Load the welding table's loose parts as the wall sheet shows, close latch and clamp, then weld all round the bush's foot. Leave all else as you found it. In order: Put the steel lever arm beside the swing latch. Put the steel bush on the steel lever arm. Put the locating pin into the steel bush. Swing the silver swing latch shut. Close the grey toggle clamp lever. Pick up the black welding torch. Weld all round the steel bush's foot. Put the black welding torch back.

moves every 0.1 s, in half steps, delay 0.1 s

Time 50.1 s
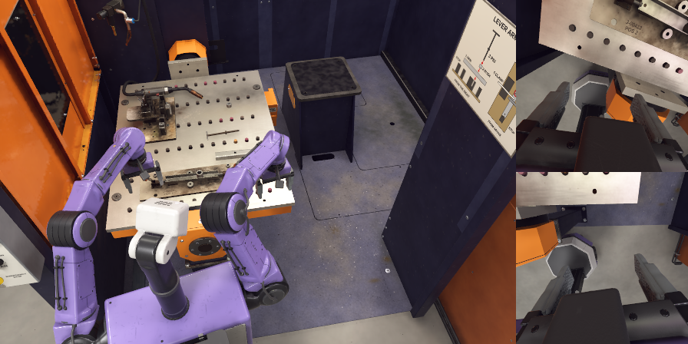C549 R507765459500600500595500531094e474689385 L398764467500600500595500532094e381704385

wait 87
R500498500 L500498500
R500488500e500490500 L500488500e500490500
R500474500e500474500 L500474500e500474500
R500458500e500458500 L500458500e500458500
R501446498e501450498 L501446498e500450500
R501438498e502448496 L501438498e501448498
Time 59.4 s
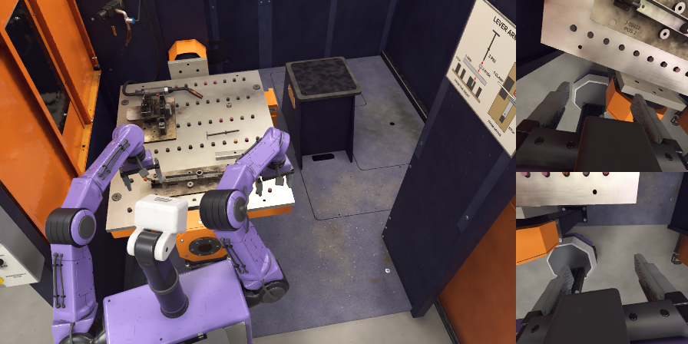C549 R507761460500600500595500531094e475685385 L398760467500600500595500532094e381700385

R500442500e502450496 L500442500e501450498
R500448500e501452498 L500448500e500452500
R500452500e500452500 L500452500e500452500
R500452500e500452500 L500454500e500452500
R500452500e500452500 L498452499e500452500
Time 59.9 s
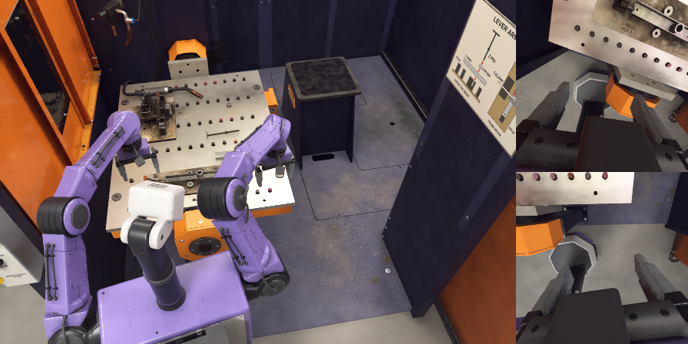C549 R507748459500600500595500531094e475674384 L398747467500600500595500532094e381688385

R498452499e500452500 L498452499e500452500
R498454499e500452500 L500452500e500452500
R500454500e499452502 L500454500e500452500
R500460500e498452504 L500462500e499452502
R500474500e498462504 L500474500e499460502
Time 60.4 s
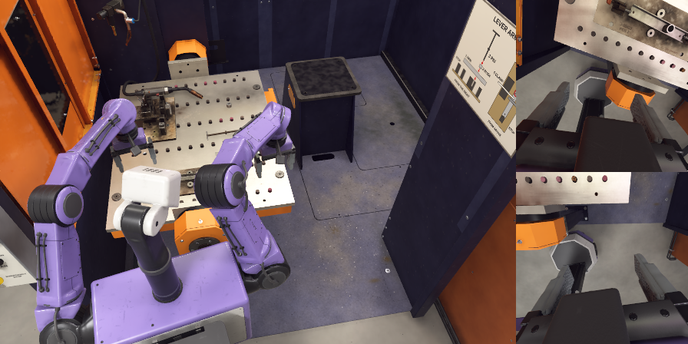C549 R507737459500600500595500531094e475663384 L398736467500600500595500532094e381677385

hold
R500498500
hold
hold
hold
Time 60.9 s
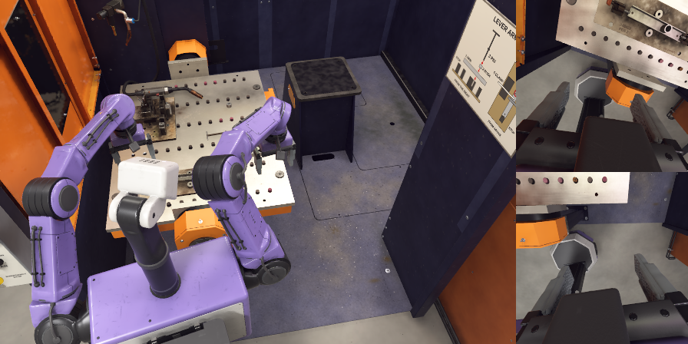C549 R507734460500600500595500531094e475658385 L398733467500600500595500532094e381672385

hold
hold
hold
hold
hold
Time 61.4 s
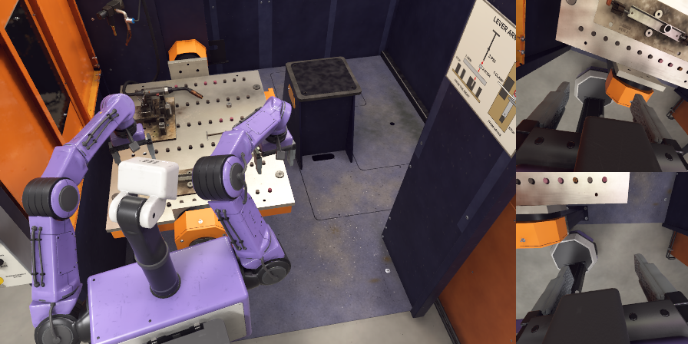C549 R507734460500600500595500531094e475658385 L398733467500600500595500532094e381672385

hold
hold
hold
hold
hold
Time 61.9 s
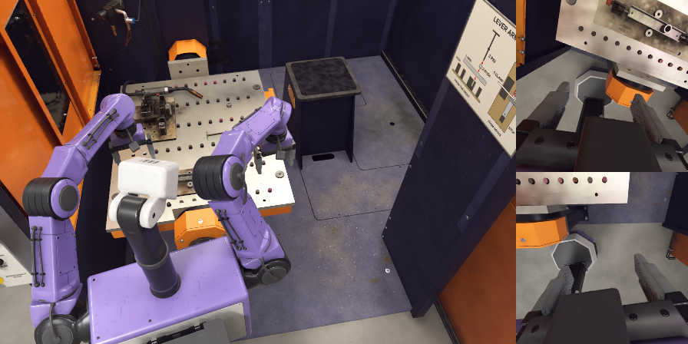C549 R507734460500600500595500531094e475658385 L398733467500600500595500532094e381672385

hold
hold
hold
hold
hold
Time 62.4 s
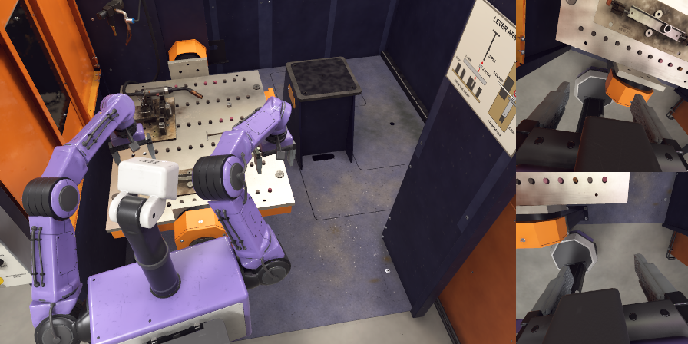C549 R507734460500600500595500531094e475658385 L398733467500600500595500532094e381672385

hold
hold
hold
hold
hold
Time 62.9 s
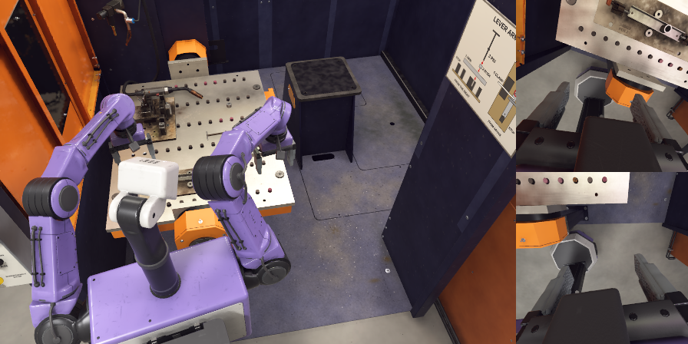C549 R507734460500600500595500531094e475658385 L398733467500600500595500532094e381672385

hold
hold
hold
hold
hold
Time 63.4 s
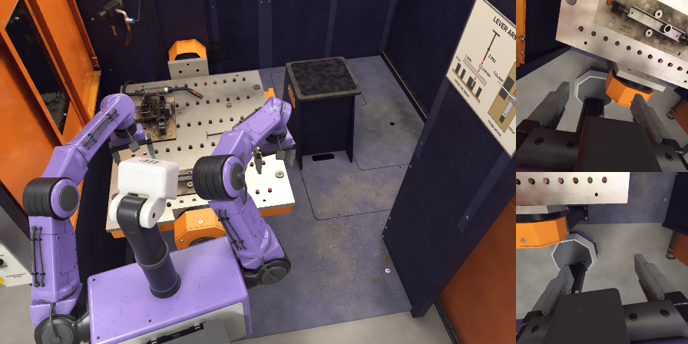C549 R507734460500600500595500531094e475658385 L398733467500600500595500532094e381672385

hold
hold
hold
hold
hold
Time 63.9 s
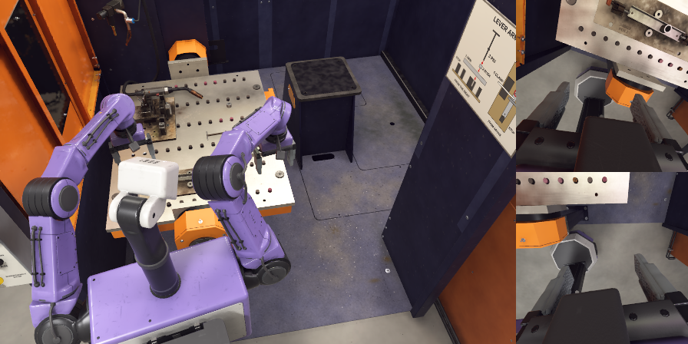C549 R507734460500600500595500531094e475658385 L398733467500600500595500532094e381672385

hold
hold
hold
hold
hold
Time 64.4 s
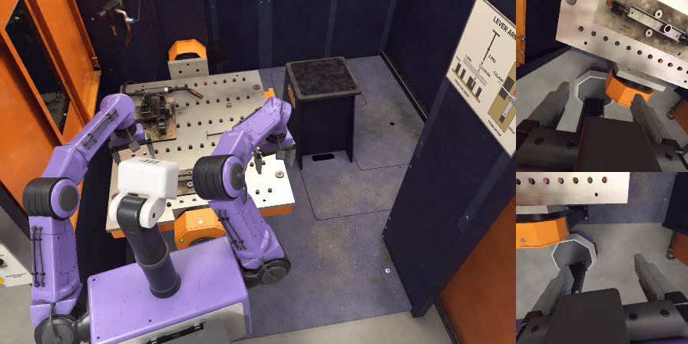C549 R507734460500600500595500531094e475658385 L398733467500600500595500532094e381672385

hold
hold
hold
hold
hold
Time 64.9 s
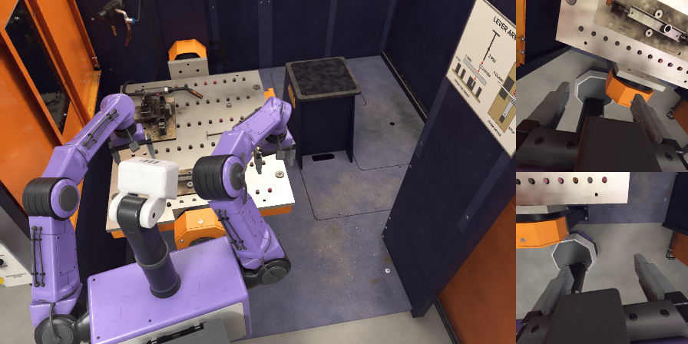C549 R507734460500600500595500531094e475658385 L398733467500600500595500532094e381672385

hold
hold
hold
hold
hold
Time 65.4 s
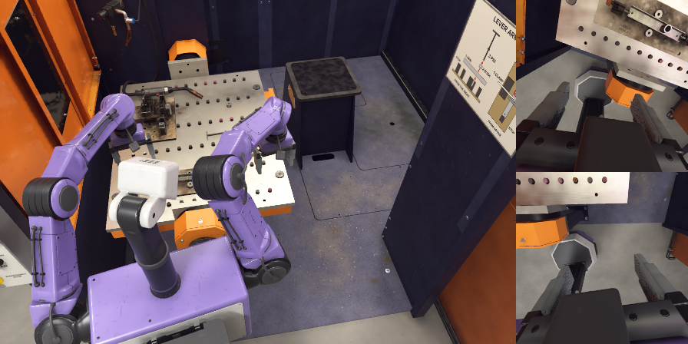C549 R507734460500600500595500531094e475658385 L398733467500600500595500532094e381672385

hold
hold
hold
hold
hold
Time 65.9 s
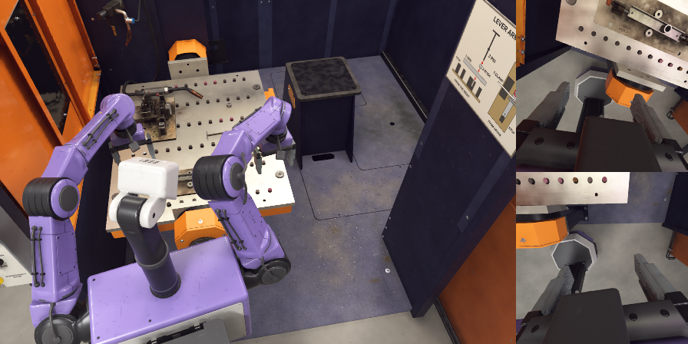C549 R507734460500600500595500531094e475658385 L398733467500600500595500532094e381672385

hold
hold
hold
hold
hold
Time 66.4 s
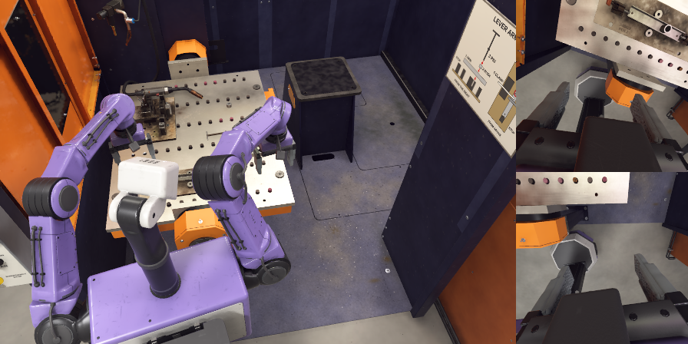C549 R507734460500600500595500531094e475658385 L398733467500600500595500532094e381672385

hold
hold
hold
hold
R486498509494504503496
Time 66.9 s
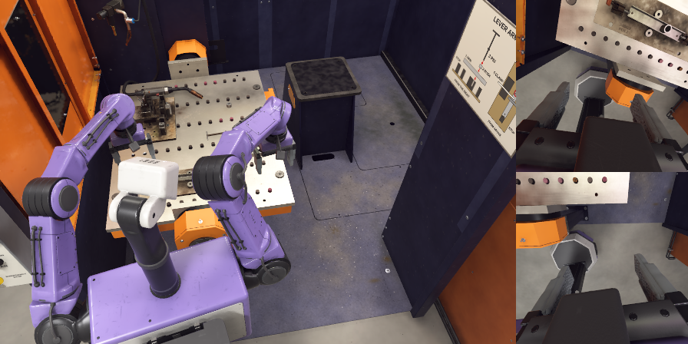C549 R507734460500600500595500531094e475658385 L398733467500600500595500532094e381672385

R471494516485508508488
R452492527476512512500
R438488531467514515491
R424484528463514514500
R415480521461512513488
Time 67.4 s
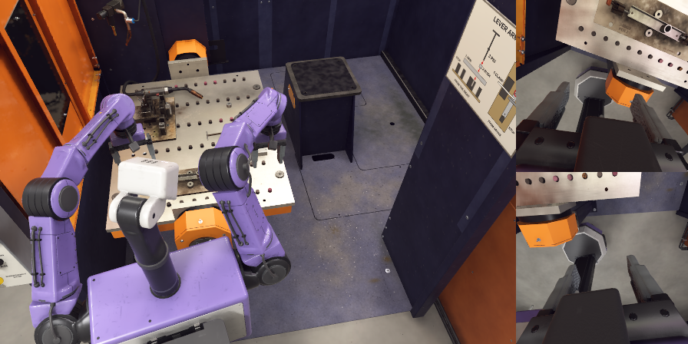C549 R499732463493599487596510525073e478659393 L398733467500600500595500532094e381672385

R400474506462512512500
R391468492462512507489e508516540
R387460474467510503500e496510520
R388458459470510498500e492504503
R394454444477510492500e487496482
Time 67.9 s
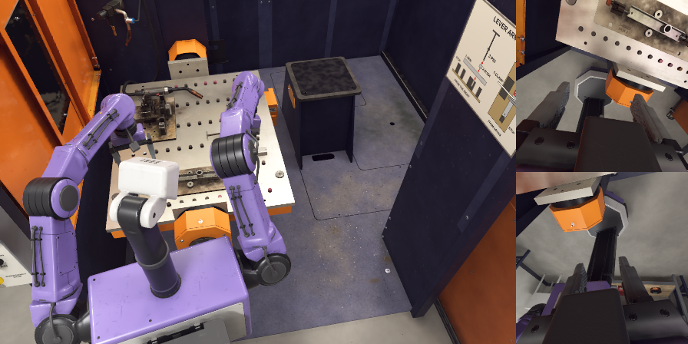C549 R477726464484590460597522510050e481662404 L398733467500600500595500532094e381672385

R401452434481510488500e485490467
R409450427488512485500e496484457
R417450422491514482497e513478455
R423450419495514479500e513480450
R433452422498514478500e503484447
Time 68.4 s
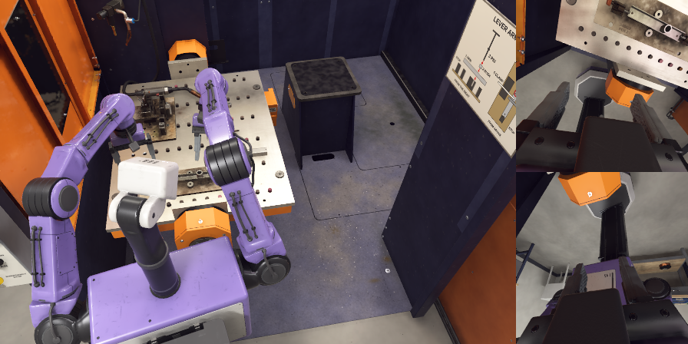C549 R455715450489586450599512499047e479659397 L397733467500600500595500532094e381672385

R449462437500512482500e498490456
R464476452499510484500e550488499
R477482467501508489500e602490538
Re593494542
R499492497
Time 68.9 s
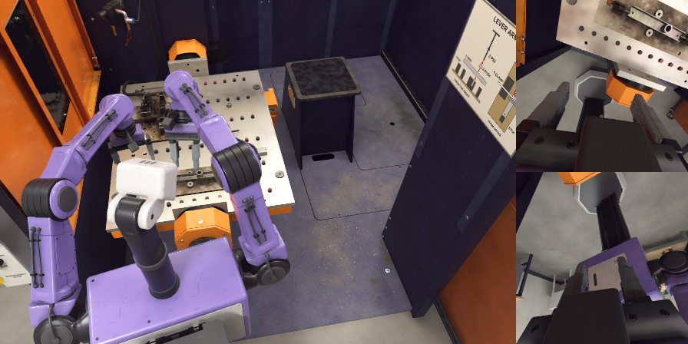C549 R443708437498587450600497491047e487656392 L397733466501600500595500532094e381673385

hold
hold
hold
hold
hold
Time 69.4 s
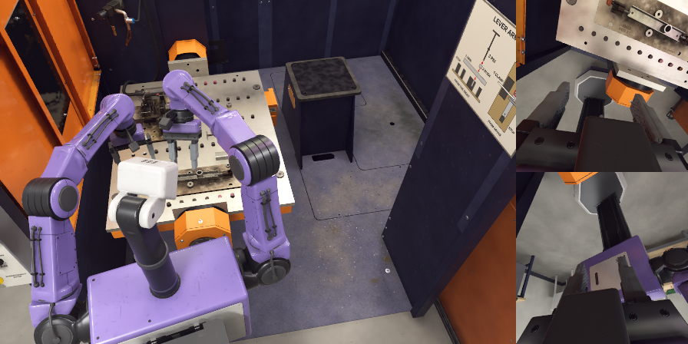C549 R443707436497587451599498490047e493656395 L397733467500600500595500532094e381672385

R504500500
R503500499
R500500500
hold
hold
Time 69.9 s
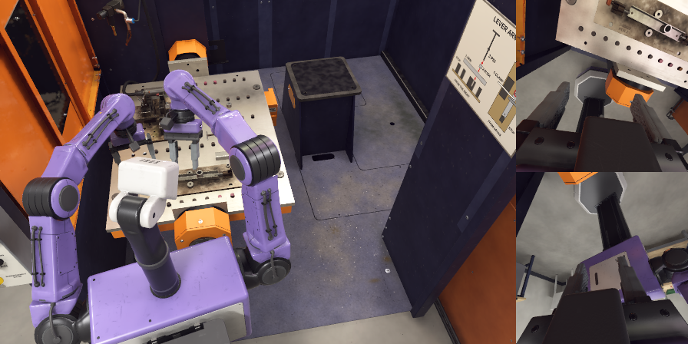C549 R443707436497587451599498490047e493656395 L398733467500600500595500532094e381672385

hold
hold
hold
B500500498
B500500493
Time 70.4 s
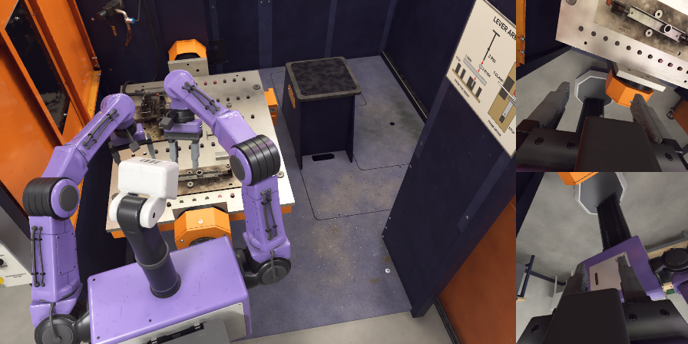C549 R443707437497587451599498490047e493656395 L398733467500600500595500532094e381672385

B500500487
B500500481
B500500476
R503500499 B500500471
B499500466
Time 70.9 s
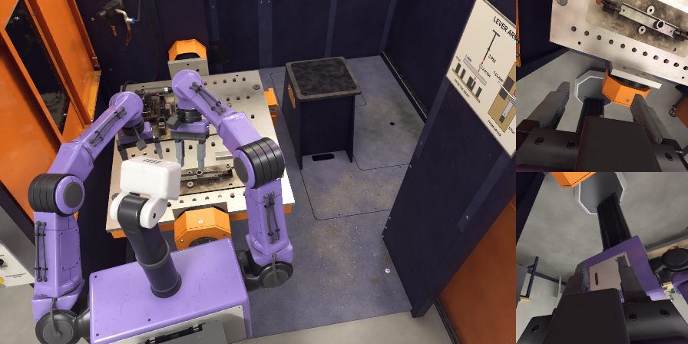C549 R449707437494587451599498485047e496656392 L404733469500600500596500527094e384672388

L502500501 B499500461
B500500456
B500500451
R502500501 B500500446
L503500499 B499500442
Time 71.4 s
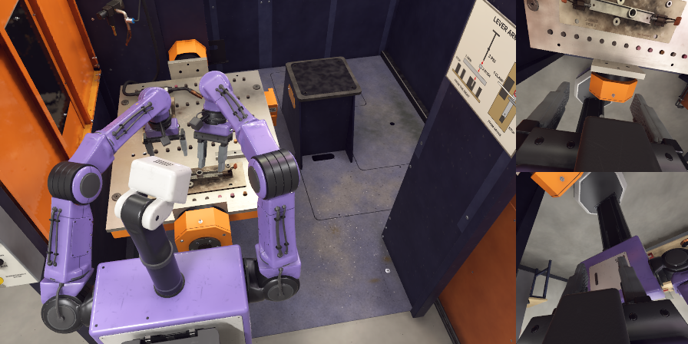C549 R464707435487587452595498470047e504656384 L425733474500600500599500512094e392673397

B499500438
B500500435
B500500431
B499500428
B499500425
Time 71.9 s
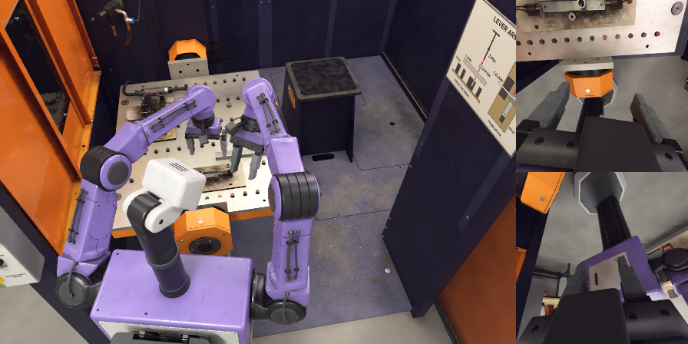C549 R486707428476587457586498448047e513656369 L458733475500600500599500488094e408673408

B500500422
B500500419
R501500498 B499500418
B499500416
R499498497500502500500 B499500414
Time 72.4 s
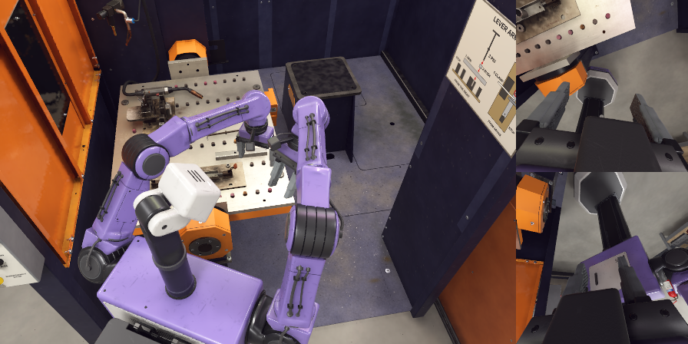C549 R511707412464587465567498426047e520656348 L497733465500600500592500460094e430673415

B499500413
B499500413
R500500500 B500500413
B500500412
B499500413
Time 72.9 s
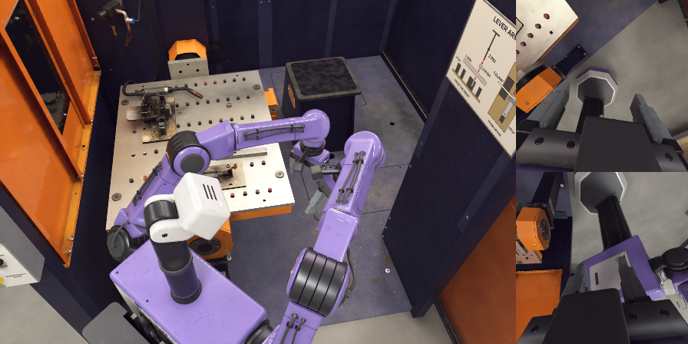C549 R531707387455587479539498408047e519656323 L535733442500600500574500433094e455673416

B499500413
B499500415
B499500416
B499500418
B500500420
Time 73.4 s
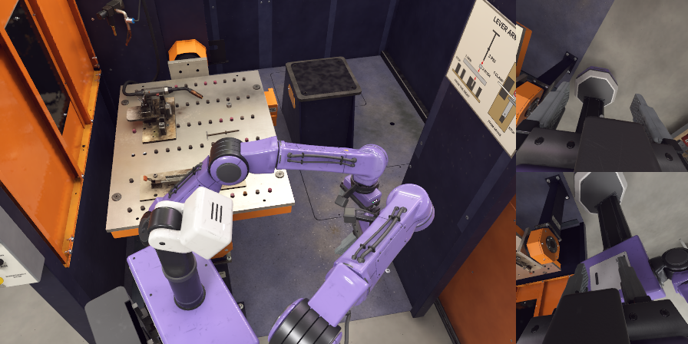C549 R542707357451587494508498400047e511656301 L564733408500600500549500413094e480673409

B500500422
B499500425
B499500429
B500500432
B500500435
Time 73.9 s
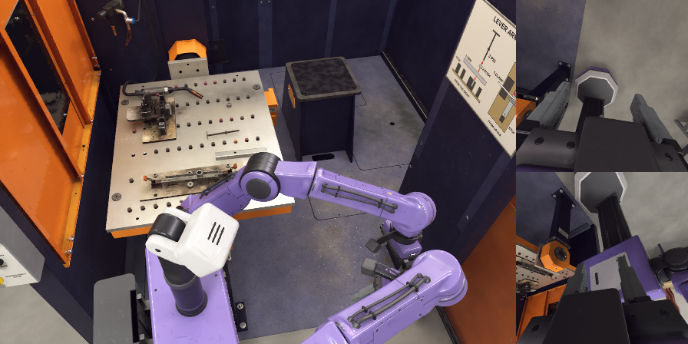C549 R544707329451587508479498402047e498656283 L579733371500600500522500403094e499673396

B499500439
B499500444
B500500448
B500500453
L501500503 B499500458
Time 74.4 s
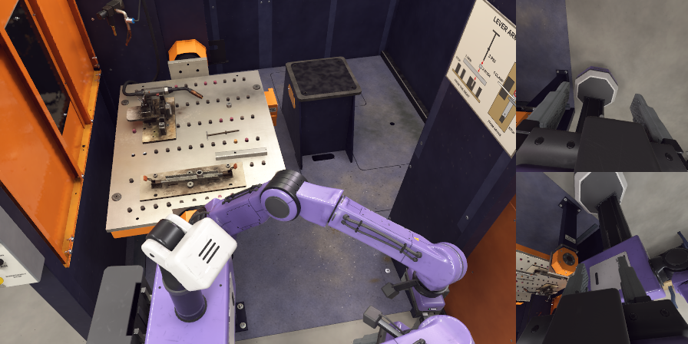C549 R540707307454587519458498409047e485656273 L583733341500600500500500400094e511673383

R501500503500498500500 B499500462
B500500467
B500500473
B500500478
B500500483
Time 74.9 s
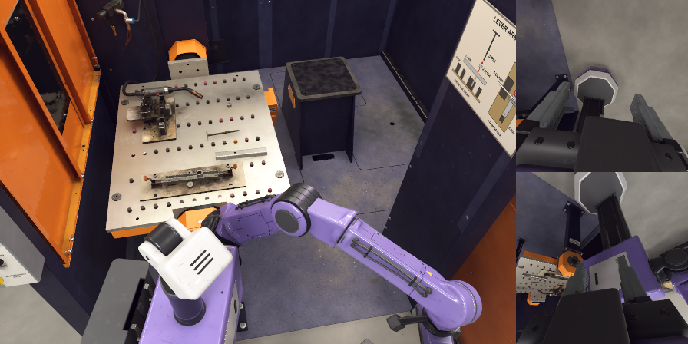C549 R535707295457587525447498415047e476656268 L582733323500600500487500401094e516673374

R501500503 L500500504 B500500489
B500500495
B501500500
B504500505
B508500511
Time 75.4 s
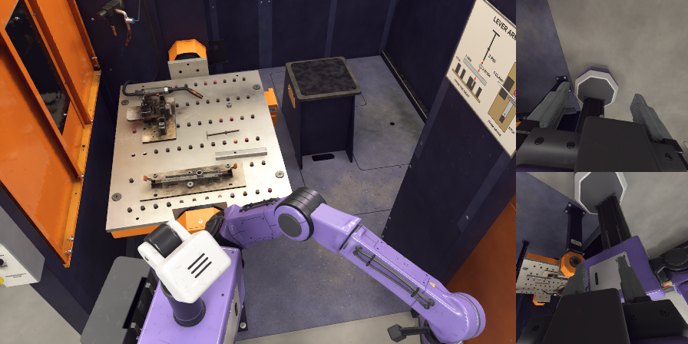C549 R534707292458587526444498417047e474656267 L582733318500600500483500401094e517672371

L503500499 B513500517
B517500522
B521501527
B525501533
R501500503 L501500503 B529501536
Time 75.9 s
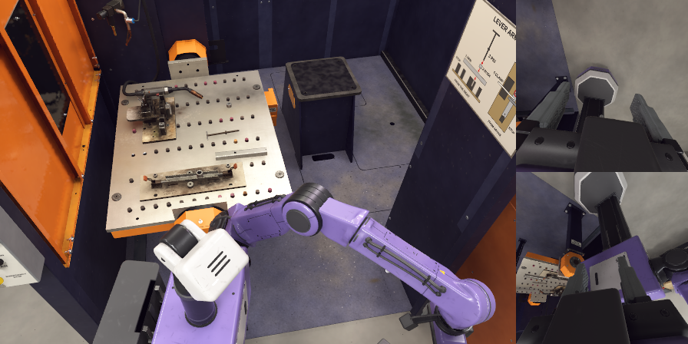C549 R544707297456587524450498414047e485656268 L590733326500600500490500401094e522672375

B533501540
B537502546
B540502551
R503500504 L503502504 B543502554
B547503558
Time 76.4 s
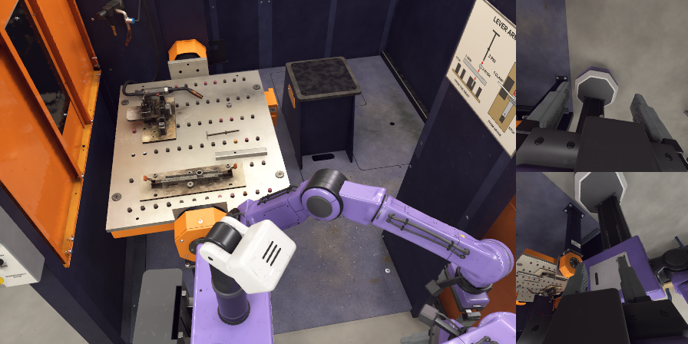C549 R567707311453587516464498407047e514656274 L608733348500600500506500400094e533672385

B550503563
B553503565
B555504569
R501500503 B558504573
L497500505 B560504574
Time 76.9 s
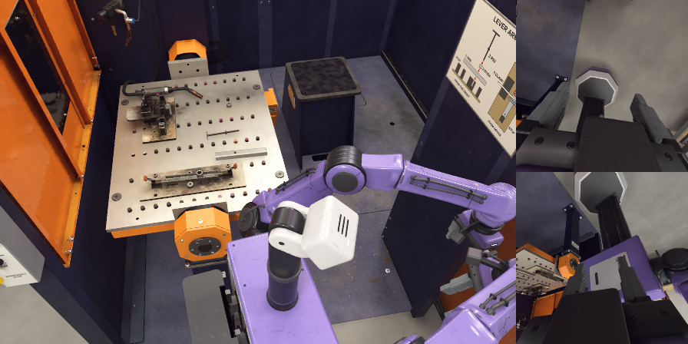C549 R597707339451587505487498401047e554656291 L628733385500600500529500404094e546672403

B562505577
B564505581
B566505580
R498500504 B567505582
B567506585
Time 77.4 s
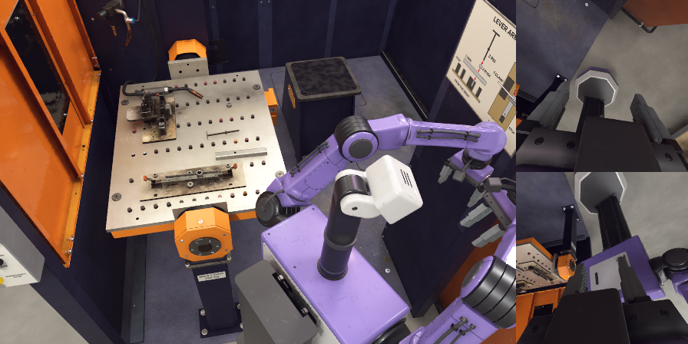C549 R623707383451587490517498401047e596656324 L639733435500600500556500417094e556672429

B568506586
B569506585
B570506585
L499500502 B569506586
B569506586
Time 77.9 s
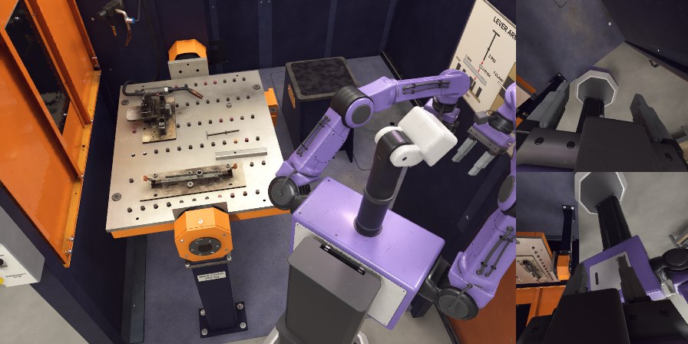C549 R635707437457587475548498412047e629656373 L634733492500600500580500439094e557672459

B569506584
B569506584
B568507583
B566507579
B565507578
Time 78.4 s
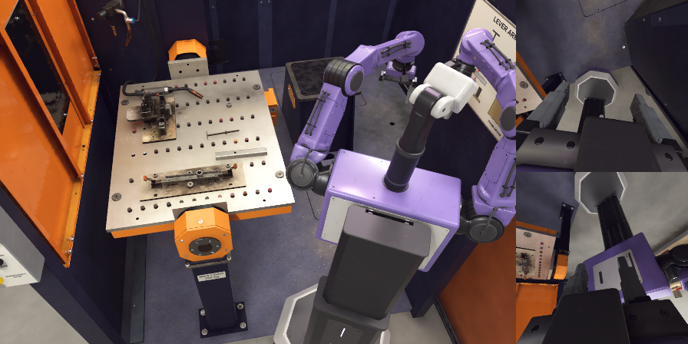C549 R631707493467586462573498432047e642656431 L613732545500600499595500468094e544670489

B561506571
B559506568
B557505564
B555504561
B553504560
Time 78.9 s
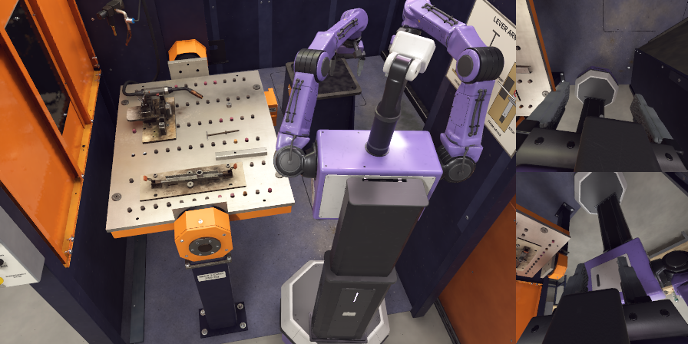C549 R612707539479586454590499457047e642658486 L579734582499600499600501497094e534676514

B549504557
B546503551
L503500506 B543503546
B539502541
L520498506 B535502537
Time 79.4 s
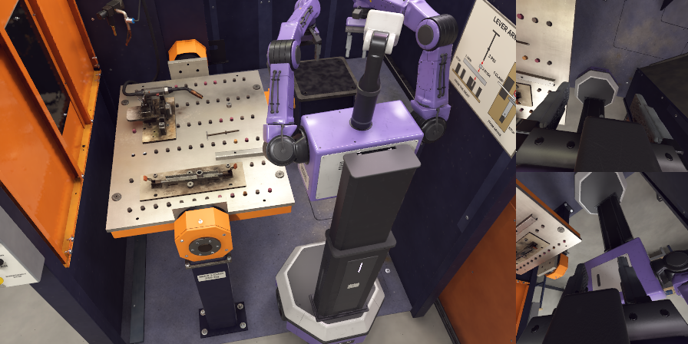C549 R582707569492587451598497479047e628658527 L539733604501600500598499521094e516675528

B532501533
B531501530
R496496478 B525501525
B520500520
R514500491 B516500515
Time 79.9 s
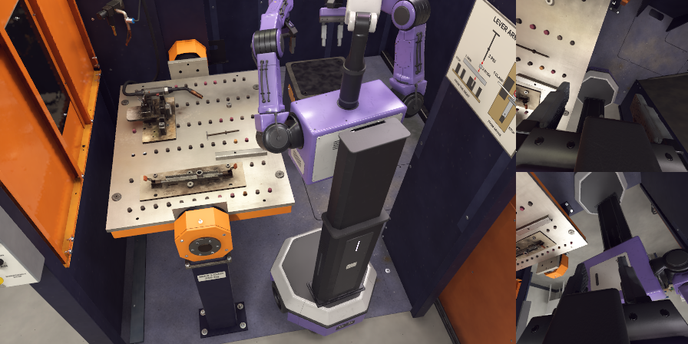C549 R563707587499587450600497494047e616656547 L516733616501600499594499535094e504672532

L509504505 B512500512
B509500510
B505500506
R499500493
hold
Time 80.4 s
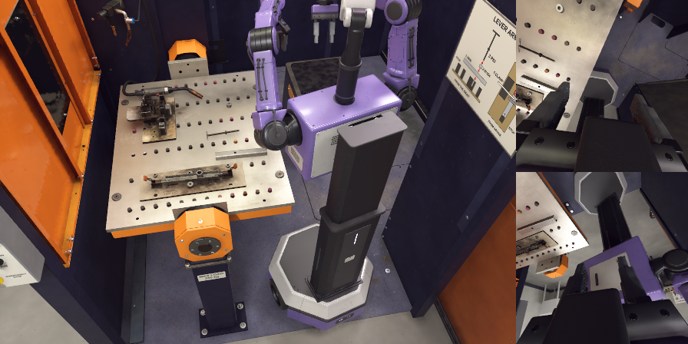C549 R558707593501587450600498498047e611656554 L510733619500600500592500539094e500672535

hold
hold
hold
hold
hold
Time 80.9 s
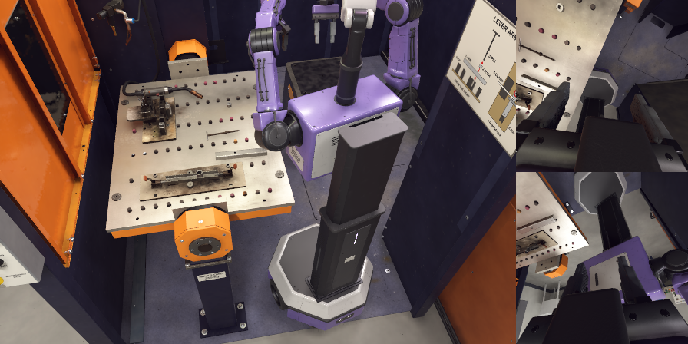C549 R558706592501587450600498498047e611656554 L510733618500600500592500539094e500672535

hold
hold
hold
hold
hold
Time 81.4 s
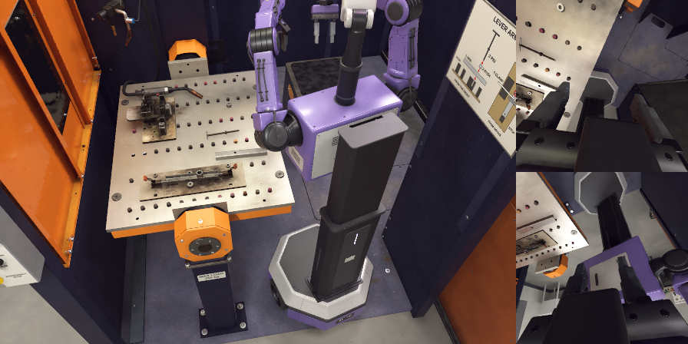C549 R558706592501587450600498498047e611656554 L510732618500600500592500539094e500672535

hold
hold
hold
hold
hold
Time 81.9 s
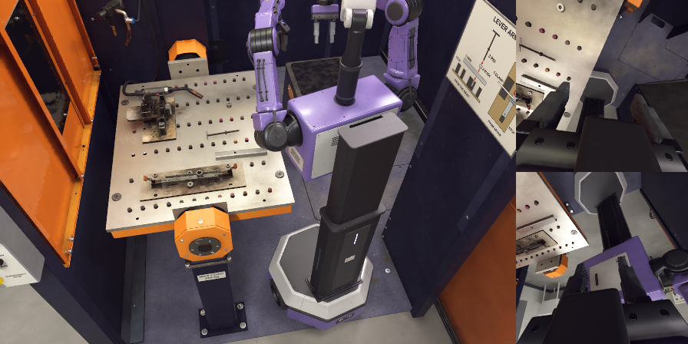C549 R558706592501587450600498498047e611656554 L510732618500600500592500539094e500672535

hold
hold
hold
hold
hold
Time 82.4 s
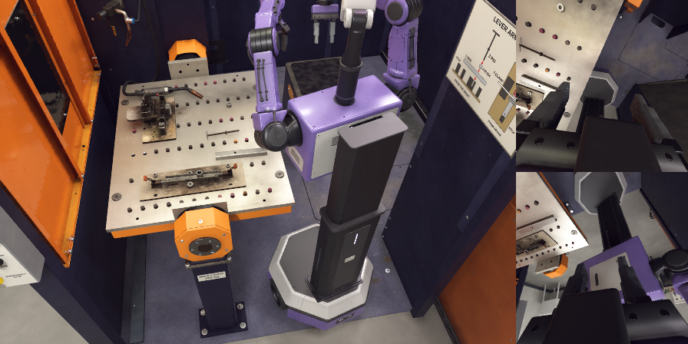C549 R558706592501587450600498498047e611656554 L510732618500600500592500539094e500672535

hold
hold
hold
hold
R502526501496498500500 L490520481496492498491
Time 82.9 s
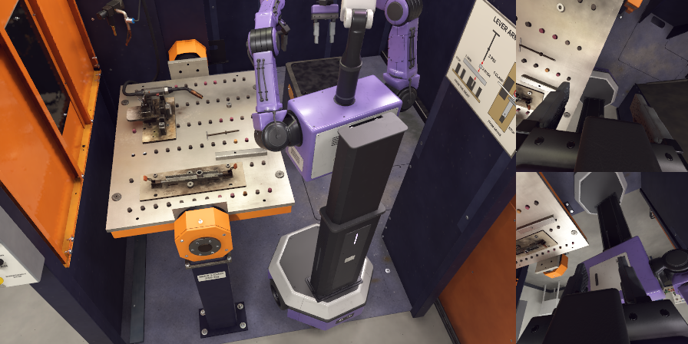C549 R558706592501587450600498498047e611656554 L510732618500600500592500539094e500672535

R503552504491494500500 L477538463493482496482
R503584504485492499500 L463558442490470493500
R503600504485492499500 L453570430489462492493
R505614498487492500500 L449578421488458489500
R507618495489492499500 L451580418487458491494
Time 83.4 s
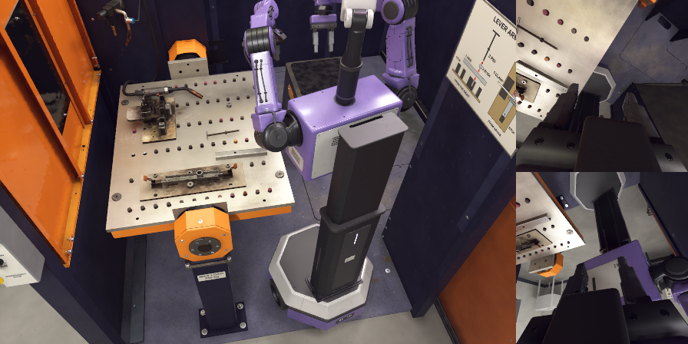C549 R559719592503583444600498502047e609658560 L505741609504600495584499554069e496669530

R510620489493494501500e473516522 L451578418489456492500
R512618486 L451578418490456493494
R512618481503498504500 L449576417492456494500
R513616475505500503500 L450576415492456494500
R516616470510502503500 L450576415494456494500
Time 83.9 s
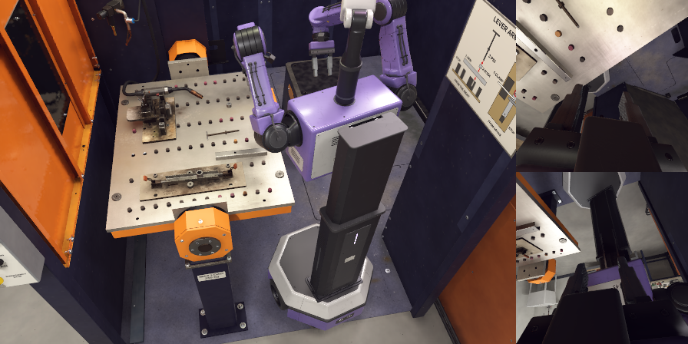C549 R561746590506579439600498507047e603662566 L493759591514599490561499579057e489665523

R518614466514506503500 L451578413494456494500
R519610465519508503500 L451576413496456495500
R517600464520510501500 L449576412497454496500
R515580467514510499500 L448574409498454499500
R513558475508510497500e480502492 L448574409500454500500
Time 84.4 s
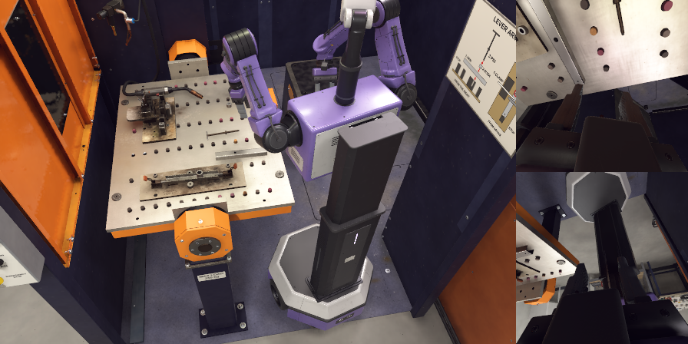C549 R564771582502585447600500503047e598664566 L481776571522597493529501596057e482664517

R507534486504506497500e488500493 L450570410501456503500
L453566414501458503500
L460554425500466504500
L469540443500474504500
L484524467
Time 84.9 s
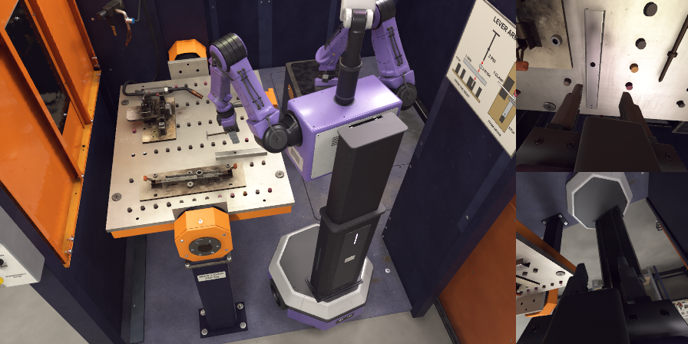C549 R566779579501587450600498498047e595665566 L470792551522597501496500600057e473666512

L494512486501494503500
L499504497
hold
hold
hold
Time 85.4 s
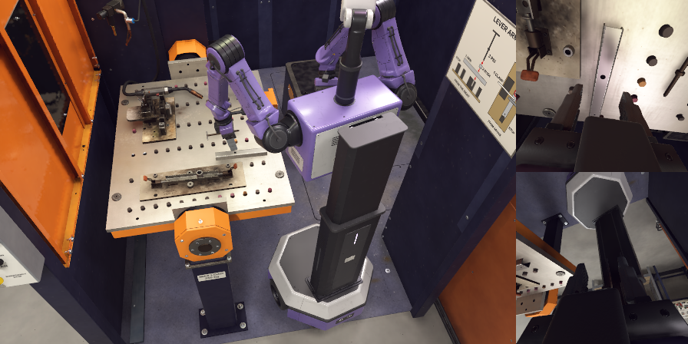C549 R566779579501587450600498498047e595665566 L468794547520598502489500599057e472666511

hold
R498504499 L500504500
hold
hold
hold
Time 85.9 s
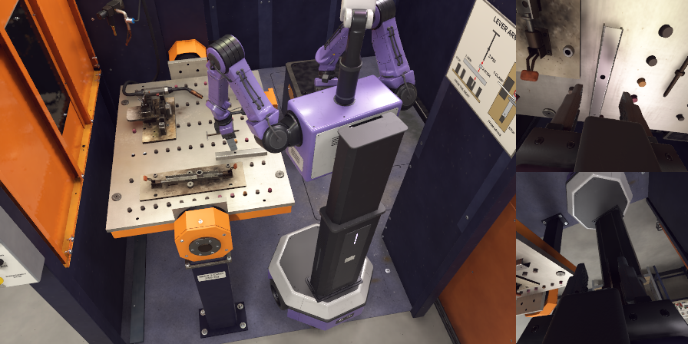C549 R566779579501587450600498498047e595665566 L468794547520598502489500599057e472666511

hold
R500502500
hold
L500508500
L502524501
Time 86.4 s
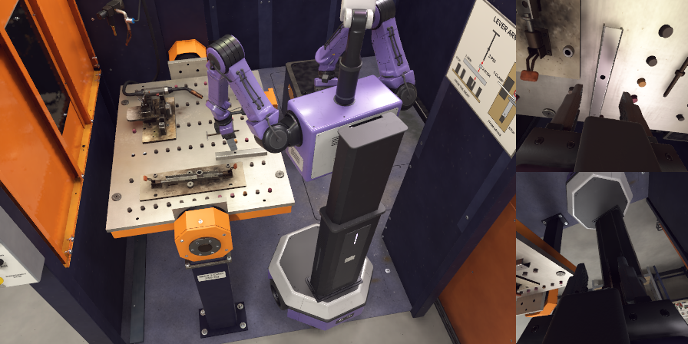C549 R566779579501587450600498498047e595665566 L468794547520598502489500599057e472666511

L504542500
L506554501501498498500
L506558501
L506554501
L506546501500500500500
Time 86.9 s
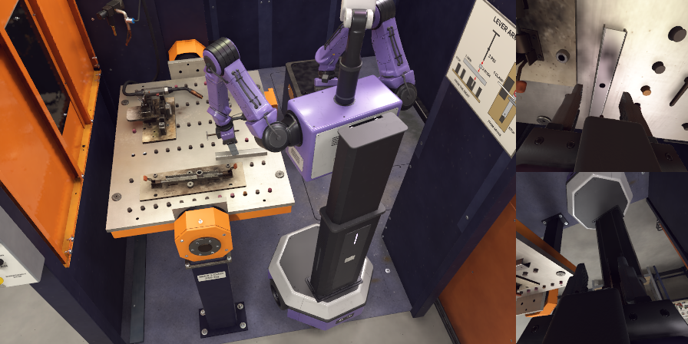C549 R566779579501587450600498498047e595665566 L469803547521598503488500599057e467672516

L506540501
L504536500
L504524500
hold
hold
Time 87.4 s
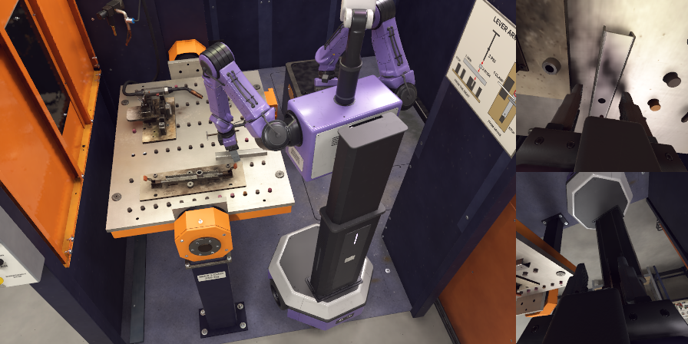C549 R566779579501587450600498498047e595665566 L470812547521598502488500599057e463679522

L500502500500500500460
L500502500500500500460
L500502500500500500473
hold
hold
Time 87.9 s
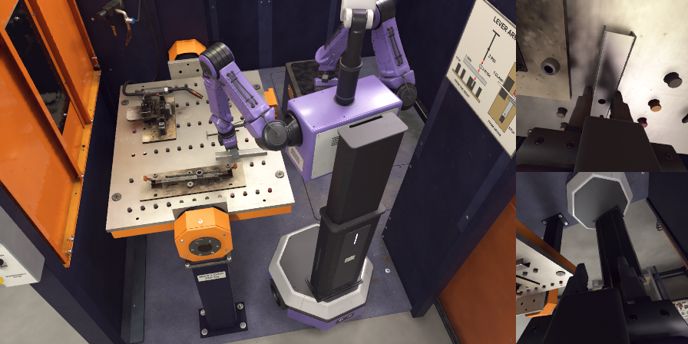C549 R566779579501587450600498498047e595665566 L470812547521598502488500599030e463679522

hold
hold
L503478504500502500500
L508454511500506500500
L521440529498518499500
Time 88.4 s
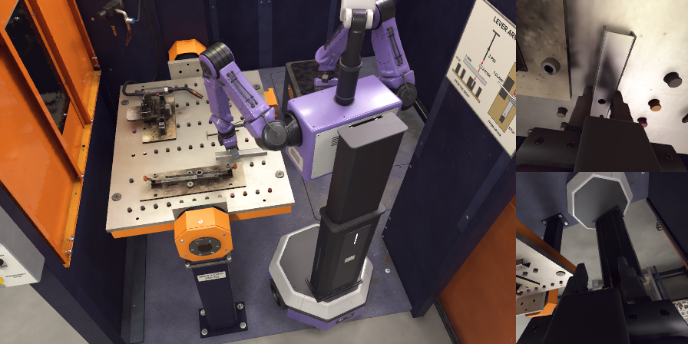C549 R566779579501587450600498498047e595665566 L470811547521598502489500599030e464678521

L535442545497530496500e541466495
L544450557496540495500
L546456563497542494500
L545460564497544494500
L545460564498544495500
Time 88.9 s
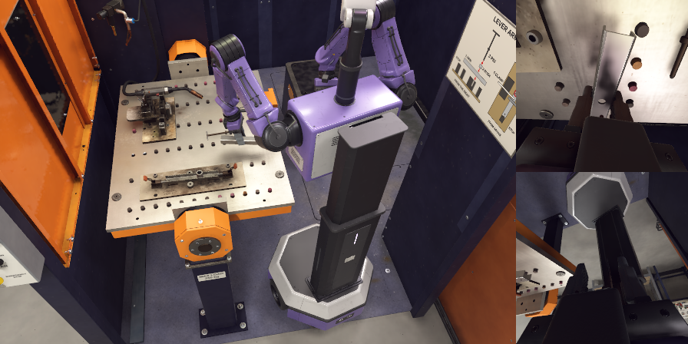C549 R566779579501587450600498498047e595665566 L478798557523597495512502599030e473672522

L546462563498544495500
L547462561498544495500
L545464560498544495500
L543464559500544496500
L542466558502544496500
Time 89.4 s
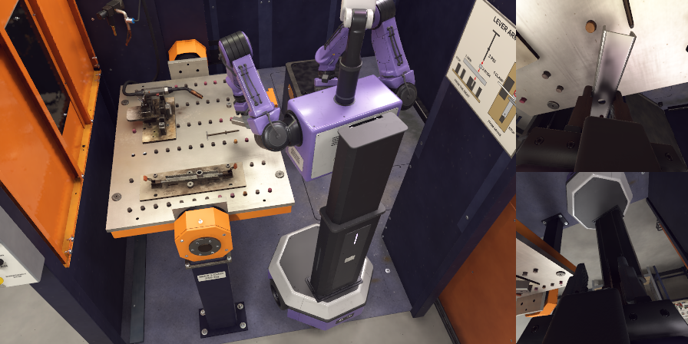C549 R566779579501587450600498498047e595665566 L488789571523596485546503589030e479672527

L541466555502544496500
L538468552502544496500
L537470549502544496500
L534472547504544497500
L533472545505544498500
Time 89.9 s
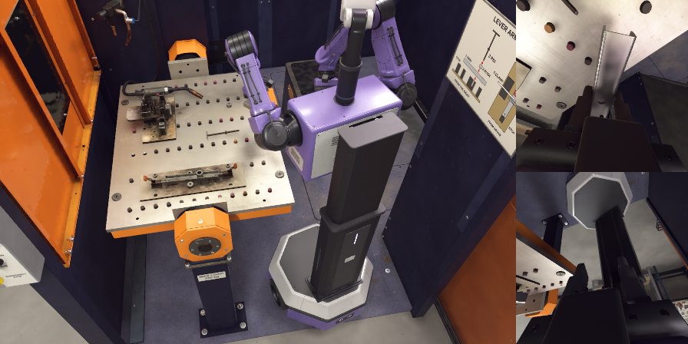C549 R566779579501587450600498498047e595665566 L497782584519596478574501567030e483675533

L531476539505544498500
L529478536506544501500
L524480531506542501500
L522482527508542502500
L518486521507544499500
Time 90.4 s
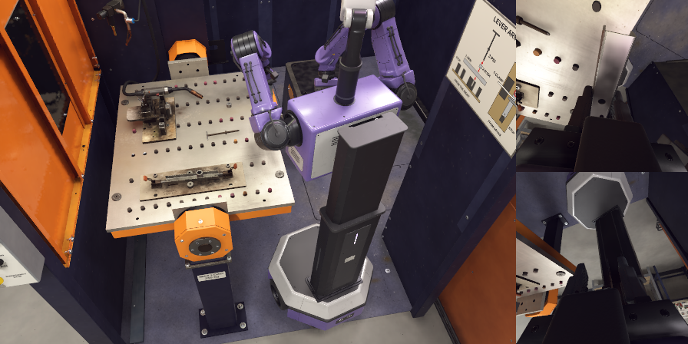C549 R566779579501587450600498498047e595665566 L504776593511597477593498537030e487677537

L512490515508544502500e500500500
L507494508506544501500
L504496502506542501500
L500500496504542500500
L497502489504542500500
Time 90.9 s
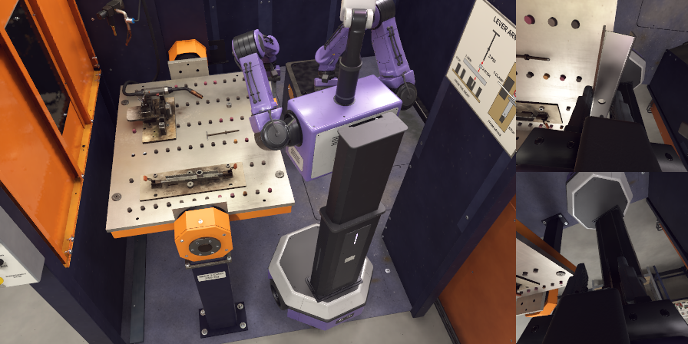C549 R566779579501587450600498498047e595665566 L507774596502598480600498503030e488678537

L493504487502544501500
L490506485499542502500
L490506488496534503500
L492504489496524503500
L497502494497514501500
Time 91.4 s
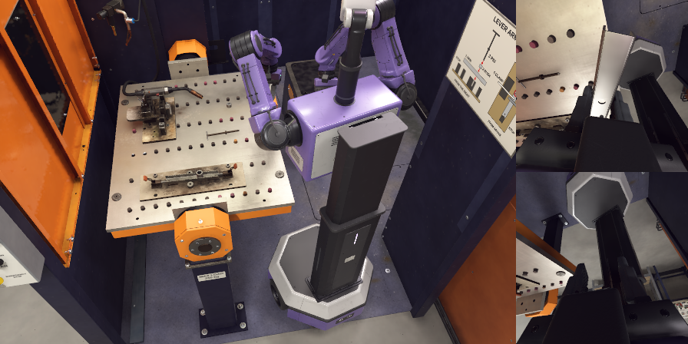C549 R566779579501587450600498498047e595665566 L505774594496598482595499470030e486677536

hold
hold
hold
hold
B500500496
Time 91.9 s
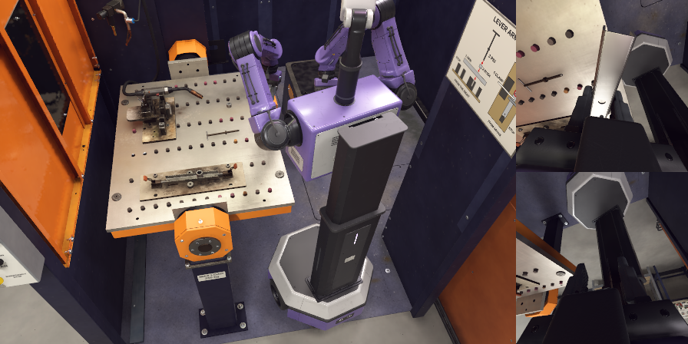C549 R566779579501587450600498498047e595665566 L505775593494598482593499464030e486677536

B500500484
B500500468
B500500453
L506500501499502502500 B500500441
R504502500 B500500433
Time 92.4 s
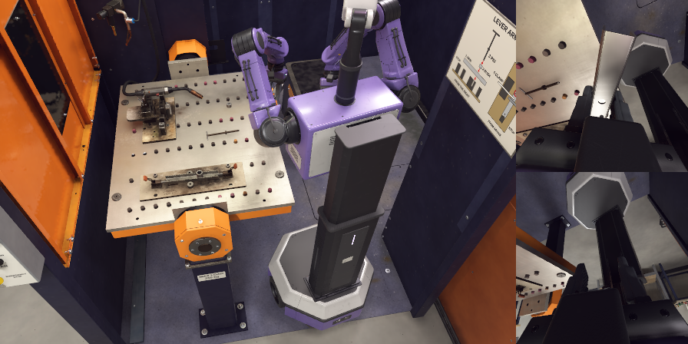C549 R572779579497587450599498490047e601665564 L513775598493598482590499457030e489677543

B500500429
R503502499500502500500 B500500428
R501502498 B500500432
B500500439
B500500450
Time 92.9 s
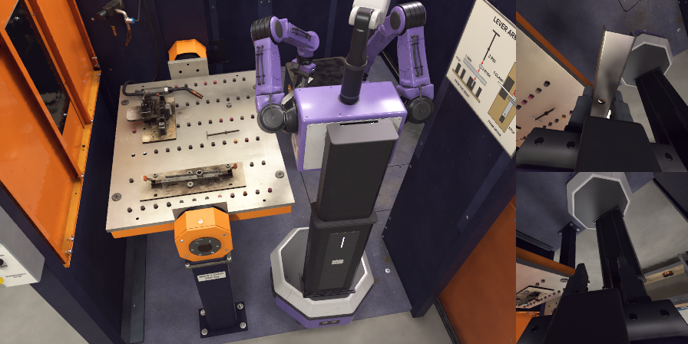C549 R595779575484587453593498464047e618665553 L542775609488598485576499435030e505677561

B500500464
R496502500 B500500480
R496502500500498500500 L496500500 B502500496
R496502500 B507500510
B516500522
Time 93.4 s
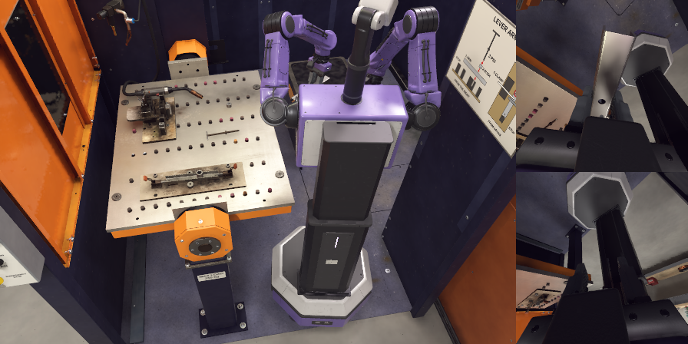C549 R604779572478587455589498454047e625665548 L556775611486598486568499426030e513677569

L496502503498498499500 B525501534
B534501545
R497504505 L495504504 B541502554
B547503562
B552503569
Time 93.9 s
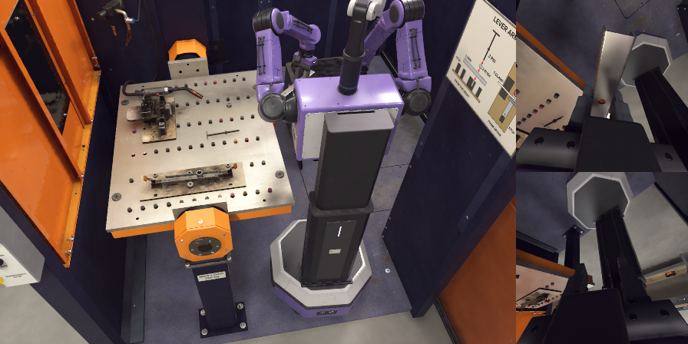C549 R593779590485587453594498467047e617665569 L539775623489598484577499437030e503677575

R496502500 L496500500 B556504572
B559504577
B560504578
B560504578
B558504577
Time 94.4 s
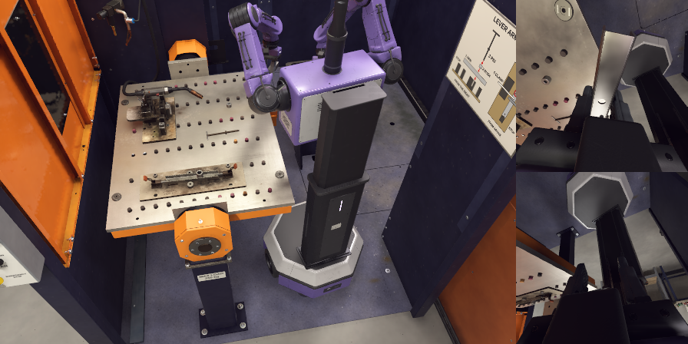C549 R562779623499587450600498494047e591665609 L502775640494598481592499460030e480677583

B555504572
B551504566
L502500496 B545503558
B538502548
B531502538
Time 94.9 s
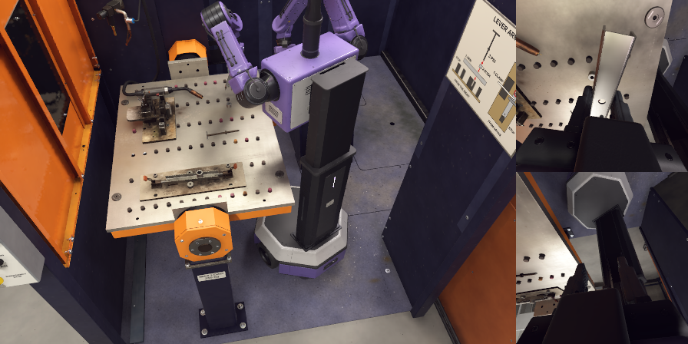C549 R526779646512587451598498520047e558665640 L463775646499598480599498486030e458677586

R505500498 B522501529
L505498498 B513501516
B505501508
L507496499 B503501511
R505502498 B506501523
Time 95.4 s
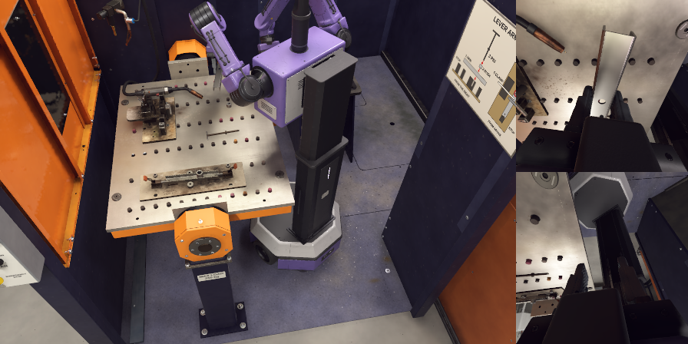C549 R512779652516587453596498529047e544665648 L450775646501598480600498495030e450677586

L498500499 B511501537
R493504501 L491504500500500500500 B514501548
B517502557
B520502565
L502498496 B522502569
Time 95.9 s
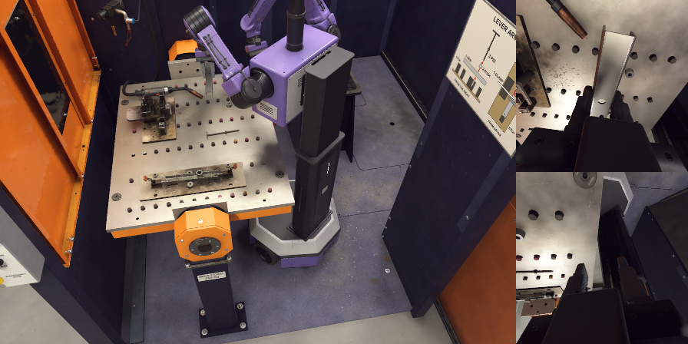C549 R496779651523587456590498543047e529665652 L436775636503598481600499510030e444677576

B522502571
R498502499 B522502572
B522502570
B520502566
B517502558
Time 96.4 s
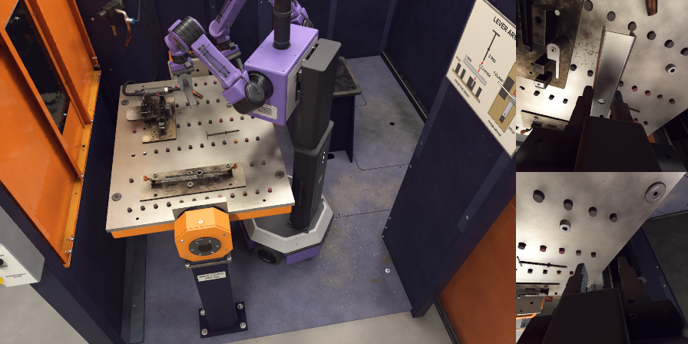C549 R468779643534587463575498566047e498665653 L413775612508598482593499536030e438677557

L503500499 B514501549
R504502500 B511501537
L504500502 B507501525
R504502502 B503501513
L503498504
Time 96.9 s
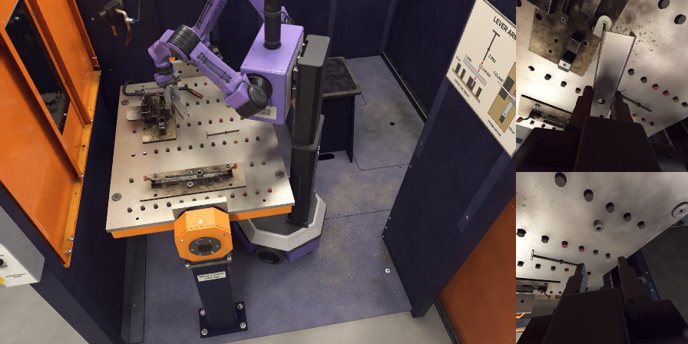C549 R452779635540587470564498577047e480665650 L403775596511598484586499551030e436677545

hold
hold
R500502500
L500502500
hold
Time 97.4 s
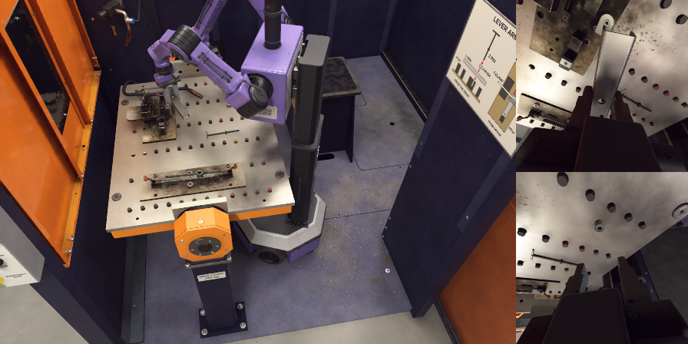C549 R452779634540587470563498577047e480665650 L403775595511598484586499551030e436677545

R502502501
hold
hold
hold
B500500500
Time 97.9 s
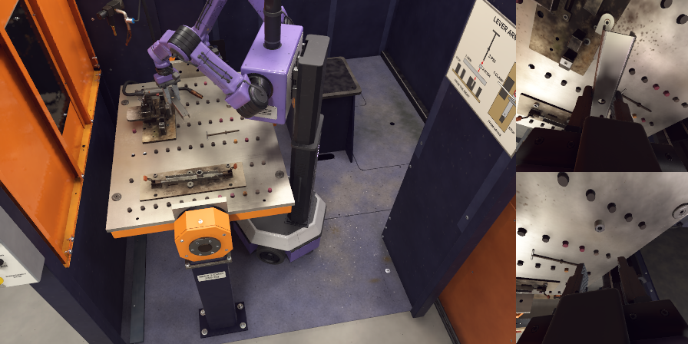C549 R452779634540587470563498577047e480665650 L403775595511598484586499551030e436677545

hold
hold
hold
hold
hold
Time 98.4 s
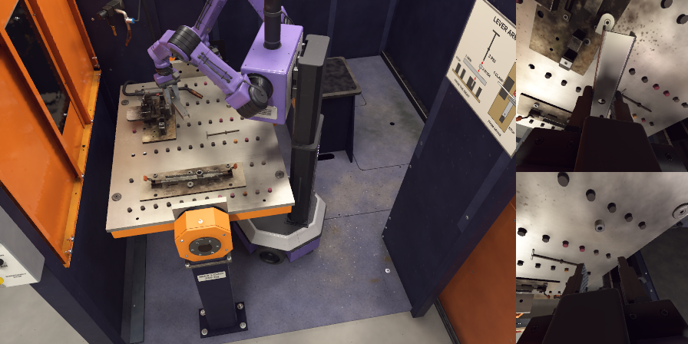C549 R452779634540587470563498577047e480665650 L403775595511598484586499551030e436677545

hold
hold
hold
L497500519504508497500
L493502539505514496500
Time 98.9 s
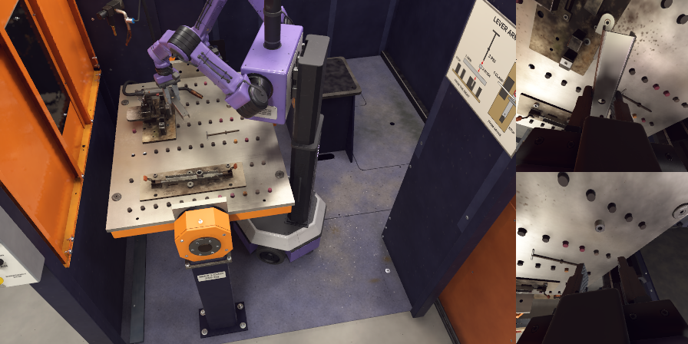C549 R452779634540587470563498577047e480665650 L403775595511598484586499551030e436677545

L485508562505524491500
L475518573501530489500
L453536572497532494500
L434552565496532500500
L423562556496528507500
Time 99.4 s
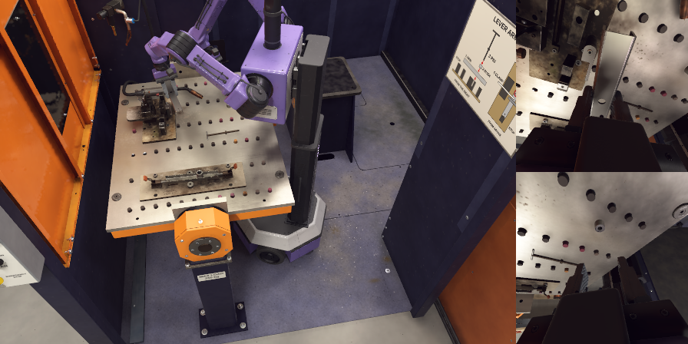C549 R452779634540587470563498577047e480665650 L398777608514598483593493535030e431688554

L425560548497526510500
L437550537499520511500
L452538527499514511500
L472522515501508507500
L487508507500504504500
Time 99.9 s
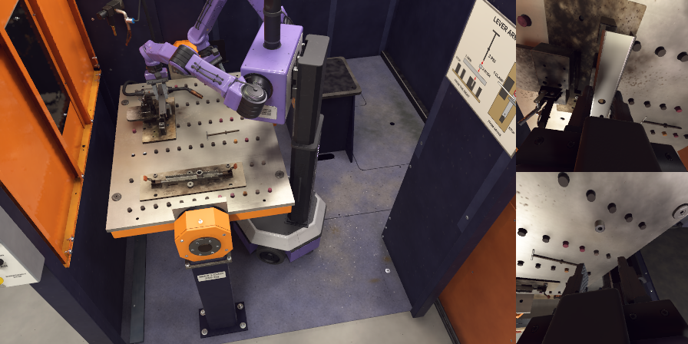C549 R452779634540587470563498577047e480665650 L383790618506598479598498517030e429709568

L496500500
hold
hold
hold
hold
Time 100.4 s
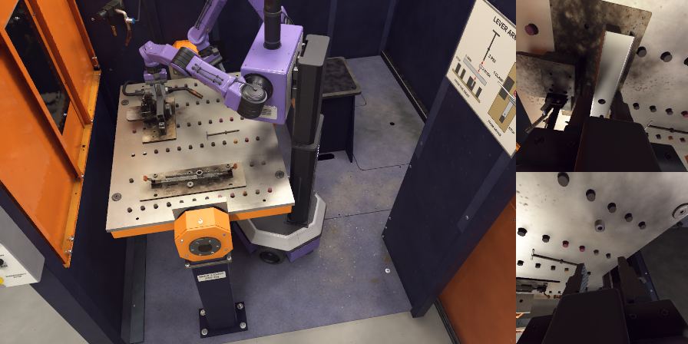C549 R452779634540587470563498577047e480665650 L381791619503598479599500516030e429711569

hold
hold
hold
L500514500
L501526498
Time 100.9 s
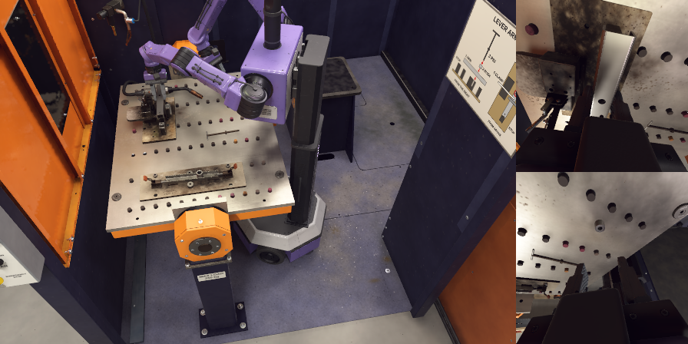C549 R452779634540587470563498577047e480665650 L381791619503598479599500516030e429711569

L501534498
L499532497
L501528498
L502524496
L502520496
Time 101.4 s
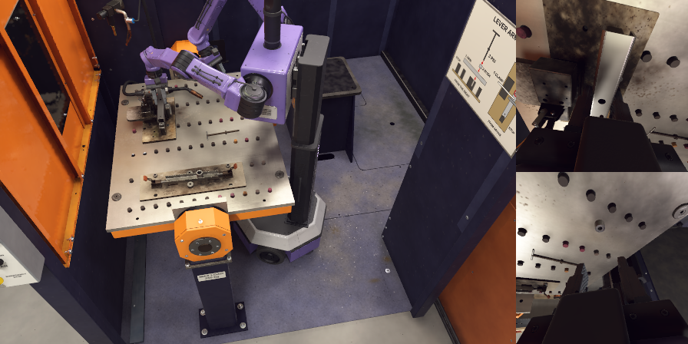C549 R452779634540587470563498577047e480665650 L381797619503598479599500516030e429714570

L501518498500500500510
L501512498500500500508
hold
hold
hold
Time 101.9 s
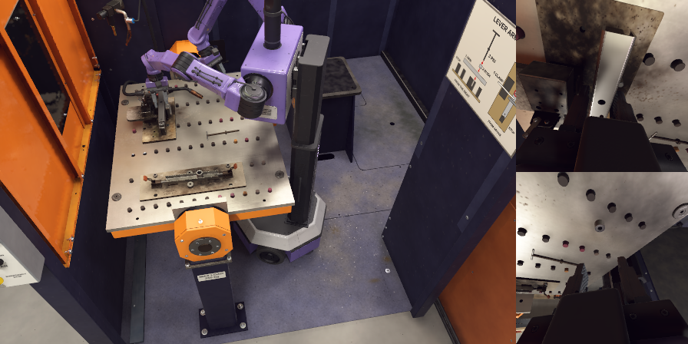C549 R452779634540587470563498577047e480665650 L381800618503598479599500516038e429716570

hold
hold
hold
R504522502500498500500 L500476504
R506544501497496501500 L503452506500498500500
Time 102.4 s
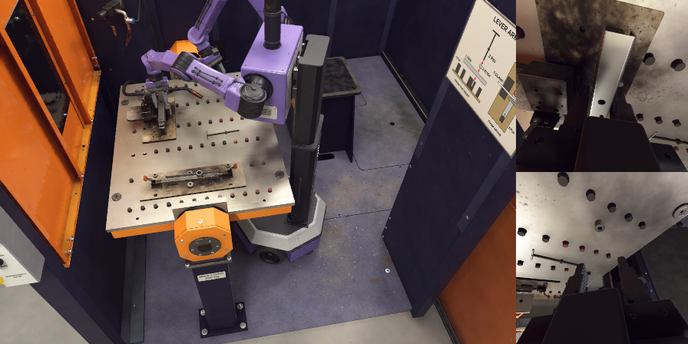C549 R452779634540587470563498577047e480665650 L381800618503598479599500516038e429716570

R510564498496498500500 L519436503503492499500e500440479
R513572498497504501500 L541440495505482496500
R514566496499508502500 L567450481506472494500
R514552494501508503500 L586462471506462489500
R510530494 L597472463504458488500
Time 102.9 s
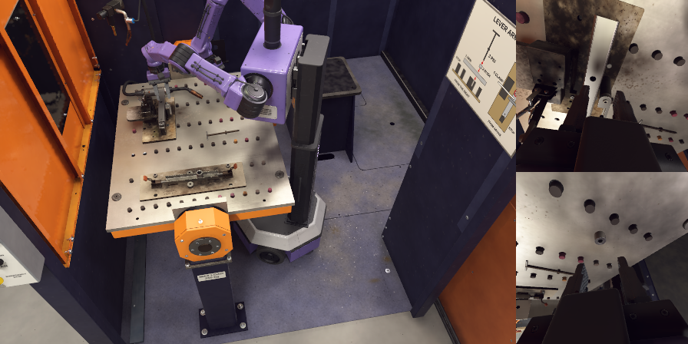C549 R454791634539586468564500577047e472671652 L387788618507598482597498525038e429703565

L601480458503456486500
L598488455499458486500
L596494451496458482497
L592498447491458482500
L588504445490458481500e511464458
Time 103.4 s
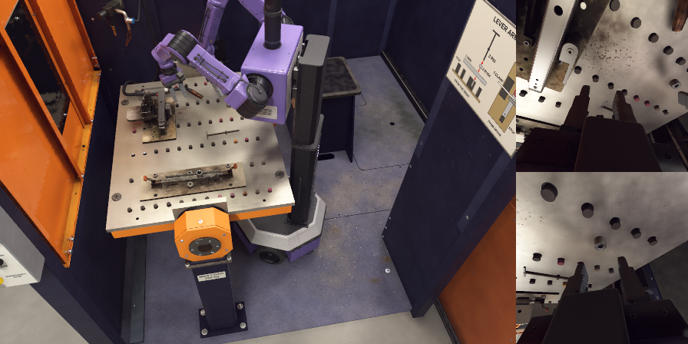C549 R455795633538586467565500576047e470673652 L409783608520597487583490554035e433686554

L584510445487460482500e508474463
L578516442485462481500
L571520442483462480500
L566522444482464479500
L560524446482464479500
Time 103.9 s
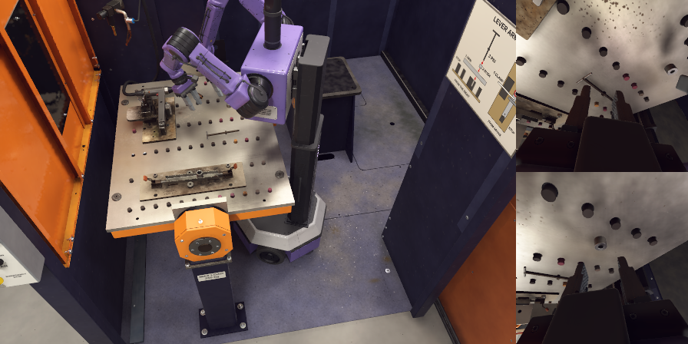C549 R455795633538587467565500576047e470673652 L427785596537592487561486578035e434680547

L554526449482464479500
L546528452482464479500
L541528456482464479500
L534526461483464480500
L528524468485462481500
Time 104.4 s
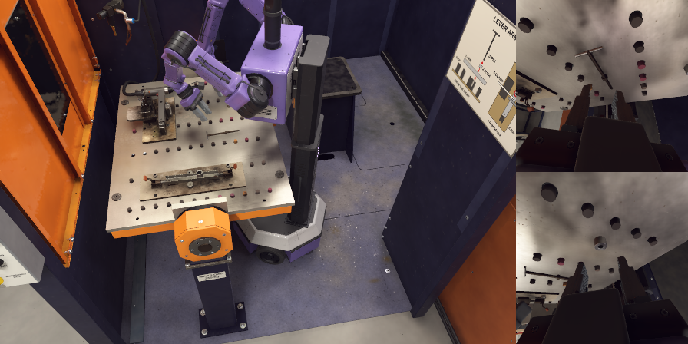C549 R455795633538587467565500576047e470673652 L439791584555583488534491594035e432681543

L522522475489462483500
L517520482491460484500
L507516490493460487500
L504510497494462490500
L499506502497468494500
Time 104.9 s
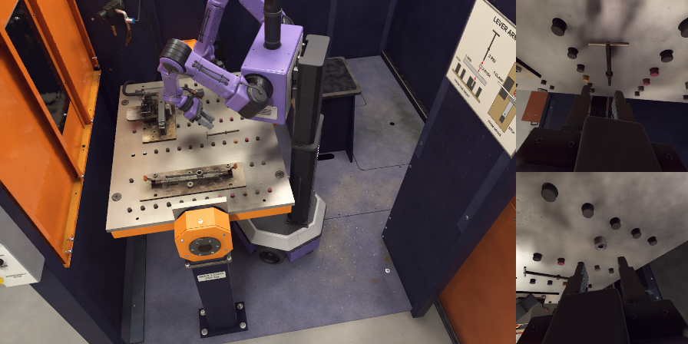C549 R455795633538587467565500576047e470673652 L444795579568573500503498600035e428686538

L498504504498474495500
hold
hold
hold
hold
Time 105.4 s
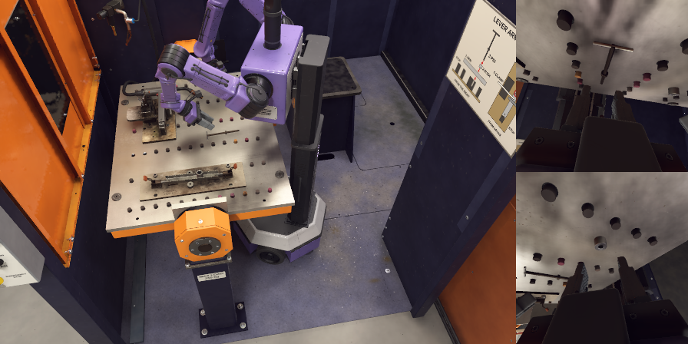C549 R455795633538587467565500576047e470673652 L444796579570571511485499599035e427687534

R506528497500502500500
R514552491
R518566487
R515564488
R514558487
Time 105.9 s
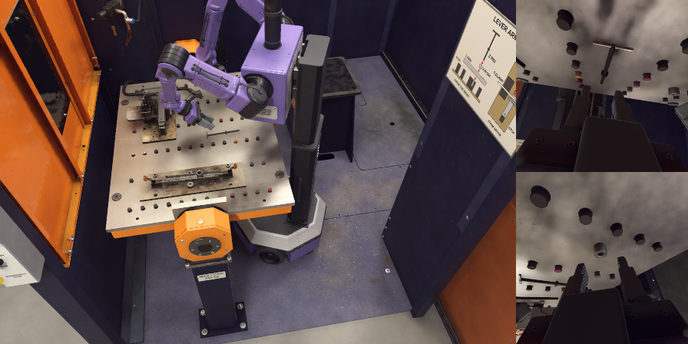C549 R457802632538586467566500575047e466677653 L444796579570571511486499599035e427687534

R513548489
R508532493
hold
hold
R500502500500500500463
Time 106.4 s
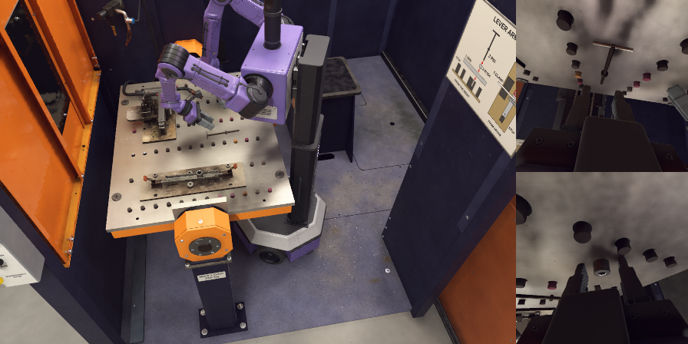C549 R459811630538586467566500575047e461684654 L444796579570571511486499599035e427687534

hold
hold
hold
hold
hold
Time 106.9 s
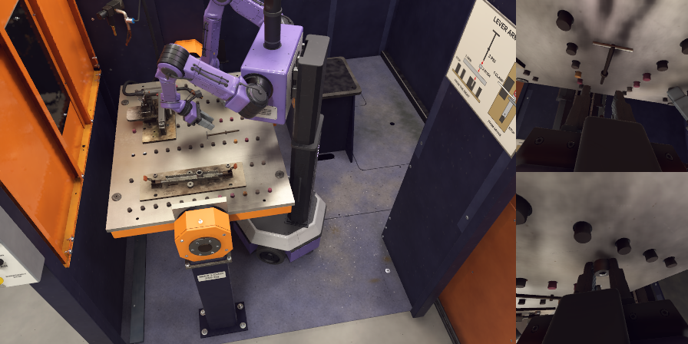C549 R459811630538586467566500575023e461684654 L444796579570571511486499599035e427687534

hold
R500480500
R496458500499502502500
R468452497495508502500
R437462496488518501500e516484522
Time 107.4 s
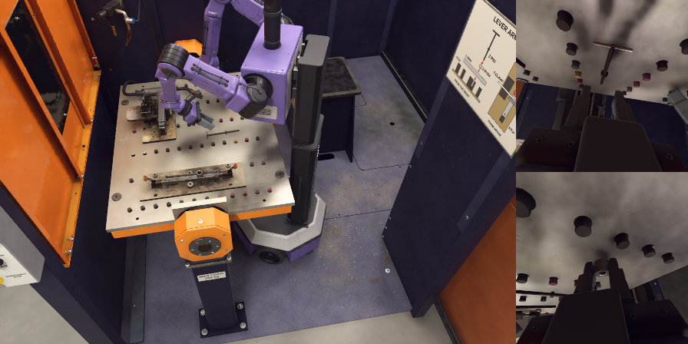C549 R459808630537587467566500575023e463681653 L444796579570571511486499599035e427687534

R404470494484526501500
R387474495485532499500
R379474493488536498500
R379476493489536499500
R379476490492536498500
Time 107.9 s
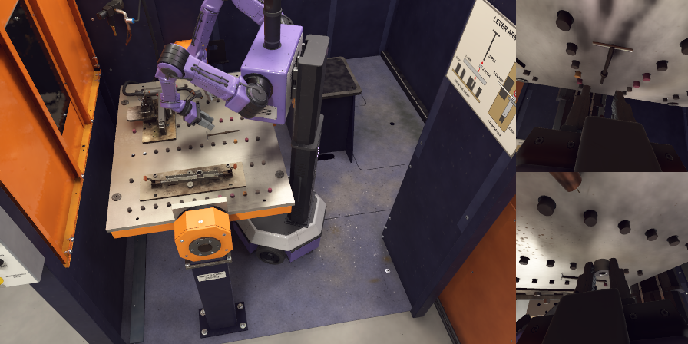C549 R438799629530583452580506560023e463682659 L444796579570571511486499599035e427687534

R379476488495534497500
R379476486499534497500
R379476481503532499500
R381478478505530498500
R382478474508528497500
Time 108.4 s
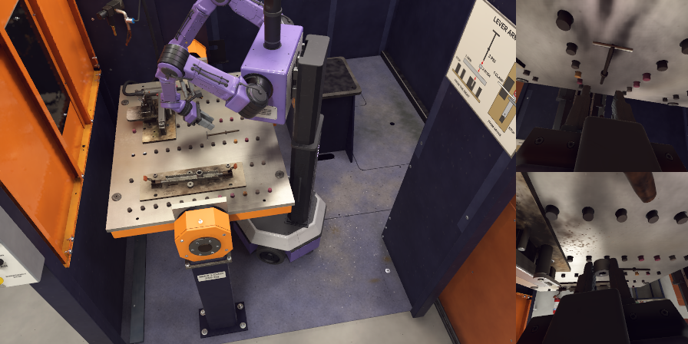C549 R411793627517580443593506537023e458689660 L444796579570571511486499599035e427687534

R385480473513526498500
R393482471514524499500
R413486472514518499500
R435492477512514499500
R464496488
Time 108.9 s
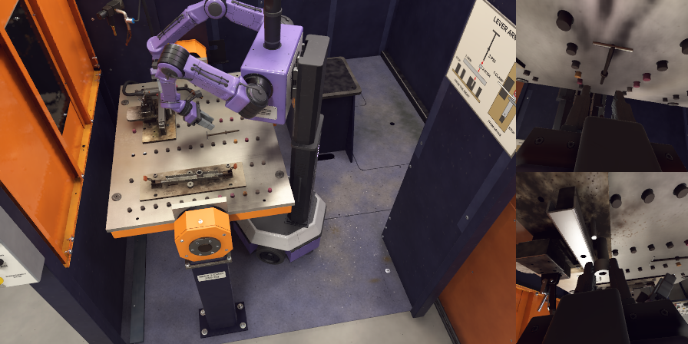C549 R386788621509585448598501519023e452699652 L444796579570571511486499599035e427687534

L502502501
hold
R500502500
hold
hold
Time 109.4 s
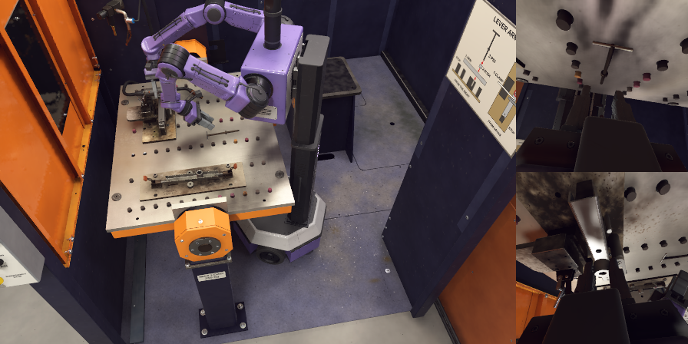C549 R381788620507586450599500515023e451702650 L444796579570571511486499599035e427687534

hold
hold
hold
hold
hold
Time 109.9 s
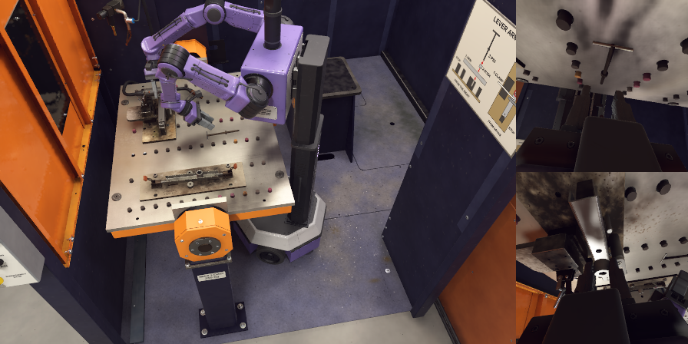C549 R381788619508586450599500515023e451702650 L444796579570571511486499599035e427687534

hold
hold
hold
R498512499
R498522499
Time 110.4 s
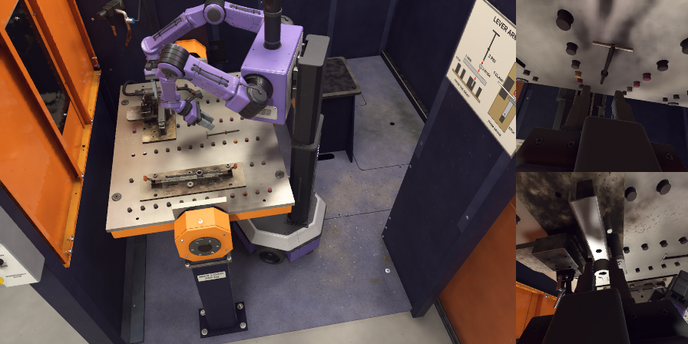C549 R381788619508586450599500515023e451702650 L444796579570571511486499599035e427687534

R498526499501500498500
R497524501
R498520499
R500516500500500500511
hold
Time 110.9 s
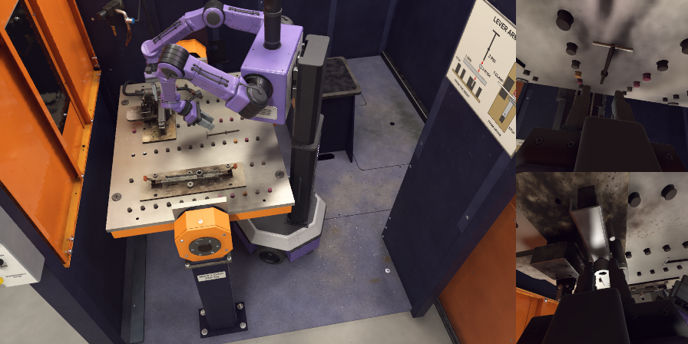C549 R381792619508587451599499515023e450706650 L444796579570571511486499599035e427687534

R500506500
hold
hold
hold
hold
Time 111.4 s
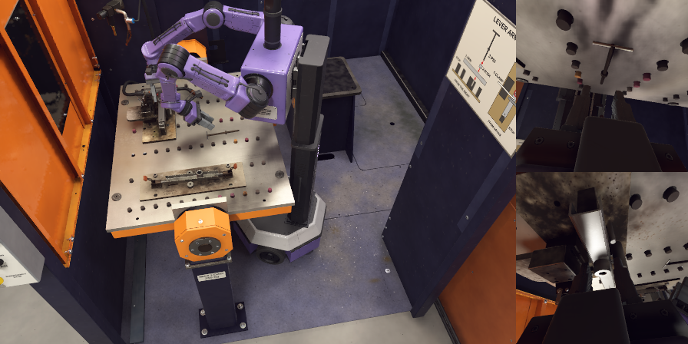C549 R381793619508587451599499515034e450707650 L444796579570571511486499599035e427687534

hold
R500478509
R500458518e512464502
R505448537502494505500
R517456550503484508503
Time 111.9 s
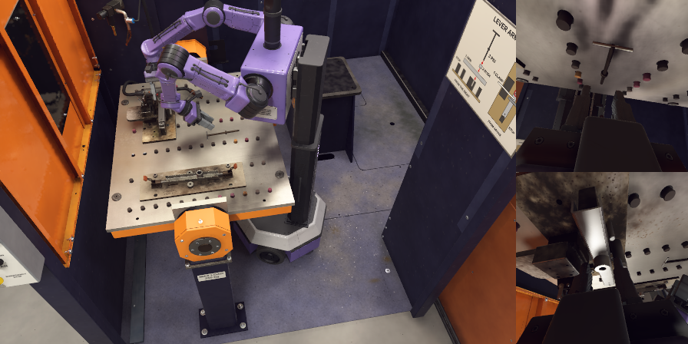C549 R380790621508587451599499515034e451705650 L444796579570571511486499599035e427687534

R530472568503474511500
R539488577504466514500
R541496581505464516500
R540498578507462517504
R538498574508462520500
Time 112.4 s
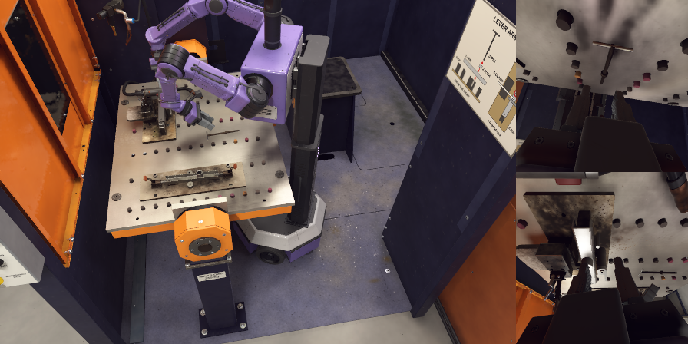C549 R387783635509589455594508534037e455694656 L444796579570571511486499599035e427687534

R535498571509462521500
R530496568509464521500
R527494564510466519504
R523494560512466520500e525464509
R520494556513466523503e527464505
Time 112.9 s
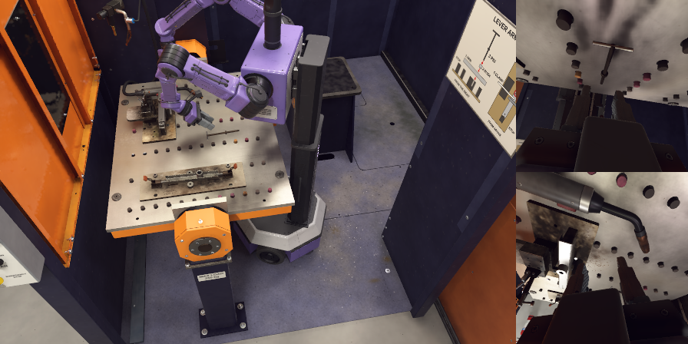C549 R394782651506593463577519560045e461686662 L444796579570571511486499599035e427687534

R516492551513468523500
R512490545513468523500
R509490539515468524500
R506490535515468524500
R505490530516470525500
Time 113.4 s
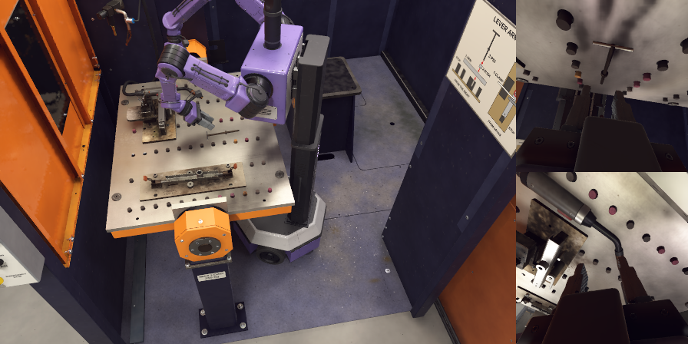C549 R398780663497596473555524580048e466679664 L444796579570571511486499599035e427687534

R502490526516470525503
R502492522517470523500
R504494518515472519500
R504496514512476515500
R503498511510482512500
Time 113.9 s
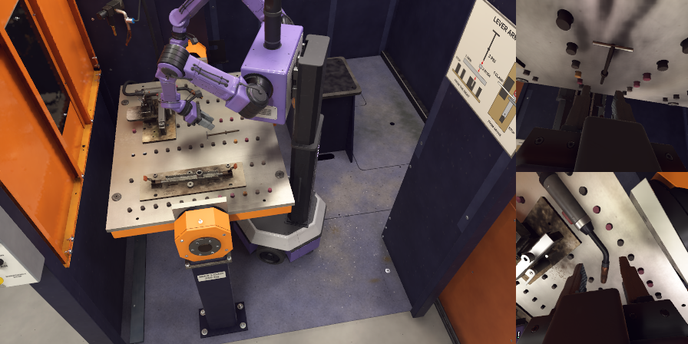C549 R399778669484597483530521593051e472673665 L444796579570571511486499599035e427687534

R502500505505490507500
R501500503503496504500
hold
hold
hold
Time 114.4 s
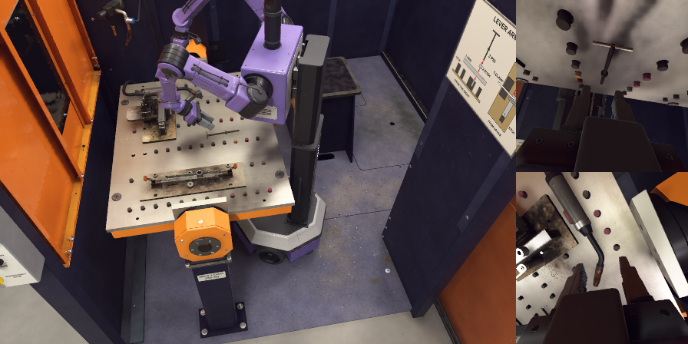C549 R399777670480597486520518596051e474672665 L444796579570571511486499599035e427687534

hold
hold
L510518503500498500500
L521534507
L529548509
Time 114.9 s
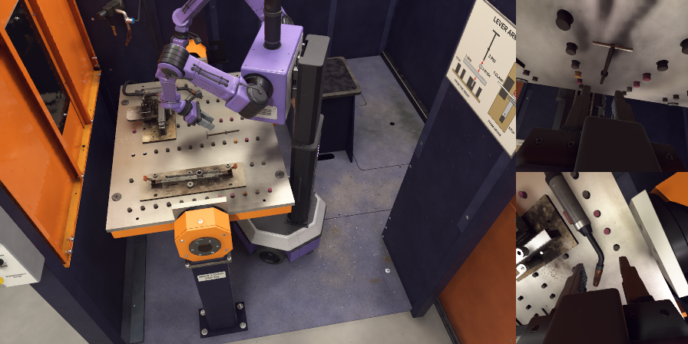C549 R399777670480597486521518596051e474672665 L444796579570571511485499599035e427687535

L531550510500498500500
L528548508
L524542506
L520538504
L517532502
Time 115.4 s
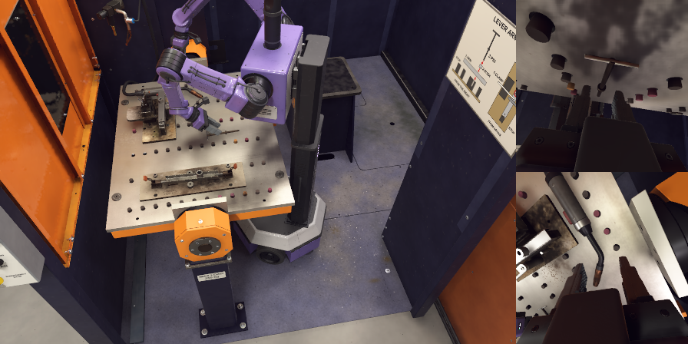C549 R399777670480597486521518596051e474672665 L451806581570571511484500599035e423694539

L511522501
hold
L502504501
L500502500500500500465
hold
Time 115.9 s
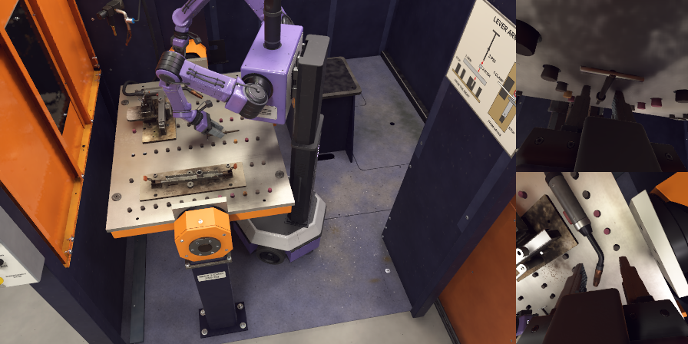C549 R399777670480597486521518596051e474672665 L453810582570571511484500599035e422697540

hold
hold
hold
hold
hold
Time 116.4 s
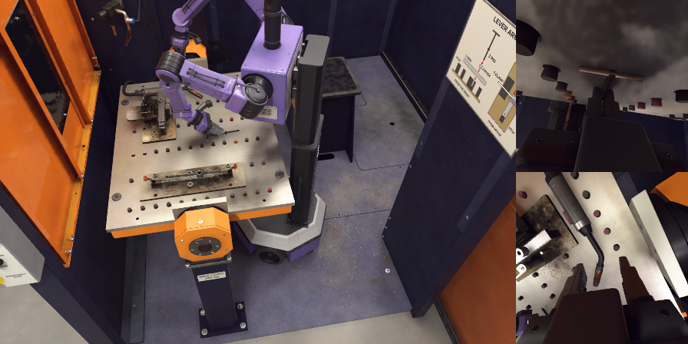C549 R399777670480597486521518596051e474672665 L453810582570571511484500599007e422697540

Le495504475
L502502501e486520445
Le480536422
Le482546414
Le487554414
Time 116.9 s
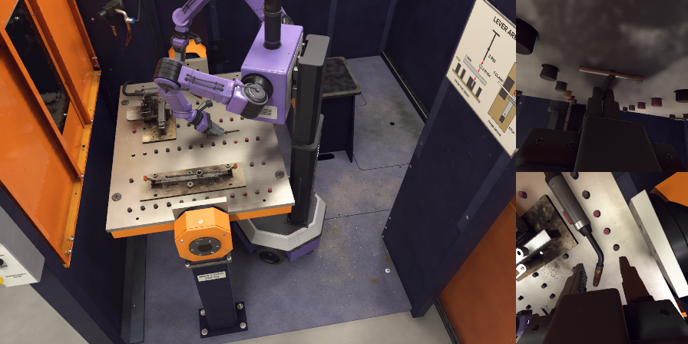C549 R399777670480597486521518596051e474672665 L453810582570571511484500599007e420701533

Le492560417
Le496566421
Le502572424
Le508576425
R500500496500496500500 L498494499e512564439
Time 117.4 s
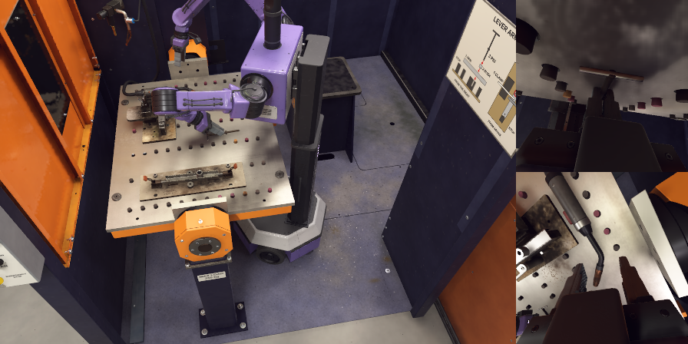C549 R399777670480597486521518596051e474671665 L453810582570571511484500599007e418715514

R499492486503490499500 L496472500499500502500e513524455
R497484476503484499500 L484452505501500507500
R496480473503482499500 L459446513506502519500
R497486476503484499500 L430454522509504530500
R499492486 L406458532510506537500e504452505
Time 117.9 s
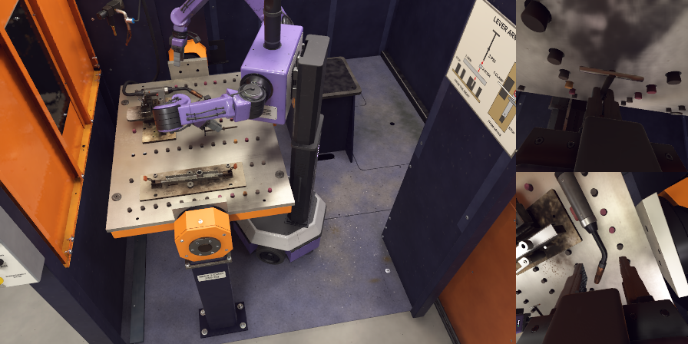C549 R399774666481597486513517598051e475671664 L450803582566574512484498599007e420720505

L393458541507506538500e501458516
R500502500 L387458547506506535500
L386458553504504531500
L388460558501504532500e493464555
L393462561498504533500e493466564
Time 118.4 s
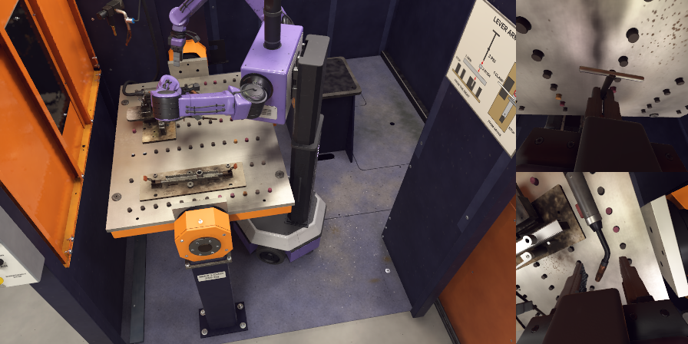C549 R398773665482597486509516598051e475670663 L426793592544589514491488599007e420711510

L399462562494504537500e498462569
L407464560492504541500e502460569
L422466554493502544500e508456563
L433472546494500546500e511456556
L444474538494500546500e514456546
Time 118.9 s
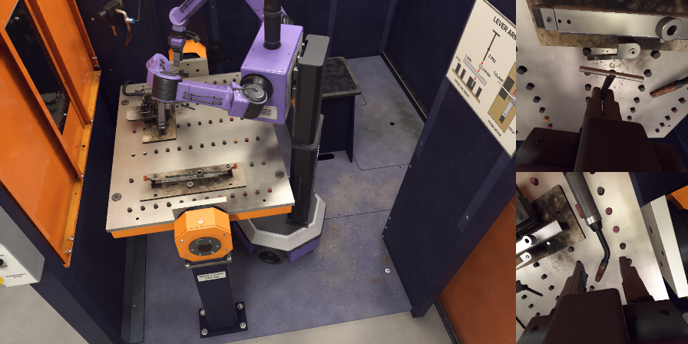C549 R398773665482597486509516598051e475670663 L404785605517598509497491600007e419703525

L452476531495500545500
L458476528495500545500
L464478526495500545500
L467480523496500546500
L468478522497500544500e525462534
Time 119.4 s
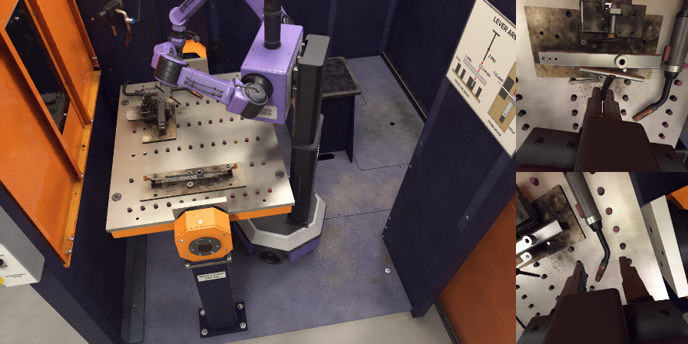C549 R398773665482597486509516598051e475670663 L392778613482598505499495600007e423694535

L472478519497502544500e525464534
L473478517496502546500e528466537
L475478516496500546500
L476478515497500544500
L478476516497502544500
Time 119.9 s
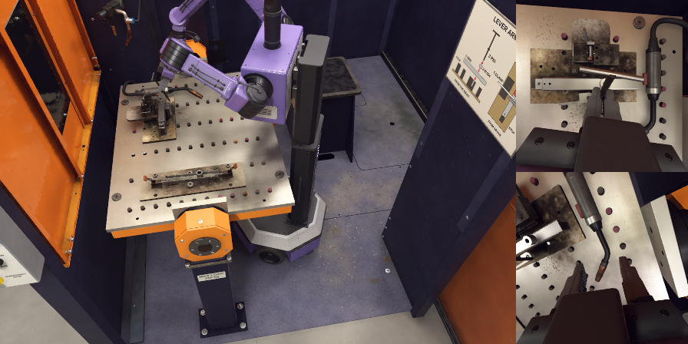C549 R398773665482597486509516598051e475670663 L386773617450586503501498600007e429686544

L482480513497502539500
L485484510498502533500e524484531
L490488506500500522500
hold
L497498501500500504500
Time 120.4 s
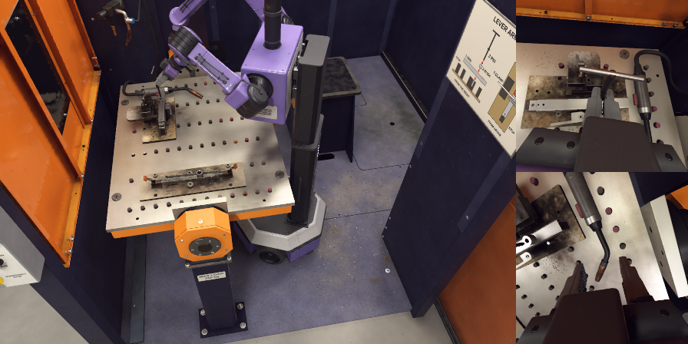C549 R399773665482597486509516598051e475670663 L382769620427569502503500600007e435682553

hold
hold
hold
hold
hold
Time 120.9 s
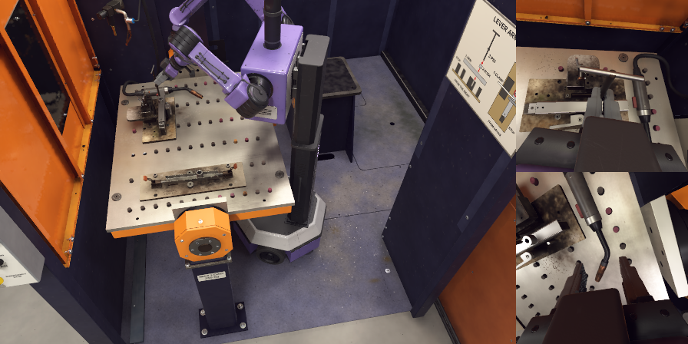C549 R398773665482597486509516598051e475670663 L381768620426567502503500600007e435682553

hold
hold
hold
hold
hold
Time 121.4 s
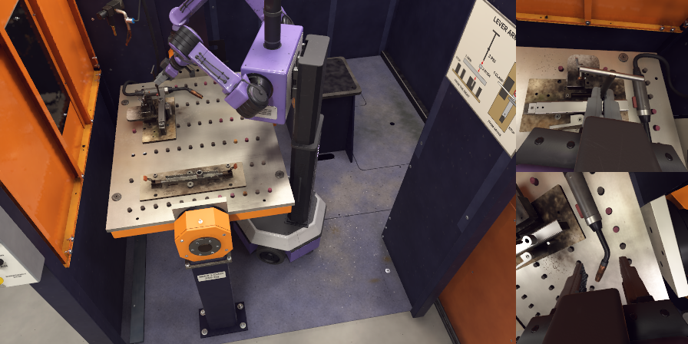C549 R398773665482597486509516598051e475670663 L381768620426567502503500600007e435682553

hold
hold
L501506498
L503510499
L503514499500498500500
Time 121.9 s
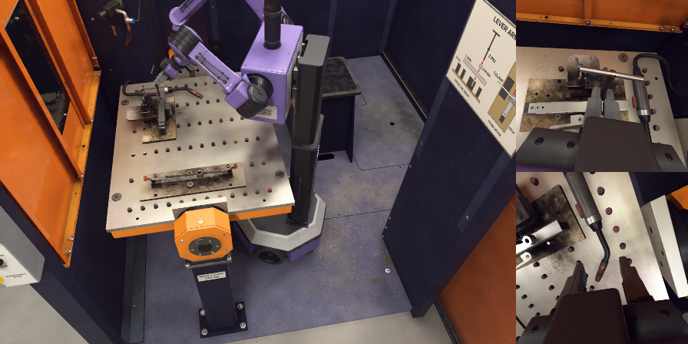C549 R398773665482597486509516598051e475670663 L381768620426567502503500600007e435682553

L503516499
L501516498
L501516498
L501516498
L501516498
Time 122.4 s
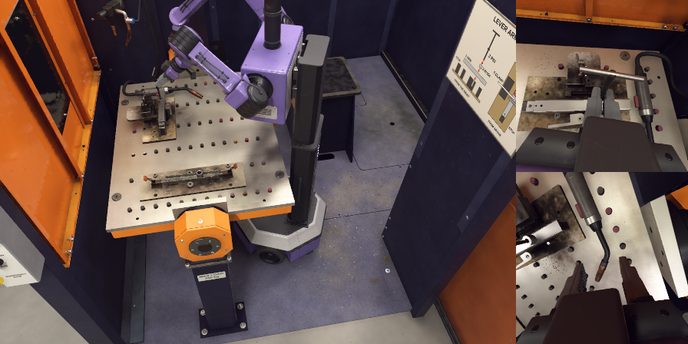C549 R398773665482597486509516598051e475670663 L382771620426567502502500600007e435683555

L500516500
L500514500
L500514500
L500514500
L500516500
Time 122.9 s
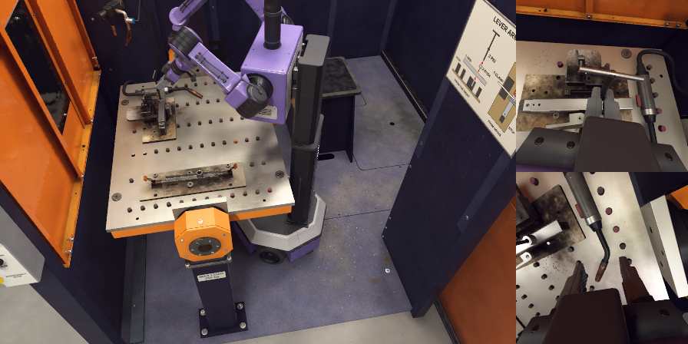C549 R398773665482597486509516598051e475670663 L382774620426567502502500600007e435684556

L500516500
L501516498
L501516498e496506500
L501516498e494506499
L500514500e496506500
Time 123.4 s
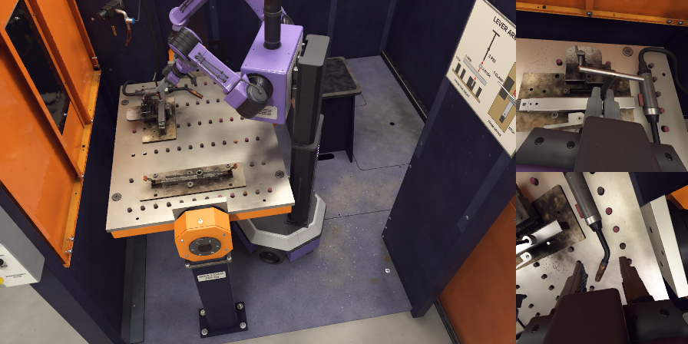C549 R398773665482597486509516598051e475670663 L382778620426567502502500600007e434686558

L500514500
L502516501
L502516501
L500514500
L500514500
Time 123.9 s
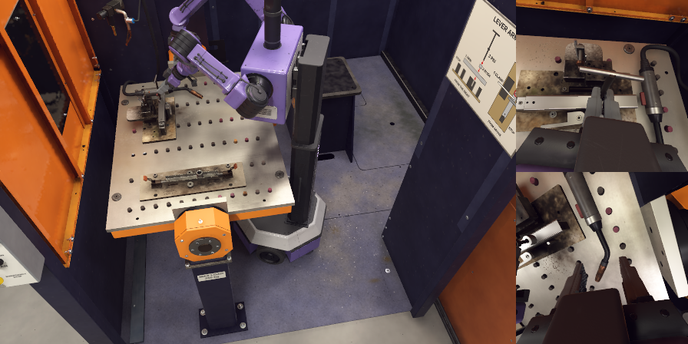C549 R398773665482597486509516598051e475670663 L382781620426568501502500600007e433688559

L500514500
L500516500
L500516500
L500516500
L502514501
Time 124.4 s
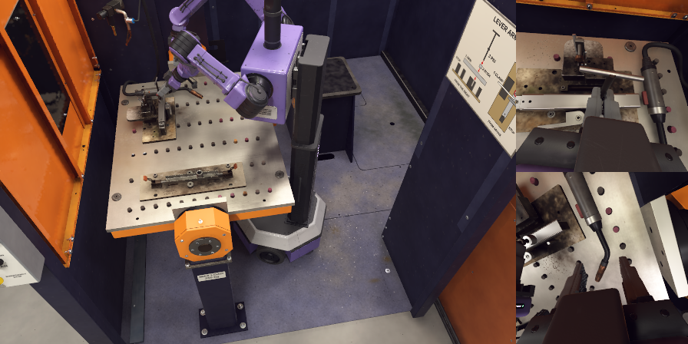C549 R398773665482597486509516598051e475670663 L382784620426567502502500600007e433690560

L500512500500500500521
L500508500
hold
hold
hold
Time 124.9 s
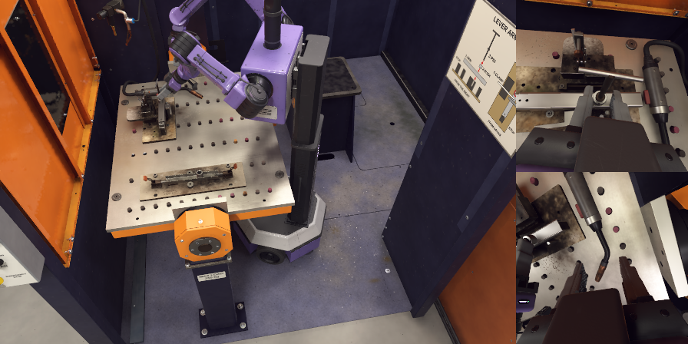C549 R399773665482597486509516598051e475670663 L382786620426568501502500600028e433691561

hold
hold
hold
hold
hold
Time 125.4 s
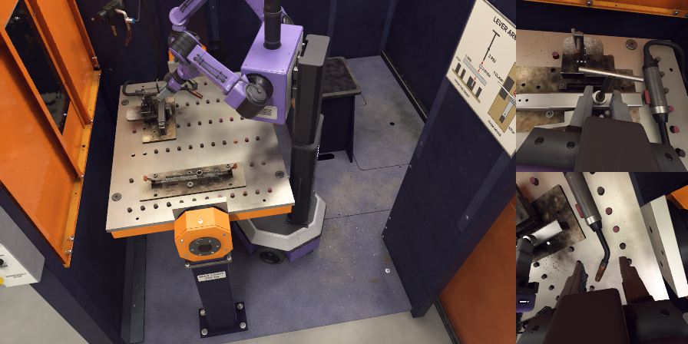C549 R399773665482597486509516598051e475670663 L382786620426568502502500600028e433691561

hold
hold
L519488499
L535472498e515470490
L547464497497504496500e516460479
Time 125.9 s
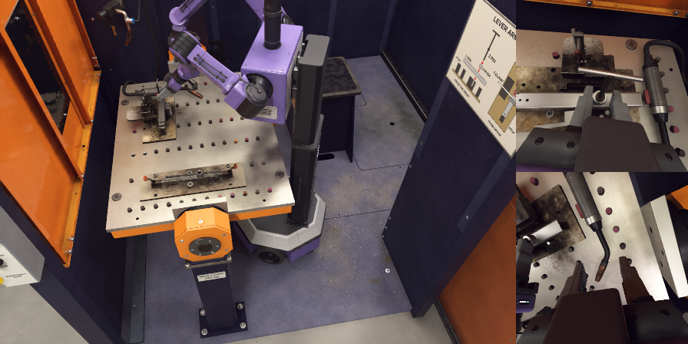C549 R398773665482597486509516598051e475670663 L382785620426568502502500600028e433690561

L546468495497508494494e511462470
L533486488494516486500
L522504484492524480493
L512516481492530477500
L509518482492532476493
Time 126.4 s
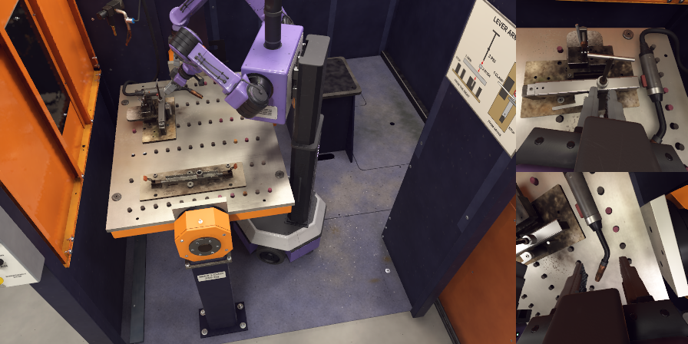C549 R399773665482597486509516598051e475670663 L391780618432573506511502599015e434684554

L511516483495534479500
L512514481498536483495e475510423
L512514477501538489500
L511514474504540493500
L511514470507540499500
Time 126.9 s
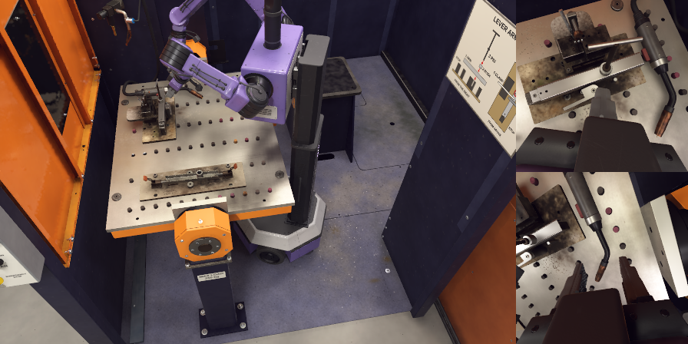C549 R399773665482597486509516598051e475670663 L394783614447582520538502592000e428686538

L514514469509540505500
L518516466507538508500
L517518468506534510500
L514516473507528508500
L511512479505522507500
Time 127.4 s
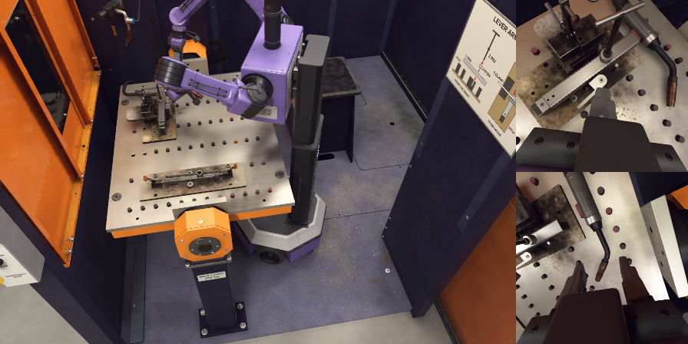C549 R399773665482597486509516598051e475670663 L397786607453579540564500576000e425690521

L507508488
hold
hold
hold
L500502500
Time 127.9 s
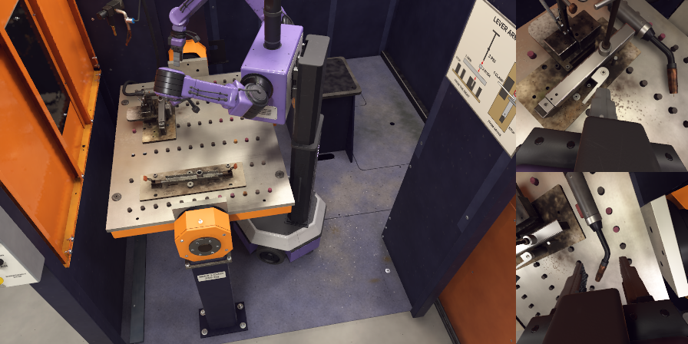C549 R399773665482597486509516598051e475670663 L398787604455577546572500570000e425693514

hold
hold
Le498512483
Le492538464
Le488562451
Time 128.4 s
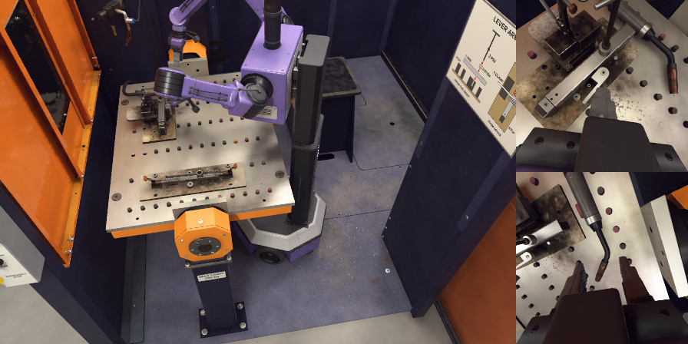C549 R399773665482597486509516598051e475670663 L398787604455577546572500570000e425694513

L500502500e489574449
L500502500e492576451
Le496574455
Le499566463
hold
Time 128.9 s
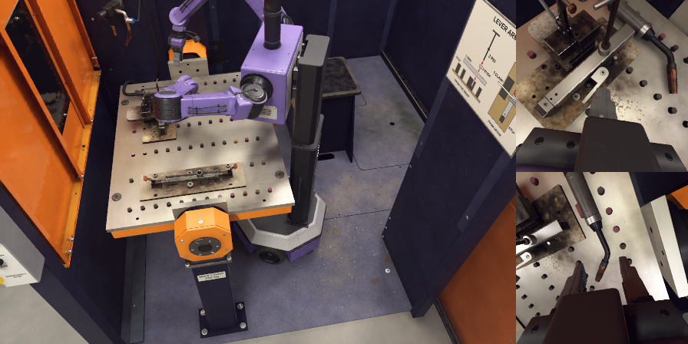C549 R398773665482597486509516598051e475670663 L398787604455577546572500570000e422710503

hold
hold
hold
hold
L500502500
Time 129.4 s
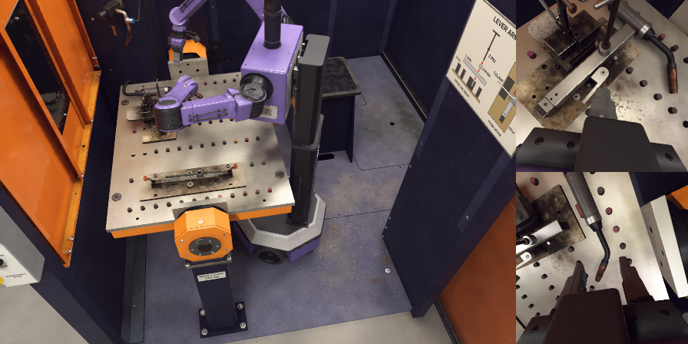C549 R398773665482597486509516598051e475670663 L398787604455577546572500570000e422716501

hold
hold
hold
L500520500500502500500
L498534499
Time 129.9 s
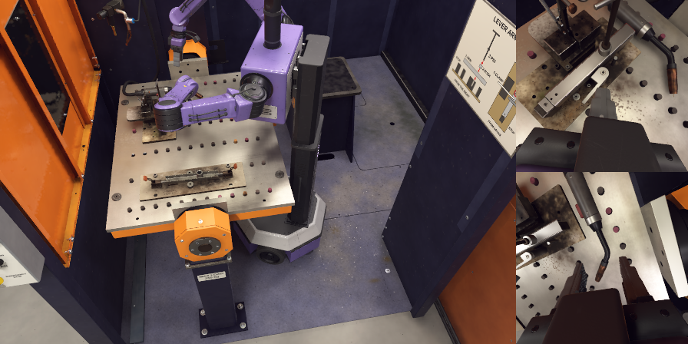C549 R398773665482597486509516598051e475670663 L398787604455577546571500570000e422716501

L490538497501502498500
L481528492
L474516489
L469506486
L466504487
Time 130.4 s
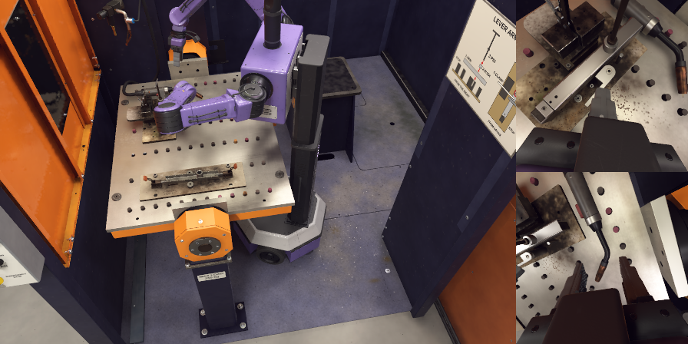C549 R398773665482597486509516598051e475670663 L395793603456577547572500569000e422718501

L463502489
L460502495
L460502499
L463504505
L463504510e494498515
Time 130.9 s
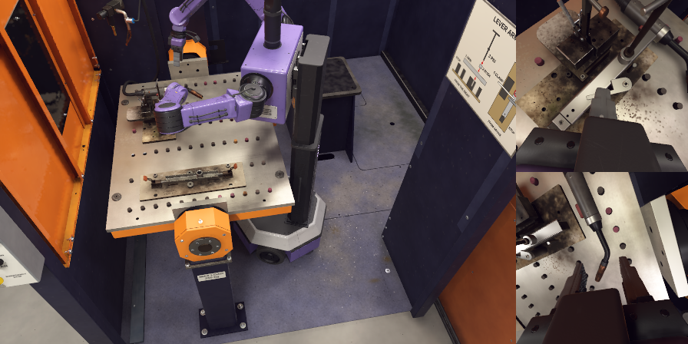C549 R399773665482597486509516598051e475670663 L387793601456577547572499569000e422718500

L465504515e492502519
L466504518
L472502519
L477502517
L483502516
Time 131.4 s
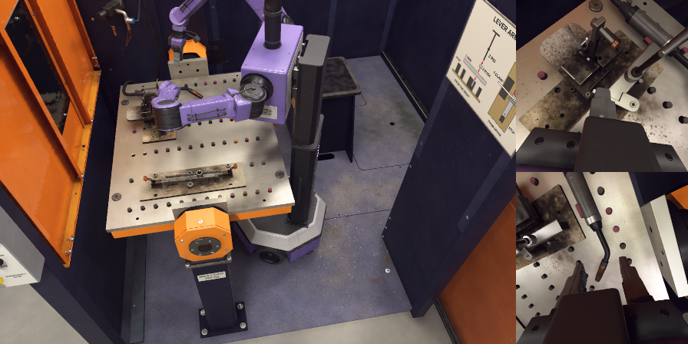C549 R399773665482597486509516598051e475670663 L379793605456577547572499569000e420718504

L487502516
L492502511
hold
hold
hold
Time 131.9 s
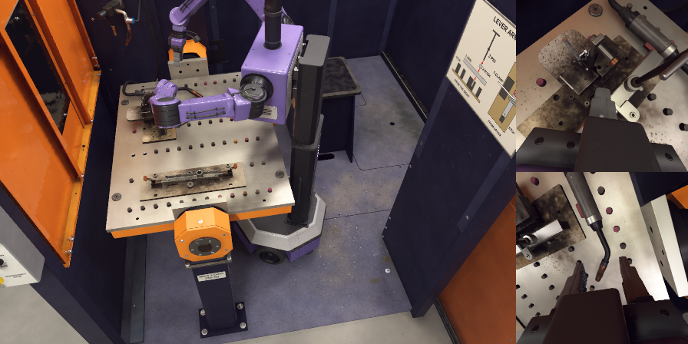C549 R399773664482597486509516598051e475670663 L377793607456577546572499569000e419718507

hold
hold
L497478492
L496454482
L485434472
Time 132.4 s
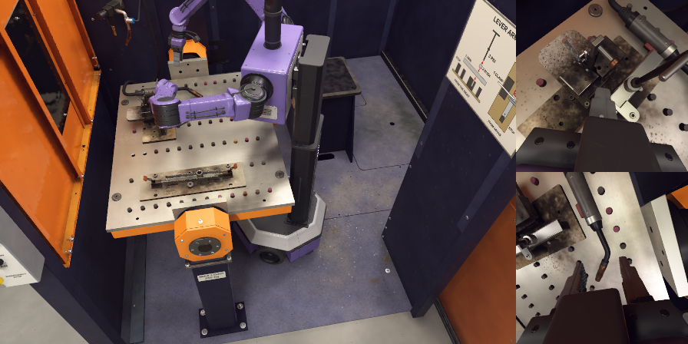C549 R399773665482597486509516598051e475670663 L377792607456577546572500569000e420717507

L468430470
L448436475e514470482
L432448482e506486494
L432466496e498494508
L442482508
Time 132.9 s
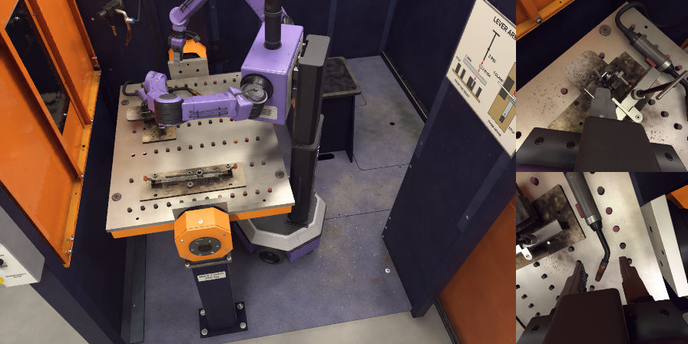C549 R399773665482597486509516598051e475670663 L368777601456577547572500569000e423710502

L464500522
L478512529
L482520525
L479520514
L475520500
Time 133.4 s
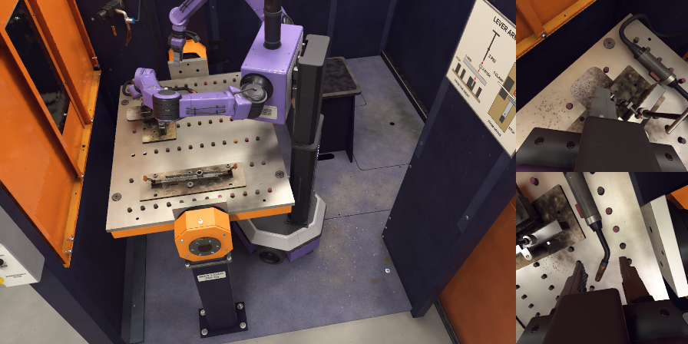C549 R399773665482597486509516598051e475670663 L359776605456577547572499569000e420711508

L476520499
L476526499
L479528498
L483528498
L487526500
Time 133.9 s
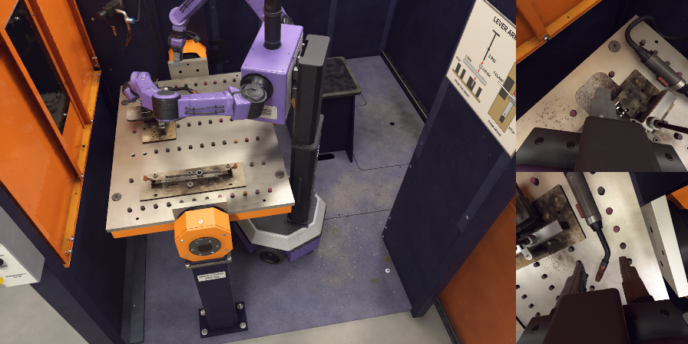C549 R398773665482597486509516598051e475670663 L354780605456577547572500569000e419714511

L489524499
L491522500
L494514499
hold
hold
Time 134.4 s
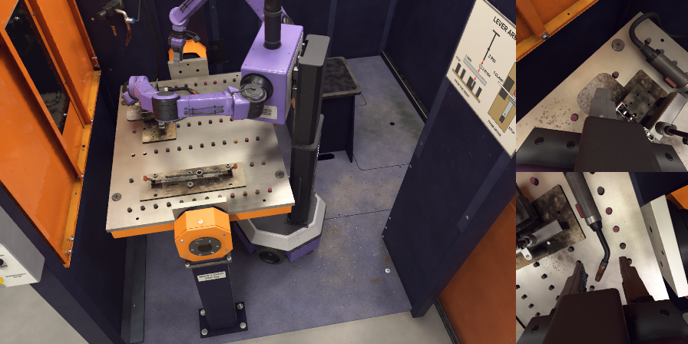C549 R399773665482597486509516598051e475670663 L352785605456577547573500569000e418716513

hold
hold
hold
hold
hold
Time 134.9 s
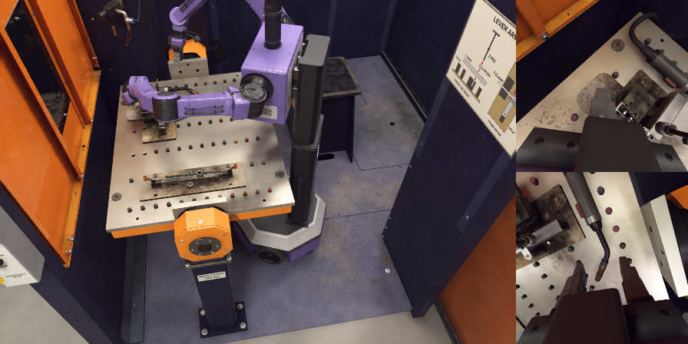C549 R399773665482597486509516598051e475670663 L352785605456577547573499569000e418716512

hold
hold
hold
hold
hold
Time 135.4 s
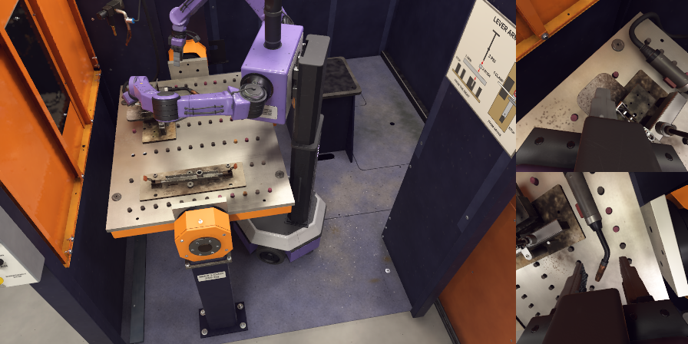C549 R399773665482597486509516598051e475670663 L352785605456577547573499569000e418716512

hold
hold
hold
hold
hold
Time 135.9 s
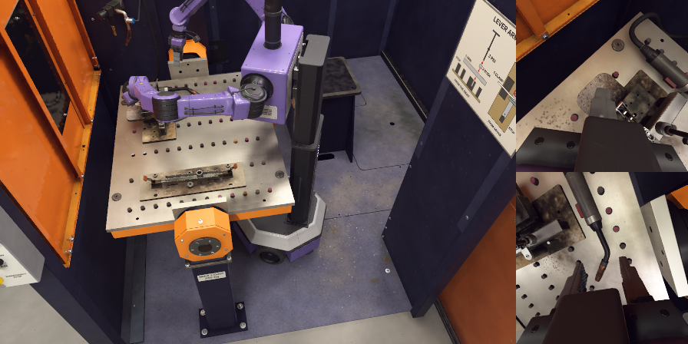C549 R399773665482597486509516598051e475670663 L352785605456577547572499569000e418716512

hold
hold
hold
hold
hold
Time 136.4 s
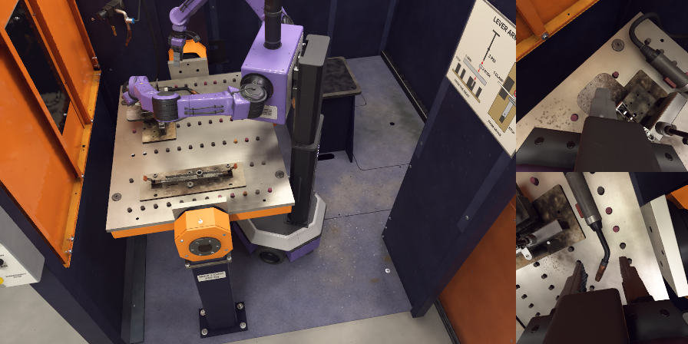C549 R399773665482597486509516598051e475670663 L352785605456577547572499569000e418716512

hold
hold
hold
hold
hold
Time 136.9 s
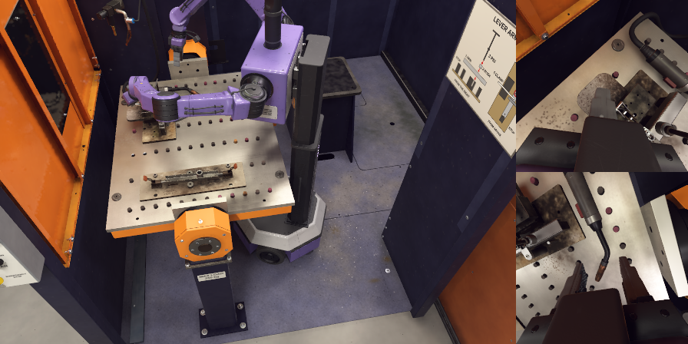C549 R399773665482597486509516598051e475670663 L352785605456577547572499569000e418716512

hold
hold
R480518494500498500500 L505484491e505490487
R460538486501494503500 L516464483498500499516e511482470
R438560476501492507500 L536448474502500492500
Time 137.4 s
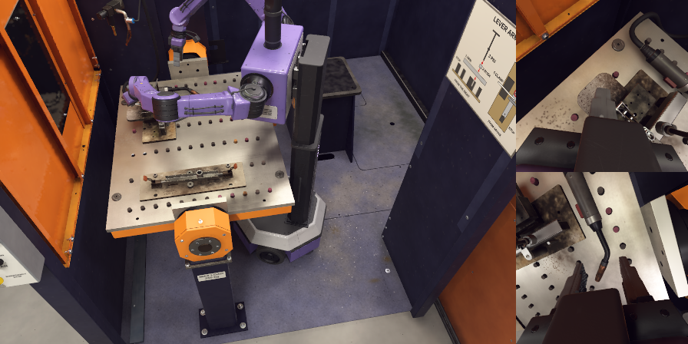C549 R398773665482597486509516598051e474671663 L352784605456577547572500569000e418716512

R425572472500490513500 L561450466503500481518
R413578472500488518500 L586450462504498471500
R406578473502486522500 L602452457503496463514e535472433
R399568476508482523500 L608450453504496459500e539480430
R400558479513482523500 L609450451504496459513e543484432
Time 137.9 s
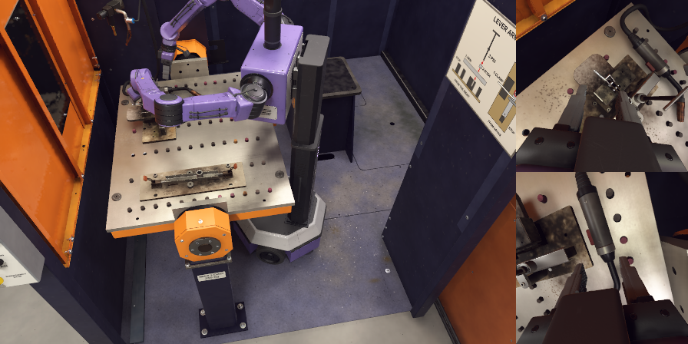C549 R381789659475596485499516599051e461686663 L366772597467581548570487570048e424710499

R415540482514484521500 L607446448504496459500e545484436
R435526486512486515500 L605442447505496457505e548486439
R461512493508492511500 L601436445505498457500e551492438
R483506498 L598434443505500457500e551500441
L592428438505502460500
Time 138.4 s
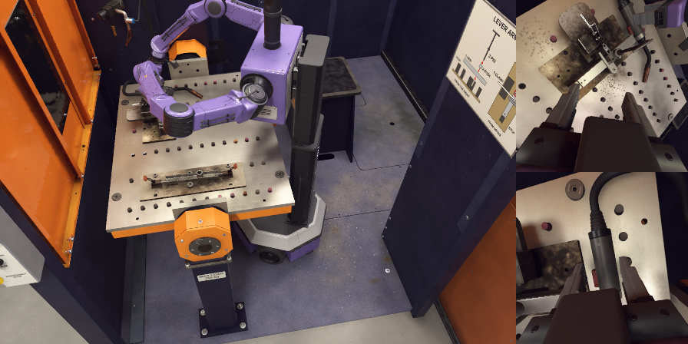C549 R363797655465593489485506599051e453701659 L389759585492586550560464572066e434707484

R499502502502500501500 L584426436509502462500
L573422434511504465500
L561422435512504468500
L545432445511506474500
R500502500 L529448459510506481500
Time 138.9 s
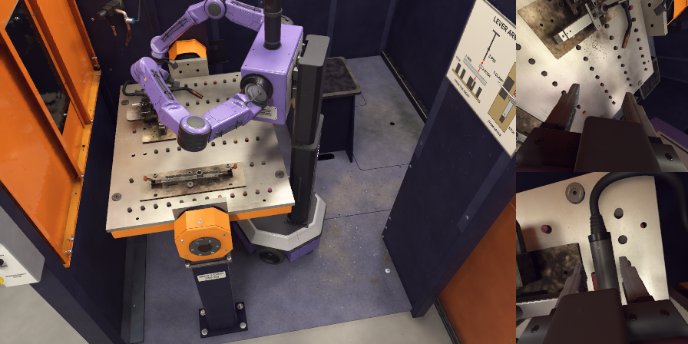C549 R363797656464593490485505599051e452701658 L407742570515581557548444567066e447710472

L515470476
hold
hold
hold
hold
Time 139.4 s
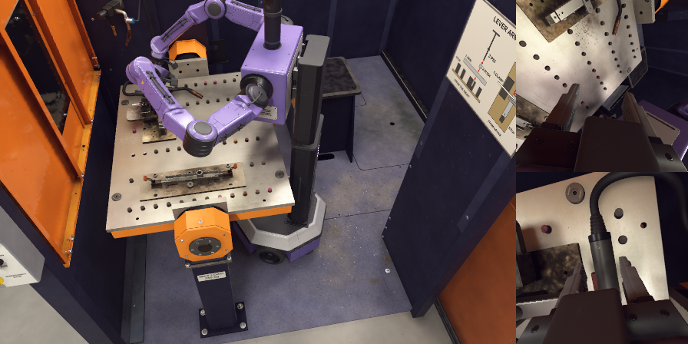C549 R363797656464593490485505599051e452701658 L411734565523577560544437564066e450711469

hold
Re504498522
Re506502540
Re507506551
Re508510549
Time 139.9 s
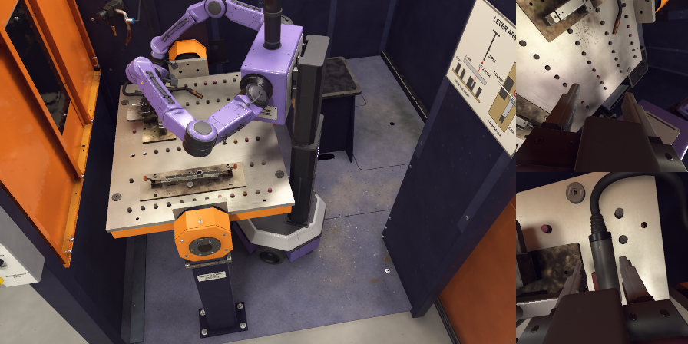C549 R363797655464593490485505599051e453702661 L411734565524577560544437564066e450711469

Re510514550
Re510520550
Re510522550
Re511526549
R500502500e512532549
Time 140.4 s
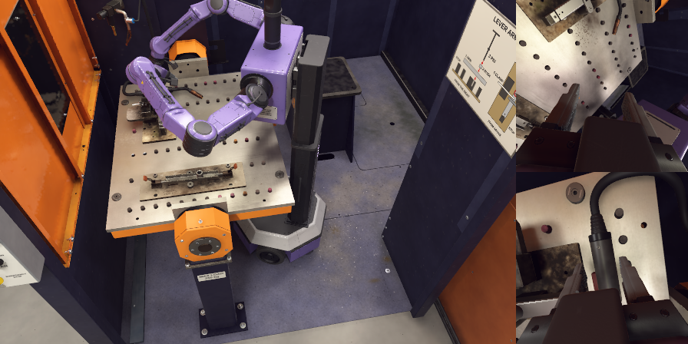C549 R363797656464593490485505599051e455706673 L411734565524577560544437564066e450711469

Re512542549
Re512540542
R499502502
hold
hold
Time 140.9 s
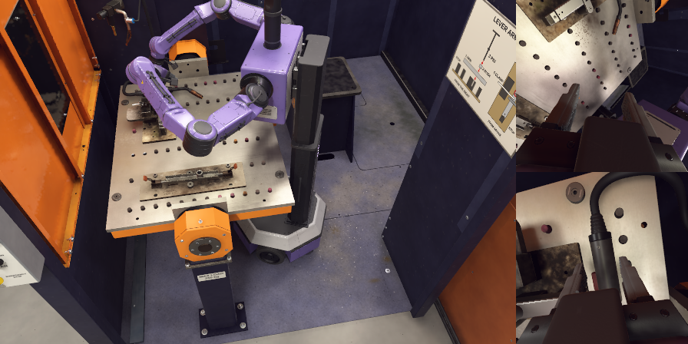C549 R363797656464593490485505599051e457714682 L411734565524577560544437564066e450711469

hold
hold
hold
hold
hold
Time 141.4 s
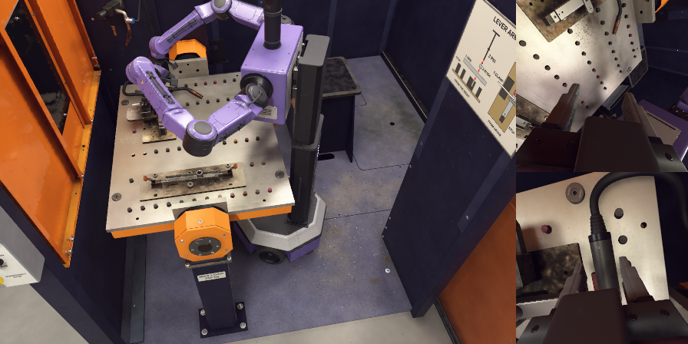C549 R363797656464593490485505599051e457715682 L411735565524577560544437564066e450711469

R498506499
R494522499
R487542500
R485552499
R485554499
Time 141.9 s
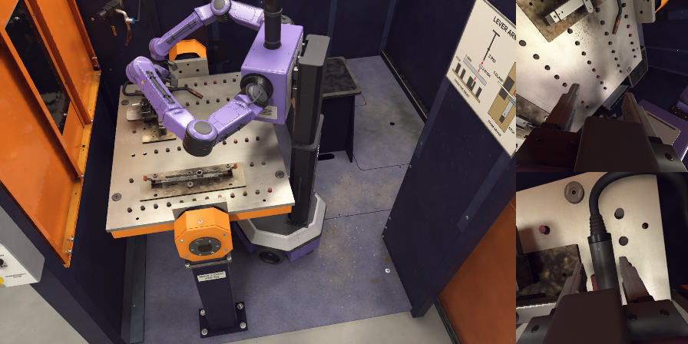C549 R362801656464593490485505599051e456717681 L411734565524577560544437564066e450711469

R488548498499500502500
R490542497
R493528496
hold
hold
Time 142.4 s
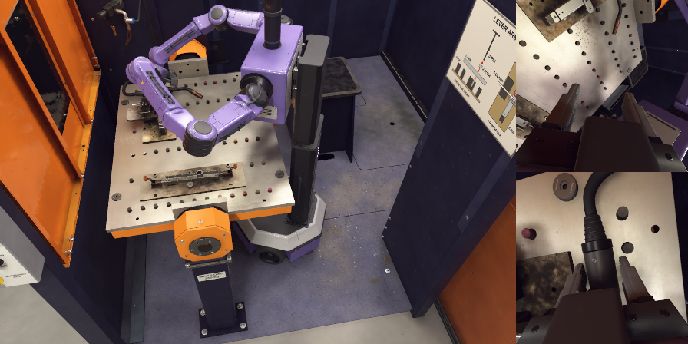C549 R359811655463592490485505599051e453725677 L411735565524577560544437564066e450711469

R500502500500500500475
hold
hold
hold
hold
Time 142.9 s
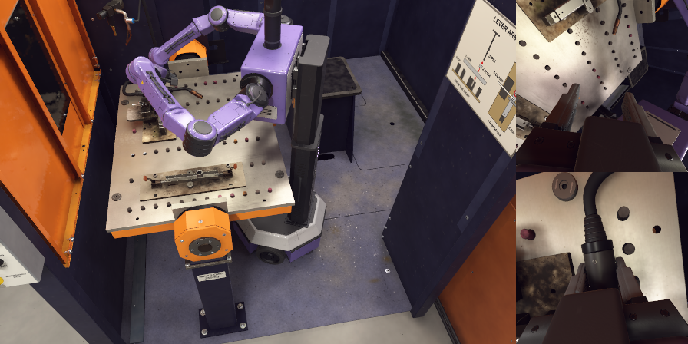C549 R359811655463592490485505599042e453726676 L411735565524577560544437564066e450711469

hold
hold
hold
R502478501499498502500
R503456499494498506500e514466530
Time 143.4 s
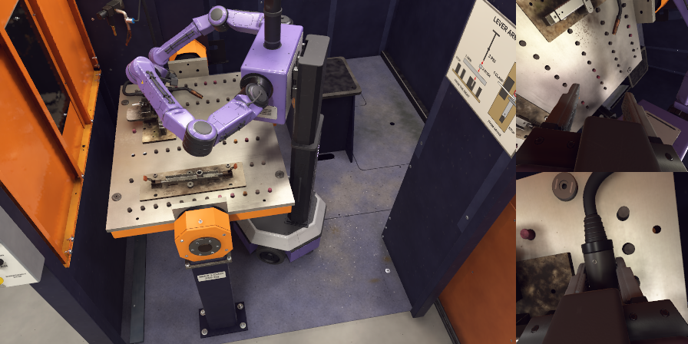C549 R359811655463592490485505599042e453726676 L411735565524577560544437564066e450711469

R505436498486496513500e527458552
R514428496480494521500e541458572
R519420494474492527500
R523416492471490530500
R521414491468490531500
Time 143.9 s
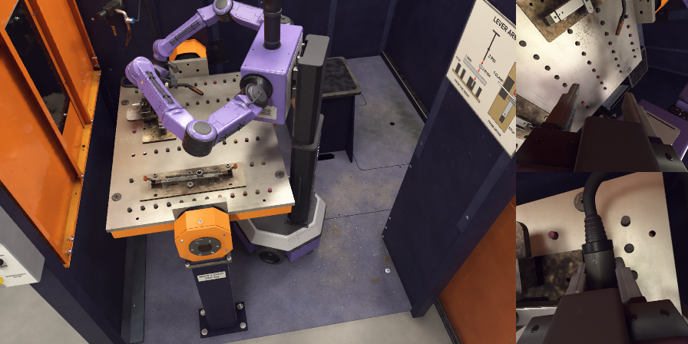C549 R361799654453586478481514597040e460718688 L411735565524577560544437564066e450711469

R521416491467490532500
R521416491469490533500
R521414491469490533500
R521412491469490533500
R521412491471490534500
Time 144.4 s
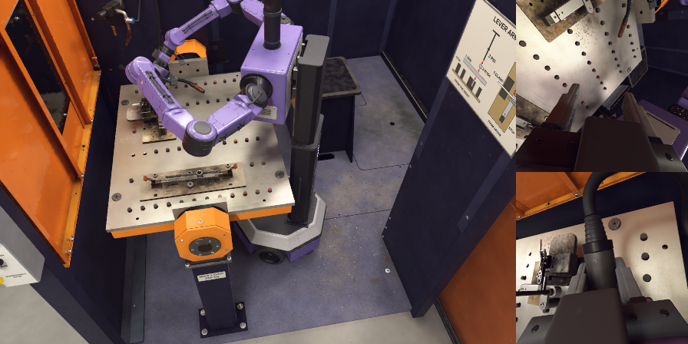C549 R365780652437564455467531589040e474719704 L411735565524577560544437564066e450711469

R521412491470490536500
R520410488471490537500
R521408486471490537500
R522406480473490538500
R526406468477490540500
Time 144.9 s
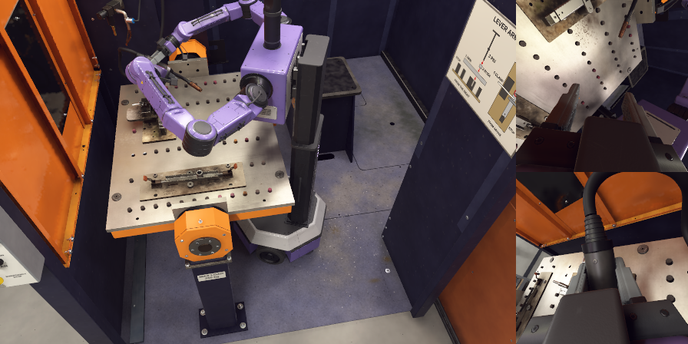C549 R370761649429534438451540578040e487731712 L411735565524577560544437564066e450711469

R527408453484492543500
R536420428495498543500
R542432407506504544500
R552444392513508543500
R560450391513510543500
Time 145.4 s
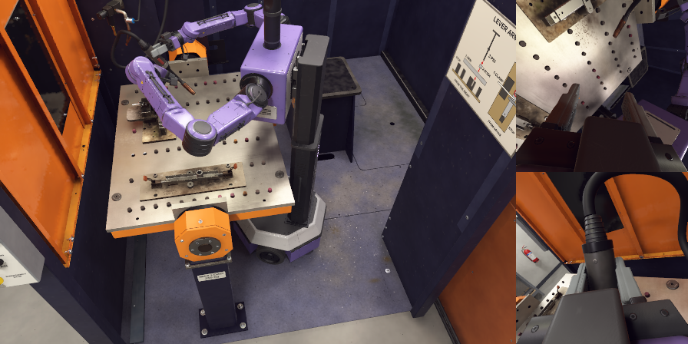C549 R376742636426505433437529572040e491741713 L411735565524577560544437564066e450711469

R568450398511510544500
R571450404510510546500
R577448410511508544500
R581446411513508543500
R582450412516510542500
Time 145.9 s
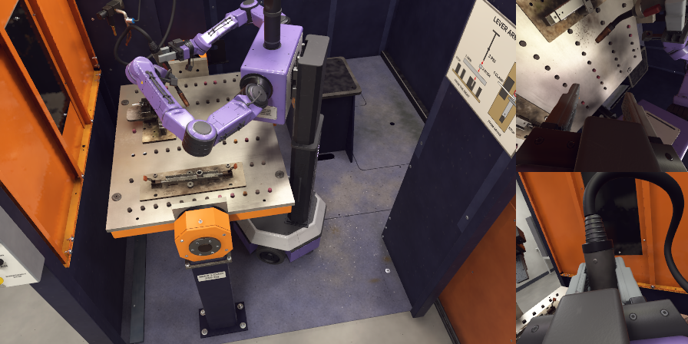C549 R391731613423485439438501578040e486736712 L411735565524577560544437564066e450711469

R581454414520512544500
R579464419521514542500
R575472426521514542500e448500461
R569484434521514542500e452516459
R564490439521514542500
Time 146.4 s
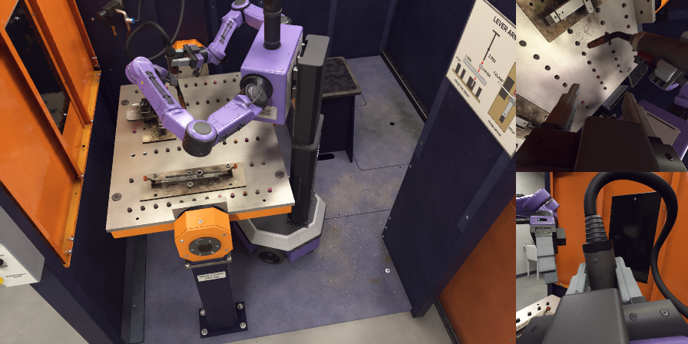C549 R409722594425470442449472581040e476732705 L411735565524577560544437564066e450711469

R560498446521514542500
R555504452521514541500
R551514459519514542500
R547518466519516542500
R542526472519516542500
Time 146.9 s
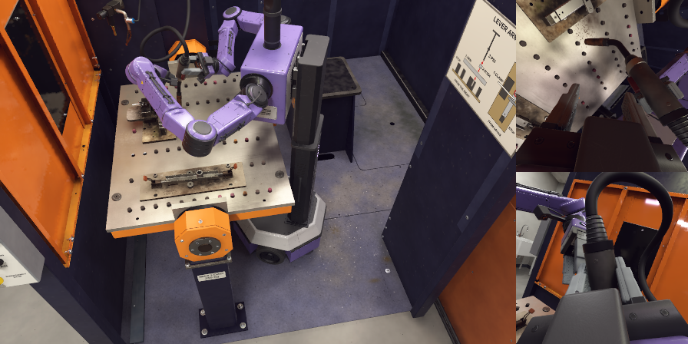C549 R422722581430457443469446578041e467738696 L411735565524577560544437564066e450711469

R539530478519514542500
R533536484518514539500
R531540489516514538500e505540491
R527544496517512536500
R522546500515512535500
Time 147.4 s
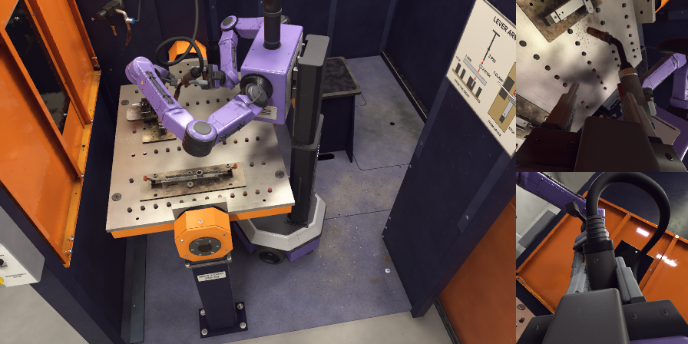C549 R430729577438446443494430572041e466747691 L411735565524577560544437564066e450711469

R520548504515512535500
R517550507514512534500
R514552512513510532500
R512554515512508529500
R509550516511506526500
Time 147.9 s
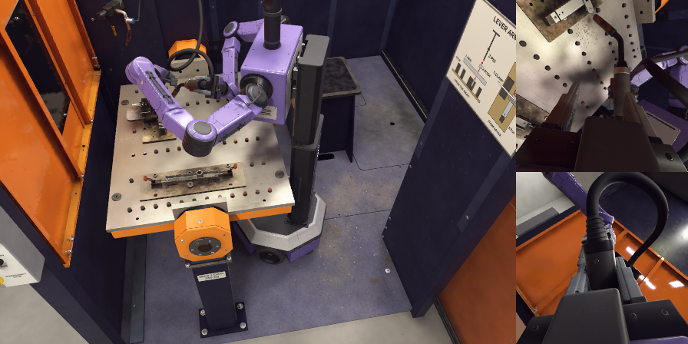C549 R434741577447439441517424563041e469753691 L411735565524577560544437564066e450711469

R508542515510506523500
R506526510507504517500
R503510504503504511500
hold
hold
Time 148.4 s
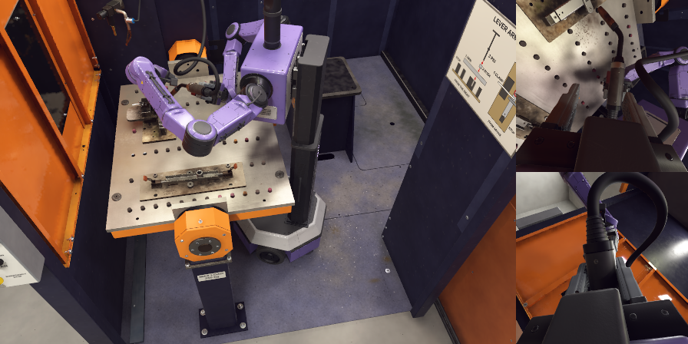C549 R435750581453437438528423557041e471755692 L411735565524577560544437564066e450711469

hold
hold
hold
R504496502
hold
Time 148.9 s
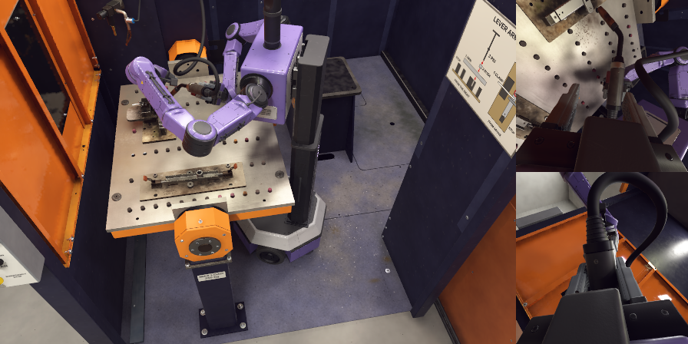C549 R435750580453437438528423557041e471755692 L411735565524577560544437564066e450711469

R504496502
hold
hold
hold
hold
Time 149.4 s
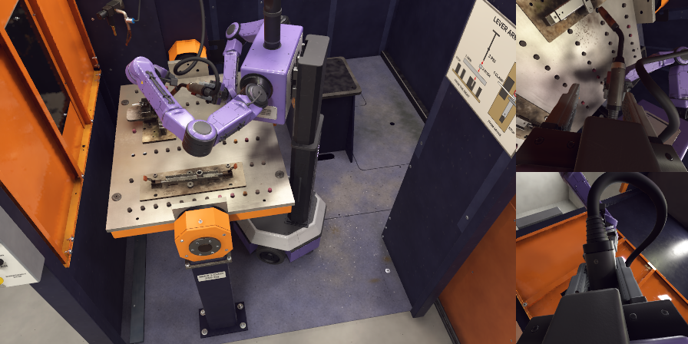C549 R435749581453437438528423557041e471755692 L411735565524577560544437564066e450711469

hold
hold
hold
hold
hold
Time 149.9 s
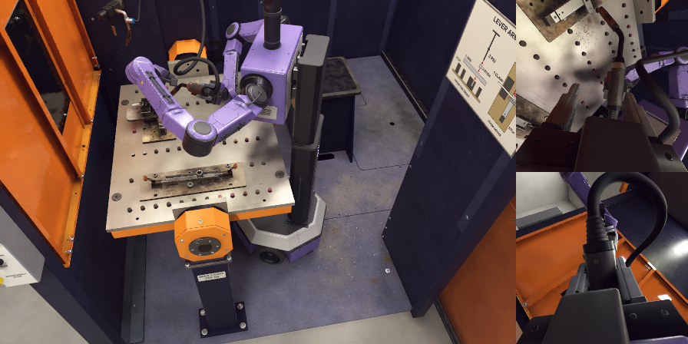C549 R435749581453437438528423557041e471755692 L411735565524577560544437564066e450711469

hold
hold
hold
hold
hold
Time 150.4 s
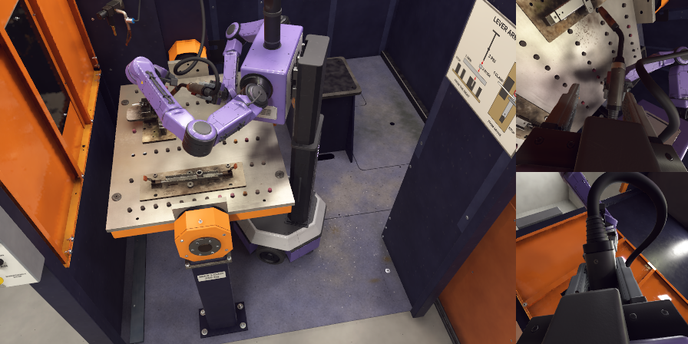C549 R435749581453437438528423557041e471755692 L411735565524577560544437564066e450711469

hold
hold
hold
hold
hold
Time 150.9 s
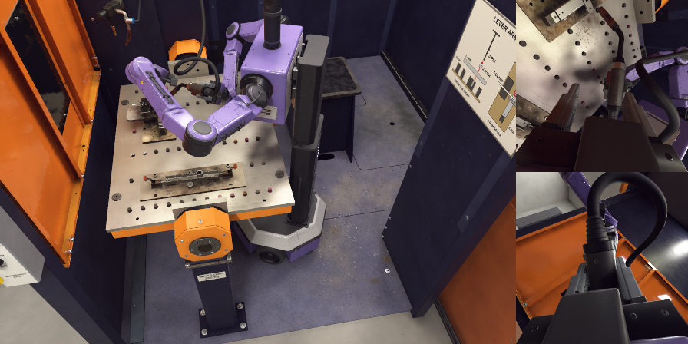C549 R435749581453437438528423557041e471755692 L411735565524577560544437564066e450711469

hold
hold
R494510499500504509500 L508518515
R485520499498506512500 L514538530
R478528500498508512500 L520554544
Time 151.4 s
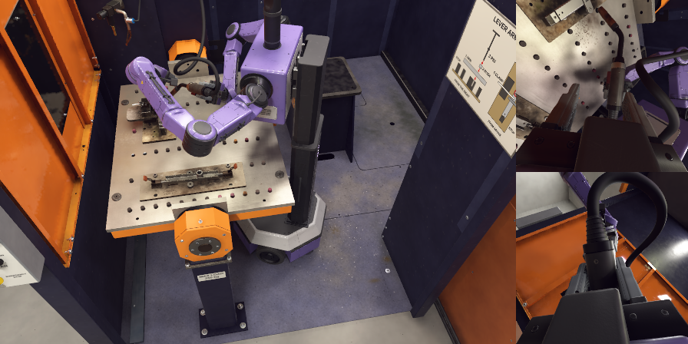C549 R435750581453437438528423557041e471755692 L411735565524577560544437564066e450711469

R477528501498508512500 L521560550
R479526500 L522562552501498498500
R484520501 L524564553e475502518
R484516501499504506500 L522562552e474500520
R484514501 L521560550e473500522
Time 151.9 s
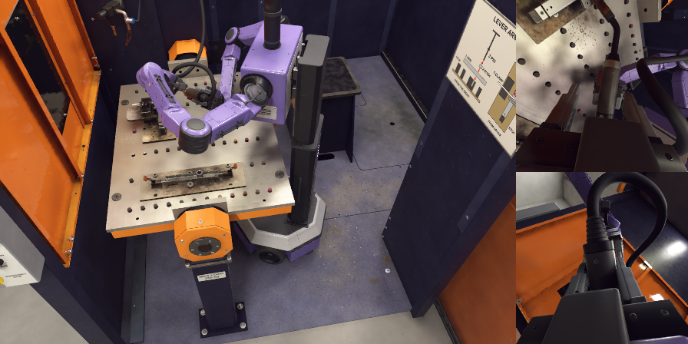C549 R430756581454434441534425557041e470759688 L415748576524576560543436564066e446711472

R488510501 L521550542499500502500e475500521
L517542536
L515534531
L514534530
L513532527
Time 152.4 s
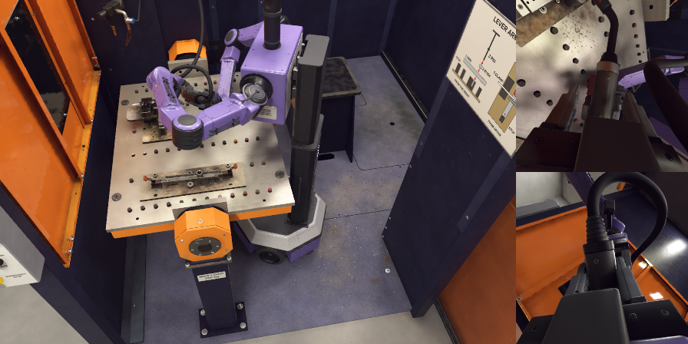C549 R427759581454433441534426558041e469760687 L419759586524577559544437564066e440711477

L513534527
L513532527
L513528527
L509520518
hold
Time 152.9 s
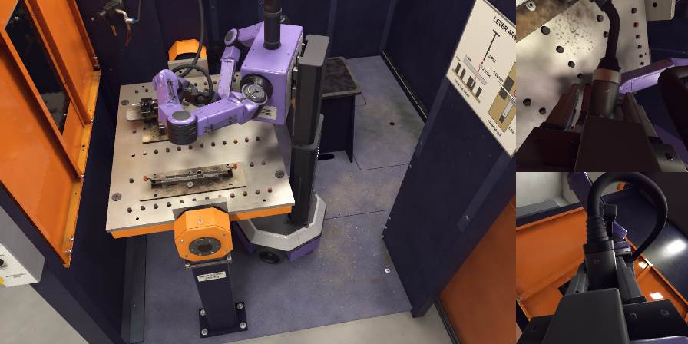C549 R427758581454433442534426558041e469760687 L422766592524577559544437564066e435711481

hold
hold
hold
hold
L502500501
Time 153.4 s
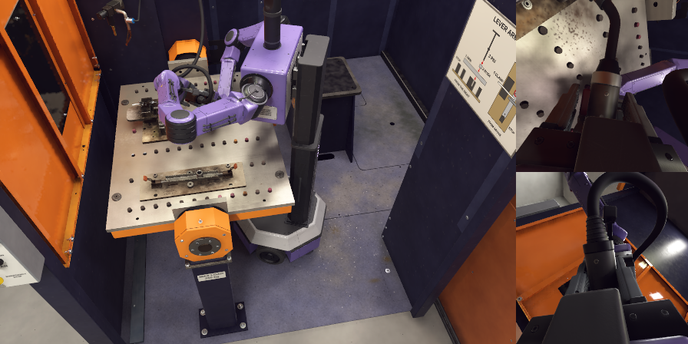C549 R428758581454433441534426558041e469760687 L422768593524577559544437564066e435711482

L504500502
hold
hold
hold
hold
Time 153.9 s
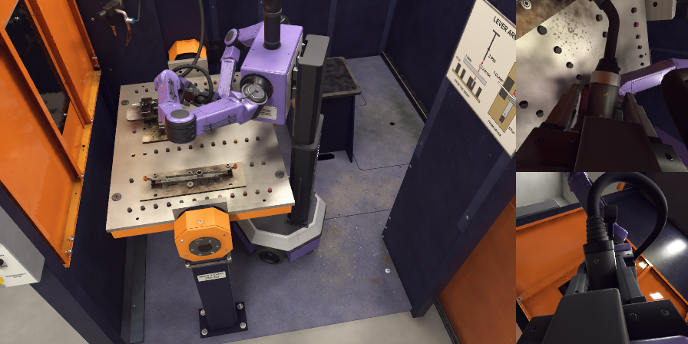C549 R428758581454433441534426558041e469760687 L423767593524577559544437564066e435711482

hold
hold
L503502499500500500490
R502498501
L502502501
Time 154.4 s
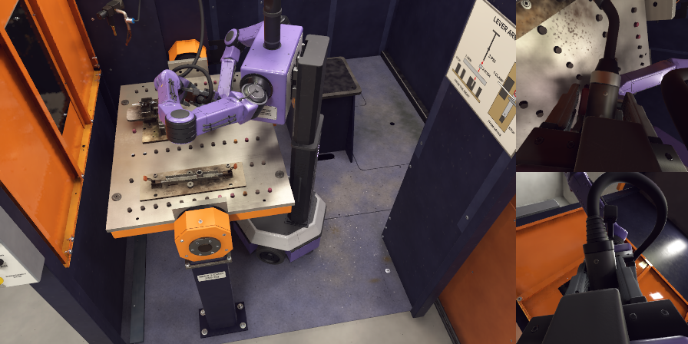C549 R428758581454433441534426558041e469760687 L423767593524577559544437564059e435711482

R502498501
hold
L504500502500500500474
hold
hold
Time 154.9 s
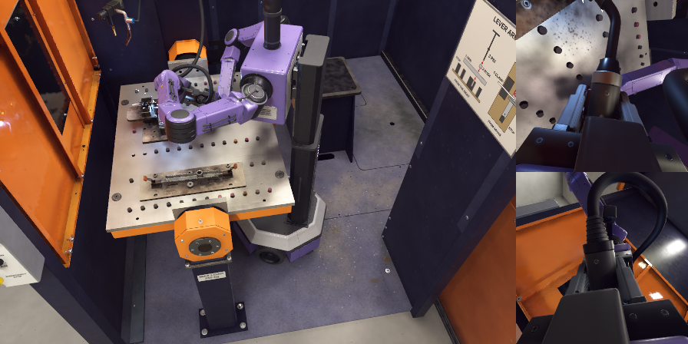C549 R428758581454433442534426558041e469760687 L423768593524577559544437564047e435711482

R501498498502502505500
hold
hold
hold
hold
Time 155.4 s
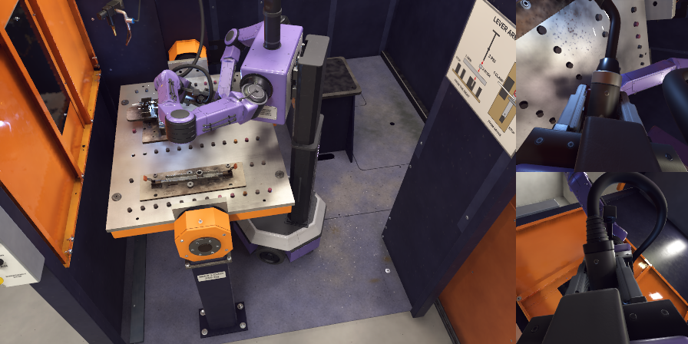C549 R428758581454433441535426557041e469760687 L423767593524577559544437564047e435711482

hold
R501498498503502504500 L502500501501498498500
R501496498504500502500 L501498498503498495500
R499496497504500500500 L501496498504498493500
R499494497504500500500 L501496498504496493500
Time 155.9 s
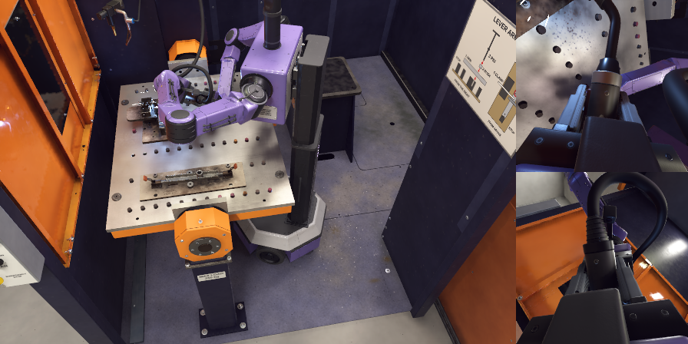C549 R428758581453434441533425557041e469759688 L423767593525576560543436564047e435711482

R501494498504500500500 L502496501
R500494500503500499500 L502496501503496495500
R499492502503500499500 L501496503503498495500
R499492502503500499500 L501494503502496492500
R501492503503498499500 L502494505
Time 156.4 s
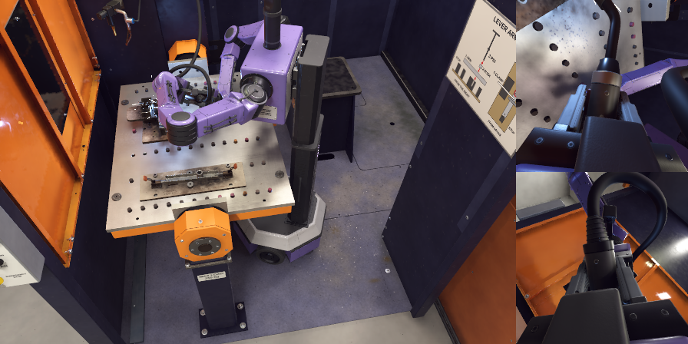C549 R427757581451438438529422556041e469757689 L422766593527573563538432563047e435712481

R501492503503498499500 L502494505501496494500
R500490504503498499500 L502492505501496494500
R500490504503498499500 L502492505502496492500
R499488506503498499500 L501490507501496494500
R499488506501498498500 L501492507501496494500
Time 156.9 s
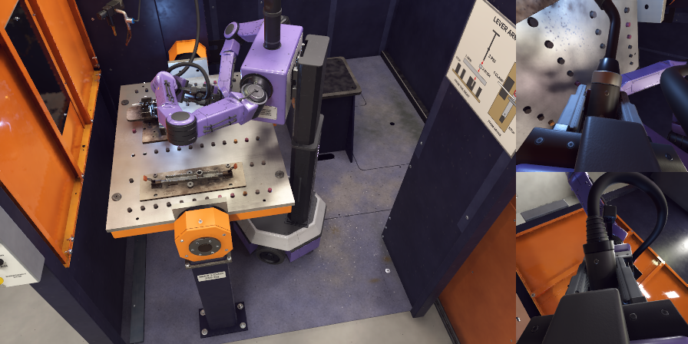C549 R427755582450442436523420555041e469753692 L422764594529571564533429563047e435712481

R500488509501498498500 L500492509501496494500
R500490509500498500500 L500492509499496493500
R502490510500498500500 L502494510498494495500
R503492508500498500500 L502494510500494496500
R503492511502496501500 L503494511500494496500
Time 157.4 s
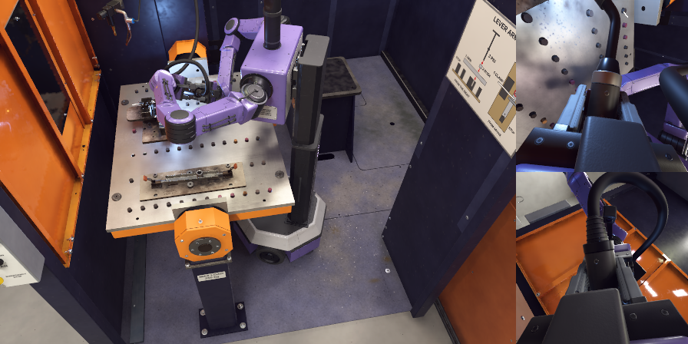C549 R426753584449444434517419556041e469749694 L422762596531569565528428563047e434711483

R503490511499496502500 L503494511498494495500
R504490514499496502500 L502492513497494496500
R503490515497496501500 L503492515497494496500
R502488517497496501500 L502492517497494496500
R504488518497496501500 L502492517496494495500
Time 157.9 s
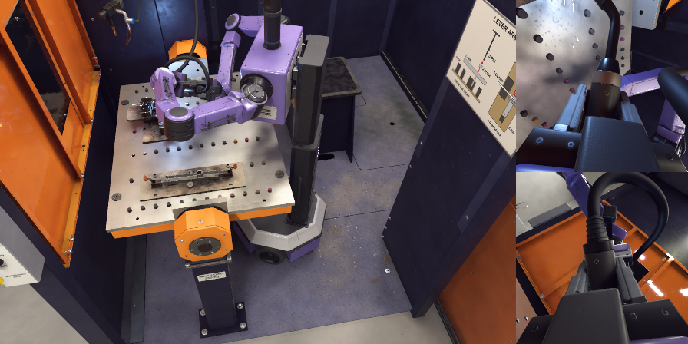C549 R427751587450445433512419557041e471746697 L422761599530569566522427565047e433710484

R503488520496494503500 L504492518496494495500e491492513
R505488521496494503500e515486519 L503492520495492497500
R504488522495494502500 L503494520495492497500
R504488522495496502500 L502492522495492497500
R503488524495496502500 L502492522493492496500
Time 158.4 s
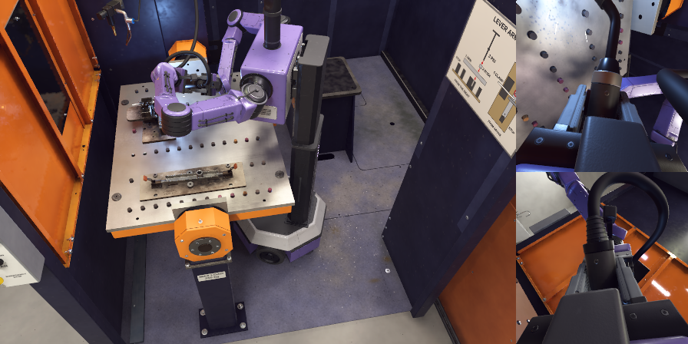C549 R427749591452445432507420560041e473743701 L422759603529570565516429569047e431708488

R504490522495494502500 L502494522493492496500
R504490522495494502500 L502494522495492497500
R504490522495494504500 L502494522495492497500
R505490525494494503500 L501494523494492499500
R504490527494494503500 L500494525492492498500
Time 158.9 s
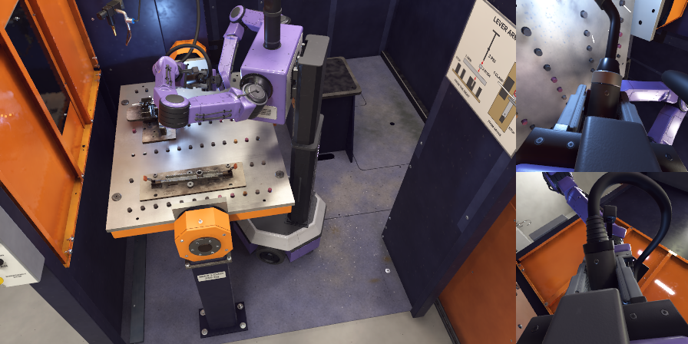C549 R428747597455442432501423564041e476739704 L422758607527572564511432573047e429704493

R502488530492494503500 L499492527492492498500
R500488530493494501500 L499492527491490495500
R499488531491492500500 L497492528491490495500
R498488533491492500500 L497492528491490495500
R496486534491492500500 L494490528491490495500
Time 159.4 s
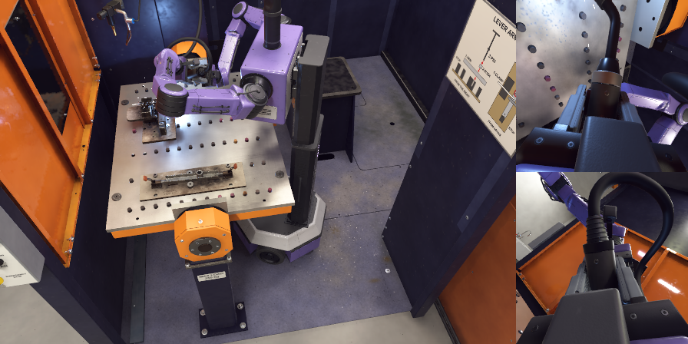C549 R428744604458439433495428569041e479736707 L422756613524576560504437577047e427698500

R496486534491492500500 L493490530491490495500
R493486535491492500500 L491490529491490495500
R493488535492492498500 L491490529491488495500
R491486534492492498500 L490490528492488494500
R491488534492492498500 L487490529492488494500
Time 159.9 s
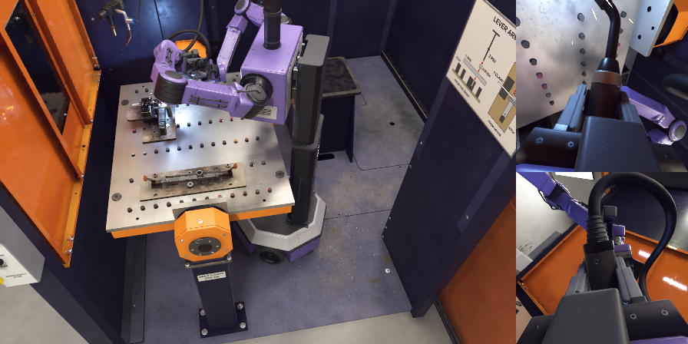C549 R426741612461436434486433573041e483733710 L420754620523579556495443582047e426693509

R489488533492492498500 L486490527492488494500
R488488532493490496500 L484490526493488492500
R486488531493490496500 L484490526493488492500e497494532
R487488529495492497500 L482490525495488493500
R492492520 L489492517
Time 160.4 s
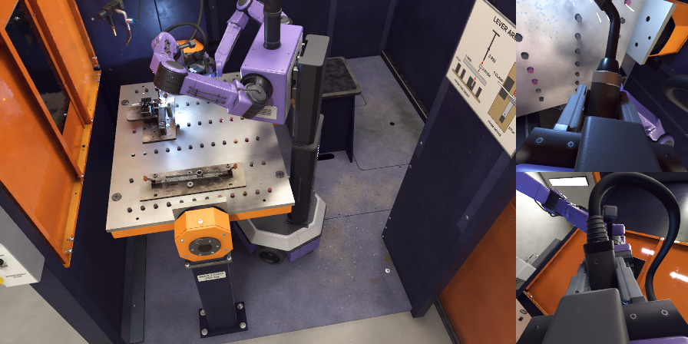C549 R423738620463434435476439576041e485729712 L417752626523582553485449585047e426690518

R497496510499500502500
hold
L499498497500498500500
hold
hold
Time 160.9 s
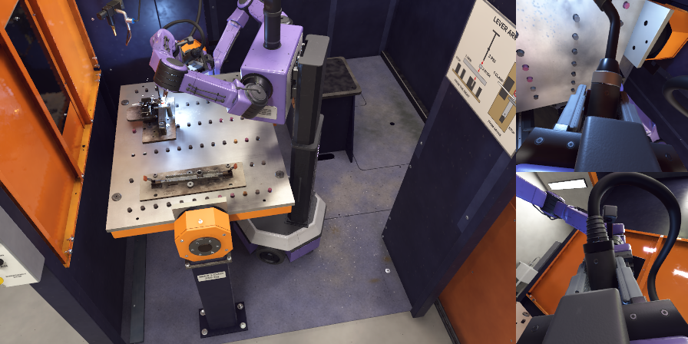C549 R422737622464433435472441576041e486728712 L416751629522582553481451585047e425690520

hold
hold
hold
R495496509497498501500 L492496507497496496500
R485492519496494498500 L485492515497492494500
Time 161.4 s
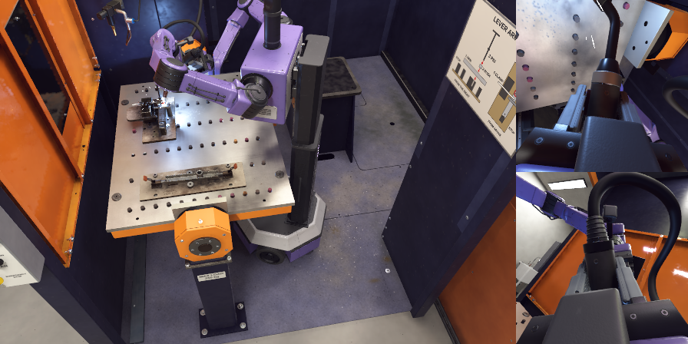C549 R422737622464433435472441576041e486728712 L416751629522582552481451585047e425690521

R480490526496492495500 L478490520496488491500
R477488526494492494500 L475488521496488491500
R475488525494492494500 L475488518495488488500
R474488523495492493500 L473488517495488488500
R473488522497490494500 L471488516497486489500
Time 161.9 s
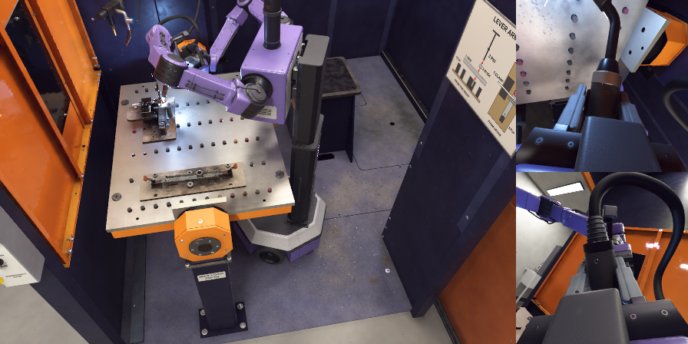C549 R417735627464433435463446576041e485725712 L411749633524583551472456585047e425690527

R471490521497490492500 L472488515497486489500
R470490518497492492500 L470488514497488489500
R470490518497492492500 L471488512498488487500
R469490515497492492500 L469488511498488487500
R467490515497492492500e496488498 L468488510499488488500
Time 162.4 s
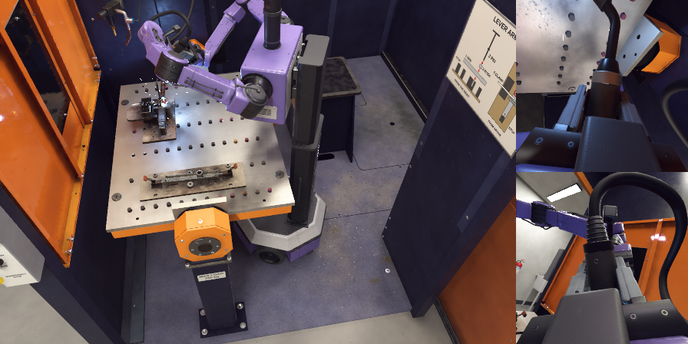C549 R410732632464434434452453574041e484722711 L405747636527582550461462584047e424691533

R467490512500494491500 L467488507499488488500e493516517
R466490509500494491500 L468488506499488488500
R467492507500494491500 L467490503500488487500
R465492506500494491500 L467488503500490487500
R466492505503494490500 L468490501500490487500
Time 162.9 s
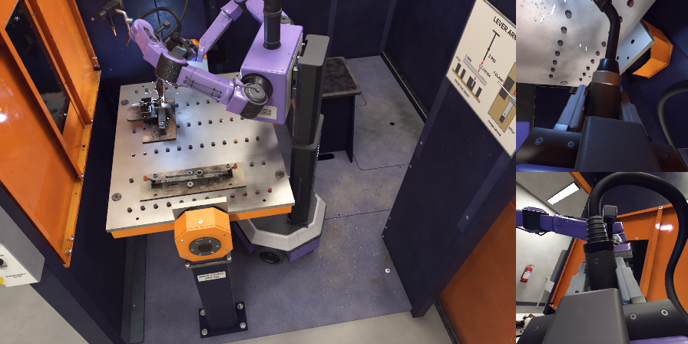C549 R401729635463437432442459570041e481719709 L398745638531580551451467581047e423695538

R468494501503494490500 L469490499502490488500
R479496500 L479494498
hold
L497496496501498498500
hold
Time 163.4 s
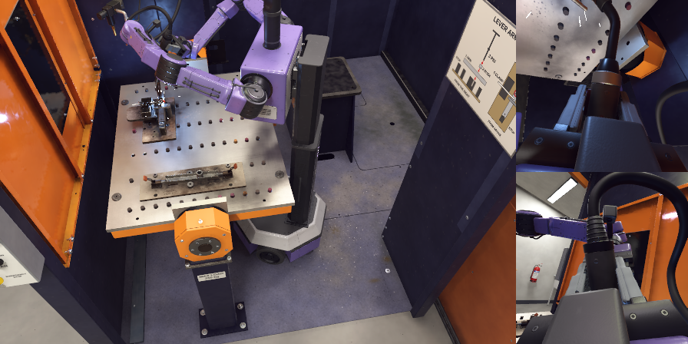C549 R395728635462440430435463567041e478717707 L392744639535577554444471578047e422698541

hold
hold
hold
hold
R502500501501502503500 L497496496
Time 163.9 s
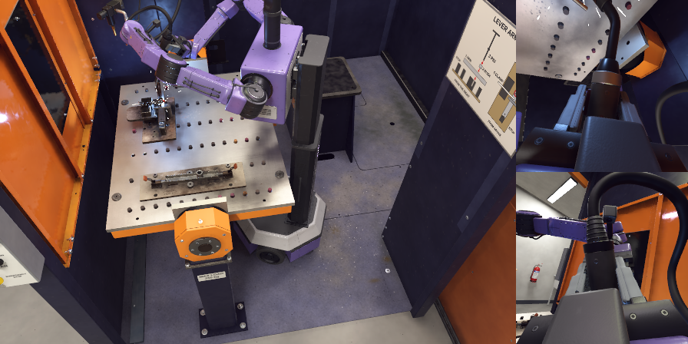C549 R395728635462440430435463567041e478717707 L392744639535577554444471578047e422698541

R491498500503498499500 L488496496500496496500
R479498498503496495500 L480494496503492490500
R471496496505494491500 L472494494504490488500
R468496492505496491500 L471494491505490487500
R468496492505496491500 L471492491505492487500
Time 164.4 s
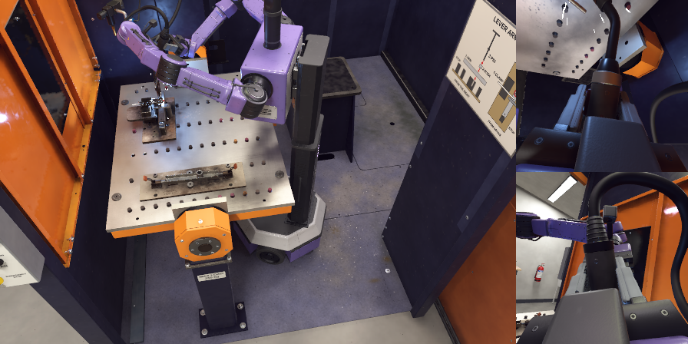C549 R391727635461443428431466564041e477715705 L389743639537575556440473576047e421700542

R471496491505496491500 L472492490505492487500
R470496489506494492500 L473492488505492487500
R471498487506494492500 L471494487507490488500
R470498484508494493500 L470494484507490488500
R471498482508494493500 L471494482507490488500
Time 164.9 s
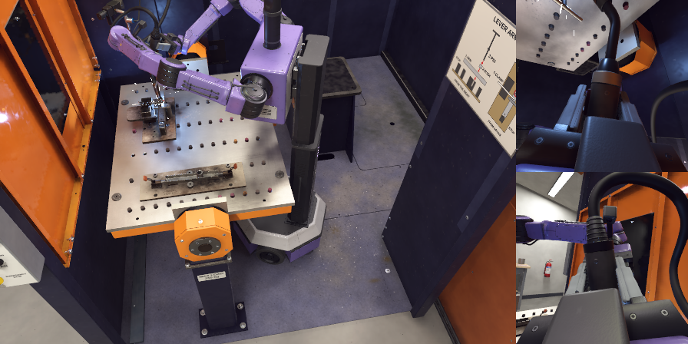C549 R383726633460449424425471559041e472711701 L383742637540568561434476571047e420705544

R472498481508496493500 L472494481507490488500
R473500479510496494500 L474496480508492489500
R475500478510496494500 L475496478508492489500
R476500476510494494500 L476496476508492489500
R477500474510494494500 L479496475507492490500
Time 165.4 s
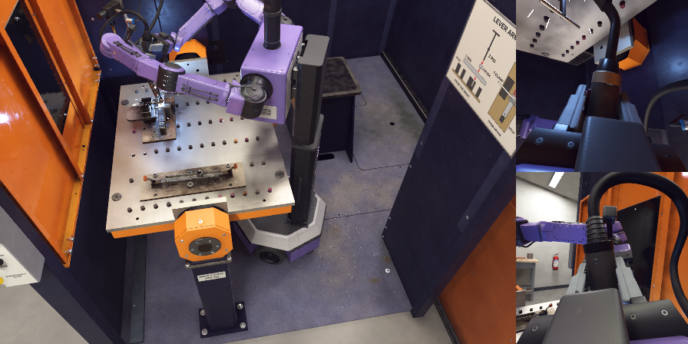C549 R376726628460457419419474553041e467708695 L376742633542561567428478566047e419710544

R480500474512494495500 L479496475509492491500
R482502475512496495500 L482496475509492491500
R483502473511496497500 L484498475509492491500
R485502472511496497500 L484498474509492491500
R487502473512496499500 L486498475511494492500
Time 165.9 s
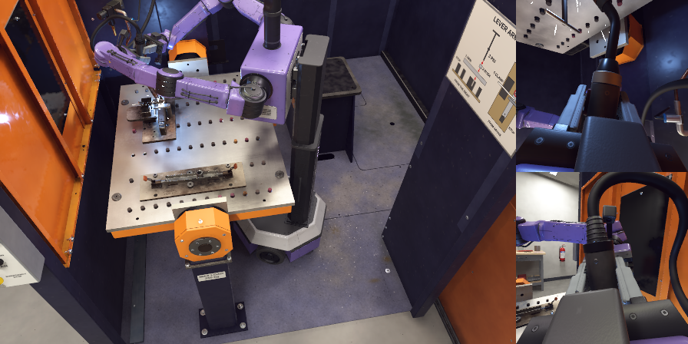C549 R371726622462467414415477547040e463705688 L372741628542553573423479560047e417712540

R491502482509498500500 L491498482
hold
hold
L503498499
hold
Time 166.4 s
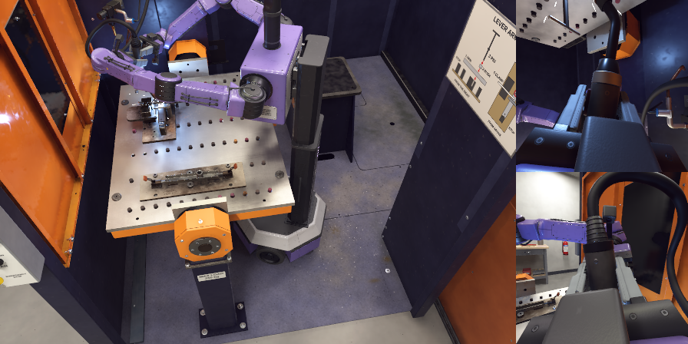C549 R368726618463472411413477544040e461704685 L370741625542548577420479557047e417714537

R504500500
hold
hold
R500500491504498502500 L497498489504496497500
R495502479509496500500 L492498480507494495500
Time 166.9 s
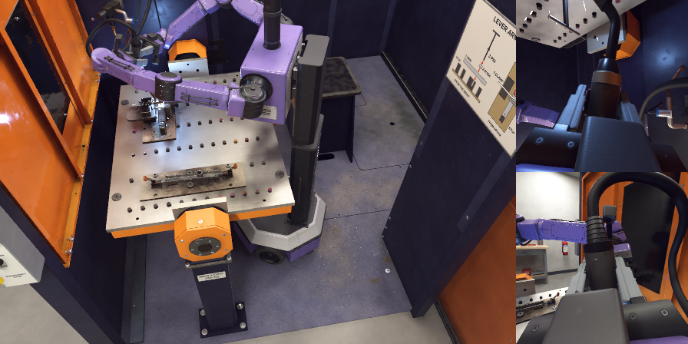C549 R368726619463472412413477544040e461704685 L370741625542548577421479557047e417714537

R492504469512494499500 L490498472510494494500
R493504467512494499500 L492500469511494492500
R494506468512494499500 L494500469510494494500
R495504470512494499500 L494500472510494494500
R497504471512496499500 L494500472510494494500
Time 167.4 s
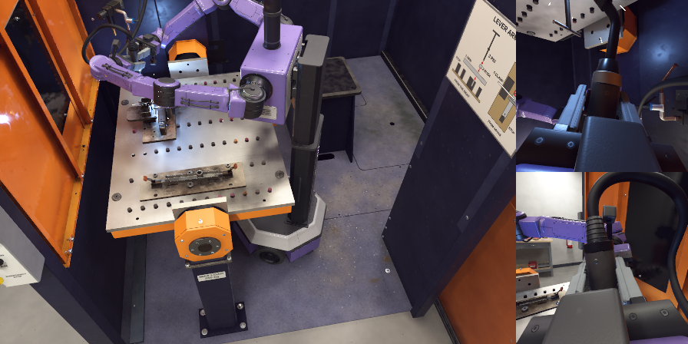C549 R366727613466480408410477538040e459702680 L368741620540541582417478552047e416715530

R498506470512496499500 L497500471512494495500
R498506470512496502500e491496479 L495502470512494495500e500514462
R498506470512494502500e492496477 L497502471512494495500
R500506470512496502500e492494480 L496502473511496497500
R501506473511496501500 L498502474509496496500
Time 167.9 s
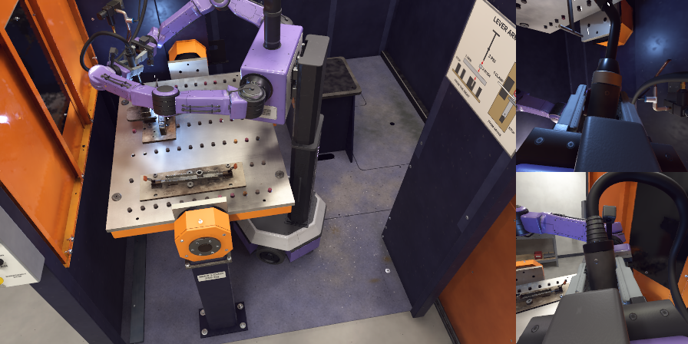C549 R365728606469489406408477533040e457701674 L366742615538532587414476546047e416718522

R502506474511496501500 L500502475509496496500
R502506474510496503500 L501502476508496497500
R504506475510496503500 L501502476508496497500
R503506477510496503500 L502502479508496497500
R504506480508496502500 L501502480508498497500
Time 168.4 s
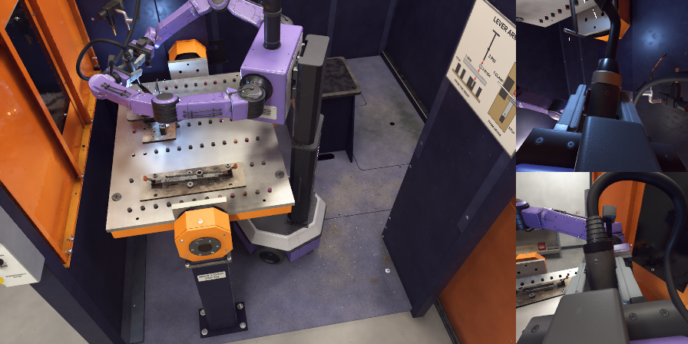C549 R364730599472497404407477528040e455700669 L366743610535525590413474541047e417720515

R505504482507496504500 L503502481508498497500
R505504482507496504500 L503502481508498497500
R505504482507496504500 L502502483505498498500
R504504488 L502502488
L502500492501500498500
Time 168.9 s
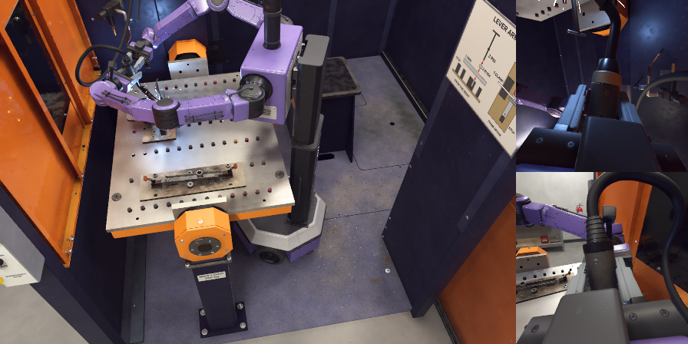C549 R364731595474503403406476524041e455699665 L366743606533519592411473537047e418722510

hold
R504500502
hold
hold
hold
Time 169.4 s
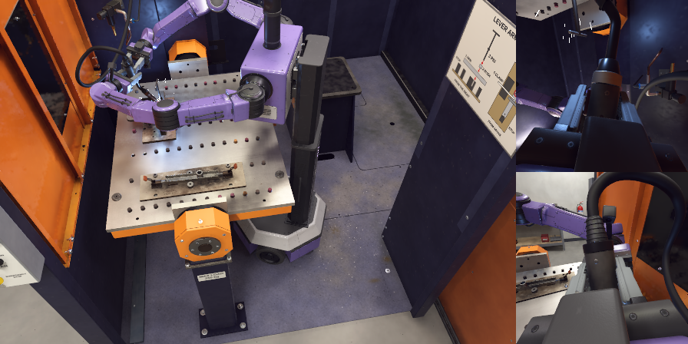C549 R364731594475503403406476524041e454699665 L366744605533518593411473537047e418723510

hold
R505502496503498504500 L503500495503500499500
R506504489505498503500 L504502488504498497500
R506506485506496501500 L504502484505498498500
R504504484506496501500 L504502484505498498500
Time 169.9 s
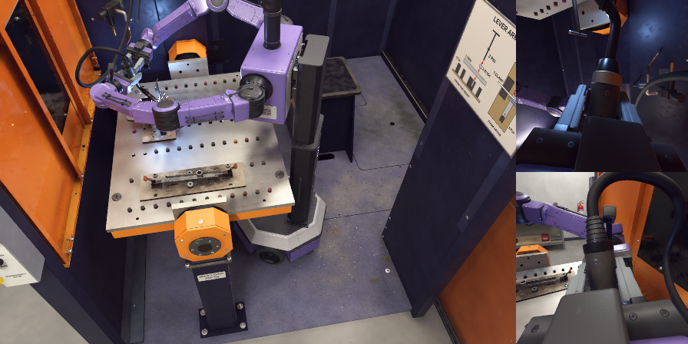C549 R364732593475505403406476523041e454699664 L366744604532517593411473536047e418723509

R503504486 L503502486504498497500
R504504488504498502500 L504502488504500497500
R505502491504498502500 L503502490504500497500
R504502493 L502500492
R504502493504498502500 L502500492503498499500
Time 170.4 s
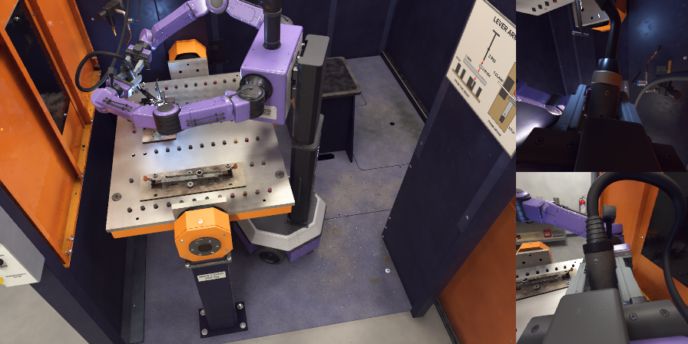C549 R365733590477508403405477521041e454699661 L366744602531513594410473534047e419724506

R504502493 L502502492502498496500
R503502495502498501500
R503502495502498501500 L501500494502500496500
R503502495 L503500495
R503502495 L503500495502500496500
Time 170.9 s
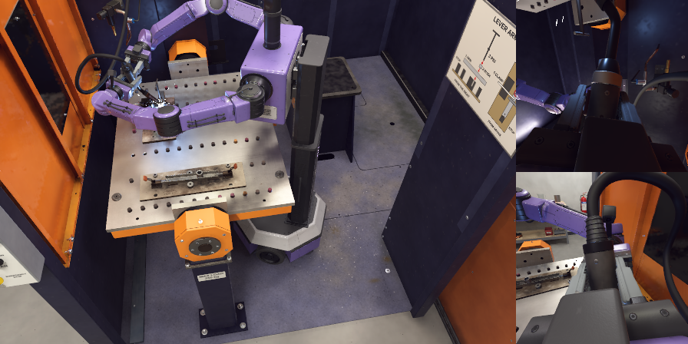C549 R365734589478511403404478520041e453699660 L366745600530512595409474532047e420725505

R502500496502498501500 L503500495
R501500498 L502500496
R501502498502498501500 L502500496500500496500
R501502498 L501500498
R500502500500498500500 L501500498500500496500
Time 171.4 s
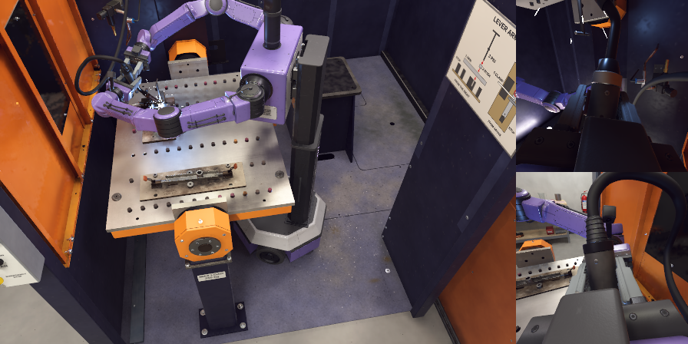C549 R364734588479512403404479519041e453699658 L366745599530510595408475531047e420726504

R500502500 L501500498
R500502500500500500500 L501502498500500496500
R501502498502500501500
R498502499502500501500 L501500498502500496500
R498502499502500501500 L501500498
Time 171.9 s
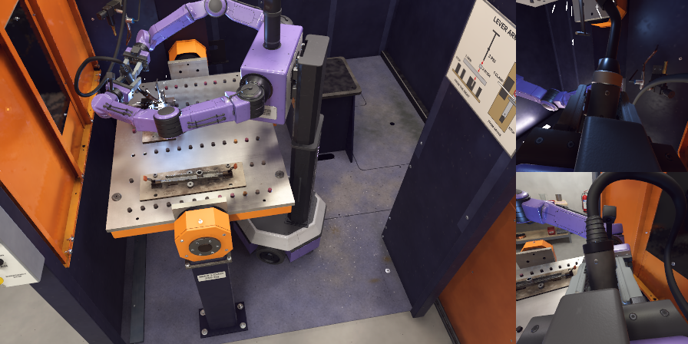C549 R364735587479512403403482518041e453700657 L365746599530509595408478531047e420726504

hold
L502500501499502497515
hold
L502500501500500500500
R502494501499498502500
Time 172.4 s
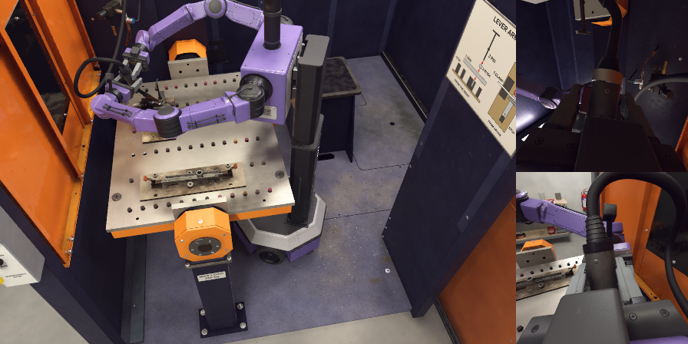C549 R363736587479513403403483518041e452701657 L365745599530508595407480531062e420726505

hold
hold
hold
hold
hold
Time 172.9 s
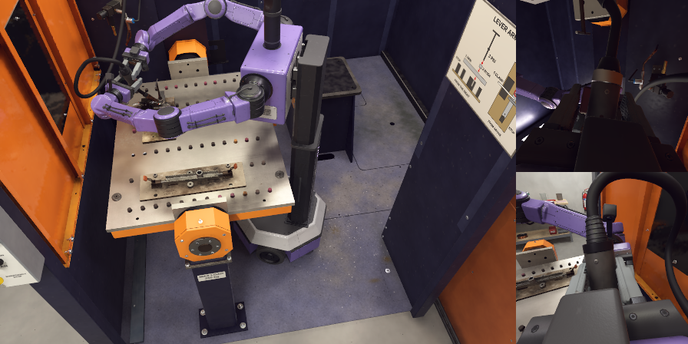C549 R363735587480513403403484518041e452701656 L365746599530508595407479531062e420727505

hold
hold
hold
hold
hold
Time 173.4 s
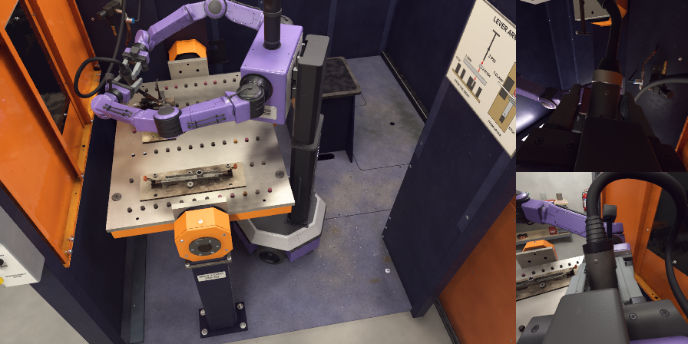C549 R363735587480513403403484518040e452701656 L365746599530508595407479531062e420727505

R500478500 L496496478
R496460500 L488492455
R493446501498498504500 L485484431
R496446495496500503500 L488478419
R505438491489502499500e510476507 L499468407
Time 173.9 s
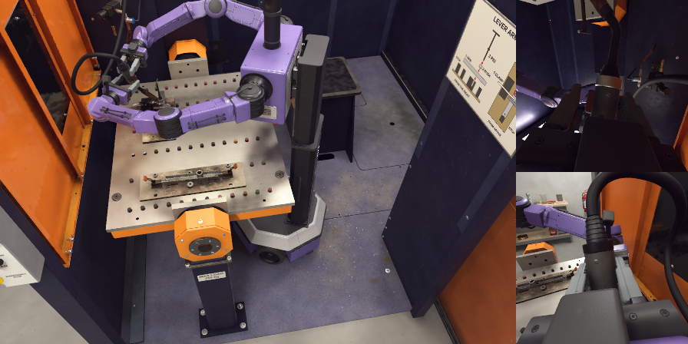C549 R362730587480513403403484517041e452700655 L363744592530508595407479531062e420726503

R517426484480506494500e519460519 L508460398e529488441
R530412477469508490500e528450528 L525460393
R539404473464510488500e535444532 L539468392
R542402472462512487500e537444533 L552484392
R541404479463514485500e539448534 L562498395
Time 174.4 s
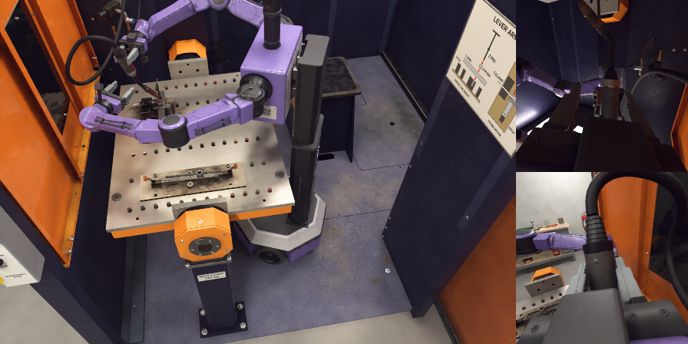C549 R365713583476498403403495524041e457692659 L365737569530508595407479531062e428724489

R538408484463514485500e536456535 L567508402
R535412489463514485500e536464535 L565510410
R532418494463516485500e533470536 L556510428
R529426502464518483500e531474535 L544508446
R524436510465520484500e531478535 L528506469
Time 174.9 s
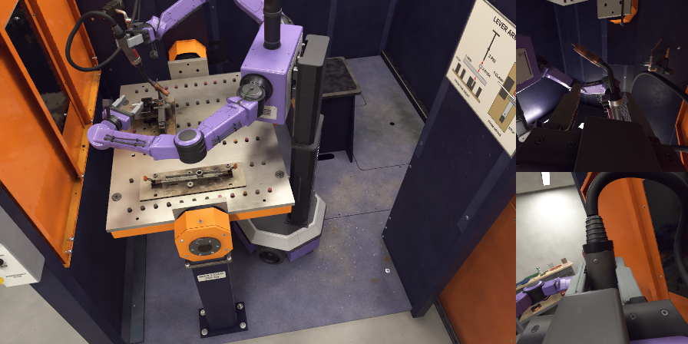C549 R373693579462475411408519534041e464682667 L378737547529508595407479530062e442724473

R521444520466520482500e532480533
R515458531469522481500e532482533
R509470543472526481500
R502494560477530479500
R497516575483532477500
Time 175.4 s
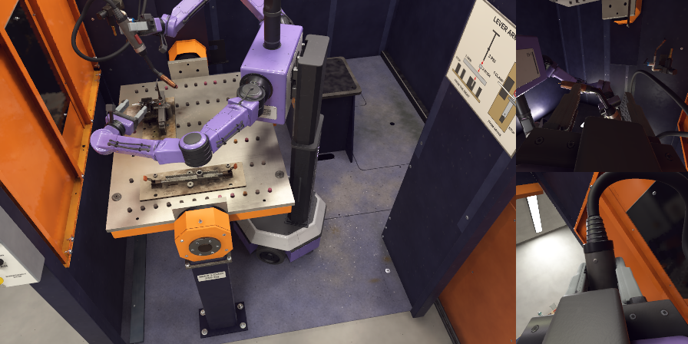C549 R377681584443462428420543541040e471678674 L381738543530508595407479531062e446724470

R486546590492532476500
R480568598501530476500
R475586600509526475500
R475596595516524474500
R473602590520520474500
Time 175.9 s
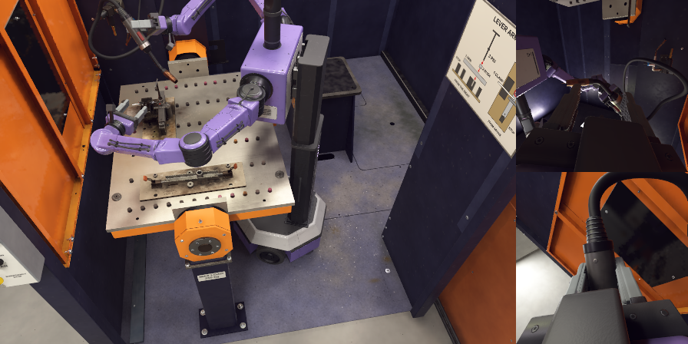C549 R374692604421473445442560555040e478676681 L381738543530508595407479531062e446724470

R474606584524516476500
R474612579526512476500
R476616576529510475500
R478616572532508474500
R479618570535508473500
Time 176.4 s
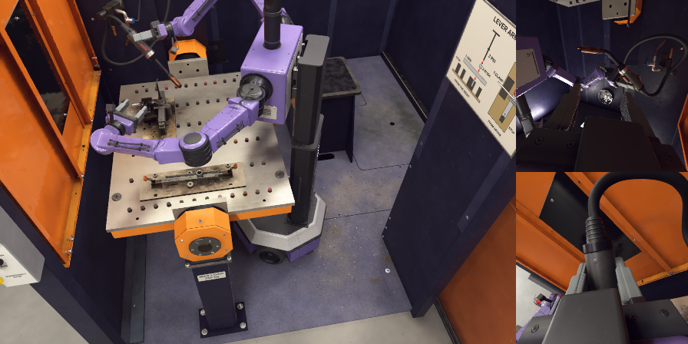C549 R367718623412500452461559571040e479678686 L381738543530508595407479531062e446724470

R480616564535506473500
R483616559536504471500
R484614552534502470500
R486612549534500470500
R487608545534498470500
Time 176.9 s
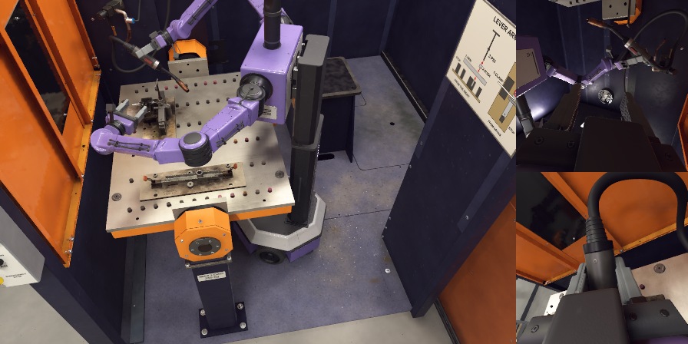C549 R362745637415533459476545586040e475683686 L381738544530508595407479531062e446724470

R491606543534498470500
R492604541532498469500
R493602535532498469500
R494598533532498469500
R496596529532496469500
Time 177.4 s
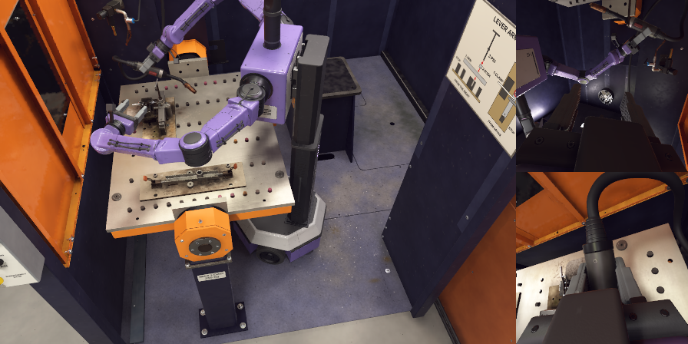C549 R359770647428562469482527595040e467694687 L381738544530508595407479531062e446724470

R497594528533496468500
R499594524531496467500
R500590522530496468500
R500584521529496470500e459560453
R501568514525496475500e466554457
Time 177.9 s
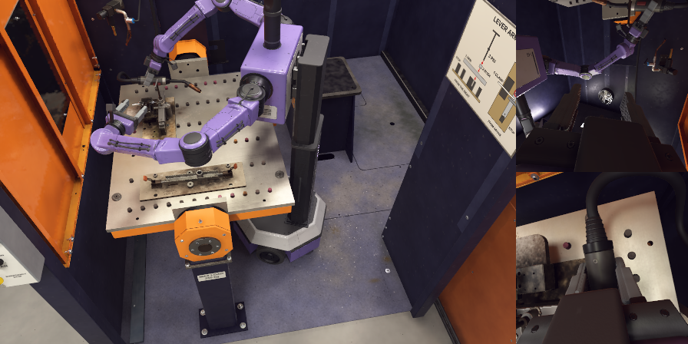C549 R358793653449585484483509598040e458707680 L381738544530508595407479531062e446724470

R502550510519498481500
R502526505
hold
hold
R503498499501500498500
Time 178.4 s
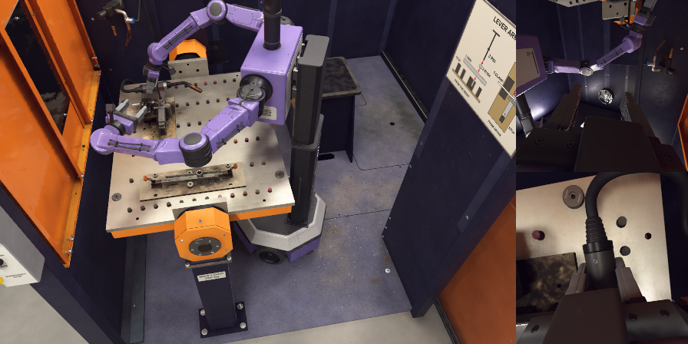C549 R358804655461592494482499598040e453716674 L381738543530508595407479531062e446725470

R502498501502500496500
hold
hold
hold
R503496499503500499500
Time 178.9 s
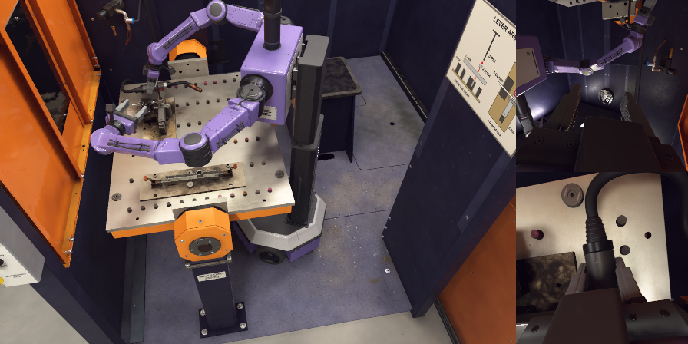C549 R358804655463593494482499598040e453716673 L381738544530508595407479531062e446725470

hold
hold
R502498501501500498500
hold
hold
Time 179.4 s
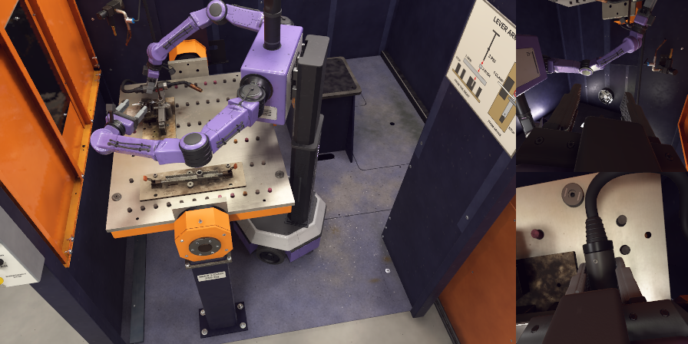C549 R358804655463593494482499598040e453716673 L381738544530508595407479531062e446725470

hold
hold
hold
hold
hold
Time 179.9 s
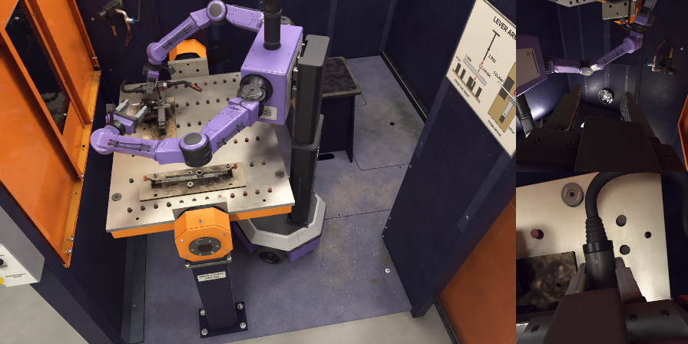C549 R358804655463593494482499598040e453717673 L381738544530508595407479531062e446725470

hold
hold
hold
R500514500498502504500
R500526500496504507500
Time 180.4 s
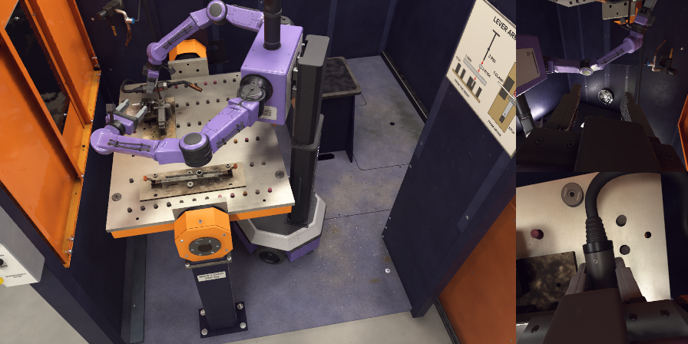C549 R358804655463593494482499598040e453717673 L381738544530508595407479531062e446725470

R502532501
R503522499498502504500
R503516499
R501512498
R501508498
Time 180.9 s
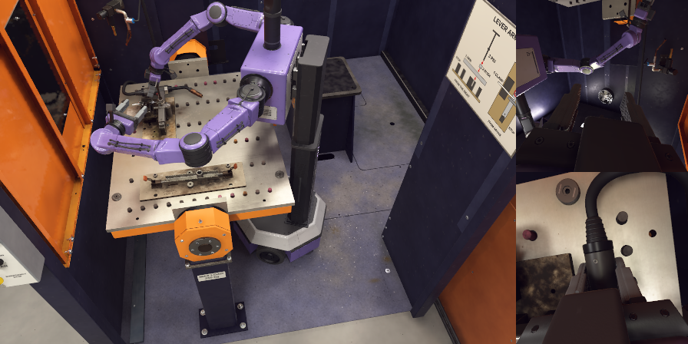C549 R358809655459591493484501599040e452719673 L381738544530508595407479531062e446725470

hold
hold
hold
R500500500
hold
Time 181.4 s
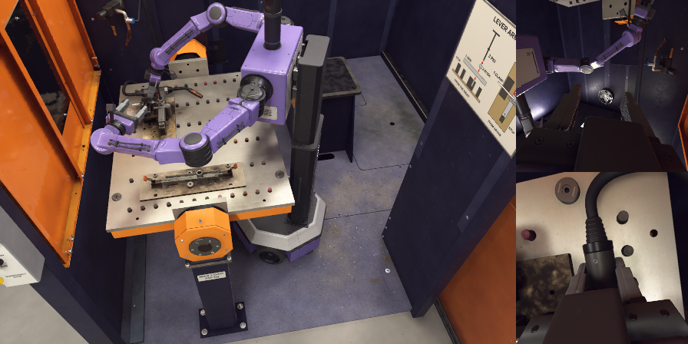C549 R358810655459591493484501599040e452720673 L382738544530508595407479531062e446725470

hold
hold
hold
hold
hold
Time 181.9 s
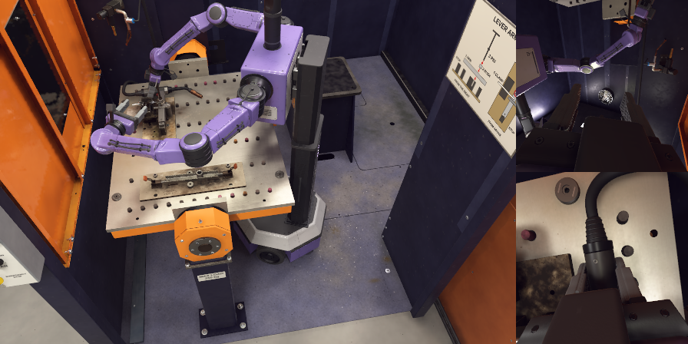C549 R358810655459591493484501599040e452720673 L381738544530508595407479531062e446725470

hold
R502498501501500498510
R500502500500500500500
hold
R504492500
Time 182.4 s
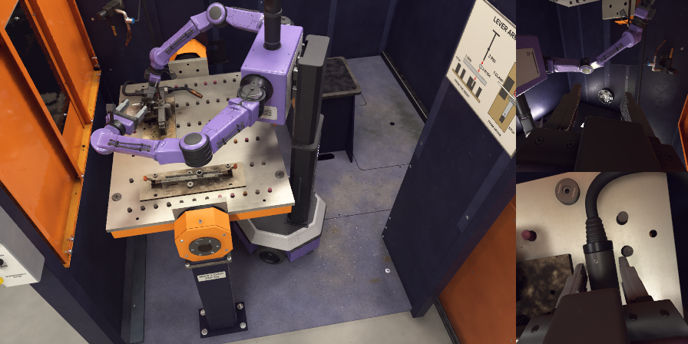C549 R358810655459591493484500599050e452720673 L382738543530508595407479531062e446725470

R512472502
R520450504
R528440503
R539430503
R554424501
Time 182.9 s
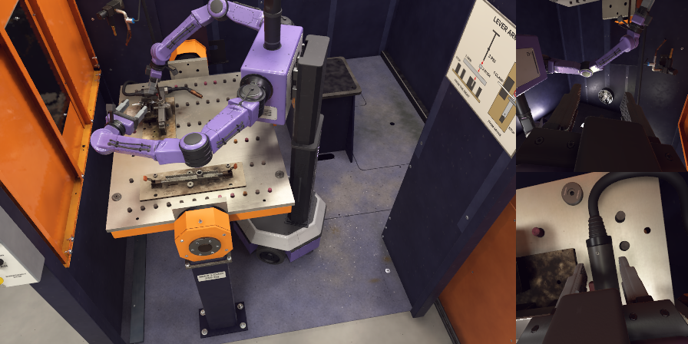C549 R361802655459591493484500599050e454711675 L382738543530508595407479531062e446725470

R570420501
R582418498e564400529
R587418498e572406527
R587420498e577414525
R576432497e571430519
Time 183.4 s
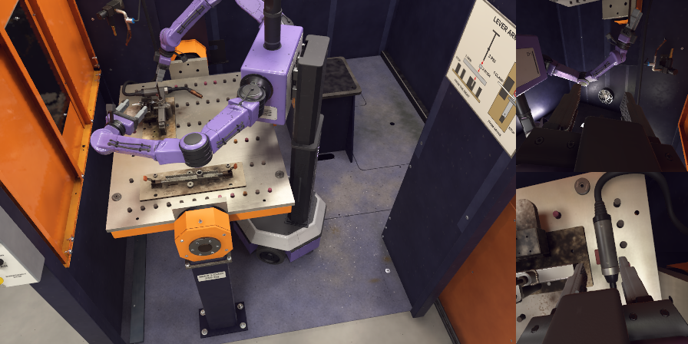C549 R376784655459591493484500599050e466690681 L382738543530508595407479531062e446725470

R560448498
R539468498
hold
hold
R500502500
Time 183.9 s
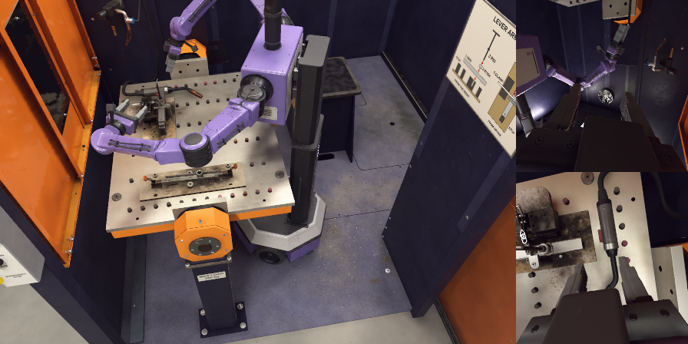C549 R389772655459591493484501599050e478679684 L382738543530508595407479531062e446725470

hold
hold
hold
hold
R500506500
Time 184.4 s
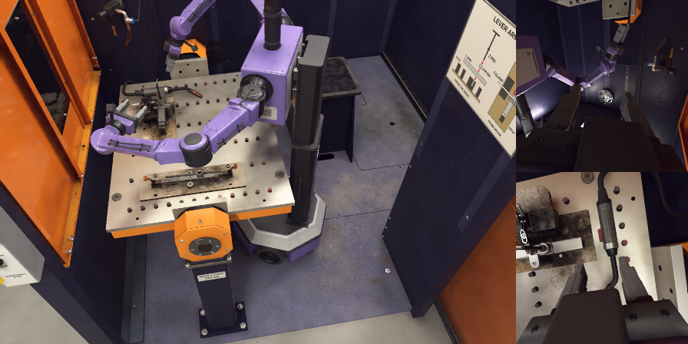C549 R389772655459591493484501599050e478679684 L382738543530508595407479531062e446725470

hold
R500504500
hold
hold
hold
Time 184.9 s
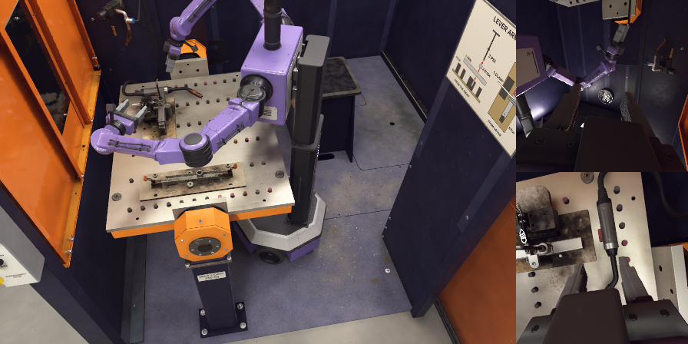C549 R389773655459591493484501599050e477679684 L382738543530508595407479531062e446725470

hold
hold
hold
hold
hold
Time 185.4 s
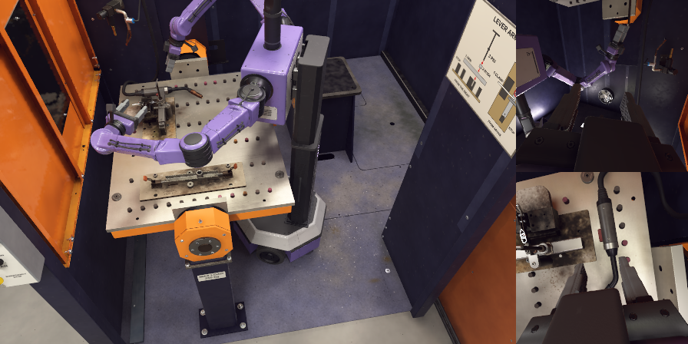C549 R389773655459591493484501599050e477679684 L382738543530508595407479531062e446725470

hold
hold
hold
hold
hold
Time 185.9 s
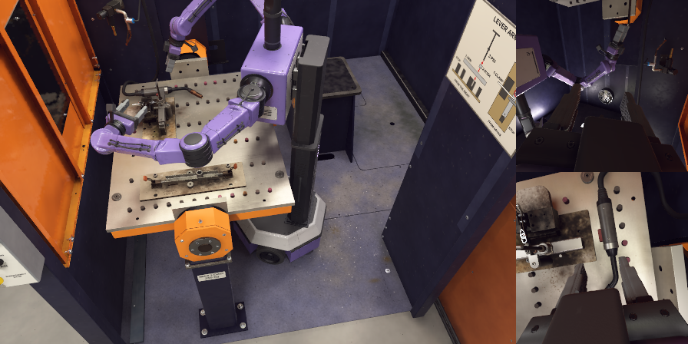C549 R389773655459591493484501599050e477679684 L382738543530508595407479531062e446725470

hold
hold
hold
hold
hold
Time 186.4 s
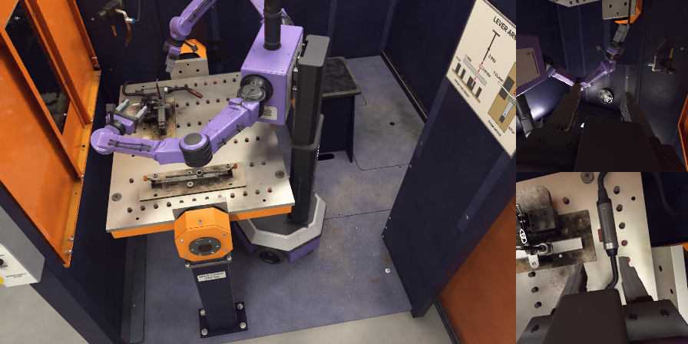C549 R389773655459591493484501599050e477679684 L382738543530508595407479531062e446725470

hold
hold
hold
hold
hold
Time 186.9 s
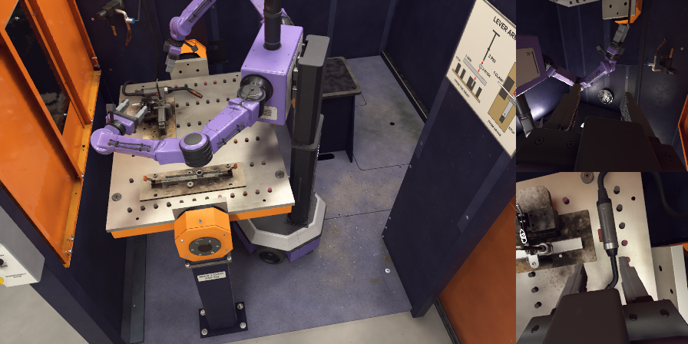C549 R389773655459591493484501599050e477679684 L382738543530508595407479531062e446725470

hold
hold
hold
hold
hold
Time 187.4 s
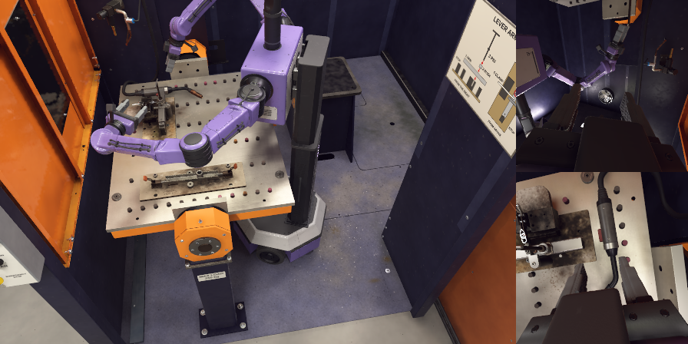C549 R389773655459591493484501599050e477679684 L382738543530508595407479531062e446725470

hold
hold
hold
hold
hold
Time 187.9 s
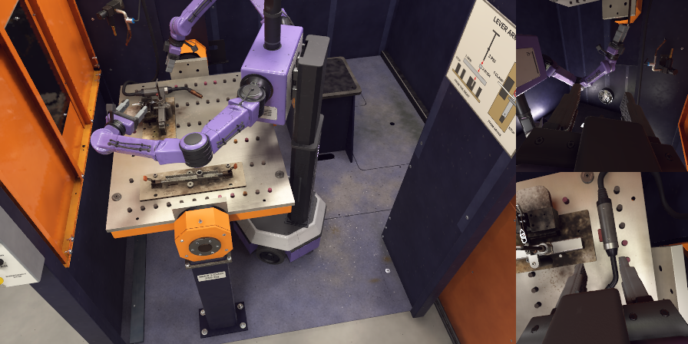C549 R389773655459591493484501599050e477679684 L382738543530508595407479531062e446725470

hold
hold
hold
hold
hold
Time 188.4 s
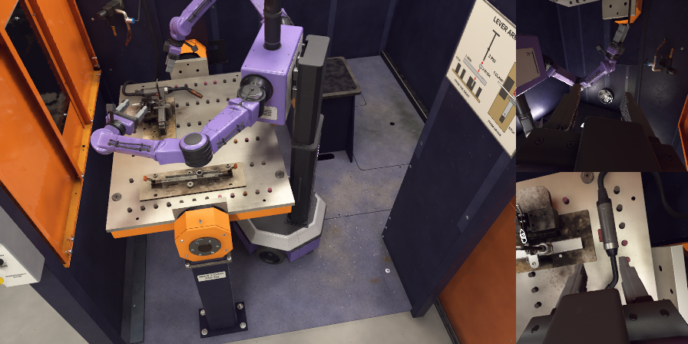C549 R389773655459591493484501599050e477679684 L382738543530508595407479531062e446725470

hold
hold
hold
hold
hold
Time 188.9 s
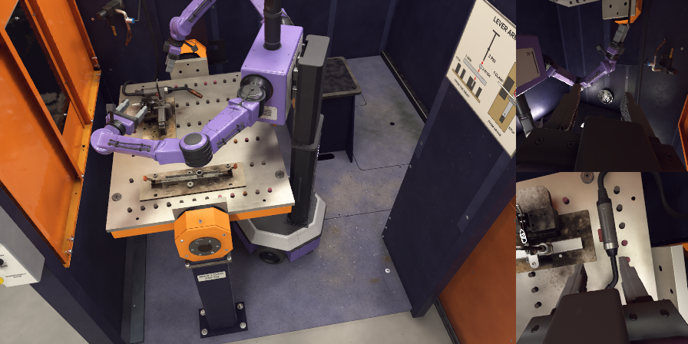C549 R389773655459591493484501599050e477679684 L382738543530508595407479531062e446725470

hold
hold
hold
hold
hold
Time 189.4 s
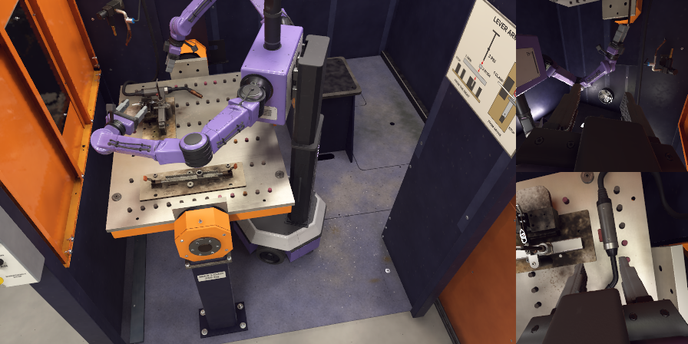C549 R389773655459591493484501599050e477679684 L382738543530508595407479531062e446725470

hold
hold
hold
hold
hold
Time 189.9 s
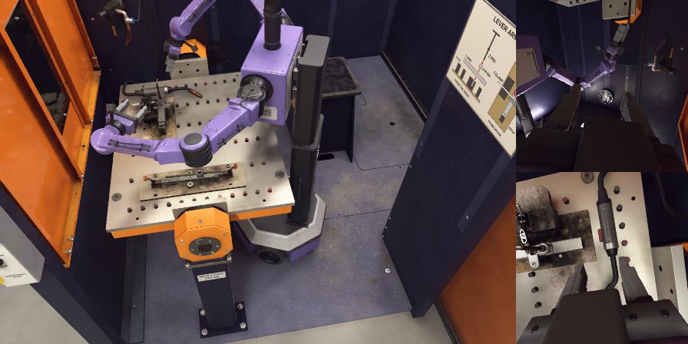C549 R389773655459591493484501599050e477679684 L382738543530508595407479531062e446725470

hold
hold
hold
hold
hold
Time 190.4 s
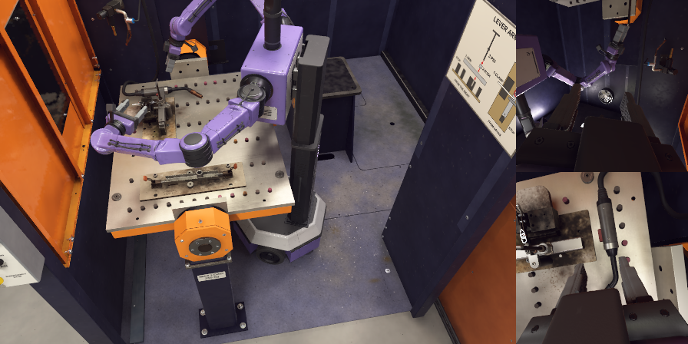C549 R389773655459591493484501599050e477679684 L382738543530508595407479531062e446725470

done
